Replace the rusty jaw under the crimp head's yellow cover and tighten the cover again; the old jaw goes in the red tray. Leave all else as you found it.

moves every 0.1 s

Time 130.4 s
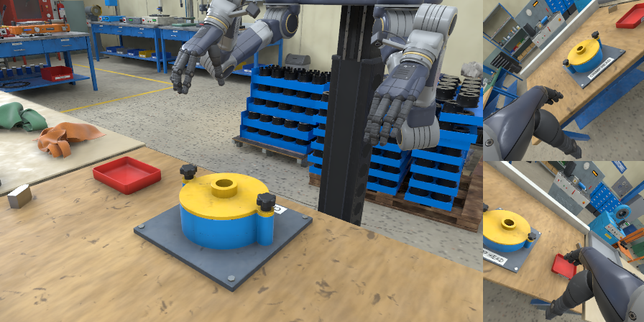C524 R477549475500600500428500431096t515488623i521606624m504606625r487607622l472604602e483547552 L575563431500600500572500569096t515512623i521394624m504394625r487393622l472396602e615579476

R500499502 L500499501
B502501501
B509505502
R500500500 B518509504
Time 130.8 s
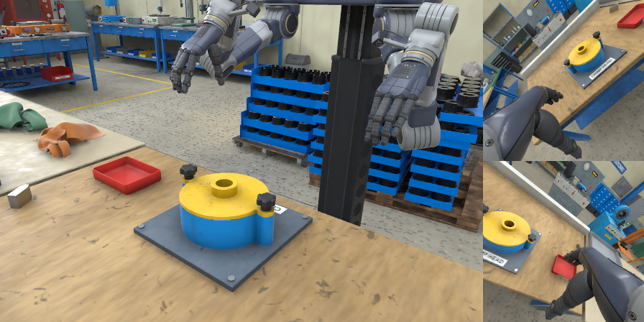C524 R477548474500600500428500431096t515488623i521606624m504606625r487607622l472604602e483547551 L575563430500600500572500569096t515512623i521394624m504394625r487393622l472396602e615579474

B527514506
B534518509
B541521511
B546524512
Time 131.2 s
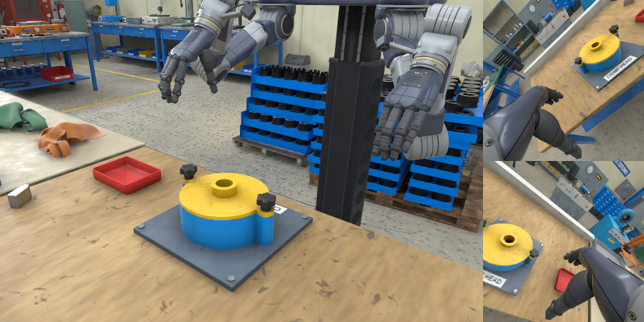C524 R474549455500600500430500429096t515488623i521606624m504606625r487607622l472604602e478547533 L573563414500600500571500571096t515512623i521394624m504394625r487393622l472396602e612579460

L501499502 B550527512
B552528513
B554528514
B554528514
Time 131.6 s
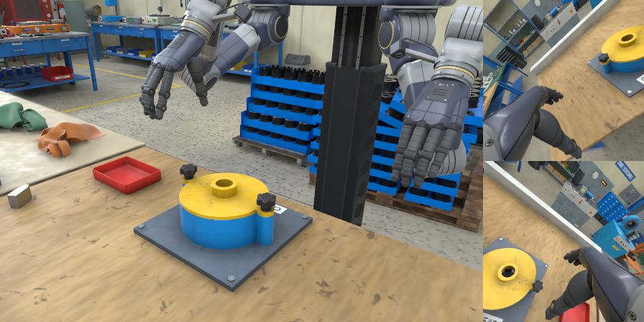C524 R471549422500600500433500426096t515488623i521606624m504606625r487607622l472604602e472547504 L571563385500600500567500574096t515512623i521394624m504394625r487393622l472396602e608579437

B552528513
B549526512
B544523511
B538520510
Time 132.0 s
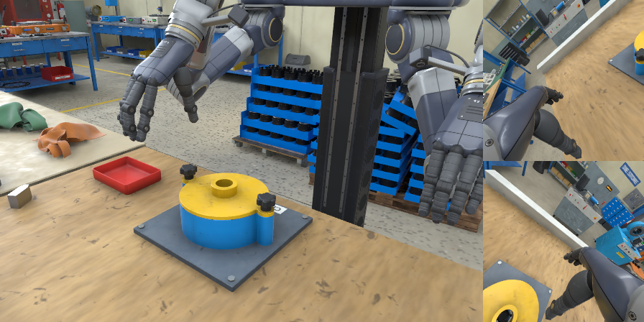C524 R469549398500600501435500424096t515488623i521606624m504606625r487607622l472604602e467547476 L571564365500600501565500576096t515512623i521394624m504394625r487393622l472396602e606579414

B531516508
B524512506
B515508504
B507504501
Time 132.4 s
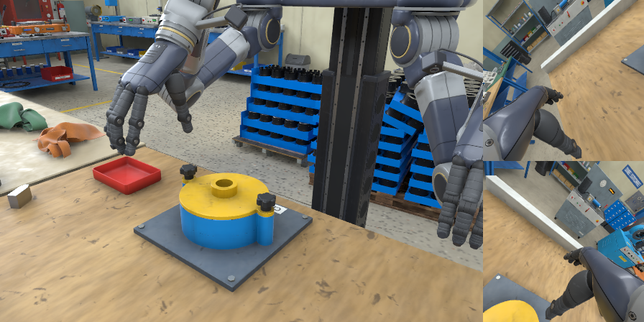C524 R469549384500600501437500422096t515488623i521606624m504606625r487607622l472604602e465547463 L571564352500600501563500577096t515512623i521394624m504394625r487393622l472396602e605579403

hold
hold
hold
hold
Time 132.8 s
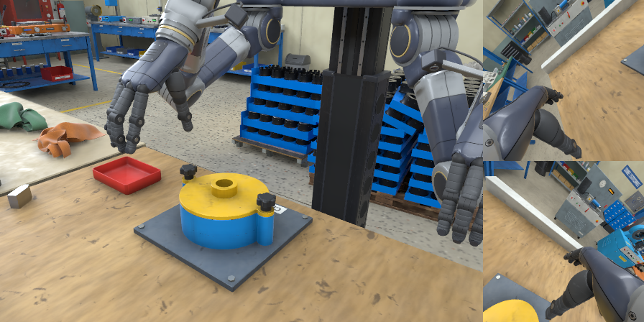C524 R469549385500600500437500423096t515488623i521606624m504606625r487607622l472604602e465547462 L571563353500600500563500577096t515512623i521394624m504394625r487393622l472396602e605579403

hold
hold
hold
hold
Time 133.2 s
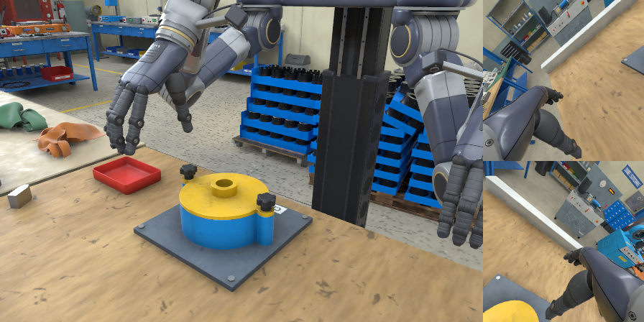C524 R469549384500600500437500423096t515488623i521606624m504606625r487607622l472604602e465547462 L571563353500600500563500577096t515512623i521394624m504394625r487393622l472396602e605579402

hold
Li501500500r500507501l500501500
Li502500500m501500500r500533498l502518507
Lm502500500r502561474l505549500
Li502500500r502554453l507562474
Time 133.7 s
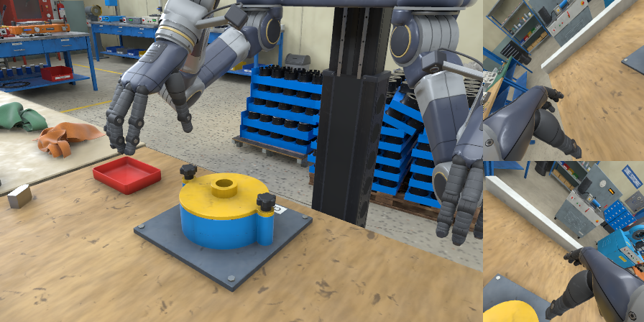C524 R469549384500600500437500423096t515488623i521606624m504606625r487607622l472604602e465547462 L571563353500600500563500577096t515512623i523395624m505394625r486431617l473418609e605579402

Lr504529452l505543455
Lr502507473l503514462
Lr500501492l501500481
Lr500500495l501500493
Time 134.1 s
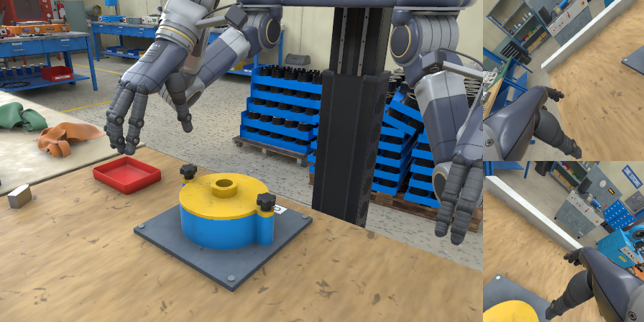C524 R469549384500600500437500423096t515488623i521606624m504606625r487607622l472604602e465547462 L571563353500600500563500577096t515512623i524395624m506394625r490460570l478461565e605579402

Ll501500496
Ri501500500r500494501l500499500 Lr500500498l500500498
Ri502500500m501500500r500467498l502482507 Lr500500499
Rm502500500r502439474l505451500
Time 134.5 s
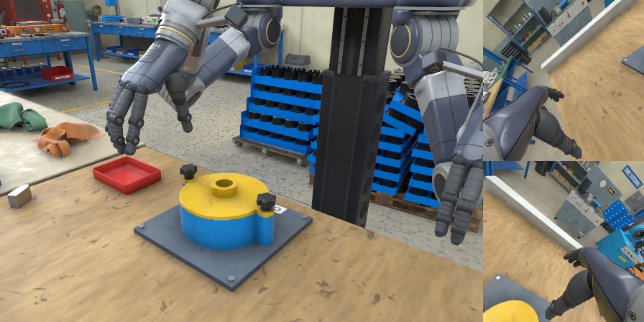C524 R469549384500600500437500423096t515488623i522605624m504606625r487595623l472599605e465547462 L571563353500600500563500577096t515512623i524395624m506394625r490460567l479461560e605579402

Ri502500500m502500500r502445453l507438474
Rr504471452l505457454
Rr502493474l503486462
Rr500499492l501500481
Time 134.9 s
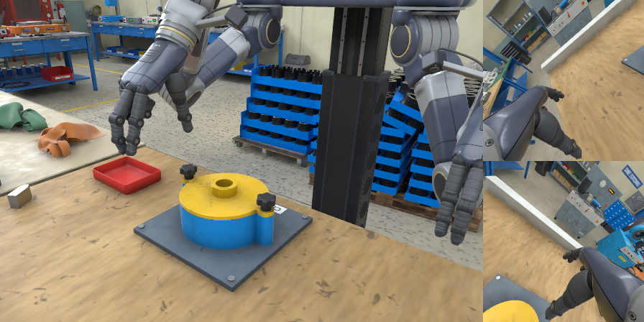C524 R469549384500600500437500423096t515488623i524605624m506606625r490540572l478538567e465547462 L571563353500600500563500577096t515512623i524395624m506394625r490460566l479461560e605579402

Rr500500495l501501493
R500501504500499500500t500507501i500490501m500492500r500501495 L497500503500501500500t500493501i500510501m500508500
R501504511500497500500t500512501i500485501m500488500 L491500507500502500500t500488501i500515501m500512500e504500501
R501508519500494500500t500512501i500487500m500488500 L481500514500504500500t500488501i500513500m500512500e509499501
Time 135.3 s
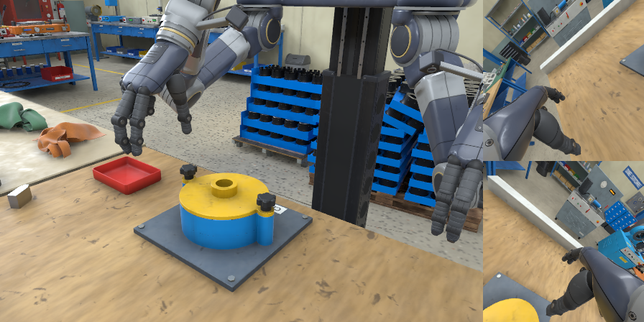C524 R469550386500600500438500421087t515495624i524595626m506599625r490540566l479539560e465549463 L569564354500600500565500576087t515505624i524405626m506401625r490460566l479461560e606579403

R502511527500491500500t500512500i500489500m500488500 L470501522500507500500t500488500i500511500m500512500e511498500
R502513531500490500500t500513500i500488500m500488500 L463502527499509500500t500487500i500512500m500512500e511496498
R502514532500490500500t500513500i500489500m500488500 L460502529500509500500t500487500i500511500m500512500e511493494
R503514532500490499500t500510500i500495500m500490500 L460502529500509501500t500490500i500505500m500510500e510489490
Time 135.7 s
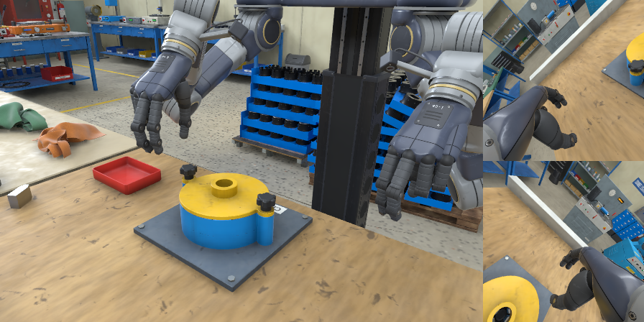C524 R470556398499600500450500413056t515510624i524580625m506584625r490540566l479539560e462558473 L554565364501600500573500568056t515490624i524420625m506416625r490460566l479461560e610577401

R503514532500489499500t500504500i500497500m500495500 L460503529500510501500t500496500i500503500m500505500e503489489
R503514532500489500500t500503500m500497500 L460503529500510500500t500497500m500503500e491493489
R503514533500489500500t500507499i499495499m500496499l500500499 L459502529500510500500t500493499i499505499m500504499r500500499l500500499e481496490
R503515532501490500500t500501500i500499500m500499500l500499500 L459502528500509501500t500499500i500501500m500501500l501500500e477497490
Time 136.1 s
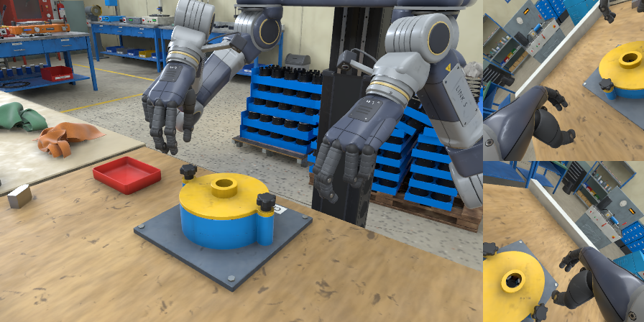C524 R471562412500600499465499406045t515517624i524577625m506577625r490540566l479539559e462568486 L537566376501600500582499557045t515483624i524423625m506423625r490460566l479461559e607574397

R503515531501490500500l500499500 L460503528500509501500l501500500e476497491
R503517528500491500500 L460503528500510501500e474496492
R502520522500493500500t500499500 L461503528500510500500t500501500e473494492
R501521515501495499500l500501500 L466506525500508500500
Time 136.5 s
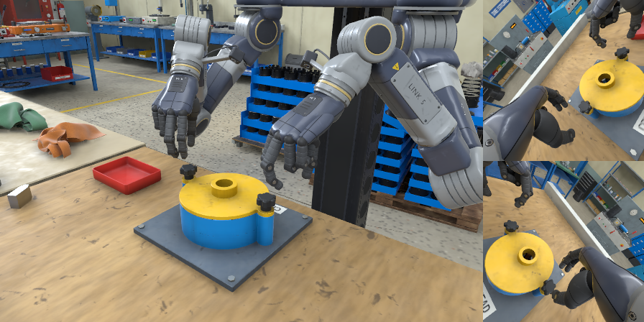C524 R472570424500600499478499403045t515516624i524577625m506577625r490540566l479538559e466577498 L519568389501600500590499544046t515484624i524423625m506423625r490460566l479461559e596572393

R501518508 L475513518500506501500
R501513503500499500500 L485517512500504501500
R501506501 L494516505
R501501500 L499511502
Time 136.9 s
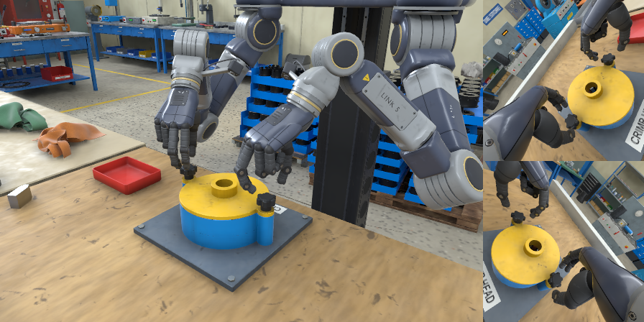C524 R473576426500600500480500402046t515516624i524577625m506577625r490540566l479539559e470581503 L511574394500600500592500538046t515484624i524423625m506423625r490460566l479461559e593574395

L501505501
L501501500
hold
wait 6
L501499502
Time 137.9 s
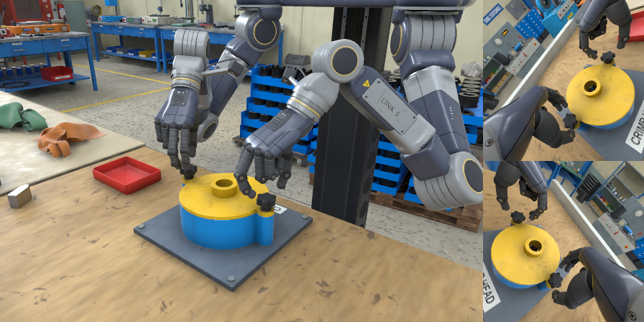C524 R473576425500600500480500402046t515516624i524577625m506577625r490540566l479539559e470581503 L511576394500600500592500538046t515484624i524423625m506423625r490460566l479461559e593575396

R501499502
hold
hold
hold
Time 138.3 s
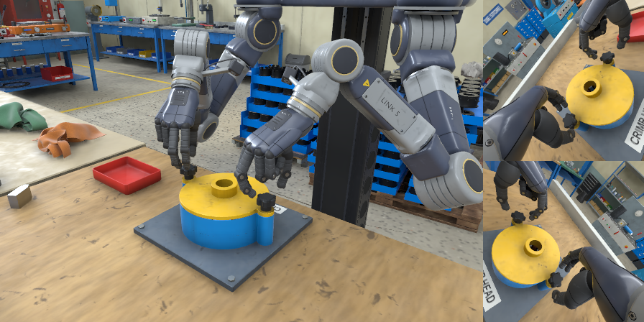C524 R473576426500600500480500402046t515516624i524577625m506577625r490540566l479539559e470582503 L511576394500600500592500538046t515484624i524423625m506423625r490460566l479461559e593575396

R503509498 L501509497
R506518495 L501518493
R511516491 L499515486
R513508488 L497508482
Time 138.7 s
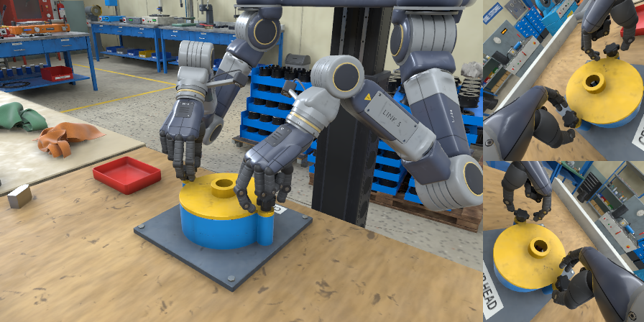C524 R476581423500600500480500402046t515516624i524577625m506577625r490540566l479539559e474584504 L511581390500600500592500538046t515484624i524423625m506423625r490460566l479461559e596578399

R501503492 L494503496
R485500500 L491500513e494498497
R476499503 L487499521
R475499499t498502500 L484499520
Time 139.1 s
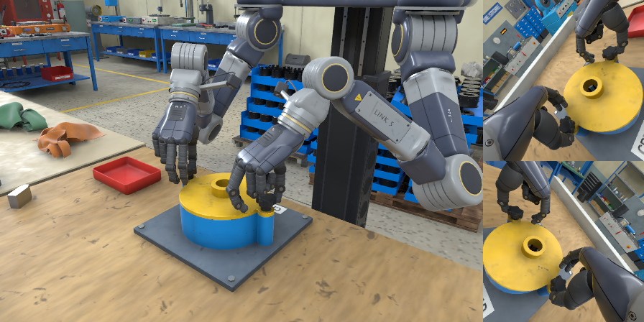C524 R470582421500600500480500402050t518511625i524577625m506577625r490540566l479539559e473583504 L507582394500600500592500538051t511489624i524423625m506423625r490460566l479461559e594577398

R479499491 L481499512t505494500
R487500485t496507500 L480499502t505493500
R499499482t497508500 L485500491t503492500
R511499484 L492500483t500495500
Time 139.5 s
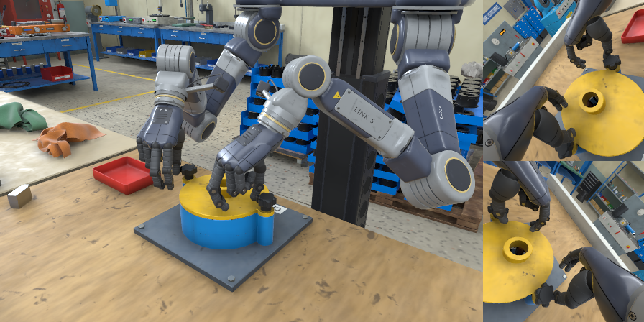C524 R466582415501600500480500402044t512518625i524577625m506577625r490540566l479539559e470581500 L499582393501600500592499538044t517482624i524423625m506423625r490460566l479461559e588575396

R521499489 L502499479t499500500
R525499495t502501500 L510498478t496502500
R525499503t505499500e503502498 L517499482t494505500
R522500510t507495500e504504504 L521499489t493507500
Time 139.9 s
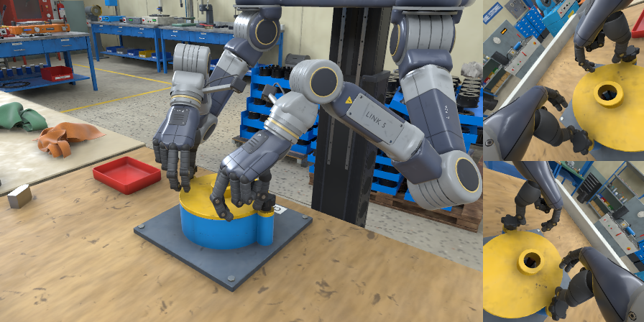C524 R475582413500600500480500402038t513524624i524577625m506577625r490540566l479539559e470580497 L503582385500600500592500539041t516479624i524423625m506423625r490460566l479461559e590574395

R513500517t506492500 L521499500t494508500
R502500520t503491501 L517499511t497507500
R490500518t500496501 L508500519t501502500e505504505
R482500514t498499500 L500500522t502499500
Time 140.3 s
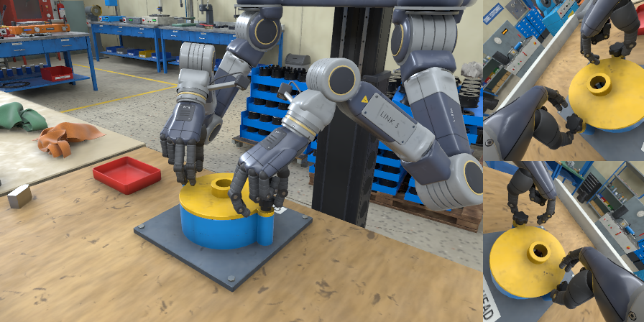C524 R475582421500600500480500402046t519516625i524577625m506577625r490540566l479539559e473583502 L508582389500600500592500539048t510486624i524423625m506423625r490460566l479461559e595577398

R477500506 L492500522t504498501
R475499499t494502500 L485500520t506497501
R479499491t494505500 L481500512t507494501
R487500485t494508500 L480500502t506492500
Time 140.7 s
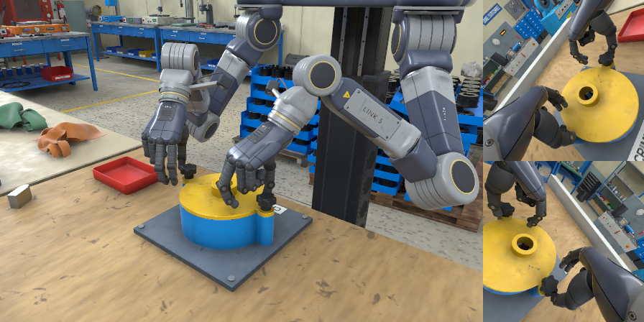C524 R466582419500600500480500402049t513512625i524577625m506577625r490540566l479539559e471582503 L502582396500600500592500538049t517487625i524423625m506423625r490460566l479461559e590576398

R500500482t497508499 L485499491t503492499
R511499484 L492499483t500497499
R520498489t502500500 L502499480t498501500
R525499495t505498501 L510499479t495503500
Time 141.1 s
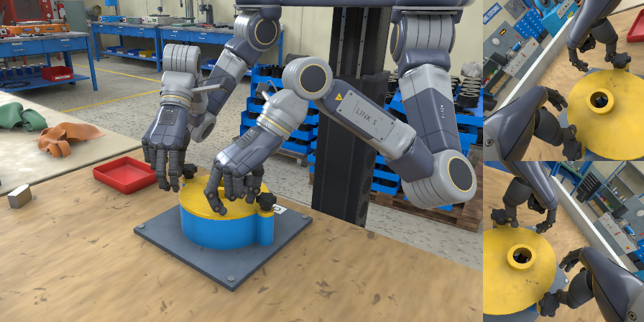C524 R470582413500600500480500402040t508522623i524577625m506577625r490540566l479539559e470580498 L499581389500600500592500538039t521477624i524423625m506423625r490460566l479461559e588574395

R526499502t508496501 L517499481t493506501
R523500510t509492501 L522500488t492510501
R515501517t507490501 L522501501t494511501e516505505
R502500520t504491501 L516499512t499505500
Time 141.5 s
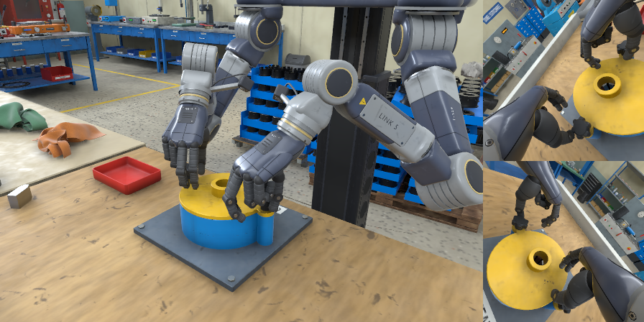C524 R478582416500600500480500402045t517517624i524577625m506577625r490540566l479539559e473582499 L506582385500600500592500539047t513485625i524423625m506423625r490460566l479461559e594575396

R490500518t499498500 L508499519t501500500
R482500514t497501500e496500511 L500500522t503498500
R478499506t497503500e492497507 L491500522
R475499499t494504500 L485500520t507495500
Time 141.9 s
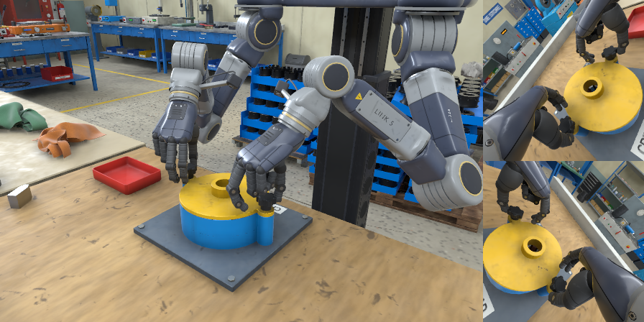C524 R471581421500600500480500402052t519510625i524577625m506577625r490540566l479539559e472583504 L507581394500600500592500538051t511489624i524423625m506423625r490460566l479461559e593577398

R479499491t494507499 L480500512t507493500
R487500485t495509499 L480500502t506492500
R500500482t497509499 L485499490t503492499
R511499483 L493499483t499498500
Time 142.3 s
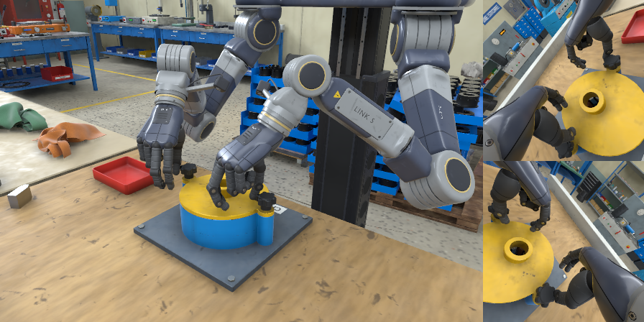C524 R466582416501600500480500402044t512518624i524577625m506577625r490540566l479539559e469580501 L499582394501600500592500538043t518482624i524423625m506423625r490460566l479461559e587575396

R520498489t501502500 L502499480t498502500
R524498495t503499500 L509499478t495504500
R526499502t506496501 L517500482t494506500
R523500510t507493501 L521499489t495506500
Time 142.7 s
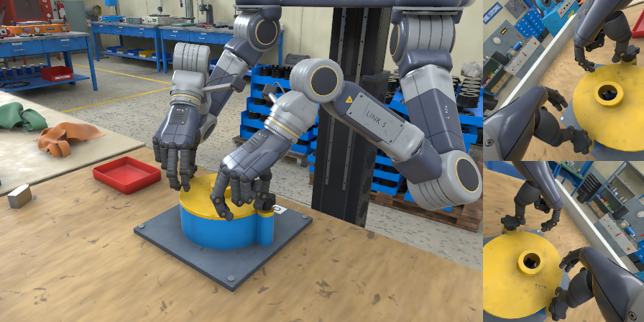C524 R475581413500600500480500402039t513523623i524577625m506577625r490540566l479539559e470580497 L503581385500600500592500539041t516479624i524423625m506423625r490460566l479461559e590574395

R513501517t507491501 L521499500t495507500
R501500520t504492501 L516500511t498507501e512505506
R490500518t500498500 L508500519t500502500
R482500513t498500500 L500499522t502499500
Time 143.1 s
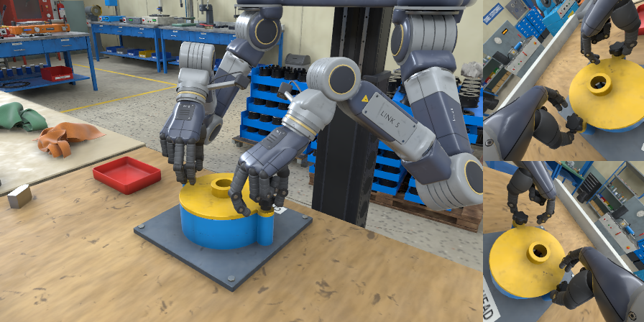C524 R476581420500600500480500402047t518515624i524577625m506577625r490540566l479539559e473583502 L509581388500600500592500539048t511486624i524423625m506423625r490460566l479461559e595577398

R478500506t497502500 L492500523t504497500
R475499500t493503500 L485500520t506496500
R479499492t493506500 L480499512t507494500
R487500485t494507500e488491492 L479499502t506493500
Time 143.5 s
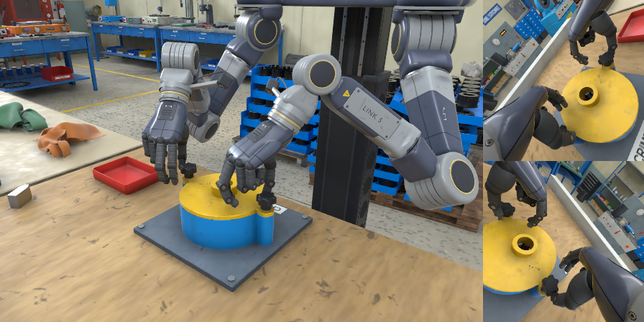C524 R467581420500600500480500402050t515512625i524577625m506577625r490540566l479539559e471582503 L504581396500600500592500538050t515488624i524423625m506423625r490460566l479461559e590576397

R499499482t497507499 L485500491t503492500
R511499483 L493500483t499498500
R520499488t502500500 L502498479t498501500
R524499495 L510498478t496503500
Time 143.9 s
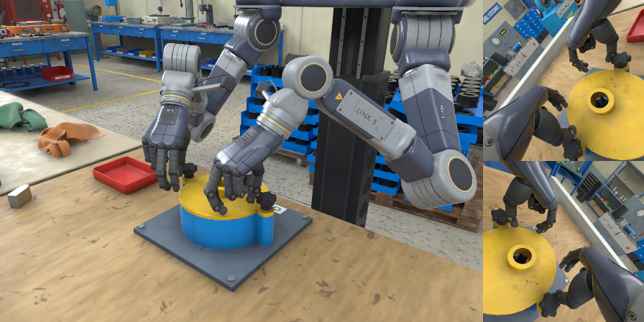C524 R470581413500600500480500402041t509521623i524577625m506577625r490540566l479539559e469580498 L499581389500600500592500538041t520479624i524423625m506423625r490460566l479461559e587574395

R526499503t507497501 L517499482t493505500
R524500510t508493501 L521500489t493507500e517503502
R514500517t507490501 L521500500t494508500
R502500520t504491501 L517500511t498508501
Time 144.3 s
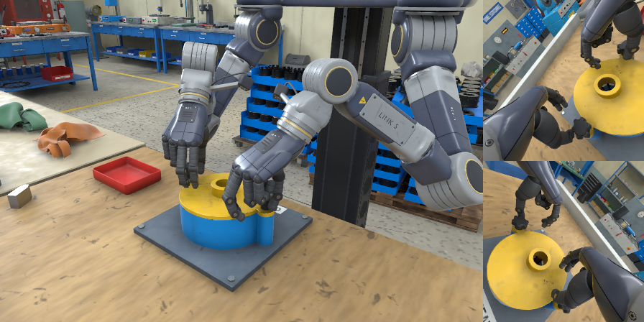C524 R478581417500600500480500402046t517516624i524577625m506577625r490540566l479539559e472582499 L507581385500600500592500539047t513485624i524423625m506423625r490460566l479461559e594575396

R490500518t500498500 L508499519t501501501
R481500513t498501500 L500500522t502498500
R477500506t497502500 L492500522t504496500
R475499499t493504500 L485500520t507495500
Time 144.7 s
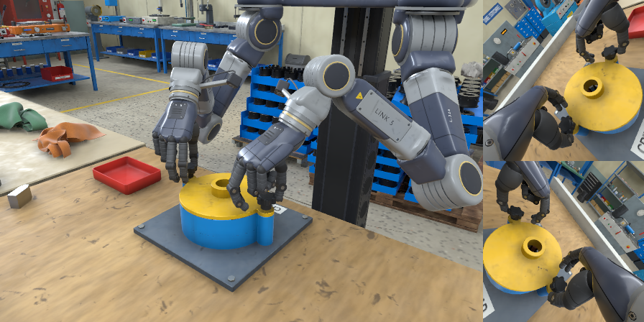C524 R470581421500600500480500402053t520509625i524577625m506577625r490540566l479539559e473583503 L507581394500600500592500538051t510490624i524423625m506423625r490460566l479461559e593577398

R479500491t492508499 L479499512t508492500
R487500485t494510499 L479500502t507492500
R499499482t497510499 L485500491t504492499
R511499483t500504500e494493489 L493499483t500498500
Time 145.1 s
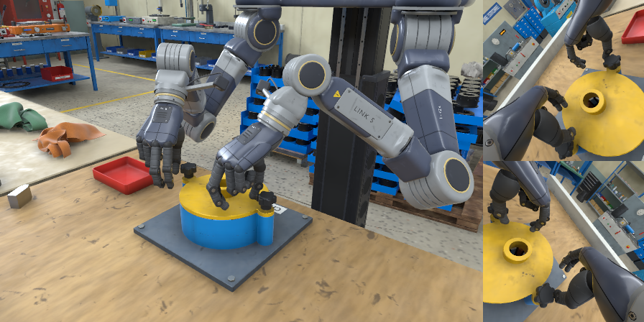C524 R466581415501600500480500402043t512519624i524577625m506577625r490540566l479539559e469580500 L499581393501600500592499538043t518481624i524423625m506423625r490460566l479461559e587575396

R520499489t502499500 L502498480t498501500
R524499495t505497501 L510499479t495503500
R526499503t508495501 L517500482t493506500e515500499
R524499511t508492501 L522500489t492509501
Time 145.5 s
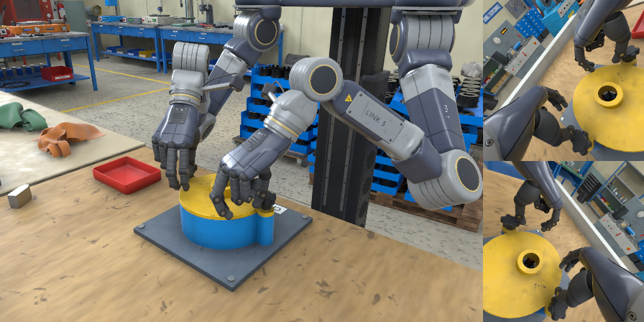C524 R475581413500600500480500402039t514523624i524577625m506577625r490540566l479539559e470580497 L502581385500600500592500539040t516479624i524423625m506423625r490460566l479461559e590574395

R516500519t506490501 L524500501t494509501
R506500523t503491501 L522500510t497508501
R500500517t499499500 L513499509t500503500
R499500507t497502500 L505500504t502499500
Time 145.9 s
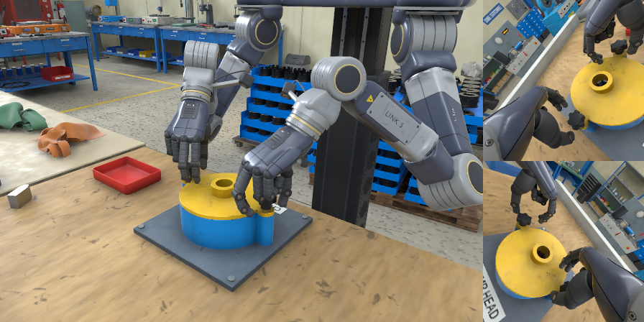C524 R478581421500600499480499402048t517514625i524577625m506577625r490540566l479539559e473583501 L510581387500600500592500538049t512487625i524423625m506423625r490460566l479461559e596577398

Lt503497500
L501500500
L501499501
hold
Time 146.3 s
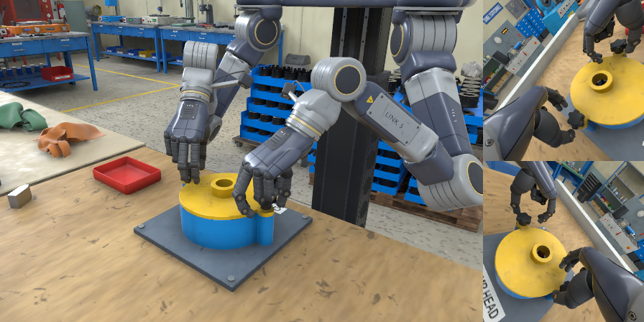C524 R478581420500600500480500402046t515516625i524577625m506577625r490540566l479539559e473583502 L510581387500600500592500538046t515484625i524423625m506423625r490460566l479461559e596577398

hold
hold
R490500503 L496499510
R480500505 L492499519
R475499503 L487499522
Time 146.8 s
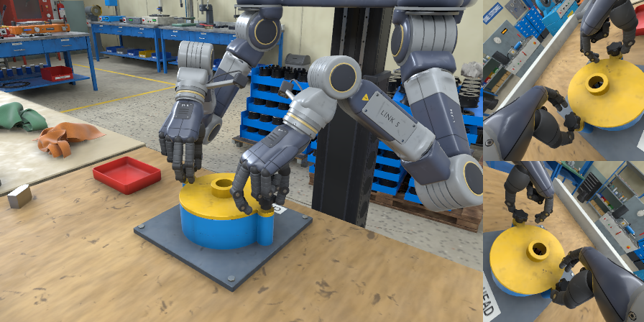C524 R474581421500600500480500402048t519514625i524577625m506577625r490540566l479539559e473583503 L509581390500600500592500539049t511487625i524423625m506423625r490460566l479461559e594577398

R474499498 L483499521t505496500
R479500491t494506499 L479500512t506492500
R487500485t495507499 L480500501t505491499
R500499482t497508499 L486499490t502492499
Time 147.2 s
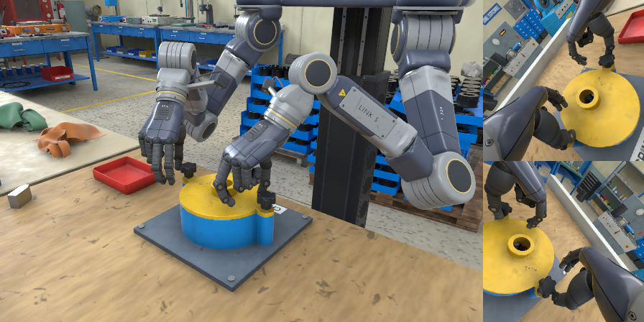C524 R466581419500600500480500402048t514514624i524577625m506577625r490540566l479539559e470581502 L502581396500600500592500538047t516485625i524423625m506423625r490460566l479461559e588575397

R512498483t500503500 L493499483t500499500
R521499489t502499500 L502499480t498502500e505495494
R525499495t504498501 L509499478t496504501
R525500503t507496501 L516499483t496505500
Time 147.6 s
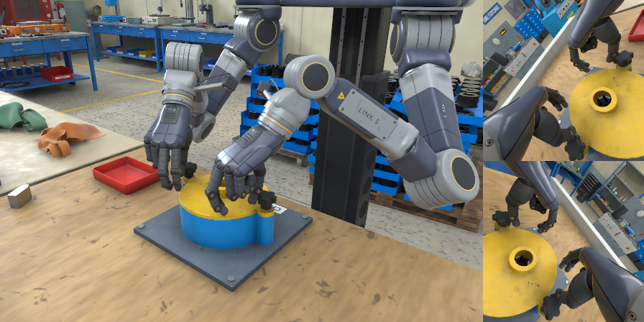C524 R471581412500600500480500402040t510522623i524577625m506577625r490540566l479539559e469580497 L500581387500600500592500538041t519479624i524423625m506423625r490460566l479461559e589573394

R522500511t507493501 L521500490t494506501
R514500517t506491501e504505509 L521500501t495507500
R503500520t503491501 L517500511t498507500
R490500518500500500500t499497500 L508499518t500504500
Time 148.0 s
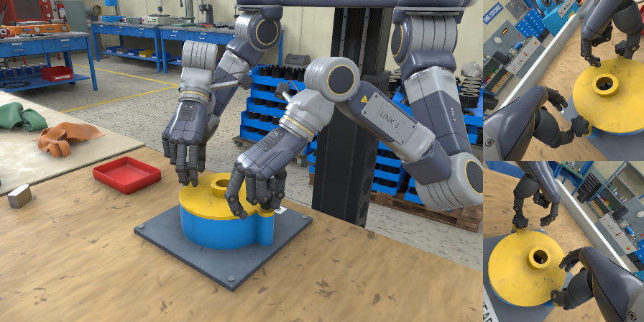C524 R477581418500600500480500402047t518515625i524577625m506577625r490540566l479539559e472582500 L508581386500600500592500538047t512485624i524423625m506423625r490460566l479461559e594576397

R482500514t497501500 L500499522t502500500
R477500510 L492500523t504498500
R478499507t494504500 L485500520t506496500
R495497508 L481499512t507494500
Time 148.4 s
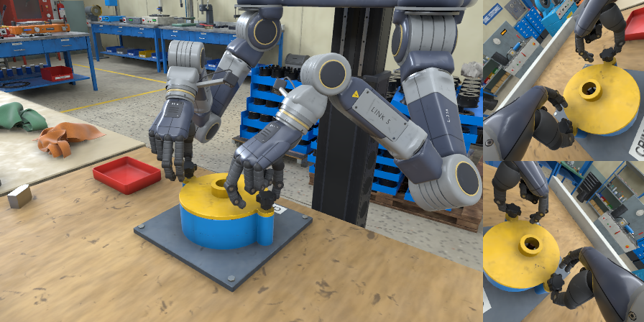C524 R469581423500600500480500402047t515515625i524577625m506577625r490540566l479539559e472583504 L506581395500600500592500538051t512489624i524423625m506423625r490460566l479461559e591577398

R513496510t499502500 L481499502t506492500
R515497507t501500500 L486499491t503492500
R508498503 L492499483t500497500e498492492
R504499501 L501500480t498501500
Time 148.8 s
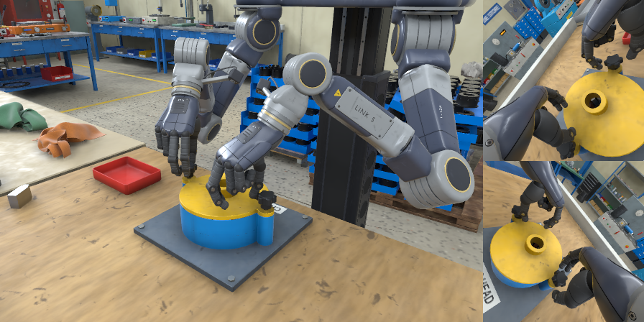C524 R473580425500600500480500402045t515516625i524577625m506577625r490540566l479539559e473584505 L499581392500600500592500538043t519481624i524423625m506423625r490460566l479461559e587574395

L509500478t495502500
L516500481t493505500
R501499500 L521500488t493507500
L525500501t494508501
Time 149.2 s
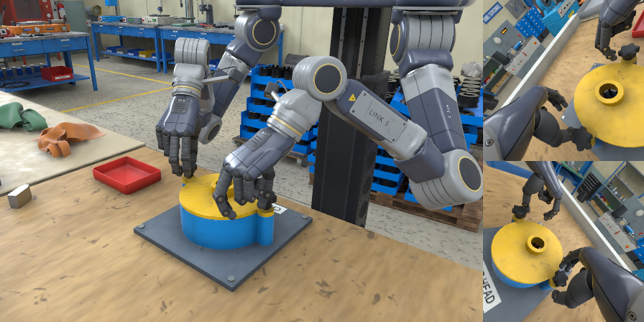C524 R473580425500600500480500402046t515516625i524577625m506577625r490540566l479539559e473584505 L504581384500600500592500539044t515482624i524423625m506423625r490460566l479461559e592574395

L524499513500501500500t498503500
L516497522500503500500t501500500
L508496525500506500500t502498500
L503497517500513500500e504498498
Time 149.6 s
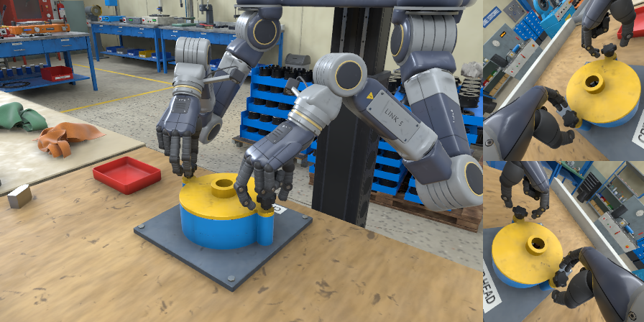C524 R473580425500600500480500402046t515516625i524577625m506577625r490540566l479539559e473583505 L511580392499600500594501534047t514485624i524423625m506423625r490460566l479461559e596578399

L502499506500519499500t501499500
L501499500500521500500
L501499500500519500500
L501499501500512500500
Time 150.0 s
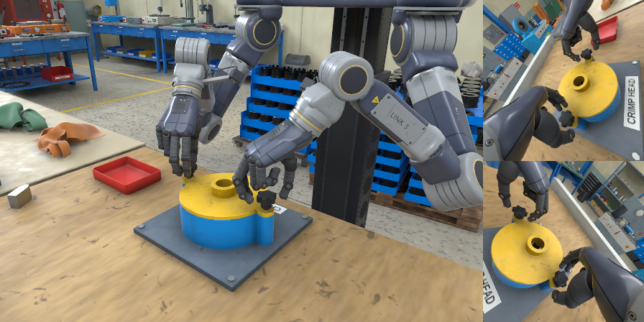C524 R473580425500600500480500402046t515516625i524577625m506577625r490540566l479539559e473583505 L512579394500600500600500506045t514484624i524423625m506423625r490460566l479461559e598576397

L500499501500505500500
hold
hold
hold
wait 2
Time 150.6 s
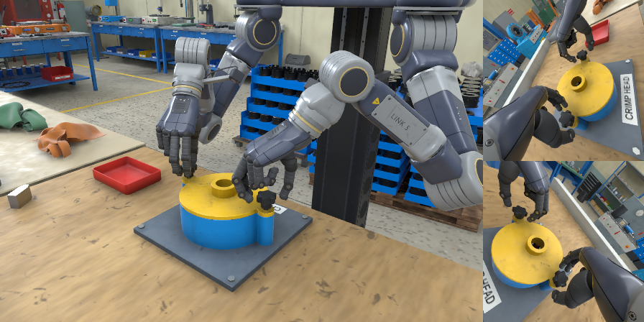C524 R473580425500600500480500402046t515516625i524577625m506577625r490540566l479539559e473583505 L511579394500600500600500501045t514484624i524423625m506423625r490460566l479461559e598575396

R501500501500487500500t500505500i500495500m500495500 L501500501500507500500t501495500i500505500m500505500
R501500500500474500500 L501500500501514500500
R500499500500469500500t500505500i500495500m500495500 L501500499501516500500t500495500i500505500m501505500
R500499500500471500500t500505500i500495500m500495500 L500500500500515500500t500496500i500505500m501505500
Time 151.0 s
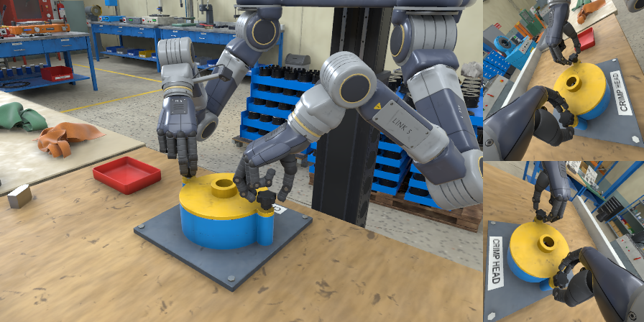C524 R473580425500600500517501401035t515521625i524571625m506572625r490540566l479539559e470582505 L512580393500600500598500482035t515479624i524429625m506428625r490460566l479461559e598574395

R500499501499482500500t500505500i500495500m500495500 L500499501500509501500t500496500i500505500m500505500
Rt500505500i500495500m500495500 L501499501500503501500t500496500i500505500m500505500
Rt500505500i500499500m500495500 Lt500496500i500505500m500505500
Rt500504499i499497499m500498499 Lt500497499i500502499m500502499
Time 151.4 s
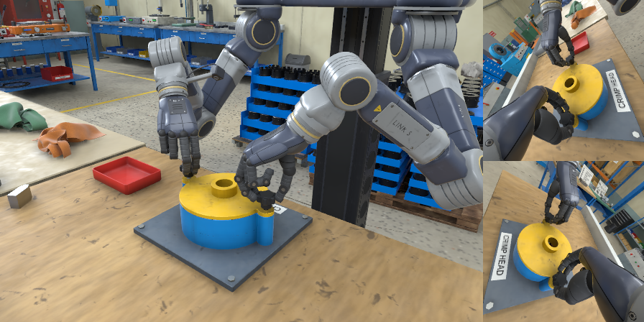C524 R473579425500600499527500404028t515525625i524569626m506568626r490540566l479539559e468580505 L511579393499600500597501477028t515476625i524432626m507432626r490460566l479461559e598573394

R501500501t501511497i499493498m500494497r500500498l500500498 Lt501490497i499506498m500506497r500499498l500500499
R501500501500497500500t502519494i499489497m500491496r500500497 L501500501500498499500t502482495i498510497m499509496r500500497l500500497
R501499501501483500500t502521493i499488497m500489496l501500497 L501500501500485499500t502479494i498511497m499510496r500500497
R501499501501468500500t502521494r500500497e482484494 L501499501500470500500r500500497l501500497
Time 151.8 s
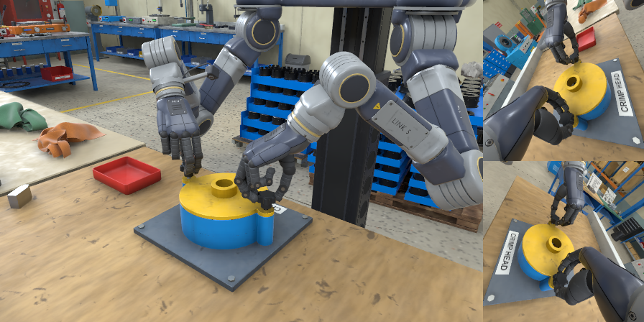C524 R473580425500600501543501410025t515527624i524568625m506568625r490540563l479539557e467579505 L511580393500600501600500492025t515473624i524433625m506433625r490460563l479461557e598574395

R501499501500461500500t502520494i498488497r500500497l501501498 L501498501499464500500i499512497m500510497r500500497
R501498501499462500500l500500498 L501498501499465500500t501481495r500500497l501499498
R501494501499475500500r500500497l500500498e485483489 L501494501500476500500r500500497l500500498e494500499
R500490502500490500500e487486497 L503491501500488500500
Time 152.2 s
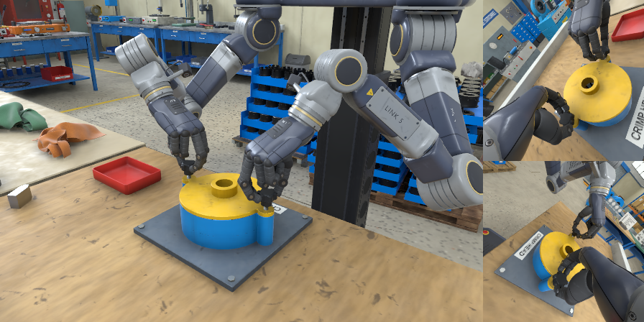C524 R473578425500600500578500438025t515527624i524567625m506568625r491540560l479540554e459571500 L512578393500600500594500534025t515474624i524434625m506433625r491460559l479461554e596577398

R497491507500507500500r500501497l500501498e492494509 L513491497500492500500i498511497r500499497l500500498
R493493513500520500500e500505519 L524494493500492500500
R491497518500530500500e509514524 L537499488500492500500
R490500519500537500500r499501498l500501498 L544507486500492500500t502480494r499499499l500499499
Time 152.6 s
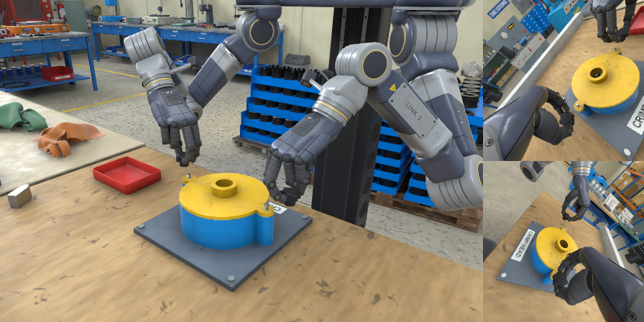C524 R470576431500600500554500416025t515527624i524567625m506568625r491541557l479541552e459573507 L524577389499600500589500546025t515474624i524434625m506433625r491459557l479460552e601579401

R489501520500540500500 L536521489500493499500
R489502520500540500500 L523533493500496499500
R488504520500539500500r500502499 L510541497r500498499l500499499
R488508520500538500500 L503544499e500520553
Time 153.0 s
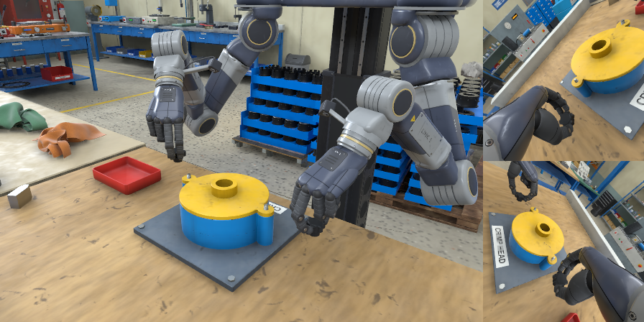C524 R464578439500600500496500400025t515527624i524567625m506567625r490543556l478542551e469582516 L532592386500600501586500550025t515474624i524434625m506433625r490458556l478459551e609589421

R491520517500532500500 L500534501499500500500e496513542
R494532513501524500500 L500521501
R497540507501513501500 L501512501
R500542502500504501500 L501507501
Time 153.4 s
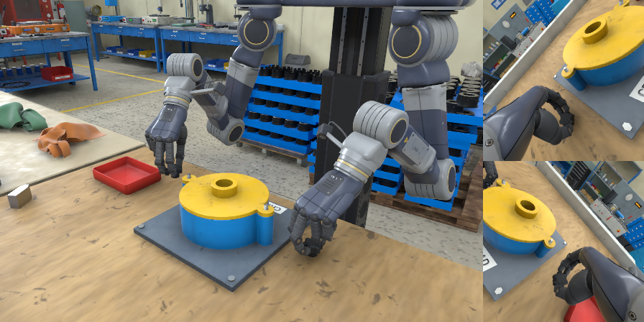C524 R462590444500600500467500406025t515527624i524567625m506567625r490543555l478542551e489591521 L532601386500600500586500550025t515474624i524434625m506433625r490457556l478459551e607593435

R501534500
R501522500
R501512501
R501506501
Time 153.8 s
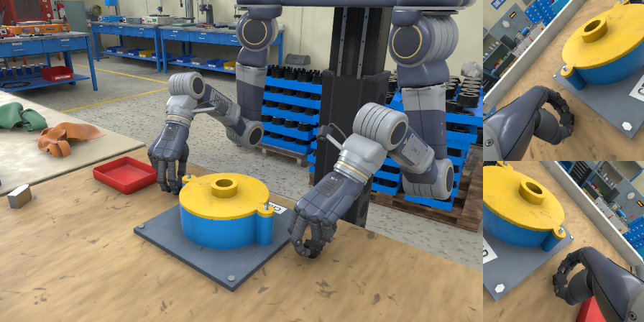C524 R462601444500600500467500406025t515527624i524567625m506567625r490543555l478542551e504595520 L532601386500600500586500550025t515474624i524434625m506433625r490457556l478459551e606593436

R500502501
hold
hold
L501500500
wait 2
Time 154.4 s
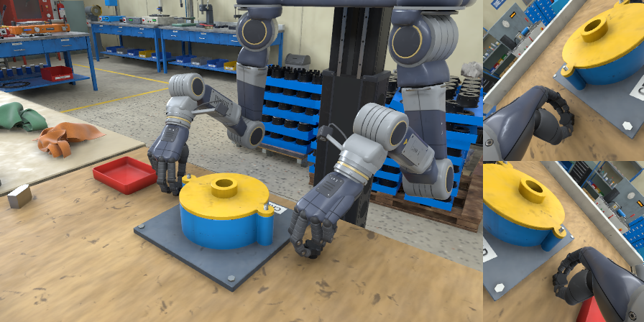C524 R462601444500600500467500406025t515527624i524567625m506567625r490543555l478542551e505595520 L532601386500600500586500550025t515474624i524434625m506433625r490457556l478459551e606593436

hold
R501500501t501510498i499494499m500495499 L500500501t501490498i499505499m500505499
R501501501t499500500i500499500m500499500 Lt499500500i500501500m500501500
Rt500499500i500501500m500501500 Lt500502500i500499500m500499500
R500499501t500498500i500503500m500503500 Lt500502500i500497500m500497500
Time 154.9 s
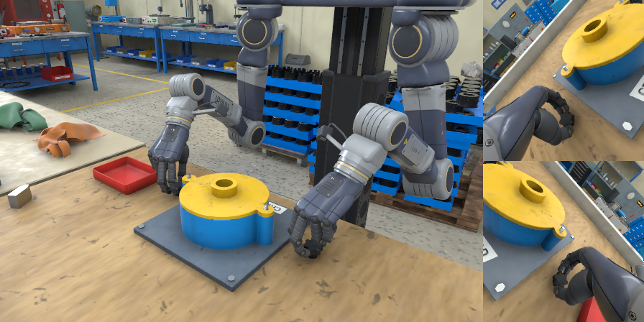C524 R462602444500600500467500406028t515525624i524568626m506568625r490543555l478542551e506595520 L532601386500600500586500550028t515476624i524433626m506432626r490457556l478459551e606593436

R500494500t500497500i500504500m500504500 L501493501500503500500t500503500i500496500m500496500
R500487500t500492500i500508500m500508500r500499502l500499501 L501482501500508500500t500507500i500492500m500492500r500501502l500501501
R501478501t500492500r500496504l501497503 L501466500500515500500t500515500i500485500m500485500r500503503l501502505
R501472501r500499505l501498505 L500453500500521500500i500486500m500486500r500502506l500501504
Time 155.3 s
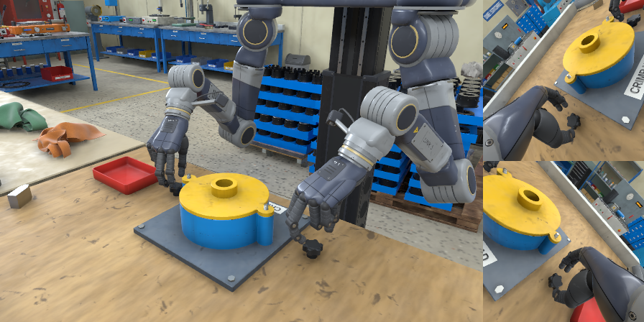C524 R462595444500600500467500406044t515517624i524576626m506577625r490541558l479539553e498594521 L532591386500600500593500535052t515487624i524420626m506420626r490459558l479460554e610590424

R501469500r500499503 L496448503500526500500r500501504l500501503
R500468501r500501505l500500502 L490451507500528500500l500500502
R500468501l500500502 L475466515501528500500r500500502e484467451
R500470501 L461482524501528500500t500501500l501500502e473474463
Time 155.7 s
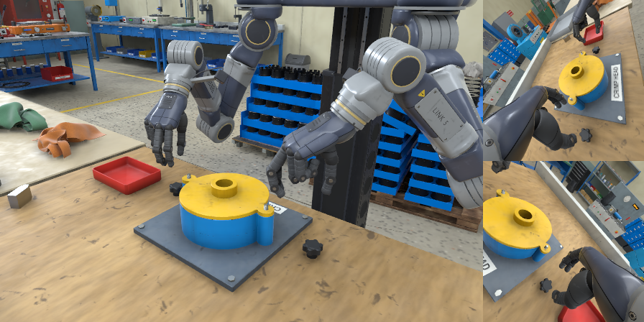C524 R462581444500600500467500406046t515516624i524577626m506577625r490541564l479539557e481588519 L524574391501600500600499494063t515492624i524414626m506414626r490460562l478460556e608575398

R500476501r500500502l500500502 L452494529500528500500r500500502e464480473
R500484501l500500502 L449498530500527501500r500500502l500500502e457482480
R501491501r500499501 L448500531501527501500r500500502l500500502e453481484
Rr500499501l501500502 L450501530500526501500r500500502
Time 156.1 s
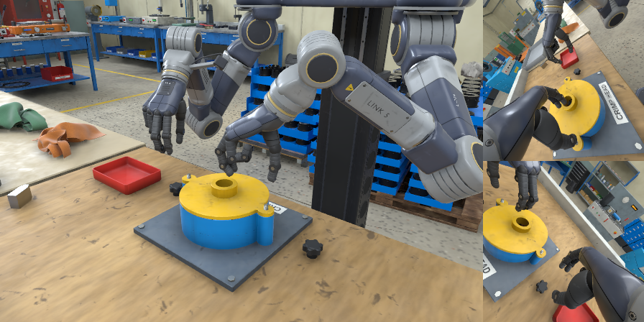C524 R462575444500600500467500406046t515516624i524577626m506577625r490541565l478539559e473584516 L502573404501600500589499454063t515493624i524414626m506414626r490460565l478461559e590565387

L461505523500520501500
L474510515500514501500
L488516508500507501500
L497520503
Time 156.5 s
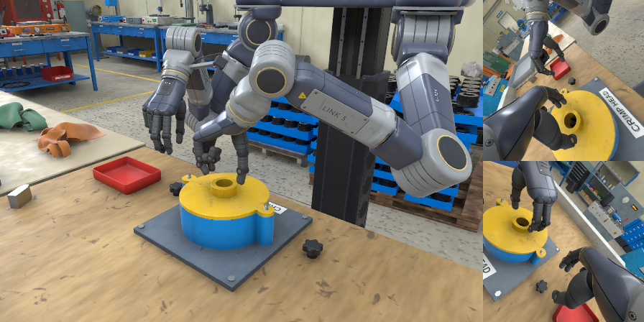C524 R462575444500600500467500406046t515516624i524577626m506577625r490540566l479539560e473584516 L492578410500600500579500439063t515493624i524414626m506414626r490460566l479461559e578562387

L501517500
L502511500
L501506500
hold
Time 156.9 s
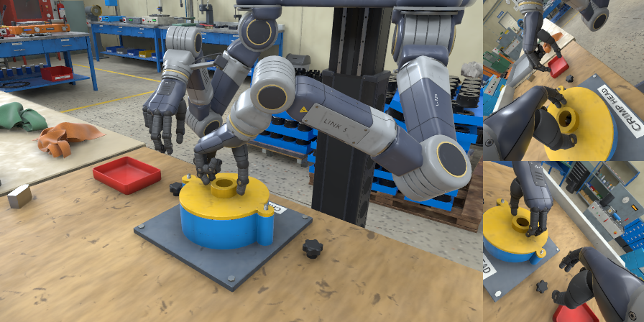C524 R462575444500600500467500406046t515516624i524577626m506577625r490540566l479539560e473584516 L492582409500600500579500439063t515493624i524414626m506414626r490460566l479461559e579566389

hold
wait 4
L502501500t500495500i500504500m500505500
L502503500
Lt500495500i500505500m500505500
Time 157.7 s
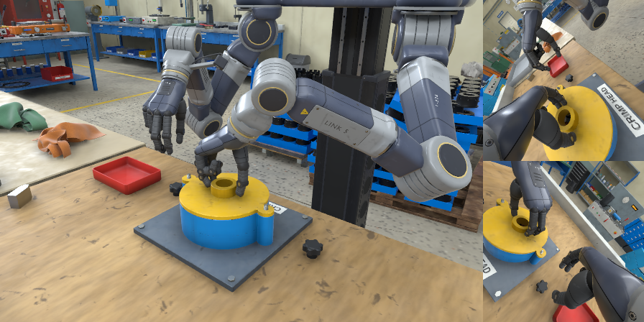C524 R462575444500600500467500406046t515516624i524577626m506577625r490540566l479539560e473584516 L492583409500600500579500439057t515490624i524417626m506418626r490460566l479461559e580566389

Lt500495500i500505500m500505500
Li500505500m500505500
Lt500496500i500505500m500505500
Lt500496500i500506500m500500499
Li499503500m500503499
Lt501484498i499507499m500509498r500500498l500500498
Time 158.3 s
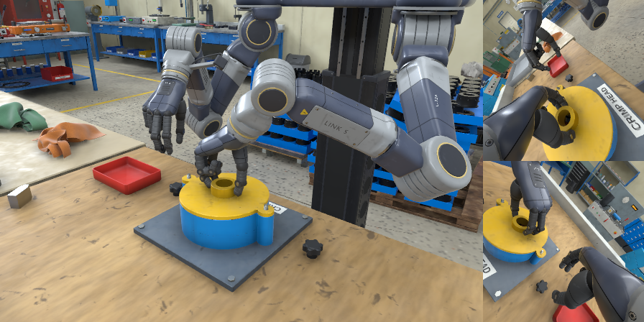C524 R462575444500600500467500406046t515516624i524577626m506577625r490540566l479539560e473584516 L492583409500600500579500439047t515485624i524423626m506422625r490460566l479461559e580566389

Lt502473494i498513497m500514496r500500497
Lt503470493i499515497m500515496l501500497
Lt502469492i499516497m499517496r500500497
L501496500r500500497l501499498
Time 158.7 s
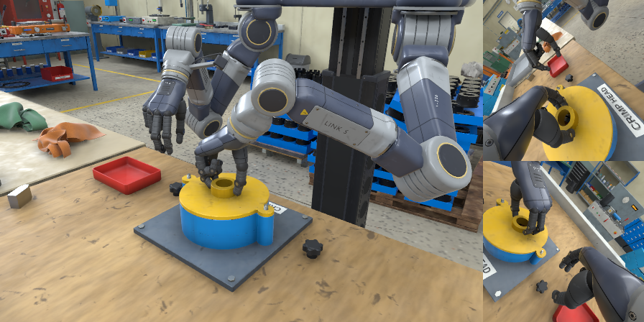C524 R462575444500600500467500406046t515516624i524577626m506577625r490540566l479539560e473584516 L492583409500600500580500439044t515483624i524424626m506424625r490460562l479461556e580566389

L501493501l501499498
L501487501m500516495r500500497l500500498
R501499501 L502482500l500500498
L504479497
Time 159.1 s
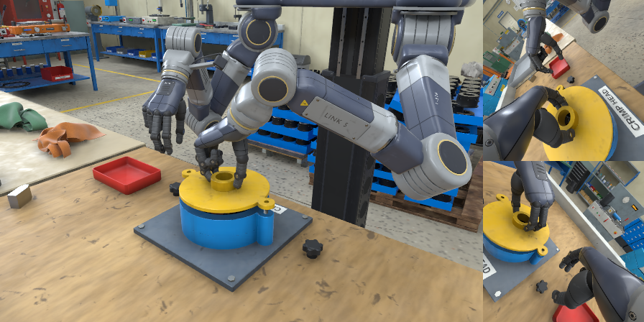C524 R462575444500600500467500406046t515516624i524577626m506577625r490540566l479539560e473584516 L492579409500600500580500439044t515483624i524424626m506424626r490460559l479460554e579564388

L509477492r500499498l500499498
L519483478e513491491
L529493465e524496493
L535498460r499499499l500499499e528500496
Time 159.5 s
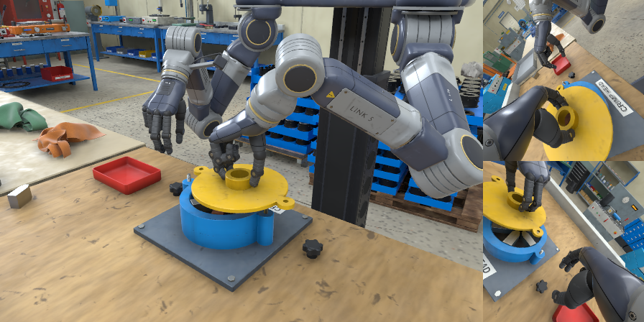C524 R462575444500600500467500406046t515516624i524577626m506577625r490540566l479539560e473584516 L502574398500600500580500439044t515483625i525425626m506424626r490459557l479459552e584562385

L536498460e526500498
L535498460e523498498
L534498460t503469492r500499499e521496497
L534497461e519494496
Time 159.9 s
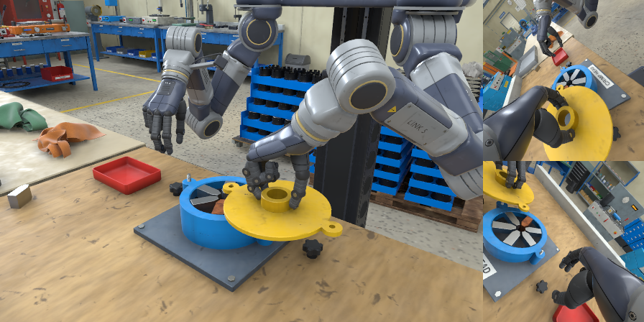C524 R462575444500600500467500406046t515516624i524577626m506577625r490540566l479539560e473584516 L515574382499600500580501439044t515483625i525425626m506424626r490458556l478458551e595562385

L533497461e517492496
L533498462e515491496
L531498464e513490496
L523497474e509490495
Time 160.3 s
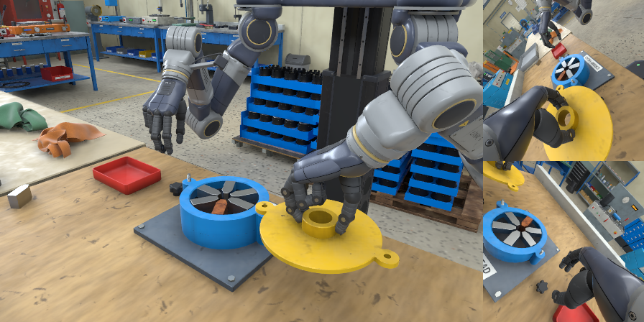C524 R462575444500600500467500406046t515516624i524577626m506577625r490540566l479539560e473584516 L530574363499600501580501439044t515483625i525425626m506424626r490458556l478458551e603559383

L514497485e508490495
L507497494e507490496
L502497499e504492497
Le502495498
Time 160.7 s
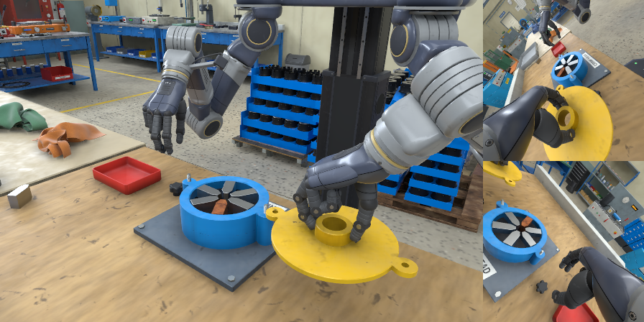C524 R462575444500600500467500406046t515516624i524577626m506577625r490540566l479539560e473584516 L533574360500600500579500439044t515483625i525425626m506424626r490458556l478458551e606555382

hold
L500497501
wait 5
L500498502
hold
hold
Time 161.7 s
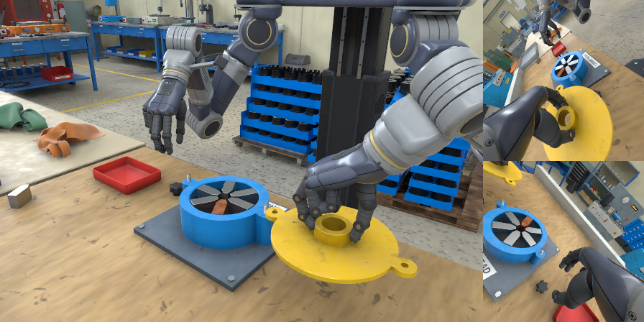C524 R462575444500600500467500406046t515516624i524577626m506577625r490540566l479539560e473584516 L533574360500600500579500439044t515483625i525425626m506424626r490458556l478458551e606555382

hold
R504500495500493500500t500505500i500494500m500495500
R509500487500484500500
R515500478500474500500t500505500i500494500m500495500
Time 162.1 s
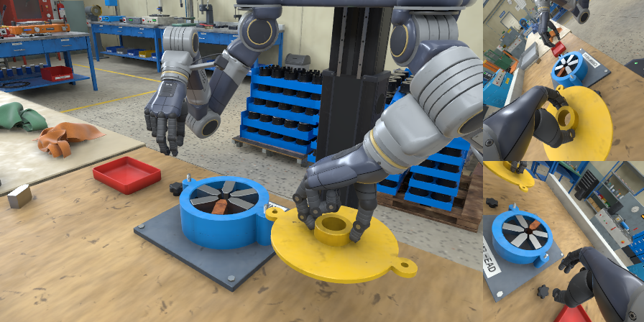C524 R465575439500600500483500401037t515520624i524572626m506573625r490540566l479539560e471583515 L533574360500600500579500439044t515483625i525425626m506424626r490458556l478458551e606555382

R519500470500466500500t500505500i500496500m500495500
R521501467500463500500t500504500m500496500
R522501467499462500500t500501500i500498500m500499500
R523500467499461499500t501508498i499495499m500496499r500500499l500500498
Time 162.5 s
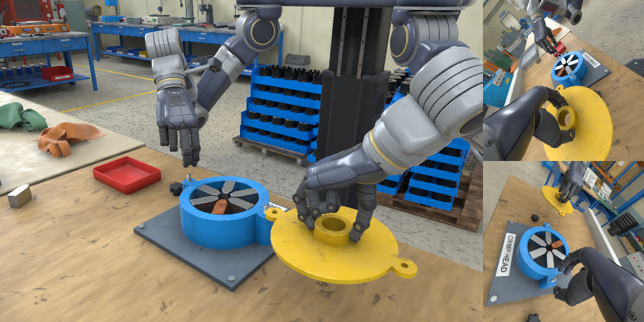C524 R474576425499600501538501408030t515524624i524568626m506569625r490540566l479539560e463576506 L533574360500600500579500439044t515483625i525425626m506424626r490458556l478458551e606555382

R523500467499461499500t500502500i500499500m500499500r499500500l500500499
R522501466499461500500i500501500
R522501466499462500500r500500501l500500501
R522501467500462500500
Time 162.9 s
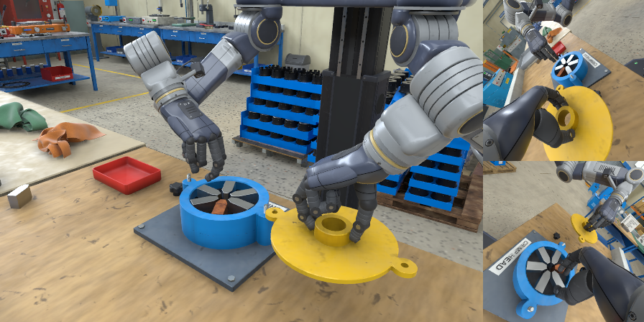C524 R483576409500600501583501444027t515526624i524568625m506568625r490540566l479539559e458566489 L533574360500600500579500439044t515483625i525425626m506424626r490458556l478458551e606555382

R522502469500463500500e503468452
R518508474499469499500e508475461
R512514482499478499500e511485473
R506516492499489500500
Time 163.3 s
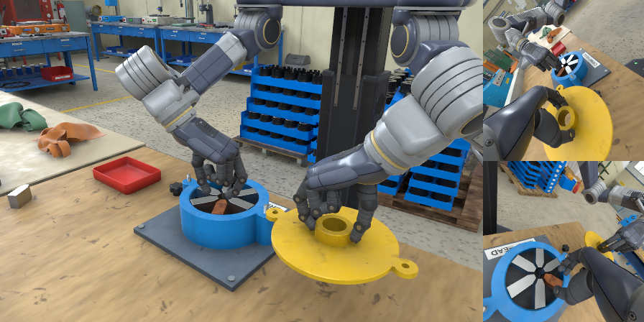C524 R490581398500600501598500483027t515525625i524568625m506568625r490540566l479539560e461555472 L533574360500600500579500439044t515483625i525425626m506424626r490458556l478458551e607555382

R502514499
R500509502499500500500
hold
hold
hold
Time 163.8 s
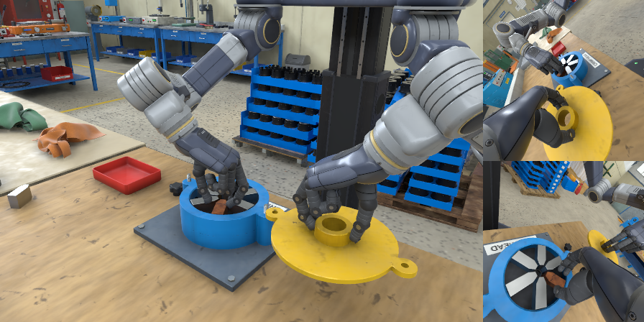C524 R490584398500600500599500483027t515525625i524568625m506568625r490540566l479539560e462556471 L533574360500600500579500439044t515483625i525425626m506424626r490458556l478458551e607555382

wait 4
L500497502
R499499502
hold
hold
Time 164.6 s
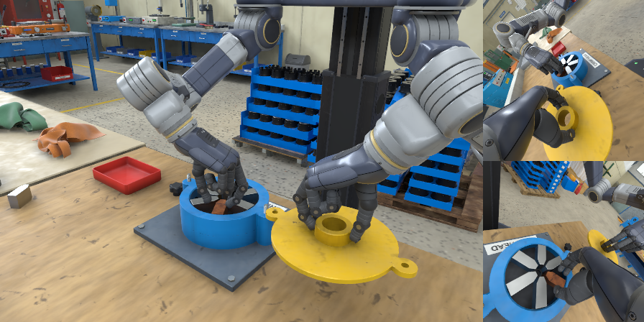C524 R490584398500600500599500483027t515525625i524568625m506568625r490540566l479539560e462556472 L533574360500600500579500439044t515483625i525425626m506424626r490458556l478458551e607555382

hold
R500502502
R500505502
R500508503
R500510503
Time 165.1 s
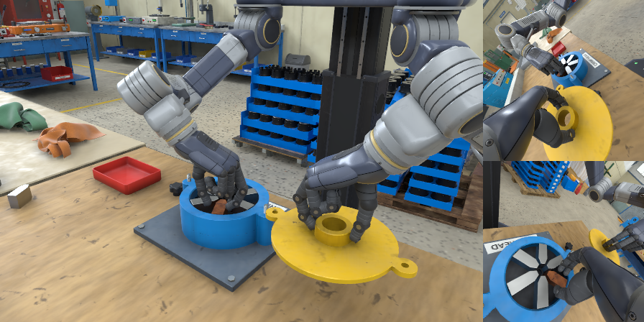C524 R490586399500600500599500483027t515525625i524568625m506568625r490540566l479539560e462557472 L533574360500600500579500439044t515483625i525425626m506424626r490458556l478458551e607555382

R500509502
R499506502 Li497516496r500499500
R500503502
hold
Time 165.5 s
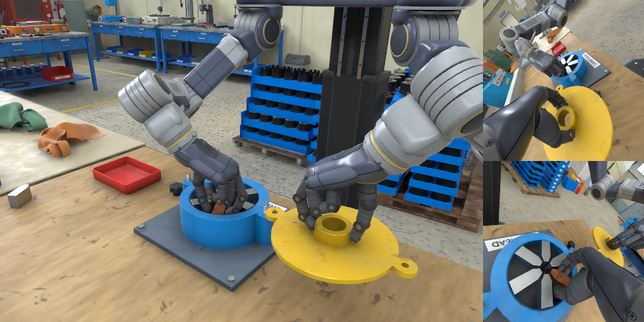C524 R490589399500600500599500483027t515525625i524568625m506568625r490540566l479539560e463559473 L533574360500600500579500439044t515484625i524425626m506424626r490457556l478458551e607555382

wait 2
Rt500506500i500495500m500495500
hold
Rt500506500i500495500m500495500
Rt500505500i500501500m500501500
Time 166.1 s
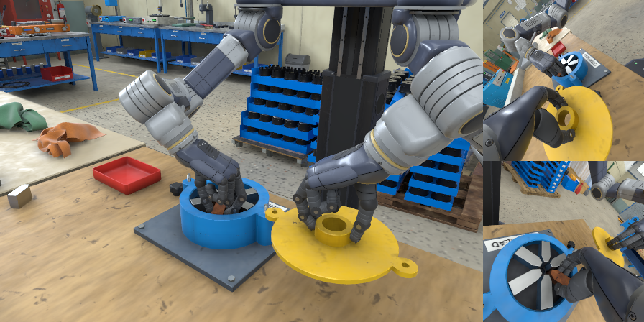C524 R490590399500600500599500483019t515530625i524564626m507565626r490540566l479539560e463559473 L533574360500600500579500439044t515484625i523425626m506424626r490457556l478458551e607555382

Rt501508498i500496499m500496498r500500499l500500499
Rt501516494i499491497m499491496r500500497l501500497
Rt502522492i498487496m499487495
Rt502521492r500500497l501501497
R500497502i498487496r500500497l501500497
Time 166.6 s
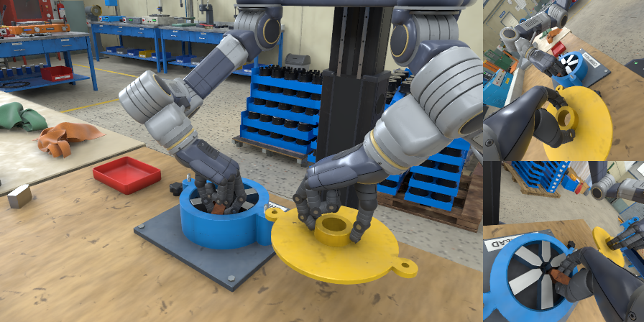C524 R490590399500600500599500483016t515532624i523564625m506564625r490540563l479539557e463559473 L533574360500600500579500439044t515484625i523425626m506424626r490457556l478458551e607555382

R500495501r500500497l500500498
R500490501i499488496r500500497l500500498
R500484502
R500477502r500501497l500501498
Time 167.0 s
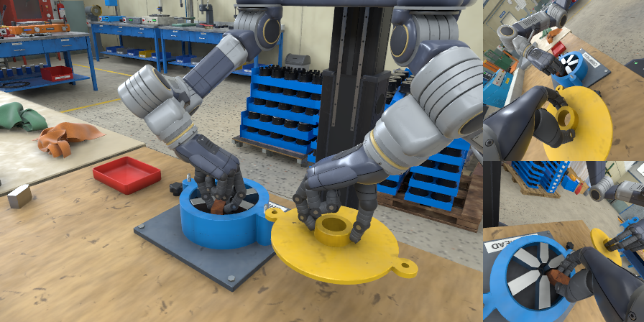C524 R490586399500600500599500483016t515532624i524563625m506564625r490540560l479540554e462558472 L533574360500600500579500439044t515484625i523425626m506424626r490457556l478458551e607555382

R500470502
R496471507500503500500
R488477515500508500500t502522492r499501498l500501498e488496511
R476486526500515500500e484507527
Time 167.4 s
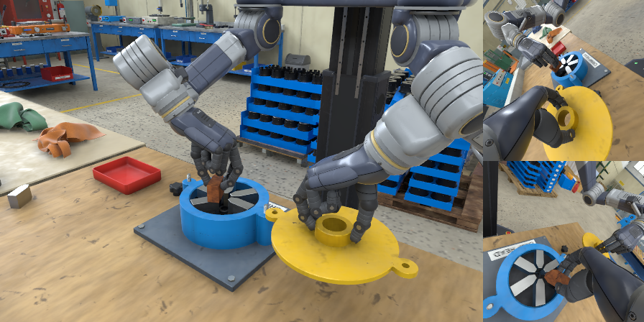C524 R488575401500600500597500478016t515532624i524563625m506564625r490541557l479541552e459554473 L533574360500600500579500439044t515484625i523425626m506424626r490457556l478458551e607555382

R464494537500521500500e484518542
R458500544500526500500r500502499l500501500e488523551
R457501546500527500500e494523552
R458501545500527500500e499520549
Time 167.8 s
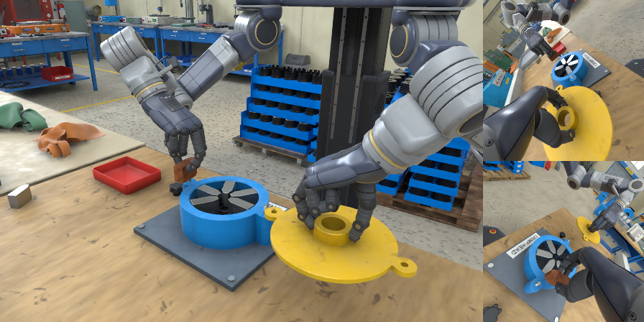C524 R470575419500600500583500444016t515532624i524563625m506564625r490543556l478542551e454564495 L533574360500600500579500439044t515484625i523425626m506424626r490457556l478458551e606555382

R458501544501527500500
R458501544501527500500
R458502544500527500500
R457501544500527500500
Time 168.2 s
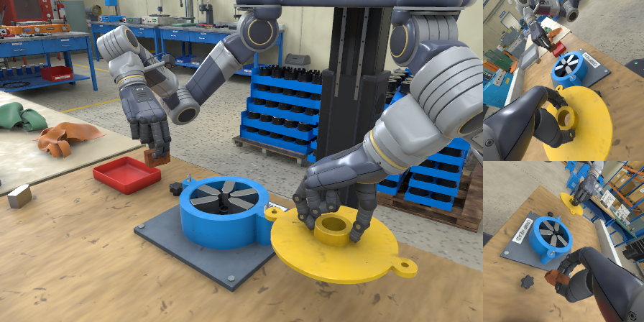C524 R452576438500600500553500415016t515532624i524563625m506564625r490543556l478542551e458572514 L533574360500600500580500439044t515484625i523425626m506424626r490457556l478458551e607555382

R458501544501526500500
R458501544501526500500e510506529
R459502543500527501500e510505526 Lt502469491
R465508537500526501500
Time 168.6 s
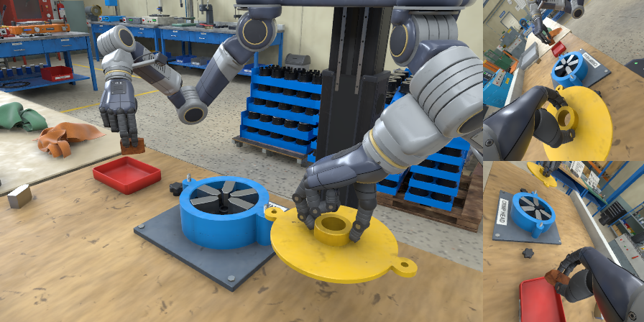C524 R433577457500600500515500401016t515532624i524563625m506564625r490543556l478542551e463576526 L533574360500600500579500439044t515484625i523425626m506424626r490457556l478458551e606555382

R476517526500523500500
R487521515501518500500
R495519506501512501500
R499512502500507501500
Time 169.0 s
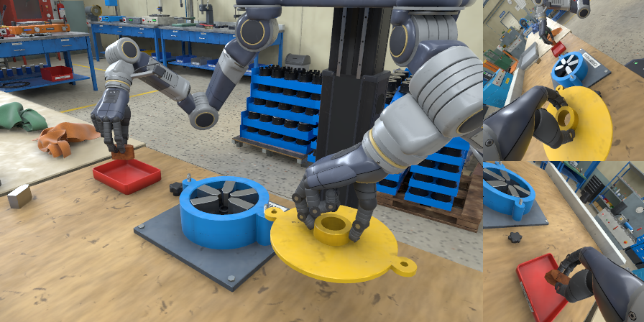C524 R426586464500600500487500401016t515532624i524563625m506564625r490543556l478542551e472582529 L533574360500600500579500439044t515484624i523425626m506424626r490457556l478458551e606555382

R501505501500503500500
hold
R501499500
hold
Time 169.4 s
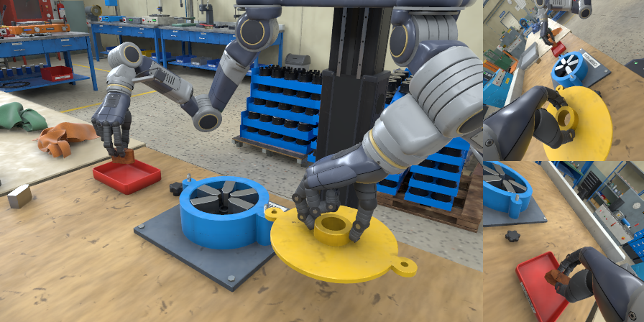C524 R426587464500600500484500401016t515532624i524563625m506564625r490543556l478542551e473583529 L533574360500600500579500439044t515484624i523425626m506424626r490457556l478458551e606555382

hold
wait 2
Lt501469492i499515497
hold
hold
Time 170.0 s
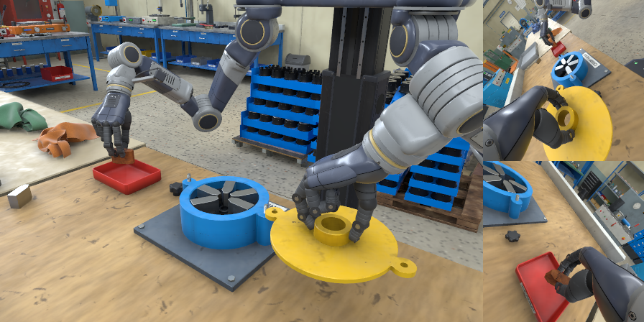C524 R426587464500600500484500401016t515532624i524563625m506564625r490543556l478542551e473583529 L533574360500600500579500439044t514484624i524425626m506424626r490457556l478458551e606555382

hold
R502504501
R502511501
R501518501
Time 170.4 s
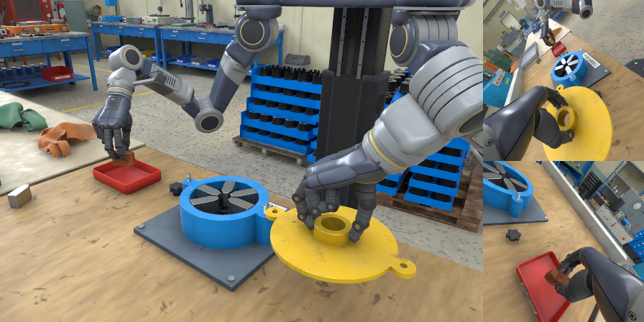C524 R426590464500600500484500401016t515532624i524563625m506564625r490543556l478542551e475584529 L533574360500600500579500439044t514483624i524425626m506424626r490457556l478458551e606555382

R500521501
R501516501t503522492i497488496
R501510501
R501505501 Lt503469492
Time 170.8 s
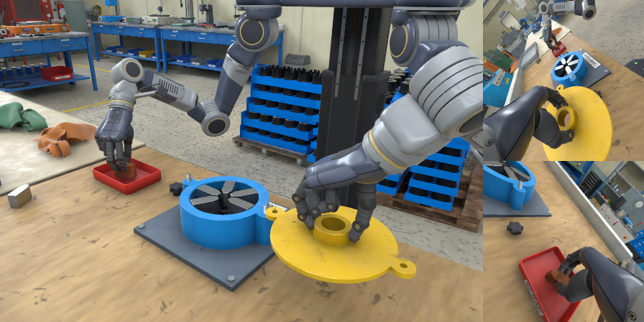C524 R426597464500600500484500401016t515532624i523563625m506563625r490543556l478542551e480586528 L533574360500600500579500439044t514483624i524425626m506424626r490457556l478458551e606555382

R501502501
hold
hold
hold
R501500501t501511496i500494498m500495498
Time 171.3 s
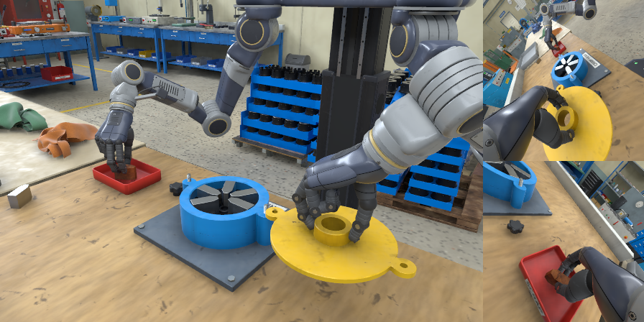C524 R426598464500600500484500401016t515532624i523563625m506563625r490543556l478542551e480587528 L533574360500600500579500439044t514483624i524425626m506424626r490457556l478458551e606555382

Rt499500500i500499500m500499500
Rt500499500i500502500m500501500 Lt504469492
R501498501t500498500i499503500m500503500
R500491501t500497500i500504500m500504500
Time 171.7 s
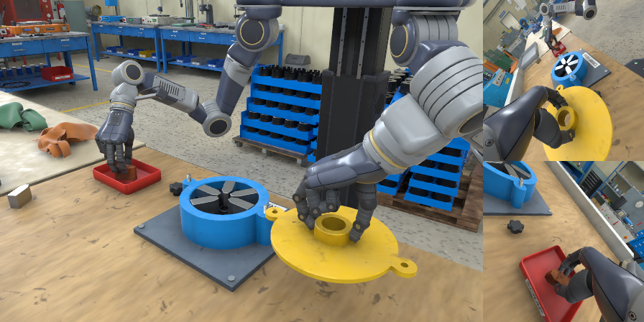C524 R426598464500600500484500401021t515529624i523566625m506565625r490543556l478542551e480587528 L533574360500600500579500439044t515484624i524425626m506424626r490457556l478458551e606555382

R499482500500501500500t500492500i500508500m500508500r500499502l500499501
R495473497500505500500t500490500i501508500m500508500r500496503l501498505e481489502
R488470493500511500500m500506500r500499505l500499503e476486500
R474479486500524500500r500499503l501499505e477487493
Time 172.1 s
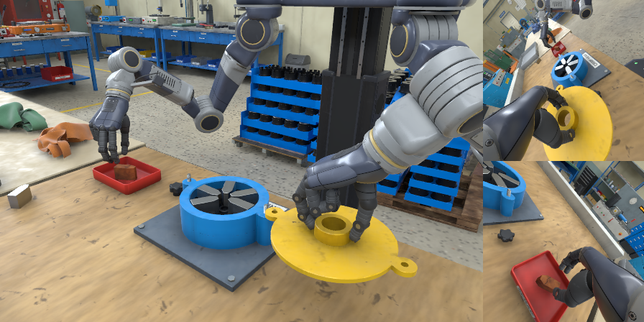C524 R424590463500600500479500402037t515521625i523573625m506573625r490540558l478540554e473582528 L533574360500600500579500439044t515484624i524425626m506424626r490457556l478458551e606555382

R461491478500535500500r500501505l501499504
R454498473500540500500
R453500472500541501500r500501503l500499502
R453500473500542502500r500500502
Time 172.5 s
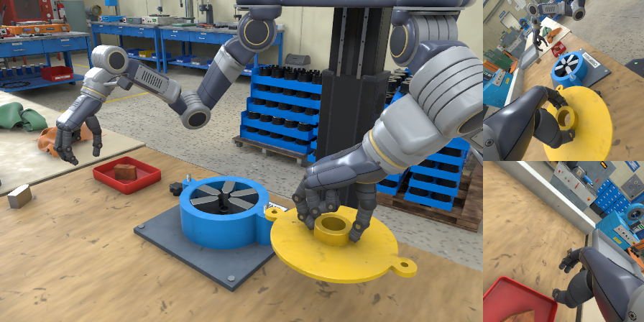C524 R404586451501600501428502431041t515519624i523575625m506575625r490541564l479539559e463577520 L533574360500600500579500439044t515484624i524425626m506424626r490457556l478458551e606555382

R453499473500542502500l500500501
R454499473500541501500
R455500474500540501500r500499501e477465455
R461505478500535502500e483465457
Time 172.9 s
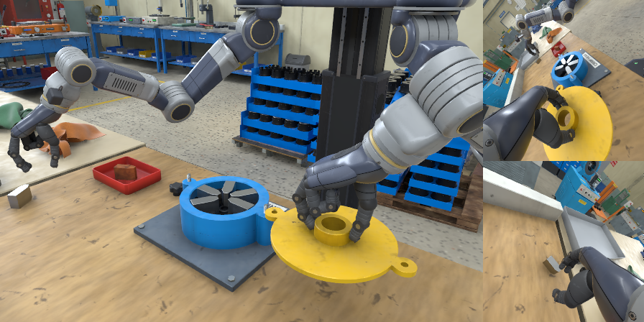C524 R384586439502600500401502485041t515519624i523575625m506575625r490541565l478539559e453565502 L533574360500600500580500439044t515484624i524425626m506424626r490457556l478458551e606555382

R469511483500528502500
R482514491500517501500
R494514498500507501500
R499510502
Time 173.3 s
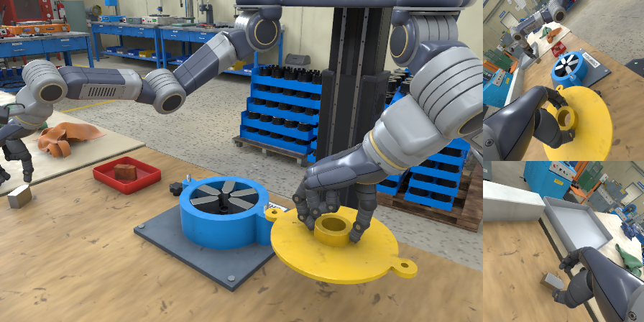C524 R375591434501600500401501513041t515519624i523575625m506575625r490540566l478539560e451557491 L533574360500600500579500439044t515484624i524425626m506424626r490457556l478458551e607555382

hold
R501501501
R501500501
hold
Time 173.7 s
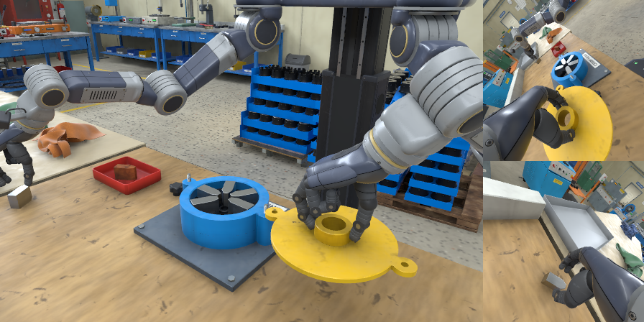C524 R375593434500600500401500513041t515519624i523575625m506575625r490540566l478539560e451557491 L533574360500600500579500439044t515484624i524425626m506424626r490457556l478458551e607555382

hold
hold
R501505500500499500500t500501500m500499500
R501511499t501507499i500497500m500496499r500500499l500500499
R501514500t500504500m500496500r499500500l501500500
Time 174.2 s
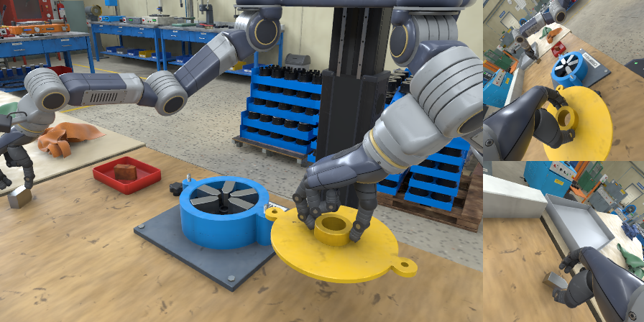C524 R375595434500600500401500512038t515520624i523574625m506573625r490540566l478539559e452558491 L533574360500600500579500439044t515484624i524425626m506424626r490457556l478458551e607555382

R501513501t500505499m500497499r500500499
R501508501t501513498i500493499m500494499r500500498l500500498
Rt500502500i500499500m500499500r500500501l500500501
Rt500508498i500495499m500495499r500500499l500500499
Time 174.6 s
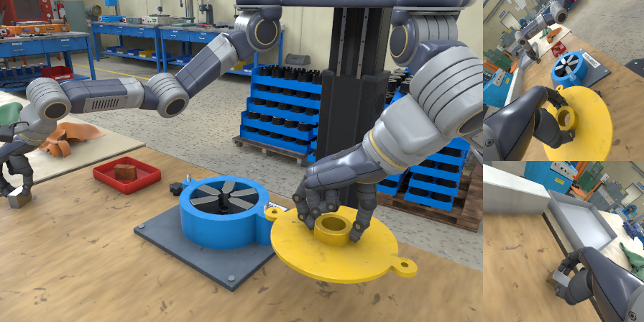C524 R375599433500600500401500512023t516530623i523568625m506568624r490540565l479539558e452559490 L533574360500600500579500439044t515484624i524425626m506424626r490457556l478458551e607555382

Rt499493502i500501501m500502501r500500501l500500501
Rt499494501r500500501
Re495494504
Rt500498500i500501500e490488508
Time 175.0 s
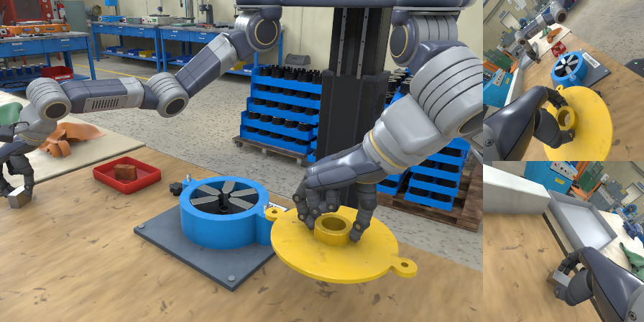C524 R375599433500600500401500512029t515525624i523569626m506569625r490540566l478539559e452558491 L533574360500600500579500439044t515484624i524425626m506424626r490457556l478458551e607555382

Re489485510
Re489484508
Re490484507
Re491484505
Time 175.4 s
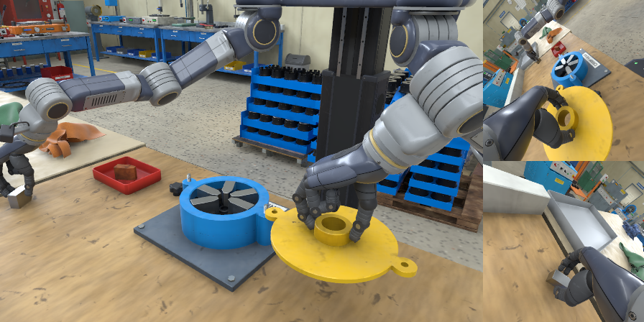C524 R375599433500600500401500512031t515524624i523570626m506570625r490540566l478539559e447552496 L533574360500600500579500439044t515484624i524425626m506424626r490457556l478458551e607555382

Re492483505
Re491480503
Re492480503
Re494481502
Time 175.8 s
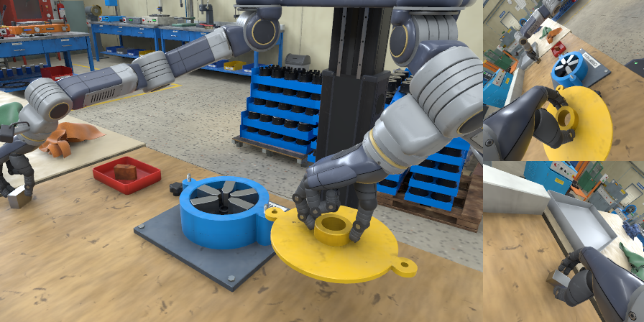C524 R375599433500600500401500512031t515524624i523570626m506570625r490540566l478539559e443544499 L533574360500600500579500439044t515484624i524425626m506424626r490457556l478458551e607555382

Re495481500
Re496481499
Re496480497
hold
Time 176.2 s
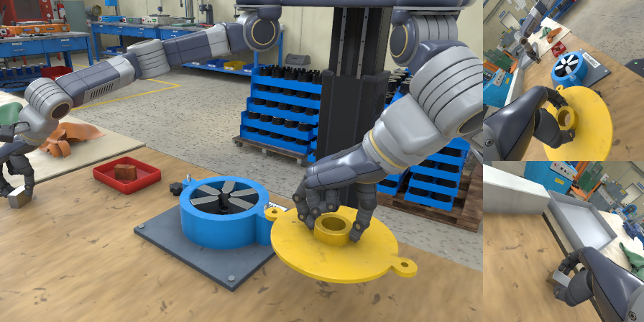C524 R375599433500600500401500512031t515524624i523570626m506570625r490540566l478539559e440536499 L533574360500600500579500439044t515484624i524425626m506424626r490457556l478458551e607555382

hold
hold
hold
Rt500505500i500494500m500495500
hold
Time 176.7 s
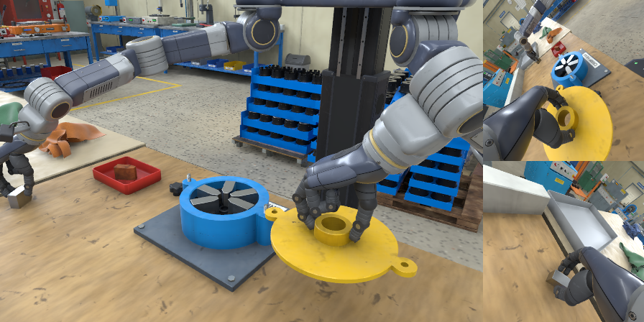C524 R375599433500600500401500512026t515526624i524567626m506567625r490540566l478539559e440535499 L533574360500600500579500439044t515484624i524425626m506424626r490457556l478458551e607555382

Rt500505500i500494500m500495500
Rt500504500i500494500m500495500
Rt500504500i500499500m500495500
Rt500500499i500498499m500499499
Rt501509498i499494498m500496498r500500499l501500499
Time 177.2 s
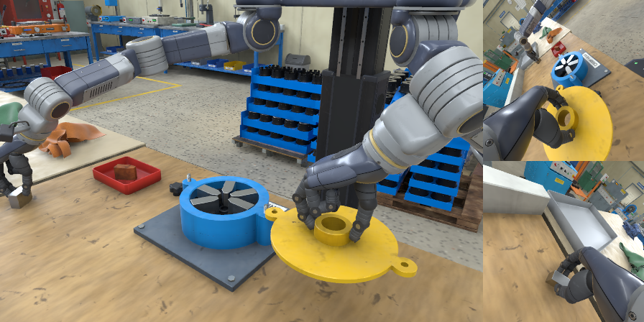C524 R375599434500600500401500512019t515529624i524563626m506563626r490540566l478539559e440535499 L533574360500600500579500439044t515484624i524425626m506424626r490457556l478458551e607555382

Rt502517495i499490497m500492496r500500497l501500497
Rt502523492i498488496m499490495
Rm499490496r500500497l501500497
R501497501i498488496m499490496r500500497l501501498
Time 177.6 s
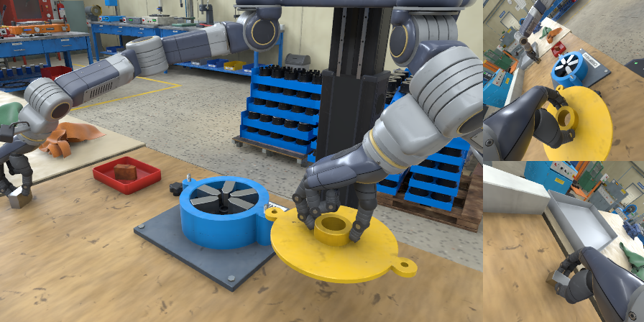C524 R375599433500600500401500512016t515531624i523562625m506562625r490540563l479539556e440535499 L533574360500600500579500439044t515484624i524425626m506424626r490457556l478458551e607555382

R501494502l501501498
R505486500m500489496r500500497l500500498
R512477498e498488504
R522466495r500501497l500500498e497482506
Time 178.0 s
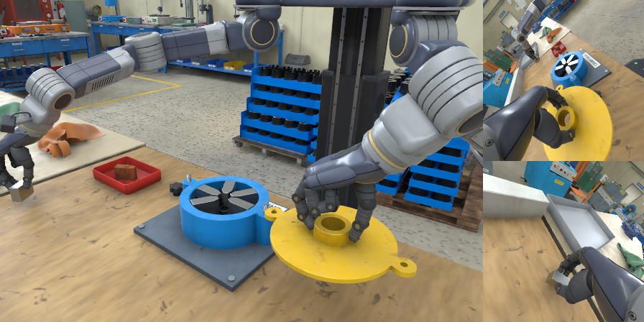C524 R377594433500600500401500512016t515531624i524562625m506563625r490540560l479540554e439532501 L532574360500600500579500439044t515484624i524425626m506424626r490457556l478458551e607555382

R530457492e497479504
R537456490e498480501
R541461489m499489495r500501498l500501499e499481497
R546472488e500486493
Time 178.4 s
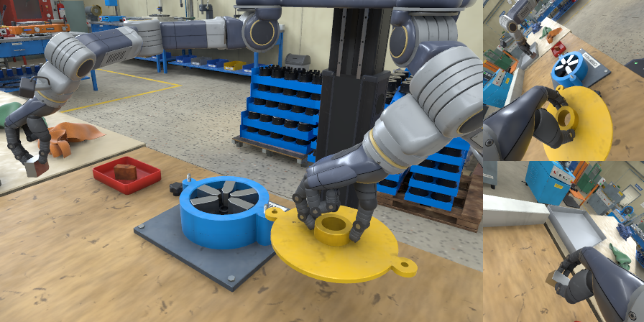C524 R394576428500600500401500512016t515531624i524562625m506563625r490541557l479541552e438523503 L533574360500600500580500439044t515484624i524425626m506424626r490457556l478458551e607555382

R553485486e502494489 Le498498499
R557493484t503521493r499501499l500501499e503498484
R559497483500501500500e505502477
R560499483e506503475
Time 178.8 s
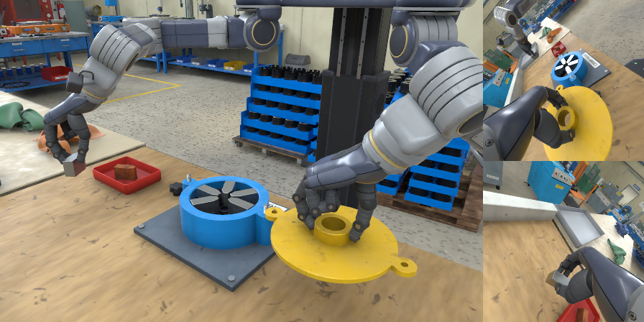C524 R419573420499600500401499513016t515531624i524562625m506562625r490542556l478542551e439522497 L533574360500600500579500439044t515484624i524425626m506424626r490457556l478458551e606555382

R559499483e508501472
R559499484500501499500e511502467
R559498484500501499500e514502464
R559499484e516490463
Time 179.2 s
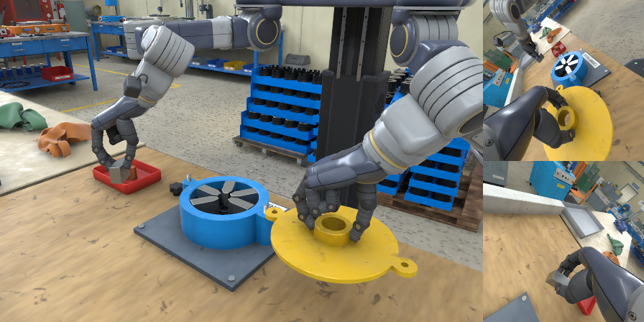C524 R441573414500600500401500514016t515531624i524562625m506562625r490542556l478542551e443523485 L533574360500600500579500439044t515484624i524425626m506424626r490457556l478458551e606555382

R558499484e520474462
R558498484500501500500e526466460
R558498485e532463461
R558498485500501499500e537469462
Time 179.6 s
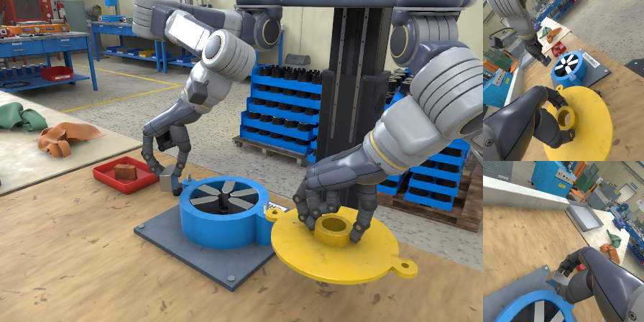C524 R469574405499600500401499515016t515531624i524562625m506562625r490542556l478542551e454509468 L533574360500600500580500439044t515484624i524425626m506424626r490457556l478458551e607555382

R557498485e539480464
R550501487e537490469
R538506491e528501477
R523509495e516509486
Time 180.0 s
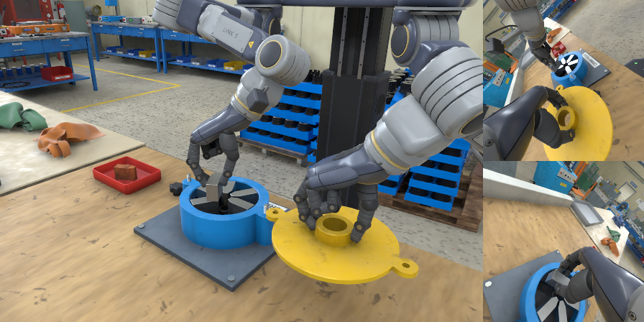C524 R489576399500600500401500516016t515531624i524562625m506562625r490542556l478542551e469504455 L533574360500600500579500439044t515484624i524425626m506424626r490457556l478458551e606555382

R509509499e508509492
R501507501e503504497
hold
hold
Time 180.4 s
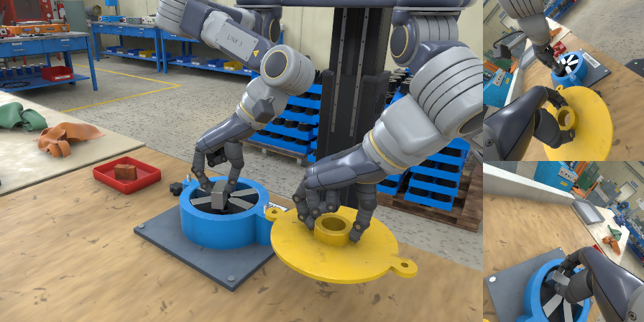C524 R490579399500600500401500516016t515531624i524562625m506562625r490542556l478542551e471506453 L533574360500600500579500439044t515484624i524425626m506424626r490457556l478458551e606555382

R501499502
hold
R500498502500501500500
hold
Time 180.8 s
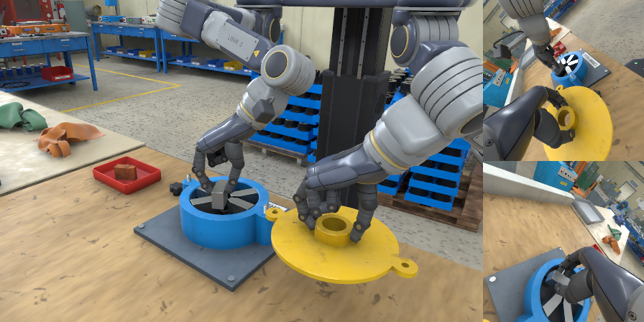C524 R490579399500600500401500517016t515531624i524562625m506562625r490542556l478542551e471506453 L533574360500600500579500439044t515484624i524425626m506424626r490457556l478458551e606555382

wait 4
R499499502
hold
hold
R500498502
hold
hold
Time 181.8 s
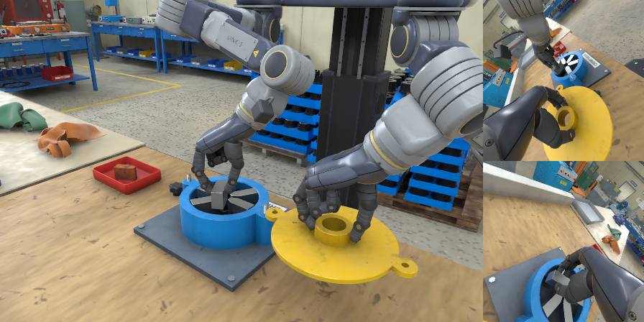C524 R490579399500600500401500517016t515531624i524562625m506562625r490542556l478542551e471506453 L533574360500600500579500439044t515484624i524425626m506424626r490457556l478458551e606555382

R500500501501500500500
R500503500
R500508501501500500500
R500512502
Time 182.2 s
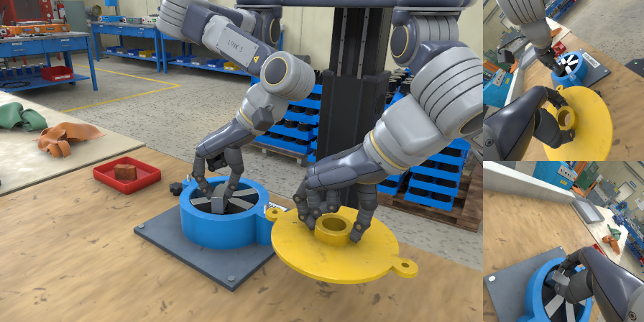C524 R490582399500600502401500517016t515531624i524562625m506562625r490542556l478542551e472508452 L533574360500600500579500439044t515484624i524425626m506424626r490457556l478458551e606555382

R499513502
R499512501
R500510501
R500506500
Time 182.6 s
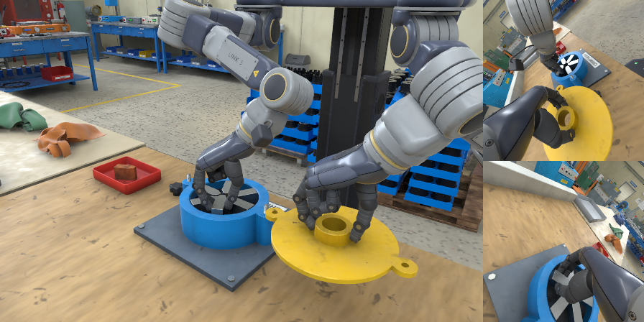C524 R490587398500600502401500517016t515531624i524562625m506562625r490542556l478542551e472512451 L533574360500600500579500439044t515484624i524425626m506424626r490457556l478458551e606555382

R500504501
R500502502 Lt502469492
R500501502t502522492r500501500
R500501502
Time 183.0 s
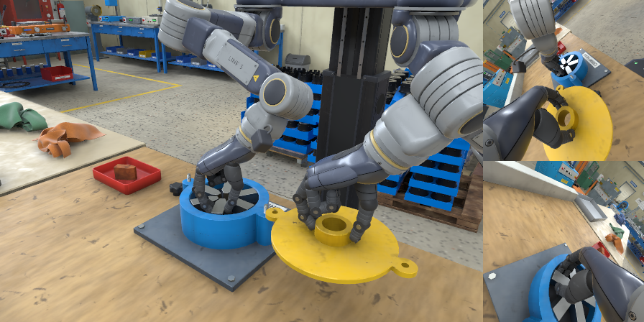C524 R490589398500600502401500517016t515531624i524562625m506562625r490542556l478542551e472513451 L533574360500600500579500439044t515484624i524425626m506424626r490457556l478458551e606555382

hold
hold
hold
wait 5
Re497509501
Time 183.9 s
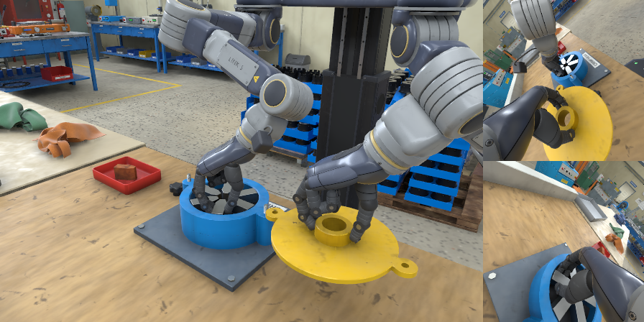C524 R490589398500600502401500517016t515531624i524562625m506562625r490543556l478542551e472513451 L533574360500600500579500439044t515484624i524425626m506424626r490457556l478458551e606555382

Re496516501
R499500501t501513496i499493498m500493497
R500500501t500502500i500499500m500499500
Rt500499500i500501500m500501500
R501499502t500498500i500503500m500503500
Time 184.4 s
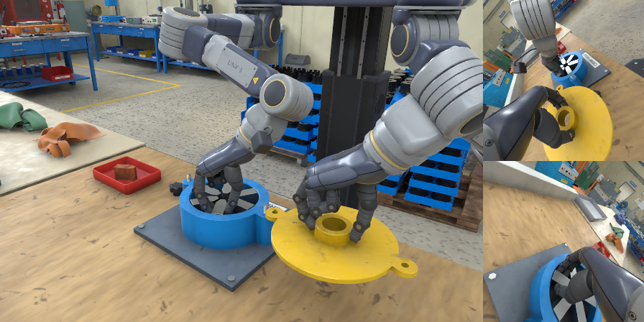C524 R490589398500600502401500517019t515529624i524563626m506563626r490543556l478542551e471517451 L533574360500600500579500439044t515484624i524425626m506424626r490457556l478458551e606555382

R501498502t500497500i500504500m500504500
R500493502
R500485502499500500500t500499500i500502500 L498497504
R500475502r500498504l500499501e498485503 L494497510
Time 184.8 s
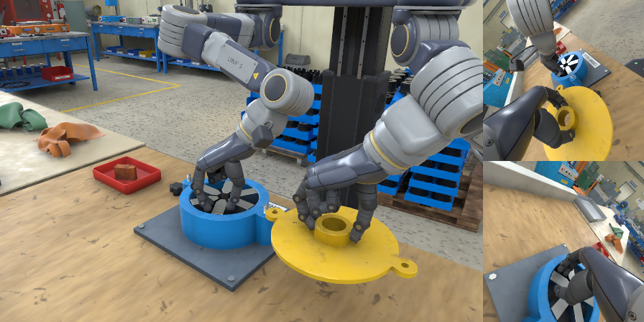C524 R490587398500600502401500517025t515526624i524567626m506567626r490543556l478542551e470516452 L533574360500600500580500439044t515484624i524425626m506424626r490457556l478458551e606555382

R496471508499495500500r500499504l501498505e491479509 L487497518
R488476521499483500500r500498507l500499504e474476524 L478497529
R479485534499472500500l500500504 L471497537
R472493543499464500500r500499505l500499504 L466497541
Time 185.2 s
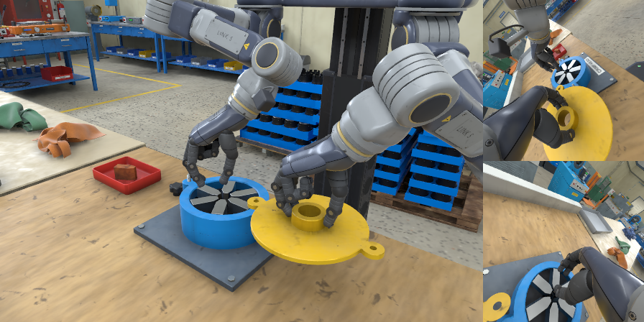C524 R485576406500600500400500493025t515527624i524567626m506567626r490540563l478540555e460506462 L524574371500600500579500439044t515484624i524425626m506424626r490457556l478458551e602558383

R470498548500460499500r500500502l501499503 L466497541e482504501
R472500549501460499500r500500502l501499503e457490582 L468497541e482502500
R474500547501461500500e466499592 L470497539499500501500e480502501
R475500544500463500500e475515600 L472497537e479501500
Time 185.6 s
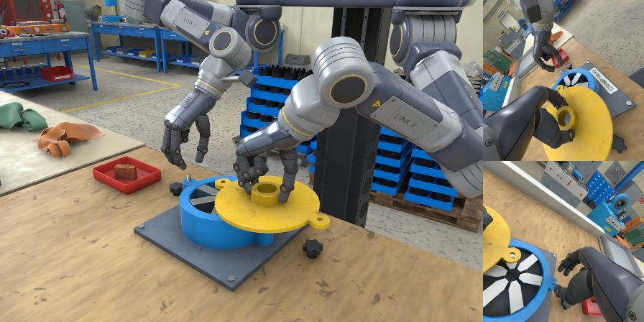C524 R473576426500600500422500438025t515527624i524567626m506567626r490540566l479539559e442501497 L509574388500600500579500439044t515484624i524425626m506424626r490457556l478458551e594559383

R476500542500465500500e488524604 L473498535e478499500
R477505538500468500500 L471498536e475498501
R479513534500471500500 L470497537e473497502
R487526522500481500500 L476500531500500501500e478499503
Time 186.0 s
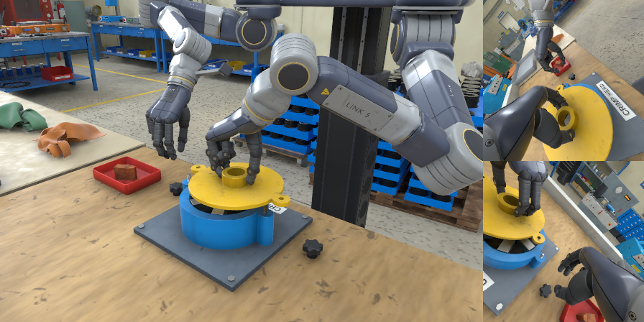C524 R463579442500600501461501408025t515527624i524567626m506567626r490540566l479539560e442507536 L496574404500600499579500439044t515484624i524425626m506424626r490457556l478458551e583559384

R495536509499492500500 L485505520e487502503
R500534501 L494507509e495504503
R501525500 L499505502e500503502
R502513501 L501502501e501502501
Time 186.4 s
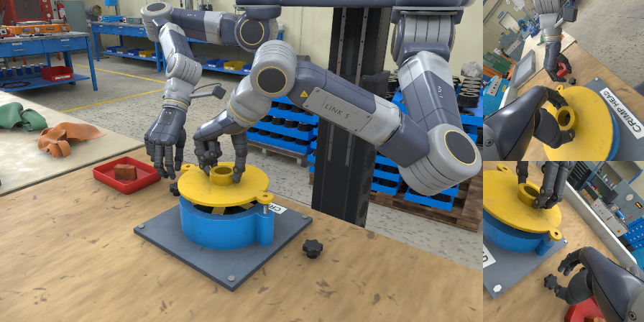C524 R461593444500600500467500405025t515527624i524567626m506567626r490540566l479539560e442517540 L492577410499600499579500439044t515484624i524425626m506424626r490457556l478458551e580560385

R501505501 Le501501500
hold
hold
hold
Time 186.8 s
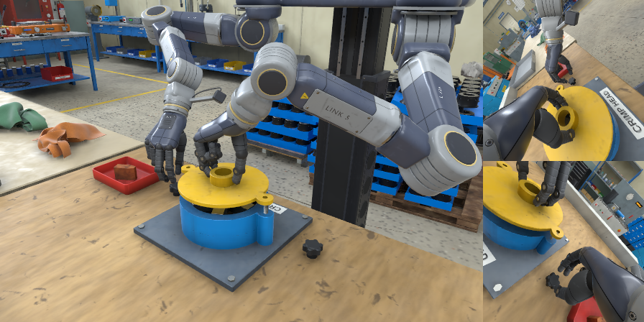C524 R461594445500600500467500406025t515527624i524567626m506567626r490540566l479539560e442518540 L492577410499600499579501439044t515484624i524425626m506424626r490457556l478458551e580560385

hold
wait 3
R503499500 L502498499
hold
hold
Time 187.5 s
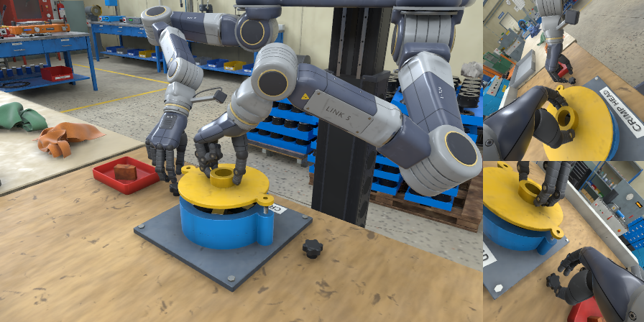C524 R462594444500600500467500406025t515527624i524567626m506567626r490540566l479539560e442519539 L492577409499600499580500439044t515484624i524425626m506424626r490457556l478458551e580560385

R501499500 L502497501
hold
Rt500498500i500502500m500502500
Rt500489500i500510500m500511500 L501499500
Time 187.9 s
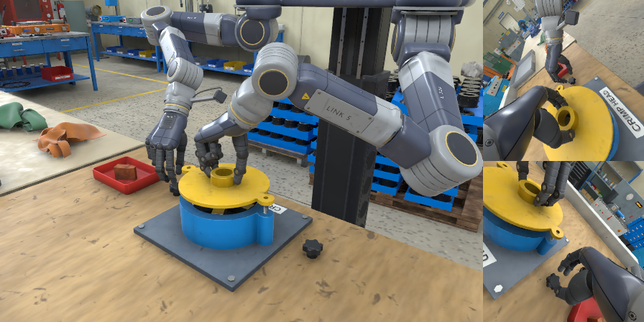C524 R462594444500600500467500406028t515525624i524568626m506568626r490540566l479539560e442519539 L492577409499600499579500439044t515484624i524425626m506424626r490457556l478458551e580560385

Rt500485500i500515500m500515500 L502500500
L502502501500499501500
L502503501
L501503501
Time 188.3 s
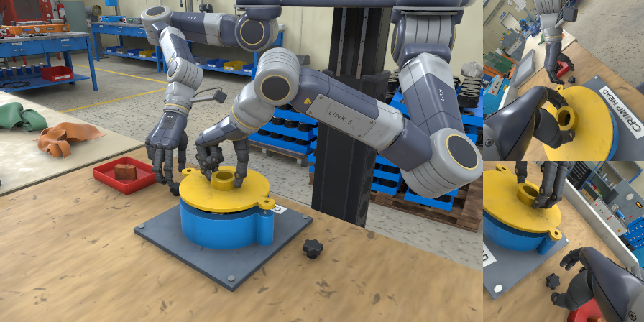C524 R462594444500600500467500406055t515512624i524582626m506582626r490540566l479539560e442519539 L492579409498600499580501440044t515484624i524425626m506424626r490457556l478458551e581562386

L501503501
L501503501
L501503500
L501503500
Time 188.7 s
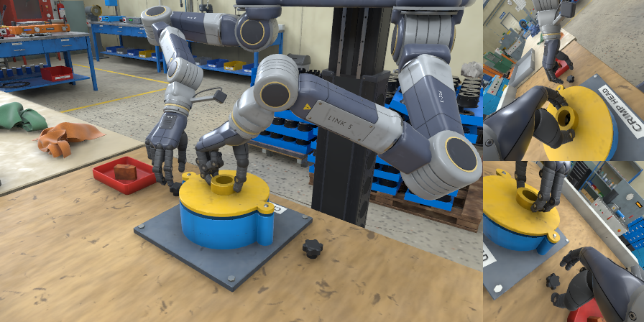C524 R461594444500600500467500406056t515511624i524582626m506582626r490540566l479539560e442519539 L492582409498600499580501440044t515484624i524425626m506424626r490457556l478458551e582563387

L502503501
L502502501
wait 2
L501499500t502476495i498512498m500512497
Lt501492499i499504499m500504499
Lt500501500i500499500m500499500
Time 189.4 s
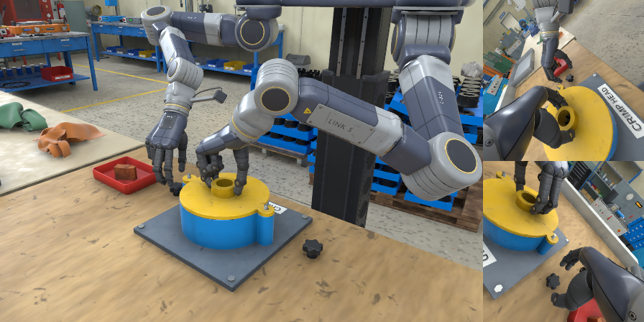C524 R462594444500600500467500406056t515511624i524582626m506582626r490540566l479539560e442519539 L492583410498600499580501440044t515484624i524425626m506424626r490457556l478458551e582564387

Lt500502500i500498500m500498500
Lt500503500i500497500m500497500
Lt500503500i500496500m500496500
Lt500507500i500492500m500493500r500502503l501502502
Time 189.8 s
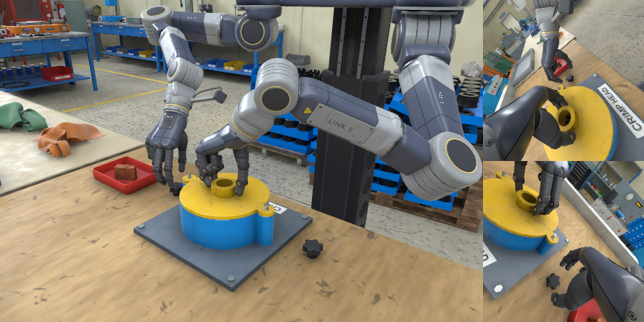C524 R462594444500600500467500406056t515511624i524582626m506582626r490540566l479539560e442519539 L492583409498600499580501440053t515488624i524420626m506419626r490457556l478458551e582564387

L501498501t500505500i500494500m500495500r500501503l501503503
L501492501500500499500t500502500i500497500r500502506l500501504
L502484500l500501503
L504477499500498499500
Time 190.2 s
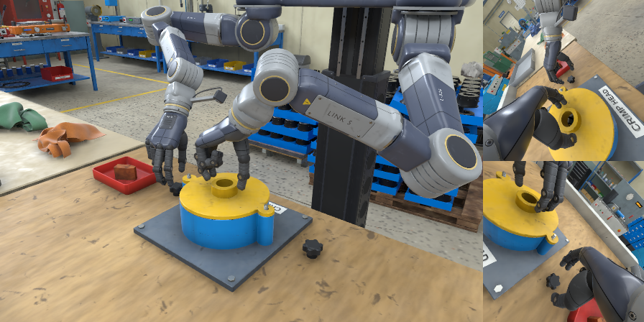C524 R462594444500600500467500406056t515511624i524582626m506582626r490540566l479539560e442519539 L493578409499600499580500440061t515491624i524415626m506415626r490459562l478461556e581562386

L509474496501493499500t500499500r500500502l500500502
L525483486501480499500r500500502l500500502e525500496
L542496477500466500500r500500502
L551502473500460500500r500500502l501500502
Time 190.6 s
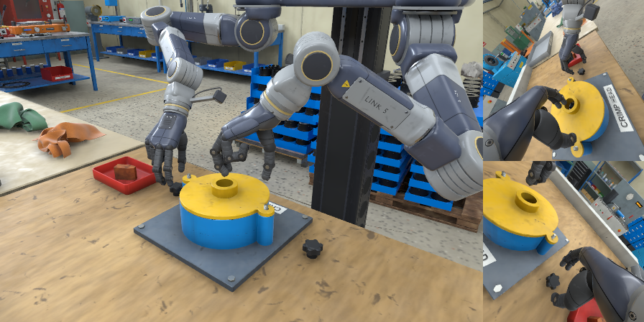C524 R461594444500600500467500406056t515511624i524582626m506582626r490540566l479539560e442519539 L505573402500600500596500473060t515491624i524415626m506415626r490459564l478461558e591563385

L552502473500458500500
L551503472500458500500l500500502
L549505473500460499500l500500501e536517524
L541512478500466499500e528517526
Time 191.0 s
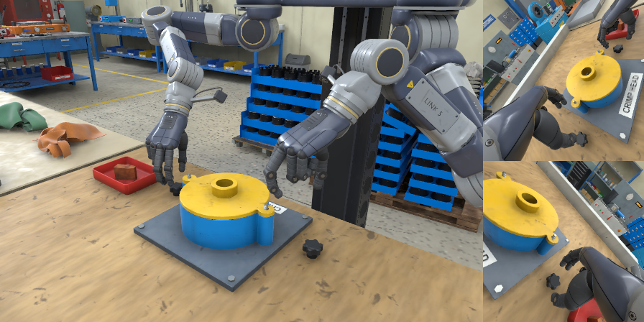C524 R462594444500600500467500406056t515511624i524582626m506582626r490540566l479539560e442519539 L524574391499600500596501527060t515491624i524415626m506415626r490459566l478461560e610572396

L531521483500474499500e521521532
L518533491500485499500e514523538
L507540497e509523540
L501534500e504517532
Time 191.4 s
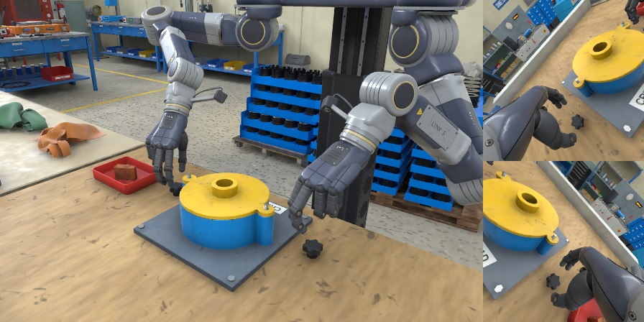C524 R462594444500600500467500406056t515511624i524582626m506582626r490540566l479539560e442519539 L533587386499600501586500551060t515491624i524415626m506415626r490459566l479461560e617582412

L500523501e502510521
L501512501
L501505500
L501501500
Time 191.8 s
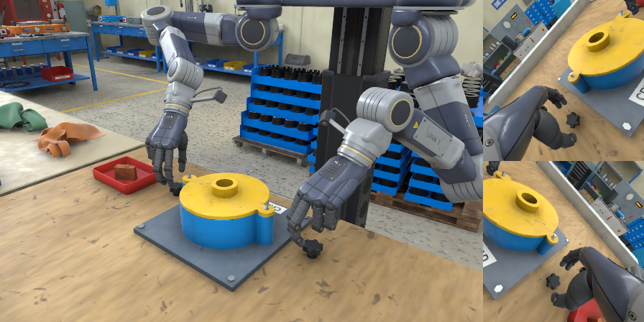C524 R462594444500600500467500406056t515511624i524582626m506582626r490540566l479539560e442519539 L533594386500600500586500550060t515491624i524415626m506415626r490459566l479461560e618585418

hold
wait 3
R502507500t500506500i500495499m500494499 L500506501t500495500i500504500m500506500
R503515500 L499514502
R503518500i500495500m500495500 L499516502500499500500i500504500m500506499
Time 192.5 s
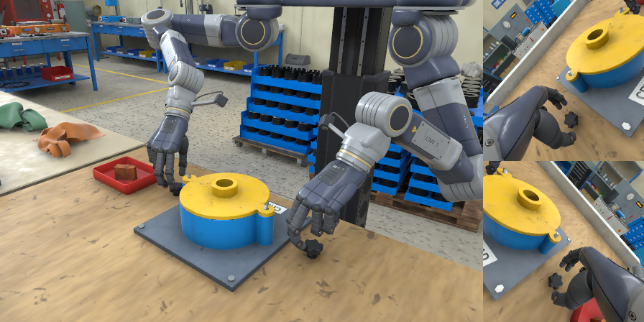C524 R462597444500600500467500406048t515515624i524579625m506578625r490540566l479539560e442522539 L533597387500600500586500550053t515488624i524418626m506420626r490459566l479461560e618586421

R501515500t501505500m500498500 L500514501t500496500i500505500m500504499
R501508501t500501500 L501509501t500499500i500501500m500501500
R501502501t501507499i499496499m500496499r500500499l500500499 Lt501492499i499504499m500505499r500500499l500500499
Rt500499500i500499500m501500500r501500500l501500500 Lt500498500i500502500m500501500r500500501l501500500
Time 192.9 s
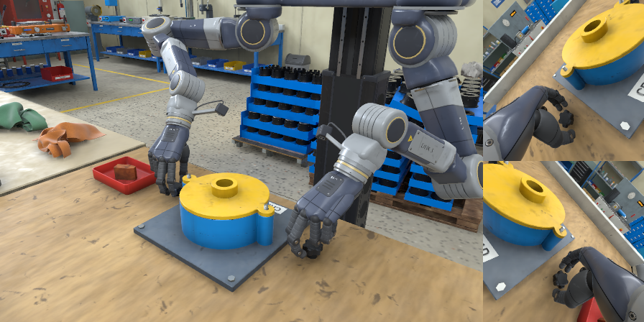C524 R462602444500600500467500406042t515519624i524576625m506576625r490540566l479539560e442526539 L532601387500600500586500551047t515485624i524421626m506423625r490459566l479461560e618588425

Ri500501500m500501500r500500501l500500501 Lt500491499i499506499m500505499r500500499l500500499
Rt500502501i500497501m500497501r500500501l500500501 Lt500498500i500503500m500503500r500500501l500500501
Lt500497500i500505500m500504500
Rt500505500i500495500m500495500 Lt500498501m500504501
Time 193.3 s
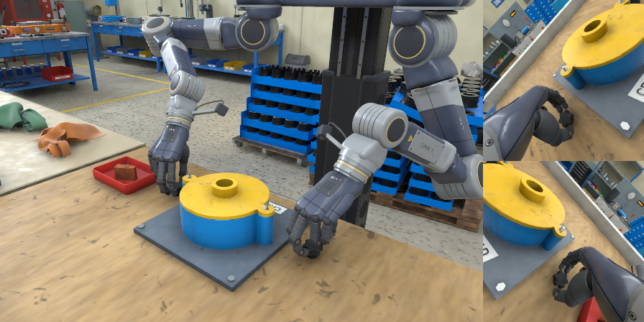C524 R462602444500600500467500406036t515521625i523573626m506573626r490540567l479539560e442526539 L532601387500600500586500551035t515478624i523427625m506428625r490459566l478461560e618588425

Rt500505500i500494500m500495500 Lt500497500i500504500m500504500
Rt500505500i500494500m500495500 Lt500496500i500504500m500505500
Rt500505500i500494500m500495500 Lt500495500i500504500m500505500
Rt500504499i500497499m500498499r500500499 Lt500501500i500504500m500499500
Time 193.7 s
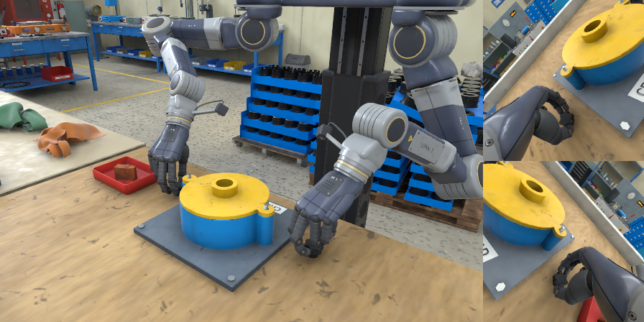C524 R462602444500600500467500406028t515525625i524568626m506568626r490540567l479539560e442526539 L532601387500600500586500551028t515476625i524432625m506432626r490459566l478461560e618588425

Rt501512497i499494498m500495498r500500497l500500498 Lt500499500i500501500m500501500
Rt502520494i499491497m500492497l501500497 Lt500491498i500503499m500505498r500500499l500500499
Rt502523493i499489497m500491496r500500497 Lt501481495i499506498m500509497r500500497l501500497
Ri499488497m499490496r500500497l501501497 Lt502477493i499509497m500510496
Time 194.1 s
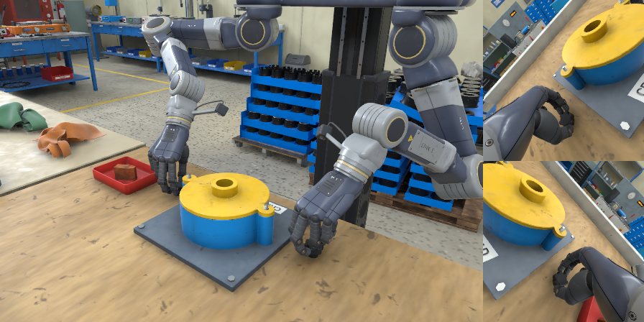C524 R462602444500600500467500406025t515527624i524567625m507567625r490540564l479539557e442526539 L532601387500600500586500551026t515474624i524433625m506433625r490459565l479461559e618588425

Rr500500497e504515504 Li499509497m499510496r500500497l501499497
Rr500500497l500500498e508528510 Li499510497m499511496r500500497l501500497
Rr500500497l500500498e511533510 Ll501500498
Re513534509 Lr500500497l500500498
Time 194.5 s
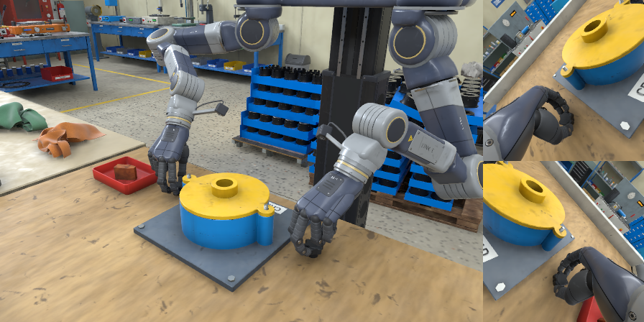C524 R462602444500600500467500406025t515527624i524567626m506567625r490540560l479539555e445536542 L532601387500600500586500551025t516473624i524433625m506433625r490460561l479461555e618588425

Rr500501497l500501498e514534508
Re516535506 Lr500500497l500500498
Re518535504
Rr499501499l500501498e519534502 Lr499499498l500499498
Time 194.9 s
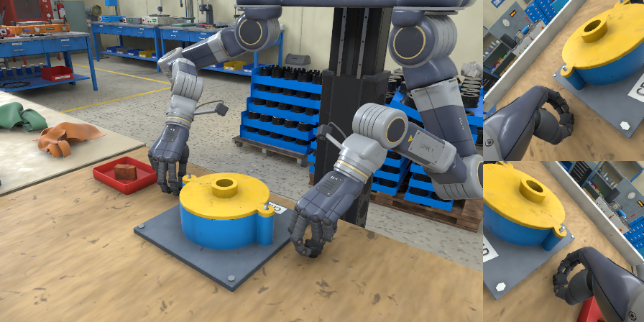C524 R462602444500600500467500406025t515527624i524567626m506567625r490541557l479540553e452551546 L532601387500600500586500551025t516473624i524433625m506433625r491460558l479461553e618588425

R501496500e512521500 L501496500
R501492500500499500500e502505498 L501492500
R501482500501493500500r500501499 L501482500500497500500t501480494r500499499l500499499
R500471501501486501500 L501471501500492500500
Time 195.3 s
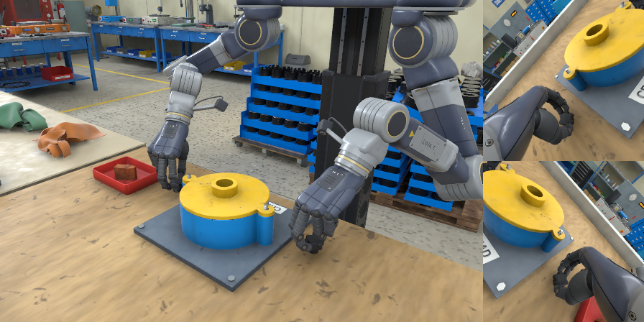C524 R462598444500600500471500404025t515527624i524567626m506567625r490542556l478541551e453554546 L533597387500600500585500553025t516473624i524433625m506433625r490459557l478459552e617587422

R500460501500480500500 L501459501500487500500
R501453500500475500500 L500453501500484500500r500499499
R505455493500472500500 L493456503500483500500e472474448
R510464485499471499500 L483466506500482500500e463472453
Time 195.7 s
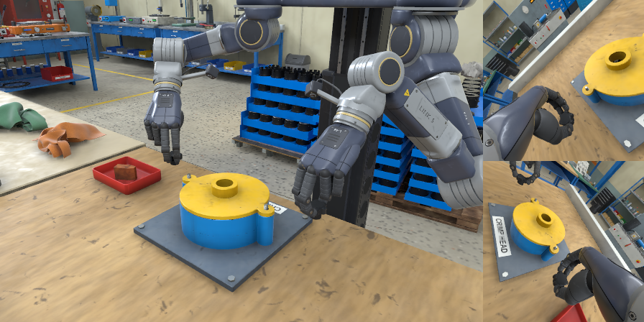C524 R463579443499600501507501400025t515527624i524567626m506567625r490542556l478541551e446539544 L531579387500600500571500570025t516473624i524433625m506433625r490458556l478459551e608579403

R516479473499471499500 L470479510500482500500
R522492463500472500500 L459491514500483500500
R521500464500477500500 L461501513500486500500
R517505472500483500500e494501461 L470505511499489500500
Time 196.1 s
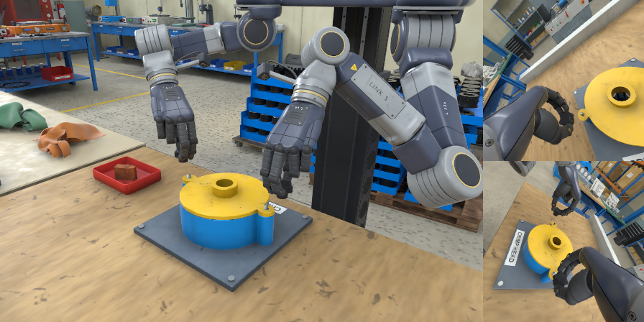C524 R470574429500600500546500411025t515527624i524567626m506567625r490542556l478541551e440537525 L516574392500600500551500586025t516473624i524433625m506433625r490457556l478459551e587571393

R511506485500490500500 L483506508499493500500
R505506496 L495507504
R502505500499499500500 L500505501
hold
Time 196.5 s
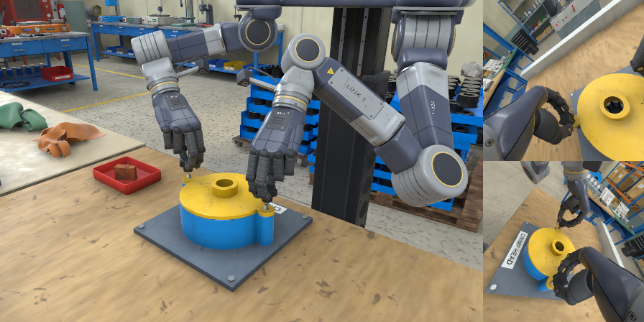C524 R473577425500600500554500416025t515527624i524567626m506567625r490542556l478541551e440538519 L511577394500600500546500589025t516473624i524433625m506433625r490457556l478459551e582571394

Ri498487496m500490497r500501500
hold
L501500501
hold
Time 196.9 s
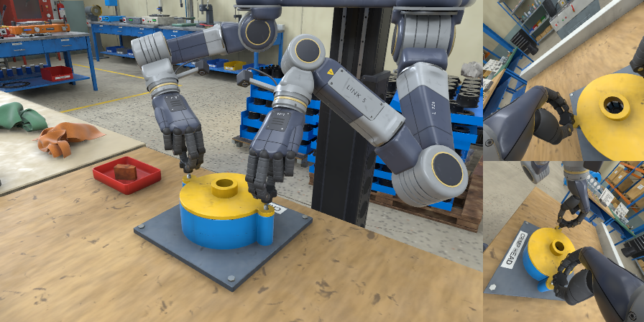C524 R473577424500600500554500416025t515527624i524567625m506567625r490543556l478541551e440538519 L511577394500600500546500589025t516473624i524433625m506433625r490457556l478459551e582571394

hold
R501501501500500499500 L501502500
R501503501 L500504499501500500500
R501505501 L500504499
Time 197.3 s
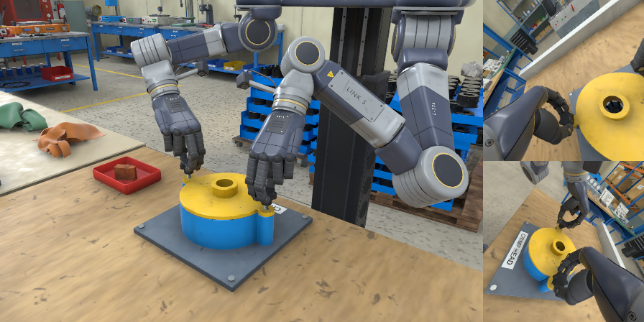C524 R473578425501600500554500416025t515527624i524567625m506567625r490543556l478541551e440539520 L511578393500600501546499589025t516473624i524433625m506433625r490457556l478459551e582572394

R501505501 L501504499
R501504501 L501504500
R501503501499503500500 L501503501500502500500
R500502501499515500500 L501502501500513500500e513500498
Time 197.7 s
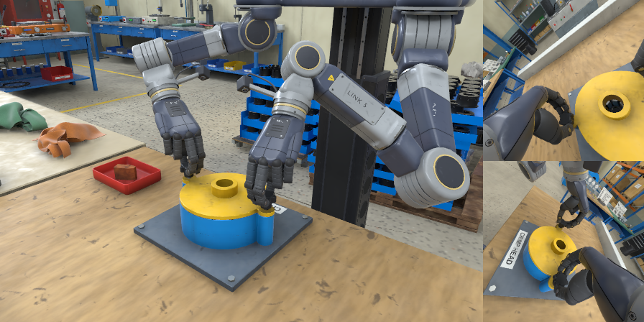C524 R473580425501600499550499413025t515527624i524567625m506567625r490543556l478541551e440540521 L511580393500600500549499587025t516473624i524433625m506433625r490457556l478459551e584573395

R500501501500527500500 L501501501500525500500
R500501501501532500500 L502501500500530500500
R500501501501534500500 L502501499500530500500
R500501501500533500500e499496495 L501501499500530500500e523498499
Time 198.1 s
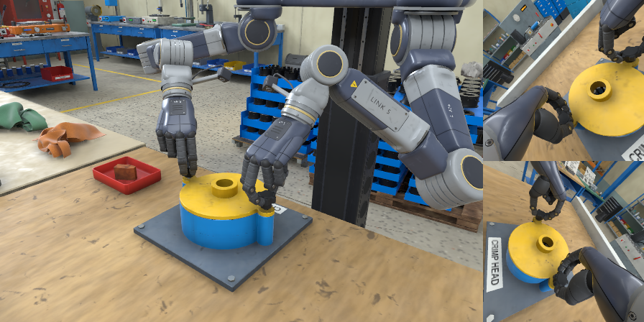C524 R473580425501600499505499400025t514527624i524567625m506567625r490543556l478541551e440538523 L511580394501600500581499558020t518471624i524437624m506434625r490457556l478459551e593573394

R500501501500530501500t504521493 L501500499500527500500t497482494i498506499m500511496
R500501501500520501500 L501500498500518501500
R500501501500509500500 L500500498500508501500
hold
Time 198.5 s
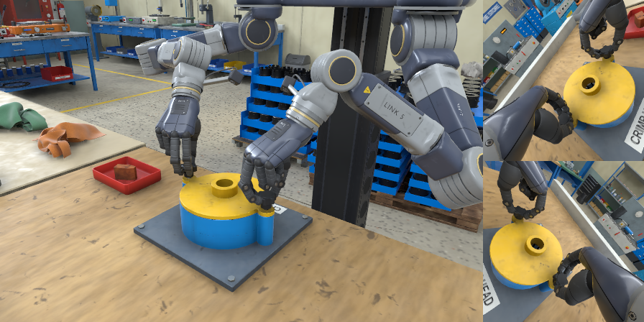C524 R473580425500600498481498402025t515527624i524567625m506567625r490543556l478541551e440539520 L511580394501600500592499538020t518471624i523437624m506435625r490457556l478459551e598573394

Lt496481494i499506498
hold
hold
hold
R501500501t502511497i499493498m500495498 L501500498t498490497i500503499m500506498
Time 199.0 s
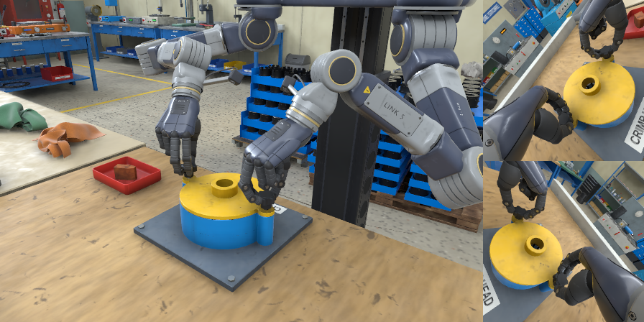C524 R473580425500600498481499402025t515527624i524567625m506567625r490543556l478541551e440539520 L511580394501600500592499538020t518471624i523438624m506435625r490457556l478459551e598573394

Rt500501500i500499500m500499500 Lt501500500i500500501m500501500
Rt500499500i500501500m500501500 Lt500502500i500498500m500499500
Rt500497500i500503500m500503500 Lt500502500i499497500m500497500
Rt500496500i500504500m500504500 L501500499t499503500i500496500m500496500
Rt500492500i500508500m500508500r500499502l500499501 Lt498507500i500490501m500491500r500501502l500501501
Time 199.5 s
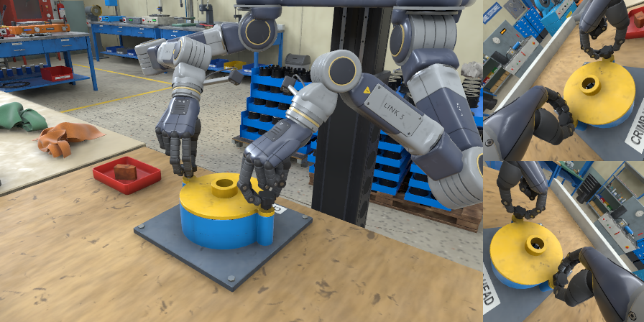C524 R473580425500600499480499402032t515524624i524570626m506571626r490543556l478541551e440539520 L511580394501600500592499538026t519475624i524434624m506432625r490457556l478459551e599573394

Rt500493500r500500504l500498505 Lt497510500i500487500m500491500r500503503l501503503
R499499499i499505500r500499504 L500500501t497510500i500490500r500502506l501502505
R490500496501501500500r500497504 L491501508t498504500i500496500m501497500r500501504
R483501493r500498504l501500502 L483503512r500500503l500500502
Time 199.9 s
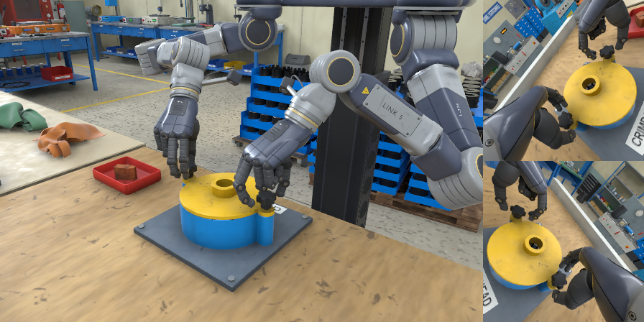C524 R471580424500600500480500402045t515517624i524577626m506577626r490541561l478539555e440538520 L509580395500600500592499539047t515485624i524423625m506423625r490460561l479461555e597573394

R495502493r500499505 L491502500t500498500r500500502l500500502
R513501494l501500502e499498486 L503500486500500501500r500500502
R524499492 L507499477r500500502
R525499488t505503501l500500502 L505500474t495496500r500500502l500500502
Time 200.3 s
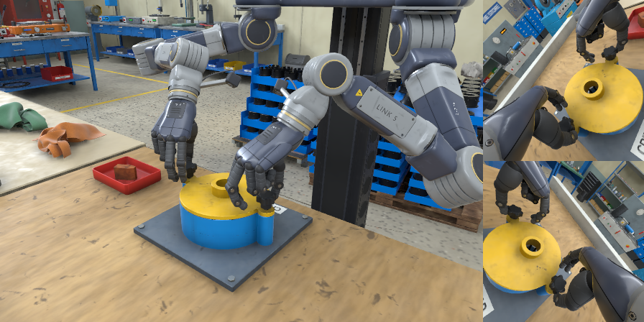C524 R473581421500600500480500402051t510511624i523578626m506577626r490540566l479539558e439538515 L508581392500600501592499538051t519489624i524423625m507423625r490460564l479461557e597572393

R516500482t506506501l500500502 L497500477t494493500r500500502
R505500480500500500500t506507501 L488500483t494490500r500500502
R493500484t503508500 L482500495t497491499e488491492
R485500490 L481499507t500494499
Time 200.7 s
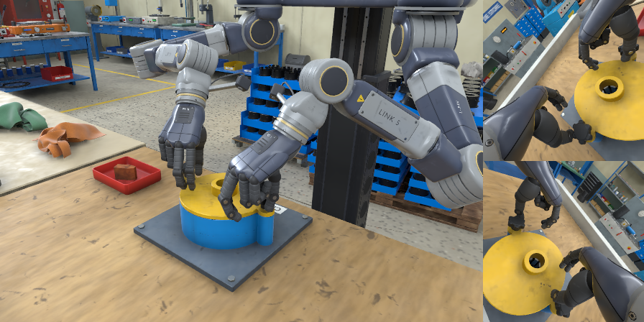C524 R475581413500600501480501402045t517517625i523578626m506577626r490540566l479539559e440538507 L504581384500600501592500538044t513482624i524423625m507423625r490460566l478461559e595570391

R480499498t498500500 L485498517t502500500
R477498505t495498500 L491499523t503503501
R479499513t492495500e498497520 L498500526t506506501
R485500518t493494499 L506500525t506509501
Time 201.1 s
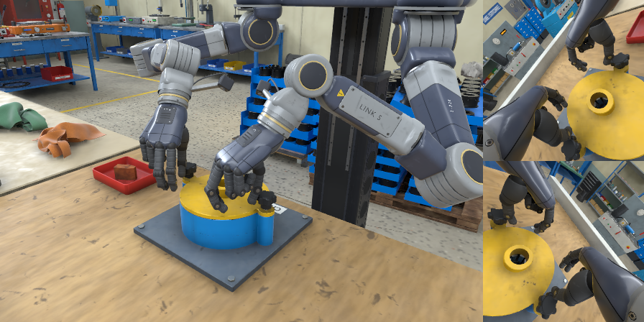C524 R467581414500600500480500402041t518521625i523578626m506577626r490540566l479539559e439537512 L499581392500600500592500538040t513478624i524423625m507423625r490460566l478461559e590569391

R496500520t494493499 L514500517t505509501
R508500518t497494500 L519500505t503507500
R517500512t501499500 L519500493t500501500
R522500505 L517501485t498498500
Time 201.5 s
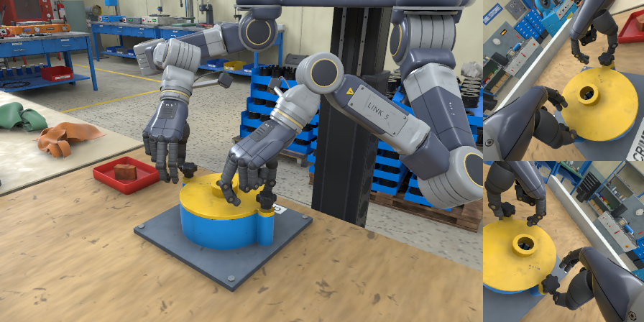C524 R468581421500600500480500402048t511514624i523578626m506577626r490540566l479539559e440538518 L505581395500600500592500539048t518486624i524423625m507423625r490460566l478461559e594572393

R524500496t504502501 L511500479e513497498
R524500489t507504501 L505500476t494497500
R516500483t508507501 L496500478t493493499
R506500480t507508500e500496479 L488500483t493490499
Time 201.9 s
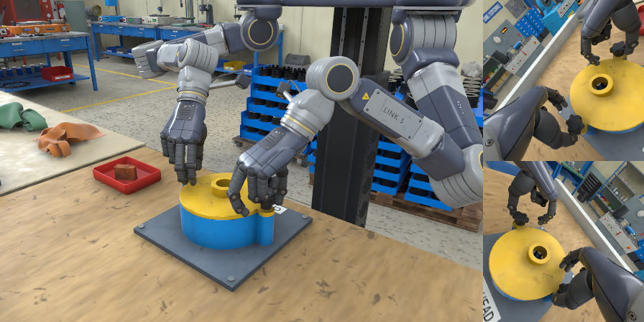C524 R477581418500600500480500402050t515512625i523578626m506577626r490540566l479539560e440539510 L508581387500600501592500539051t515490625i524423625m507423625r490460566l478461559e598571392

R494499483t504508499 L482499495t497490499
R485499489t500503499 L481499507
R479499498t498499500 L485499517t502500500
R477499505t495497500 L491499523t503503500
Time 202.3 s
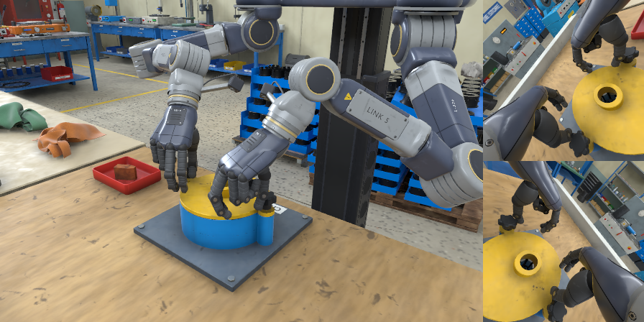C524 R472581412501600500480500402040t522522624i523578626m506577626r490540566l479539560e440538508 L500581387500600500592500539041t510479623i524423625m507423625r490460566l478461559e592569390

R479500513t492494501 L498499526t506505501
R484501519t491490501 L505500524t506507501
R496501521t494488501e500500520 L513501517t505509501
R507500518t499496500e500499514 L519500506t503508501
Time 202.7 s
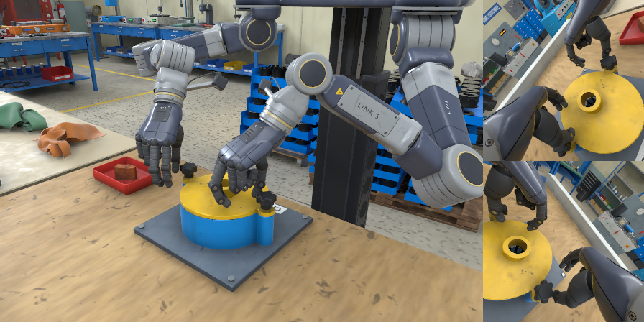C524 R465581418501600500480500402047t513515625i523578626m506577626r490540566l479539560e439538516 L501581396500600500592500538045t516483624i524423625m507423625r490460566l478461559e591571392

R517499511t502501500 L520500493t500501500e517502502
R522500505 L518500484t498498500
R524500497t503502500 L511499479
R523500490t505503500 L504499476t493496500
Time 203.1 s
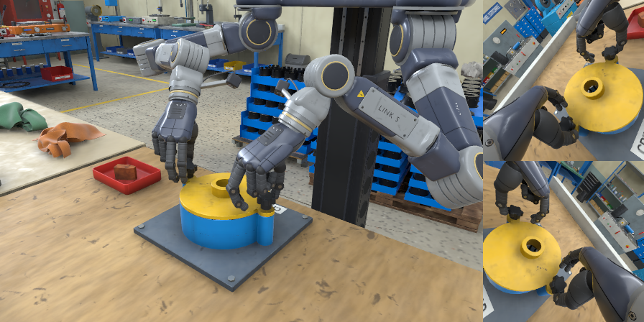C524 R473581421500600500480500402050t510513625i523578626m506578626r490540566l479539560e440539515 L508581391500600501592500538051t520489625i524423625m507423625r490460566l478461559e598572393

R516500483t506505500 L495500477t493493499
R506500480t506507500 L488500483t494491499
R494499482t504507499 L483500495t497491499
R484499488t501505499 L481499508t500494500
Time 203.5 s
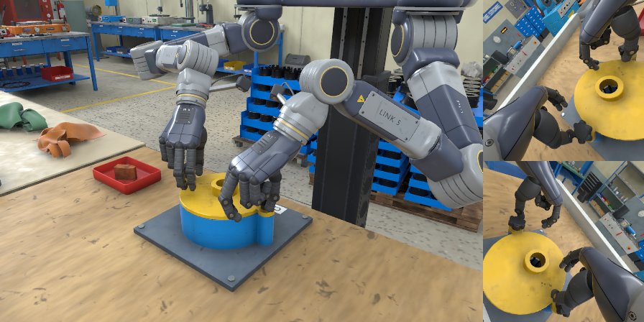C524 R476581413500600500480501402045t517517624i523578626m506578626r490540566l479539560e440539507 L504582384500600501592500538044t512482624i524423625m507423625r490460566l478461559e595570391

R480499498t498500500e499497506 L485498517t502500500
R477499505e498496514 L490499522t503502501
R479500512t493495501e498497520 L498500525t506505501
R485500518e499500522 L506500524t506506501
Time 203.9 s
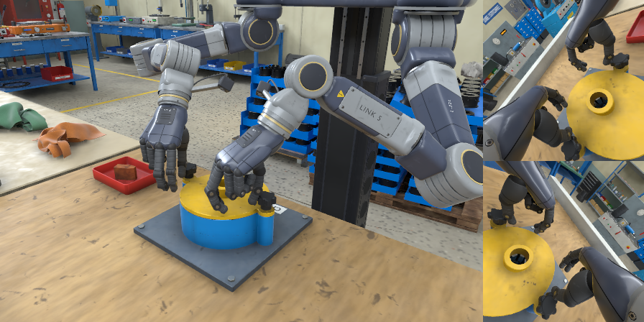C524 R467581414500600500480500402041t518521624i523578626m506578626r490540566l479539560e439537512 L499581392500600500592500538040t513478624i524423625m507423625r490460566l478461559e590569391

R496500521t494493500 L513501517t505508501
R507500519t498493500 L519500506t502508501
R517499512t501498500 L520499494t499502500e517502503
R522500505t502501500 L517500485t498499500
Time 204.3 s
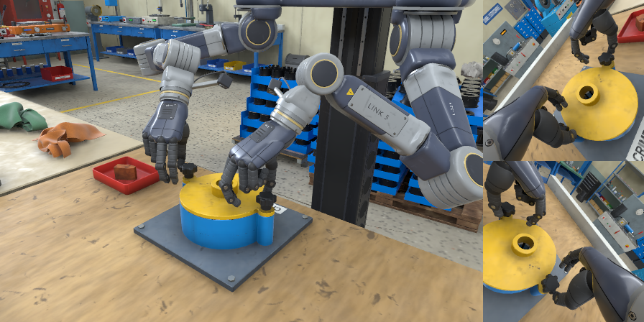C524 R468581421500600500480500402048t511514624i523578626m506577626r490540566l479539560e440539518 L505581395500600500592500539048t518486625i524423625m507423625r490460566l478461559e595572393

R524500496t504502500 L511500479
R523500489t506504500 L504500475t494497499
R516500482t507506500 L496500477t493494499
R506500480t506507500 L488500483t494490499
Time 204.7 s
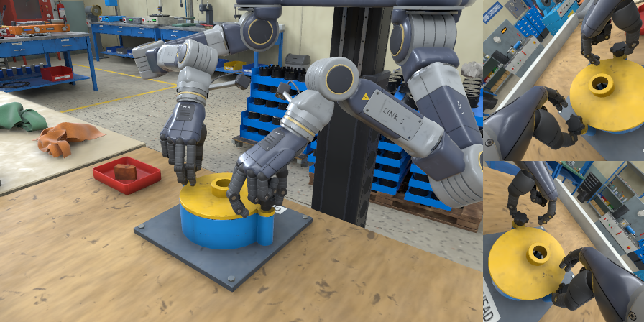C524 R477581418500600500480500402050t515512624i523578626m506577626r490540566l479539560e440539510 L508581386500600501592500539051t515489624i524423625m507423625r490460566l478461559e598571392

R494500483t503508500 L482500495t497491499
R485499489t500504500e499495496 L481499507t500494500
R480499498t498499500 L485498517t502500500
R477499505t496498500 L491499523t504502501
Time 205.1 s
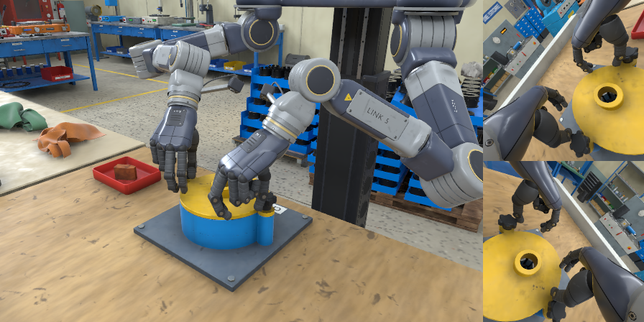C524 R472582412501600500480500402042t520520624i523578626m506578626r490540566l479539560e440538508 L500581387500600500592500539041t510479623i524423625m507423625r490460566l478461559e592569390

R479499512t494495500 L498500526t506505501
R485500518t493494500 L506500525t507508501e501503503
R497500521t495493500 L513500517t505509501
R508500519t497493500 L519500505t503508501
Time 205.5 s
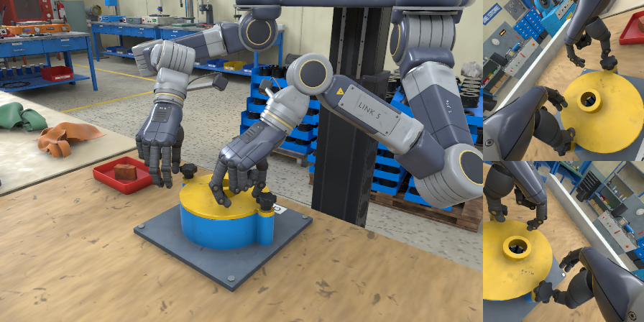C524 R465581418500600500480500402046t513517624i523578626m506577626r490540566l479539560e440539516 L501581396500600500592500538045t517484624i524423625m507423625r490460566l478461559e591571392

R516500511t501499500 L520500493t499501500
R522500505t502501500e500499494 L517501485t498498500
R525500500 L514500481
R525500497t507504501 L511500478t493496499
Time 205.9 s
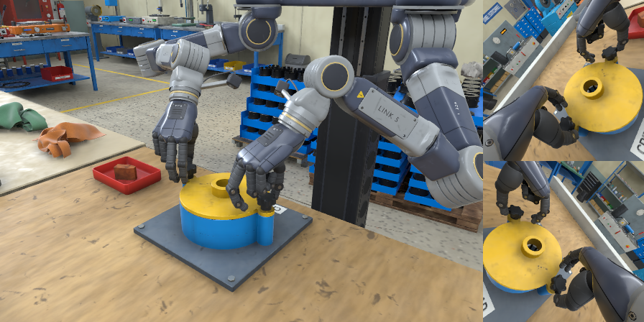C524 R472582422500600500480500402050t509512624i523578626m506577626r490540566l479539560e440539516 L508582393500600501592500538050t521488625i524423625m507423625r490460566l478461559e598572394

R518500496t507507501 L507500484t493494499
R508500498t503503500 L503500492t494494499
Rt500501500 Lt498497500
Rt499499500 Lt501500500
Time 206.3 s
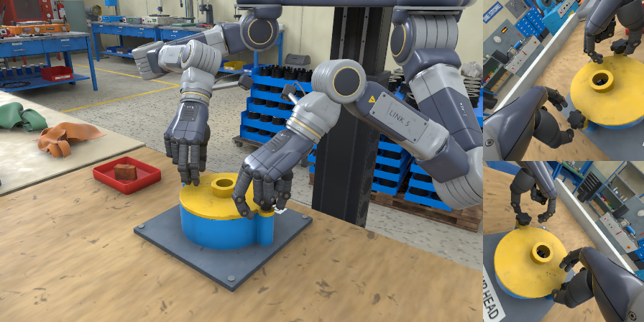C524 R478582420500600500480500402045t516517625i523578626m506578626r490540566l479539560e440540512 L510582387500600501592500539044t513482624i524423625m507423625r490460566l478461559e600572394

hold
L501499501
hold
hold
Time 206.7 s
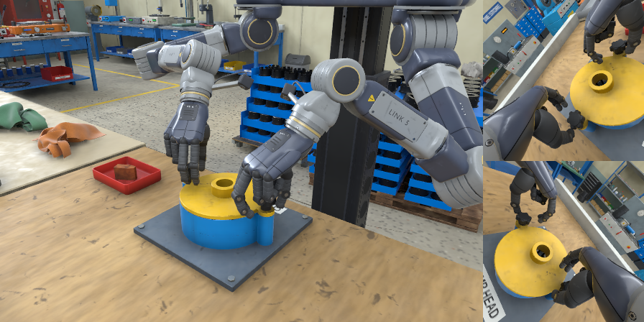C524 R478582421500600500480500402046t516517625i523578626m506577626r490540566l479539560e440540513 L510582387500600500592500539045t514483624i524423625m507423625r490460566l478461559e600572394

hold
hold
hold
R500499501 L500500501
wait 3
R500500488 L491499495
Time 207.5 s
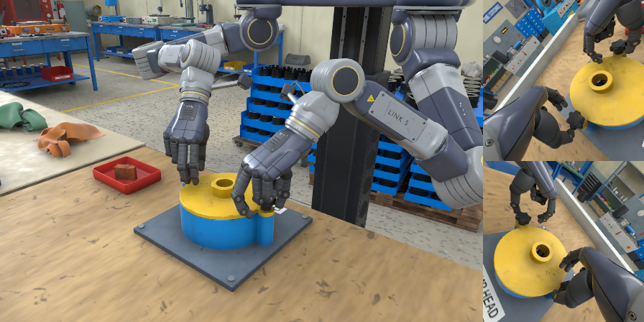C524 R477582420500600500480500402046t516517625i523578626m506577626r490540566l479539560e440540513 L509582387500600500592500539045t514483624i524423625m507423625r490460566l478461559e600572394

R497500478 L482499490
R491500479 L479500496
R485500487e499495495 L480500506t502499500e484493493
R479499497 L484499517t503499501
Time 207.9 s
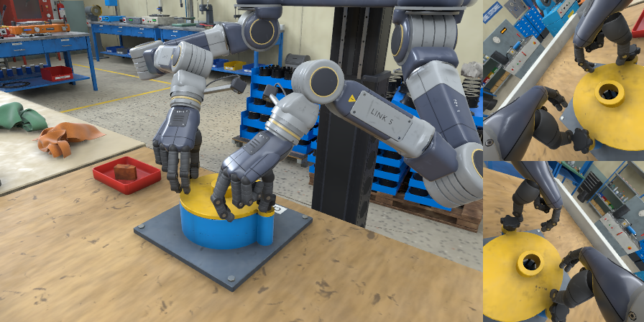C524 R473582412501600500480500402045t520517625i523578626m506577626r490540566l479539560e440539507 L501582385500600500592500539045t510483623i524423625m507423625r490460566l478461559e594569390

R475499505t495501500 L489499525t506499501
R477500514t493498500 L497500528t509503501
R485500520t493494500 L506501526t509508501
R498500521t496493500 L514499516t503506501
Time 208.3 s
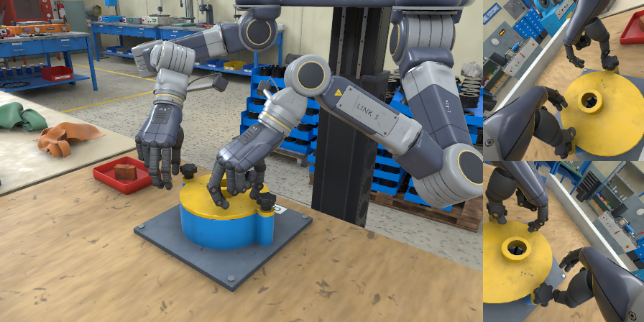C524 R465582417500600500480500402045t513517625i523578626m506578626r490540566l479539560e440539514 L500582396500600500592500538045t518483624i524423625m507423625r490460566l478461559e590570391

R508499517t500498500 L519499504t499503500
R516500511t502500500e500499504 L519500492500500500500t497500500
R521500504 L516501485
R524500497 L511500479t496499500
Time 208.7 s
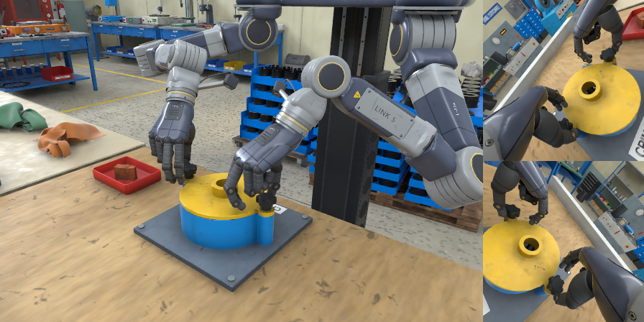C524 R471582421500600500480500402048t510514624i523578626m506578626r490540566l479539560e440539517 L507582393500600500592500538049t521487625i524423625m507423625r490460566l478461559e596573394

R524500490t505501500 L505499475t492498499e508494495
R517500483t507505500 L496500477t491494499
R506500480t507507500 L488500482t492490499
R494500483t504508500 L483500495t496490499
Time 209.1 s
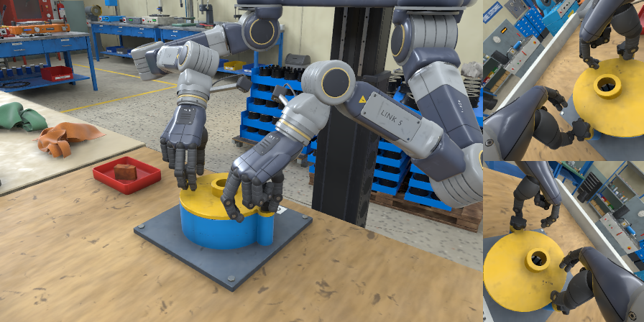C524 R476582414500600500480500402047t518516625i523578626m506578626r490540566l479539560e440540508 L505582384500600501592500538046t512484624i524423625m507423625r490460566l478461559e597570391

R484499489 L481499507t500493500
R479499498 L485498517t503500500
R478499505t497499500e498496513 L490498522t504502501
R480499512t494497500 L498500525t507505501
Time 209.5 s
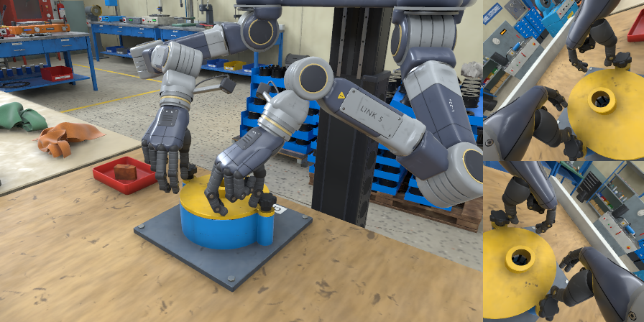C524 R468582413500600500480500402041t520522624i523578626m506578626r490540566l479539560e440539509 L499582391500600500592500538041t511479624i524423625m507423625r490460566l478461559e591569390

R485500518t493495500 L506500524t507507501
R496500520t494493500 L514500516t505508501
R508500518t497494500 L518500506
R517500511t500498500 L519500494t499501500e517502503
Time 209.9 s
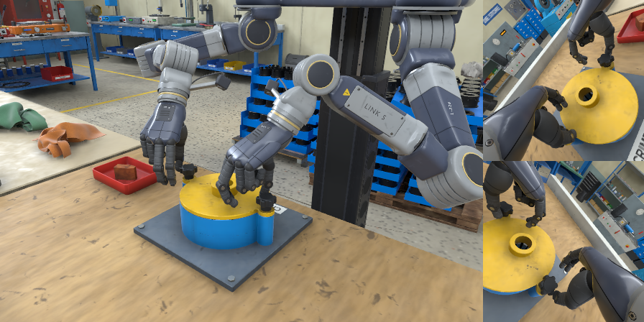C524 R467582421500600500480500402047t512515624i523578626m506578626r490540566l479539560e440539518 L504582396500600500592500538048t517486625i524423625m507423625r490460566l478461559e593572393

R522500505t502500500 L518500485t498498500e518500501
R525500497 L515500479
R523500489t507503501 L512500479t494497499
R516499482t508506501 L509498496500497500500t493495499
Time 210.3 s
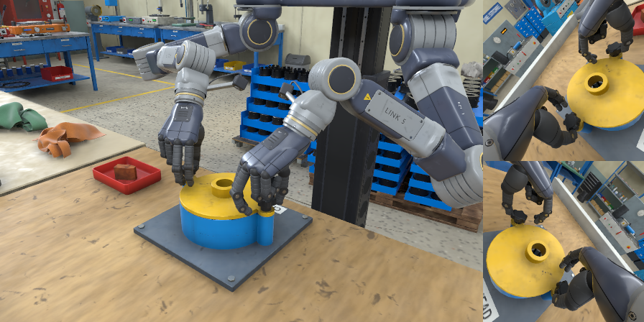C524 R475582420500600500480500402052t512510624i523578626m506578626r490540566l479539560e440541513 L509582390500600500592500538049t518487625i524423625m507423625r490460566l478461559e600572393

R506499480t507508500 L507496514500493500500t494495499
R495499483t504509500e500495486 L504497516499487500500
R485499489t500506499e499494496 L501498508499481500500t501500500
R479500497t498501500 L500499503500478500500
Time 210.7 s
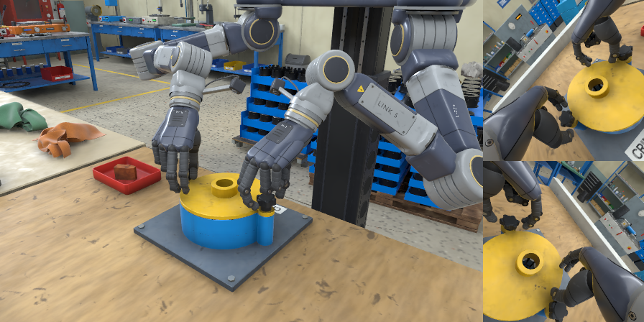C524 R473582412501600500480500402042t521520624i523578626m506578626r490540566l479539560e440539507 L511581393500600500581501559044t513482624i524423625m507423625r490460566l478461559e597574395

R477500504t496498500 L500499501500480500500
R479500512500500501500t493494500 L500499501500487500500t501501500
R485501519t492492500 L500500501500494499500
R497501525t494490500
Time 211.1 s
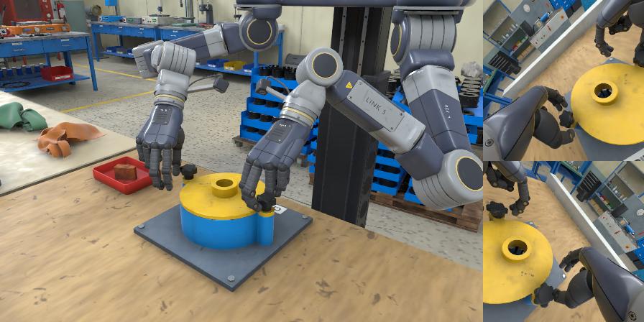C524 R465582416500600500480500402044t515519624i523578626m506578626r490540566l479539560e440539514 L511581393500600500570500572045t515483624i524423625m507423625r490460566l478461559e592574395

R508499525500499500500t499496500e500499521
R518497520500495500500t501500500
R523496513500489500500
R517497507501479500500
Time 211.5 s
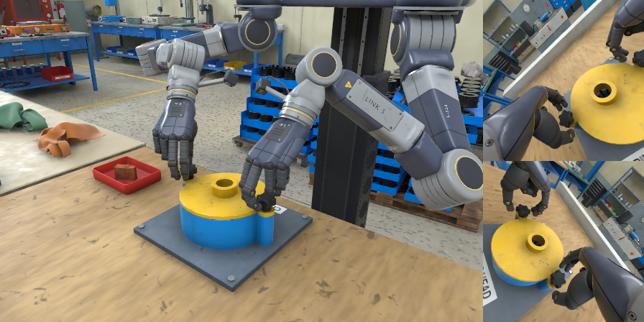C524 R472581425500600500492500400047t514515624i523578626m506578626r490540566l479539560e440539521 L511581393500600500570500572045t515484624i524423625m507423625r490460566l478461559e592574395

R507499503501469500500t501501500
R500499500500464500500
R499499500499464499500
R501499500499465499500 L501499501
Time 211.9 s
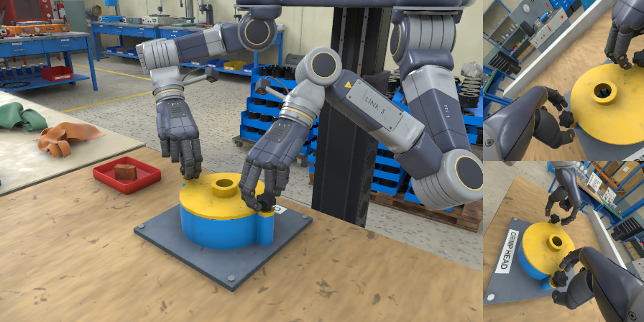C524 R473581425500600500537500407046t515516624i523578626m506578626r490540566l479539560e440538522 L511581393500600500570500572045t515484624i524423625m507423625r490460566l478461559e592574395

R501499500500468500500
R501499500500479500500e499500488
R501499501500491500500
hold
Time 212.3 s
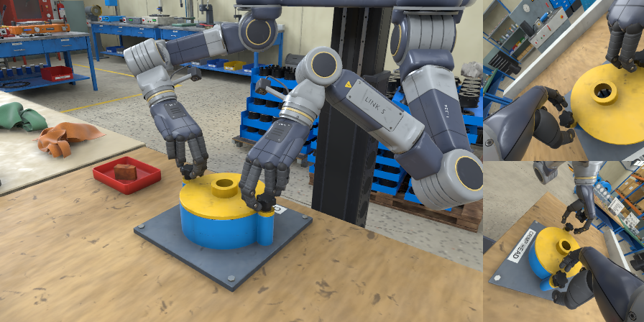C524 R473581425500600500565500424046t515516624i523578626m506578626r490540566l479539560e440539518 L511581393500600500570500572045t515484624i524423625m507423625r490460566l478461559e592574395

hold
hold
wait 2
R501500500500480500500t500505500i500494500m500494500 L501499500500505500500t500496500i500504500m500504500
R501500500500461500500 L501499500500510500500e509498498
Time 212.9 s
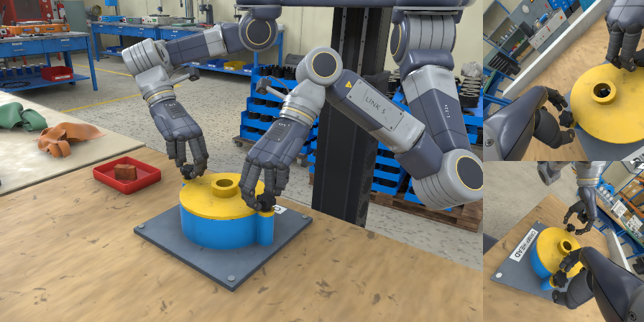C524 R473581425500600500573500432044t515517624i523576626m506576626r490540566l479539560e440540516 L511581394500600500572500569044t515483624i524424625m507424625r490460566l478461559e592574395

R502499500500454500500i500494500m500494500 L501499500500511501500t500496500i500504500m500504500
R502499500500457500500t500504500i500494500m500494500 L501500500500510501500t500497500i500504500m500504500
R502499500500473500500i500494500m500494500e502494474 L501499501500506500500t500497500i500504500m500504500
Rt500504500i500494499m500494499 L501499501500502500500t500497500i500504500m500504500
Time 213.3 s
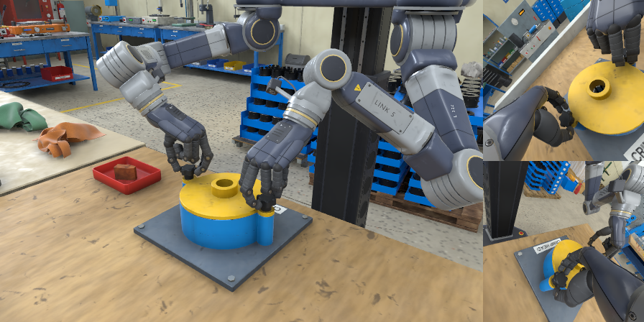C524 R473581425500600500598500483032t515521624i524568626m506568626r490540566l479539560e441538501 L511581393500600500581500559034t515479624i524430625m506429625r490460566l478461559e596573394

R500499502t500499500i500496500m500494500 Lt500501500i500504500m500504500
R500499501500500500500t500501500i500498500m500499500 Li500504500m500504500
Rt501516496i499493498m500493497r500500499l500500499 Li500504500m500499500
R500500501500502500500t503531490i498486495m499487493r500500497l500500497 L501500501500502500500i500504500m500499500
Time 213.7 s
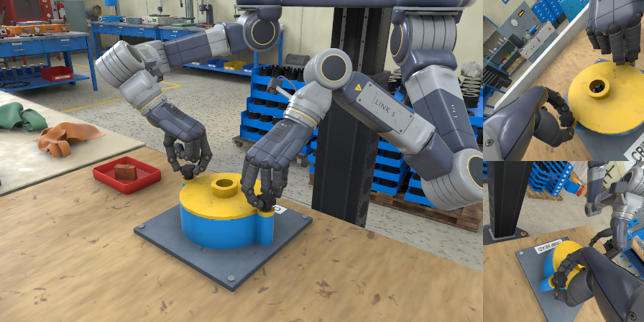C524 R473581425500600500599500484029t515521625i524566626m506566626r490540566l479539559e441538501 L511581393500600500581500559031t515479624i524434625m506432625r490460566l478461559e596573394

R501500501500513500500t503534488i498483494m499484493l501500497 L501500501500514500500i500504500
R501499501500525500500t504534488i497482494m499484493r500500497 L501499501500526500500i500504500
R501499501499530501500t505537486i497482494m500482493r500500497l501501498e498502527 L501499501500531500500t501492499i499503499m500504499r500500499e516493495
R501499500499531501500t506537485m500481492l501501498 L501500501500532500500t502477494i498510496m499511496r500500497l501499498
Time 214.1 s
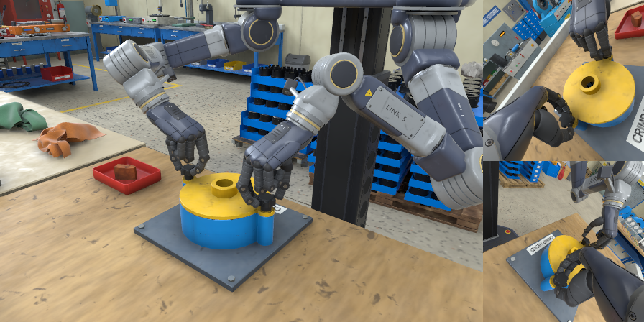C524 R473581425500600500589500455023t513525624i524563625m506565625r490540562l479540556e440539509 L511581393500600500595500530031t515479624i524436626m506431625r490460566l478461559e601572393

R501499500500531500500m499481491r500500497l500500498 L501500501500530500500t503464488i497517493m499517493
R500499500500531499500t509537485r500500497l500500498e500499522 L501499501501528501500t503463486i498519493m499517493r500500497l501499497
R500499499500529500500 L501499501501527501500t504463486i498520493m500517493r500500497
R499499499499528501500t510537484m499480490r500501498l500501498 L500499501500527500500i497521492r500500497l500500498
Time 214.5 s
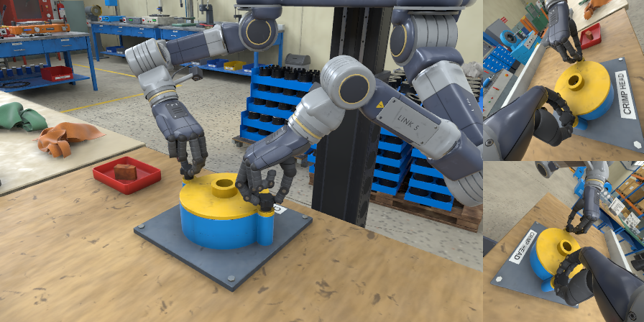C524 R474581425500600501561500421018t516529623i524559624m505565625r490540559l479540553e440539519 L511581393500600500599500487023t514475623i525436625m505437623r490460562l479460556e603569391

R498499499499528501500t505536484i496483494m500476489l500501498e499492512 L500499502500527500500m500513495r500500497l500500498
R497499499499528500500 L500499503500528500500i496523491m500512495r500500497l500500498
R496499499500529500500t507537484i497485494r499501499l500501499 L501499504500528500500t507466486i496527490m500514495l500499498
R496500500500529501500m507475488 L501499504500527499500m500513495r500499498l500499498
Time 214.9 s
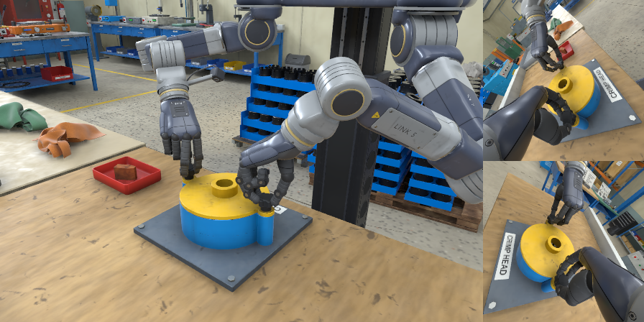C524 R474581425501600500525500403018t511528624i524557625m498565626r490541557l478541551e440536523 L511581393499600500586501449018t513471623i525436626m506439623r490460559l479460553e599565387

R496500500500529501500e498493496 L502499504500528499500
R495500500501528501500m505472486r500501499e498496491 L502500504500527499500
R495499500501522501500t515537484i496488495e499501490 L503500504500520499500t505465485m500511495r499499499l500499499
R494499500500515502500e499501493 L503500503500513499500
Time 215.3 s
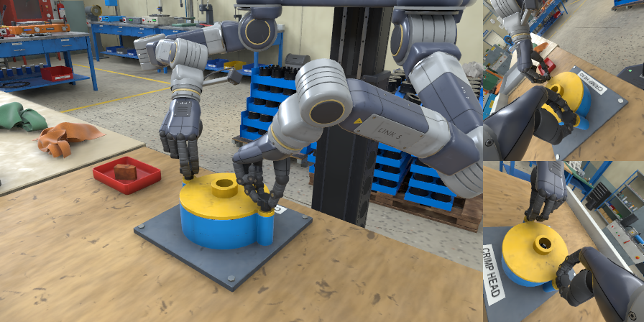C524 R475581425502600500490500401016t504529622i524555624m510566626r490542556l478542551e439536521 L510581393499600500564501423018t516472624i524435626m505441624r490459557l478459552e593560384

R493499501500512502500t521537484r500501499 L503500503500511499500
R493499501501512502500t523540483i497488495m495470485 L504500504500510499500t502464484i495528488m501509495r500499499l500500499
R493499501501512502500t524540483i497487495 L504500504500510499500
R493499501501512501500t525540482m495469484 L504500503500509498500
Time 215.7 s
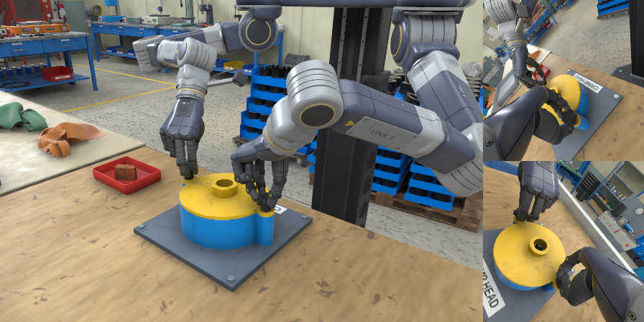C524 R475581425501600499477500403015t503529623i524554624m509566627r490543556l478542551e439536518 L510581393498600501553501415018t518473624i527436626m506442624r490458556l478458551e591558383

R493499502501512501500t526542481i497487495m496470486 L505500503499507498500
R493499502501512502500 Lt500464484i493526489m499508496r500499499
R493499502501512502500t526542480i496486494m496469485
R493499502501512502500 L505500503500503498500
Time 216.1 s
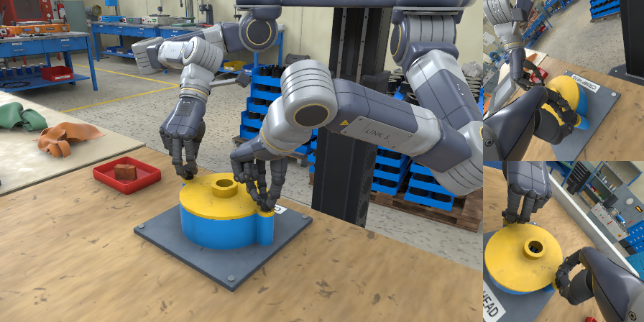C524 R475581424501600499465500406016t504529623i524553624m507568628r490543556l478542551e439537516 L510580393499600500549501413019t518473624i527436626m506442624r490457556l478458551e590558382

R493500503501512502500m497467483 L505500503
R493500503501512501500m497465481
R493499503502510501500
Rm496464480
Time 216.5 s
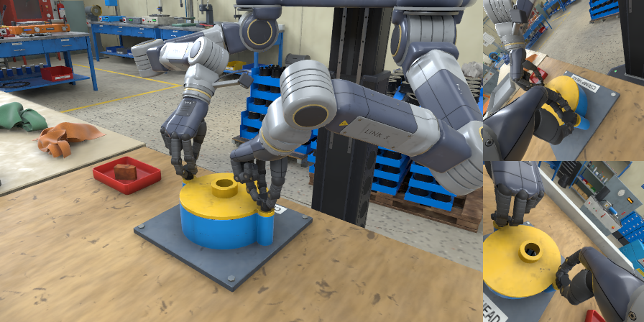C524 R475581424501600499456500410014t503530623i524552624m509567628r490543556l478542551e439538513 L510580393499600500549501413019t518473624i526436626m506442624r490457556l478458551e589557382

hold
R493500504501505502500m496466481e499496498 Lt499464484m500507497
hold
R493499504502505501500
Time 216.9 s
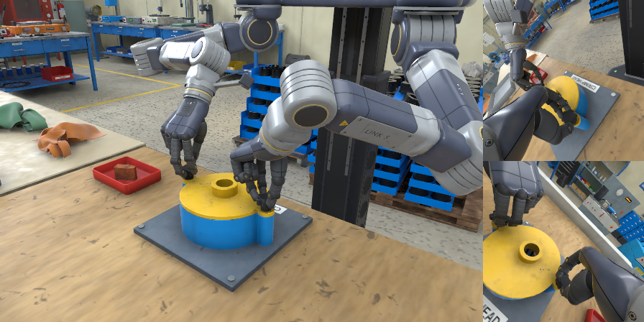C524 R475581424501600498455499411014t502530623i524552624m508568628r490543556l478542551e439537512 L510580393499600500549501413019t517472624i526436626m506442624r490457556l478458551e589557382

hold
hold
Li493527488m500507497
hold
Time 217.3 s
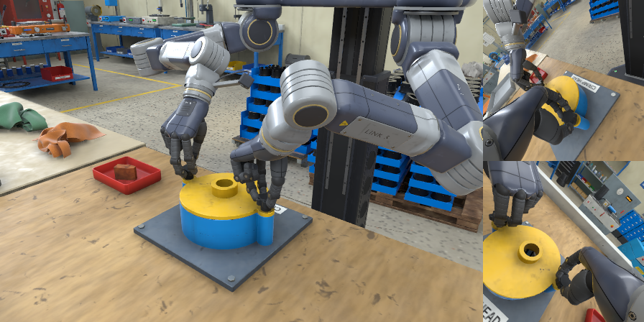C524 R475581424501600499455499411015t502530623i524552624m508568628r490543556l478542551e439537512 L510580393499600501549501413019t517472624i527436626m506442624r490457556l478458551e589557382

hold
Li488530486
hold
hold
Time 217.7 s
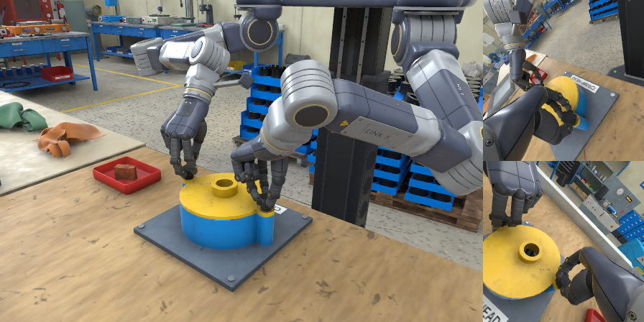C524 R475581424501600499455499411015t502530623i524552624m508568628r490543556l478542551e439537512 L510580393499600501548501412019t515472624i529435626m505441624r490457556l478458551e590557382

Rt516522494i498494497m498481493 Lt500481494i495517494m501504498
Rt501500500i500499500m500499500 L503499502t501500500i502501500m501500500
R493499504t500498500i500502500m500501500 Lt500502500i502499500m500499500
Rt500497500i500503500m499502500 Lt500503500i502498500m500497500
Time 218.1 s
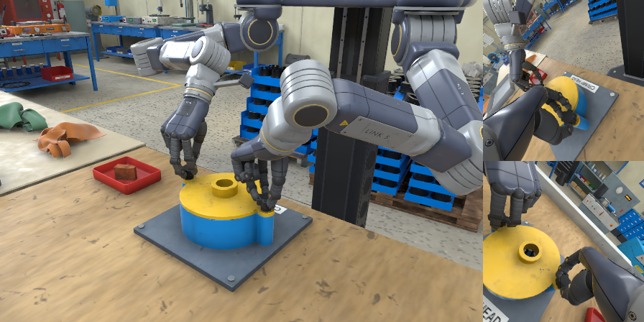C524 R475581424501600499453500412018t501528623i524553624m509571629r490543556l478542551e439537512 L511580393499600501548501412023t515474624i530432627m505440624r490457556l478458551e589557382

Rt500496500i500504500m499503499 Lt500503500i501498499m500496500
Rt504493500i500511500m499504498r500499502l500499501 L503500503t500507500i500492498m501490500r500501502l500501501
Rt510487501i499523500m498510496r500497503l500500503 Lt500514500i497485498m502479500r500502506l501502505
Rt510490501i499527500m498510496r500498506l500499503 Lt500515500i496483499m502471500r500501504l500501504
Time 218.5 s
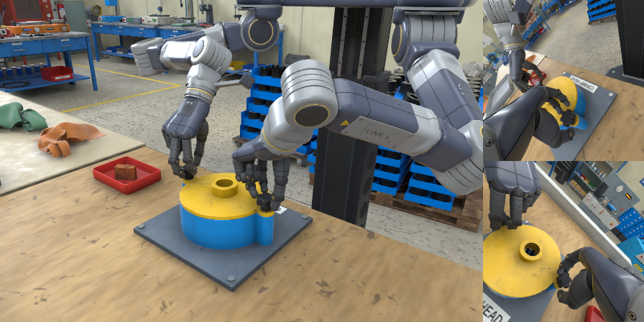C524 R475581425501600500453500412038t508518623i525564623m507579626r490541558l478541553e439537512 L511580393500600501547501412046t515485624i529421625m506425624r490459559l478460554e589557382

Rt508495501i499529500m499504498r500499504l501498506 Lt500509500i496490500m502476499r500503504l501502504
Rt505499501i498513500m500498500 L499499501i496497500m500493500r500501505l501501504
Ri500498502m500496501r500501504l500500503 L500495500m500503501l501501504e500494497
Ri500493502m500497501l500500502 L502488500i498501500m500506501r500499503
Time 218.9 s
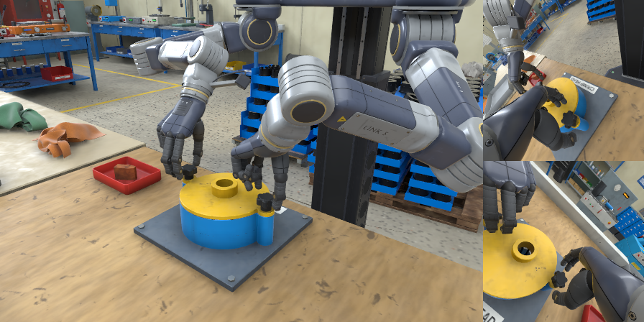C524 R473581425500600500451500413050t514515624i523582625m506579625r490541563l478540558e439537512 L511579393500600500547500412062t515491624i525415625m506413625r490460565l479461558e589556382

R502499501t501501500i501493501r500500502 L503479500m500504501r500500502
R501499501500498500500m500499500r500500502 L503473500500498500500l500500501
R500500501500484500500r500499501 L508472497500493500500
R500501501500469500500 L515473493500486500500
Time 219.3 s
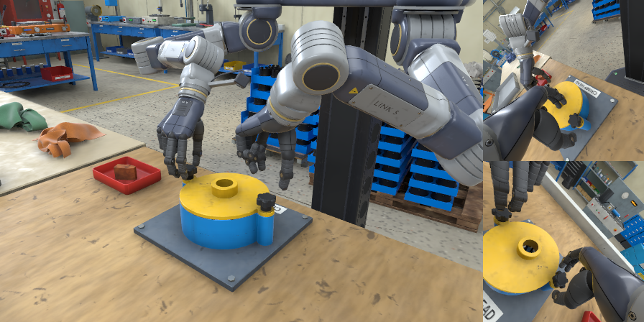C524 R473581425500600501466501406046t515516624i524578625m506578625r490540566l478539559e439537515 L513568392500600500554500416060t515491624i524415625m507416625r490460566l479461560e590552380

R501500501500463500500 L526475488500476500500e532498499
R501499501500462500500 L535477483500468500500
R501499501499463500500 L538479481500466500500
R500498500499466500500 L535482483500468500500
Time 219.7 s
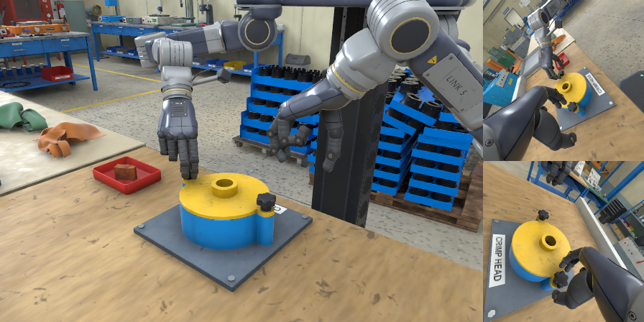C524 R473581425500600500521501402046t515516624i524578625m506577625r490540566l478539559e439534523 L528558384500600500586500449060t515491624i524415625m507416625r490460566l479461560e606553381

R500499500499478500500e500500498 L525487488500476500500
R500500500499490500500 L515491493500486500500
R500500501500497500500 L507495497500493500500
L503498499
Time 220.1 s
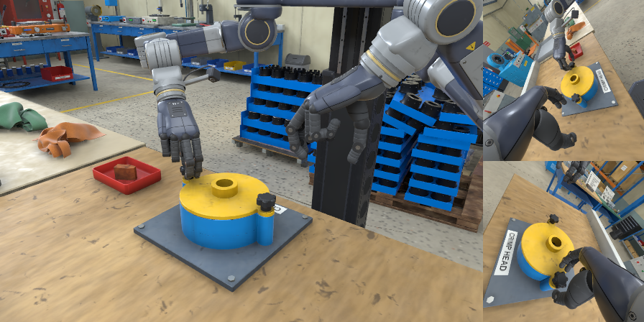C524 R473581425500600500535500406046t515516624i524578625m506577625r490540566l478539559e439534523 L534555381499600500594501467060t515491624i524415625m507416625r490460566l479461560e614553383

hold
hold
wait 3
Rt500505500i500495500m500495500
hold
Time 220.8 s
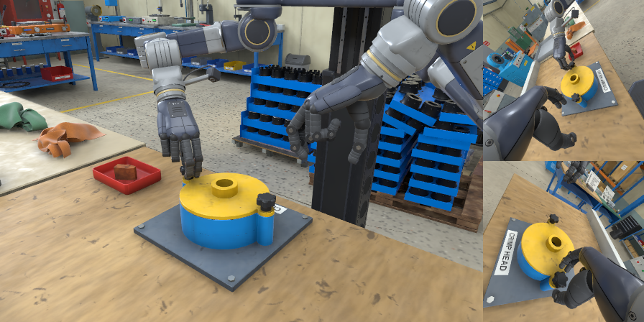C524 R473581425500600500535500406041t515519624i524575625m506575625r490540566l478539559e439534523 L534555381500600500594500466060t515491624i524415625m507416625r490460566l479461560e614553383

Ri500495500m500495500
Rt500504500i500495500m500495500
Rt500504500i500495500m500495500
Rt500504500i500495500m500495500
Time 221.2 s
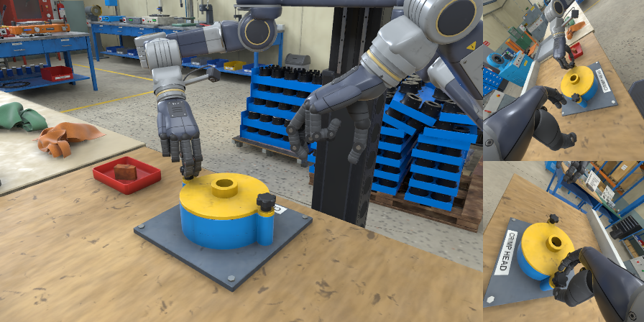C524 R473581425500600500535500406031t515522625i524569625m506569625r490540566l478539559e439534523 L534555381500600500594500466060t515491624i524415625m507416625r490460566l479461560e614553383

Rt500499500i500495500m500495500
Ri500495500m500499500
Ri500494500
R500499502500502500500t501516496i499494498m500493497r500500499
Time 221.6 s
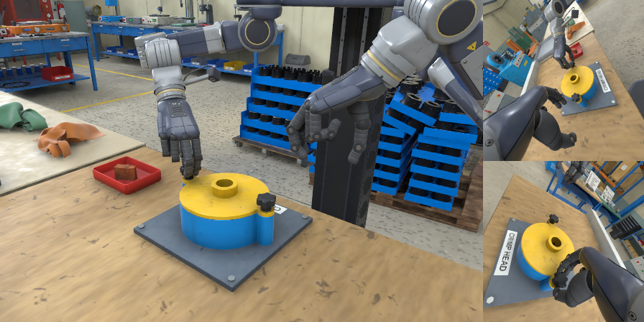C524 R473581425500600500535500406029t515521625i525564626m506567626r490540566l478539559e439534523 L534555381500600500594500466060t515491624i524415625m507416625r490460566l479461560e614553383

R500499502500511500500t503530491i498488495m499486494r500500497l501500497
R500500502500522500500t503529491i497487495m499486494
R500499501500527500500i497486495r500500497
R499499500500528500500t506530490i497485495m500484494r500500497l501501498e498495494
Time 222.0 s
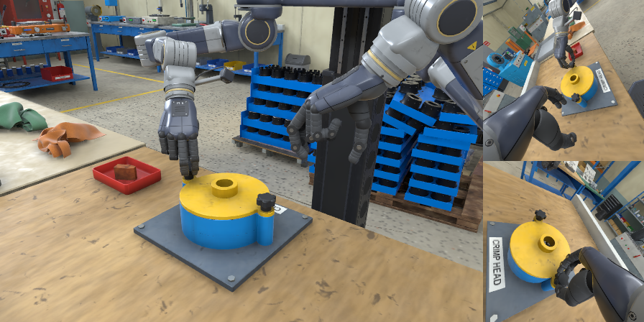C524 R474581425501600500504500400019t515529623i524561624m506566625r490540562l479539556e439533523 L534555381499600500594500466060t515491624i524415625m507416625r490460566l479461560e614553383

R497499500500528501500t506531488i497485494m500481492l501501498
R496499501500528501500t506532487i497485494m499479491r500500497l500500498
R495499501500528501500t509532487m498478490l500500498
R494499501500527501500t513532486i497488495m497477489r500501497l500500498
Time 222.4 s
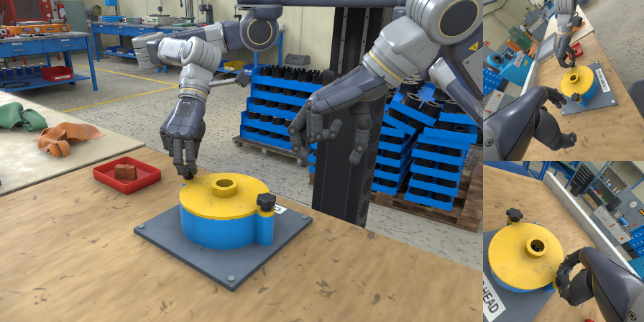C524 R475581425501600500466500406017t504529622i524556623m508567625r490540559l479540553e439534517 L534555381499600500594501467060t515491624i524415625m507416625r490460566l479461560e614553383

R493499502500519501500t517533486i497491496l500501498 L499499502
R493499503500510501500t521533486m498475489
Rt523533486i498494497m500476489r499501499l500501499
R492499504t524533486m498474488l500501499
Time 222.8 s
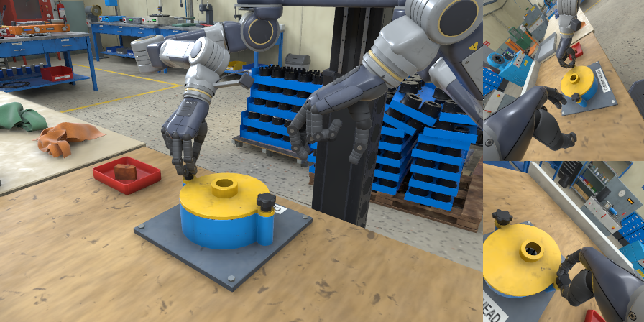C524 R475581424501600499457499410015t503531621i523555623m510567625r490541557l478541552e439536513 L534555381499600500594501466060t515491624i524415625m507416625r490460566l479461560e614553383

Rt524535484i497488495m495471486r500501499
Rt525536484i498489496m498471487r500501499
Rt525537483m504469485
Rt525537483i496489496m499467484r500501499
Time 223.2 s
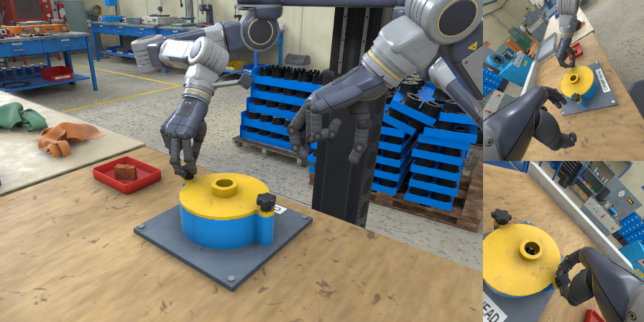C524 R475581425501600499457499410016t504531622i525555623m508570627r490542556l478542551e439536514 L534555381499600500594501466060t515491624i524415625m507416625r490460566l479461560e614553383

Rt525537483i495487495m496466483
hold
Rt518530489i497490496m497474489
R493499503t508511498i499497498m499491497
Rt501500500i500501500m501501500
Rt501499500i500503500m501502500
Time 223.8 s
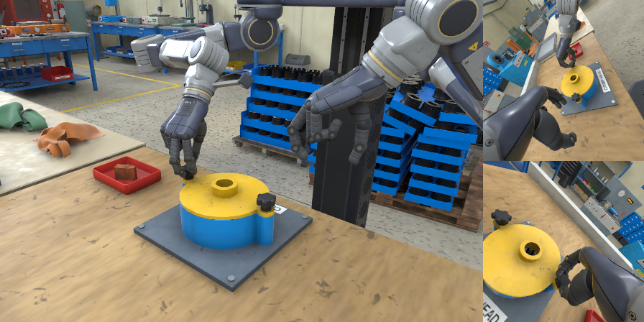C524 R475581424501600499456499410018t504529623i525555624m508570627r490543556l478542551e439536513 L534555381499600500594501466060t515491624i524415625m507416625r490460566l479461560e614553383

R493498503501503501500t500497499i500504500m500503499
Rt501496500i500505500m500503499
R493499502t506488501i500517501m499509498r500498504l500498504
Rt508482502i498530501m499518498r500499503l500499503
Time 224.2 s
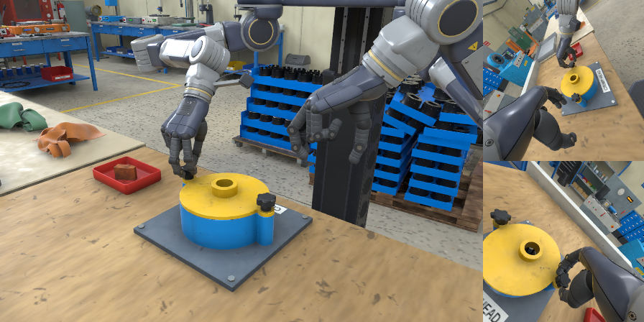C524 R475581425501600500455500411029t505524623i526559623m508576626r490542557l478541552e439535513 L534555381499600500594501466060t515491624i524415625m507416625r490460566l479461560e614553383

Rt508485502i497534500m498513499r500498506l501498505
Rt506492501i496521499m499503500l500500503
R500499501i499502500m499496500l500500503
R502494501t502500500i501494501r500500502l500500502e499494498
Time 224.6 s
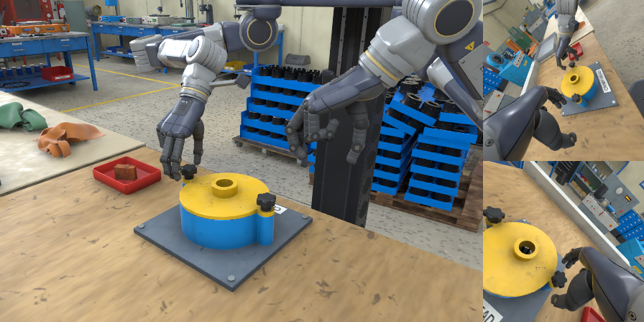C524 R472580425500600500454500411064t514509624i523591624m506586625r490540562l478540557e439535513 L533555381500600500594500466060t515491624i524415625m507416625r490460566l479461560e614553383

R502487501i501493501r500500502e498490498
R501480502r500500502l500500501e498488498
R499474503r500500502l500500501e498487499
R495472507r500500502e498487506
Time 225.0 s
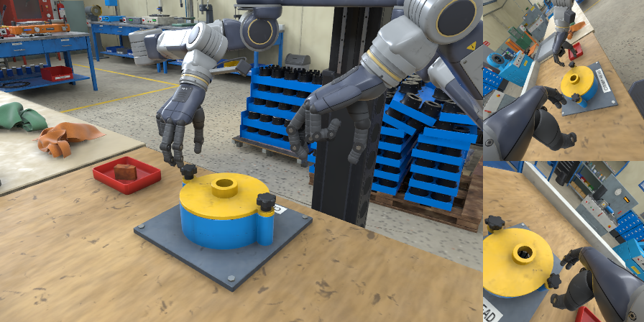C524 R473572425500600500454500411060t514509624i524584625m506585625r490540565l478540558e438530512 L534555381500600500594500466060t515491624i524415625m507416625r490460566l479461560e614553383

R490473514500499500500l501499501e499487517
R482475523500498500500e500490534
R476477531500497500500e504494546
R474479533
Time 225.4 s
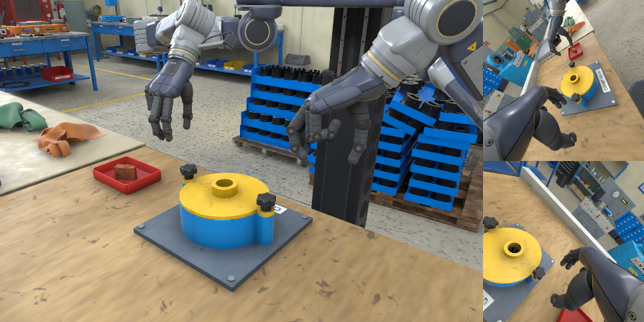C524 R465561434500600500456500410060t514509624i524584625m506585625r490540566l479539559e438526526 L534555381500600500594500466060t515491624i524415625m507416625r490460566l479461560e614553383

R476481531500498500500
R482486523
R489491514501499500500
R495496506
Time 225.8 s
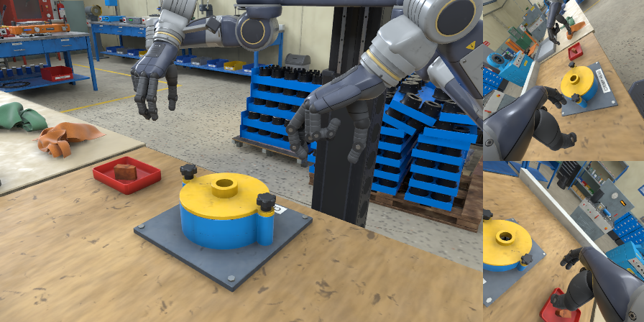C524 R457555445500600500458500409060t514509624i524584625m506585625r490540566l479539559e442526540 L534555381500600500594500466060t515491624i524415625m507416625r490460566l479461560e614553383

hold
R501500501500500500500
hold
hold
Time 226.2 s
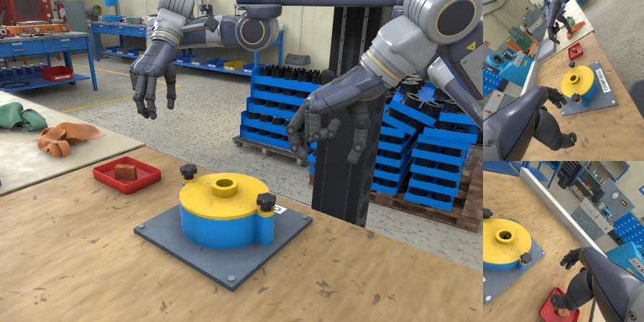C524 R457555445500600500459500409060t514509624i524584625m506585625r490540566l479539559e442526540 L534555381500600500594500466060t515491624i524415625m507416625r490460566l479461560e614553383

hold
hold
hold
hold
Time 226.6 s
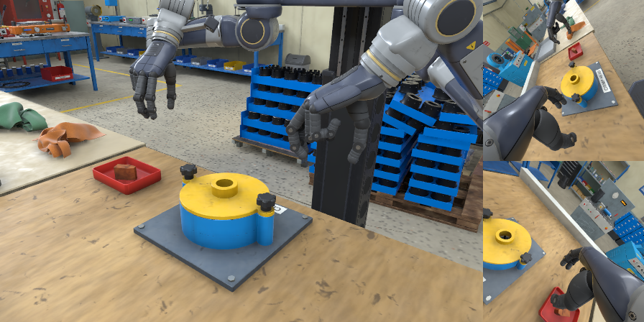C524 R457555445500600500459500409060t514509624i524584625m506585625r490540566l479539559e442526540 L534555381500600500594500466060t515491624i524415625m507416625r490460566l479461560e614553383

hold
hold
hold
hold
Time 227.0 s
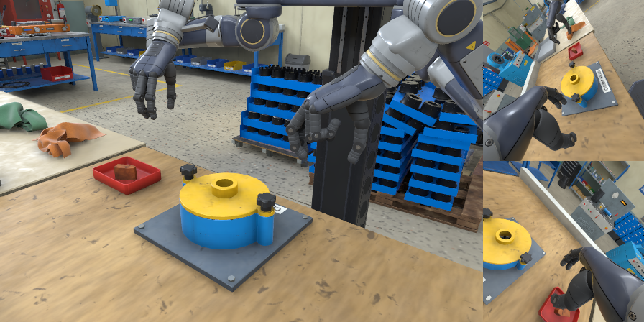C524 R457555445500600500459500409060t514509624i524584625m506585625r490540566l479539559e442526540 L534555381500600500594500466060t515491624i524415625m507416625r490460566l479461560e614553383

done
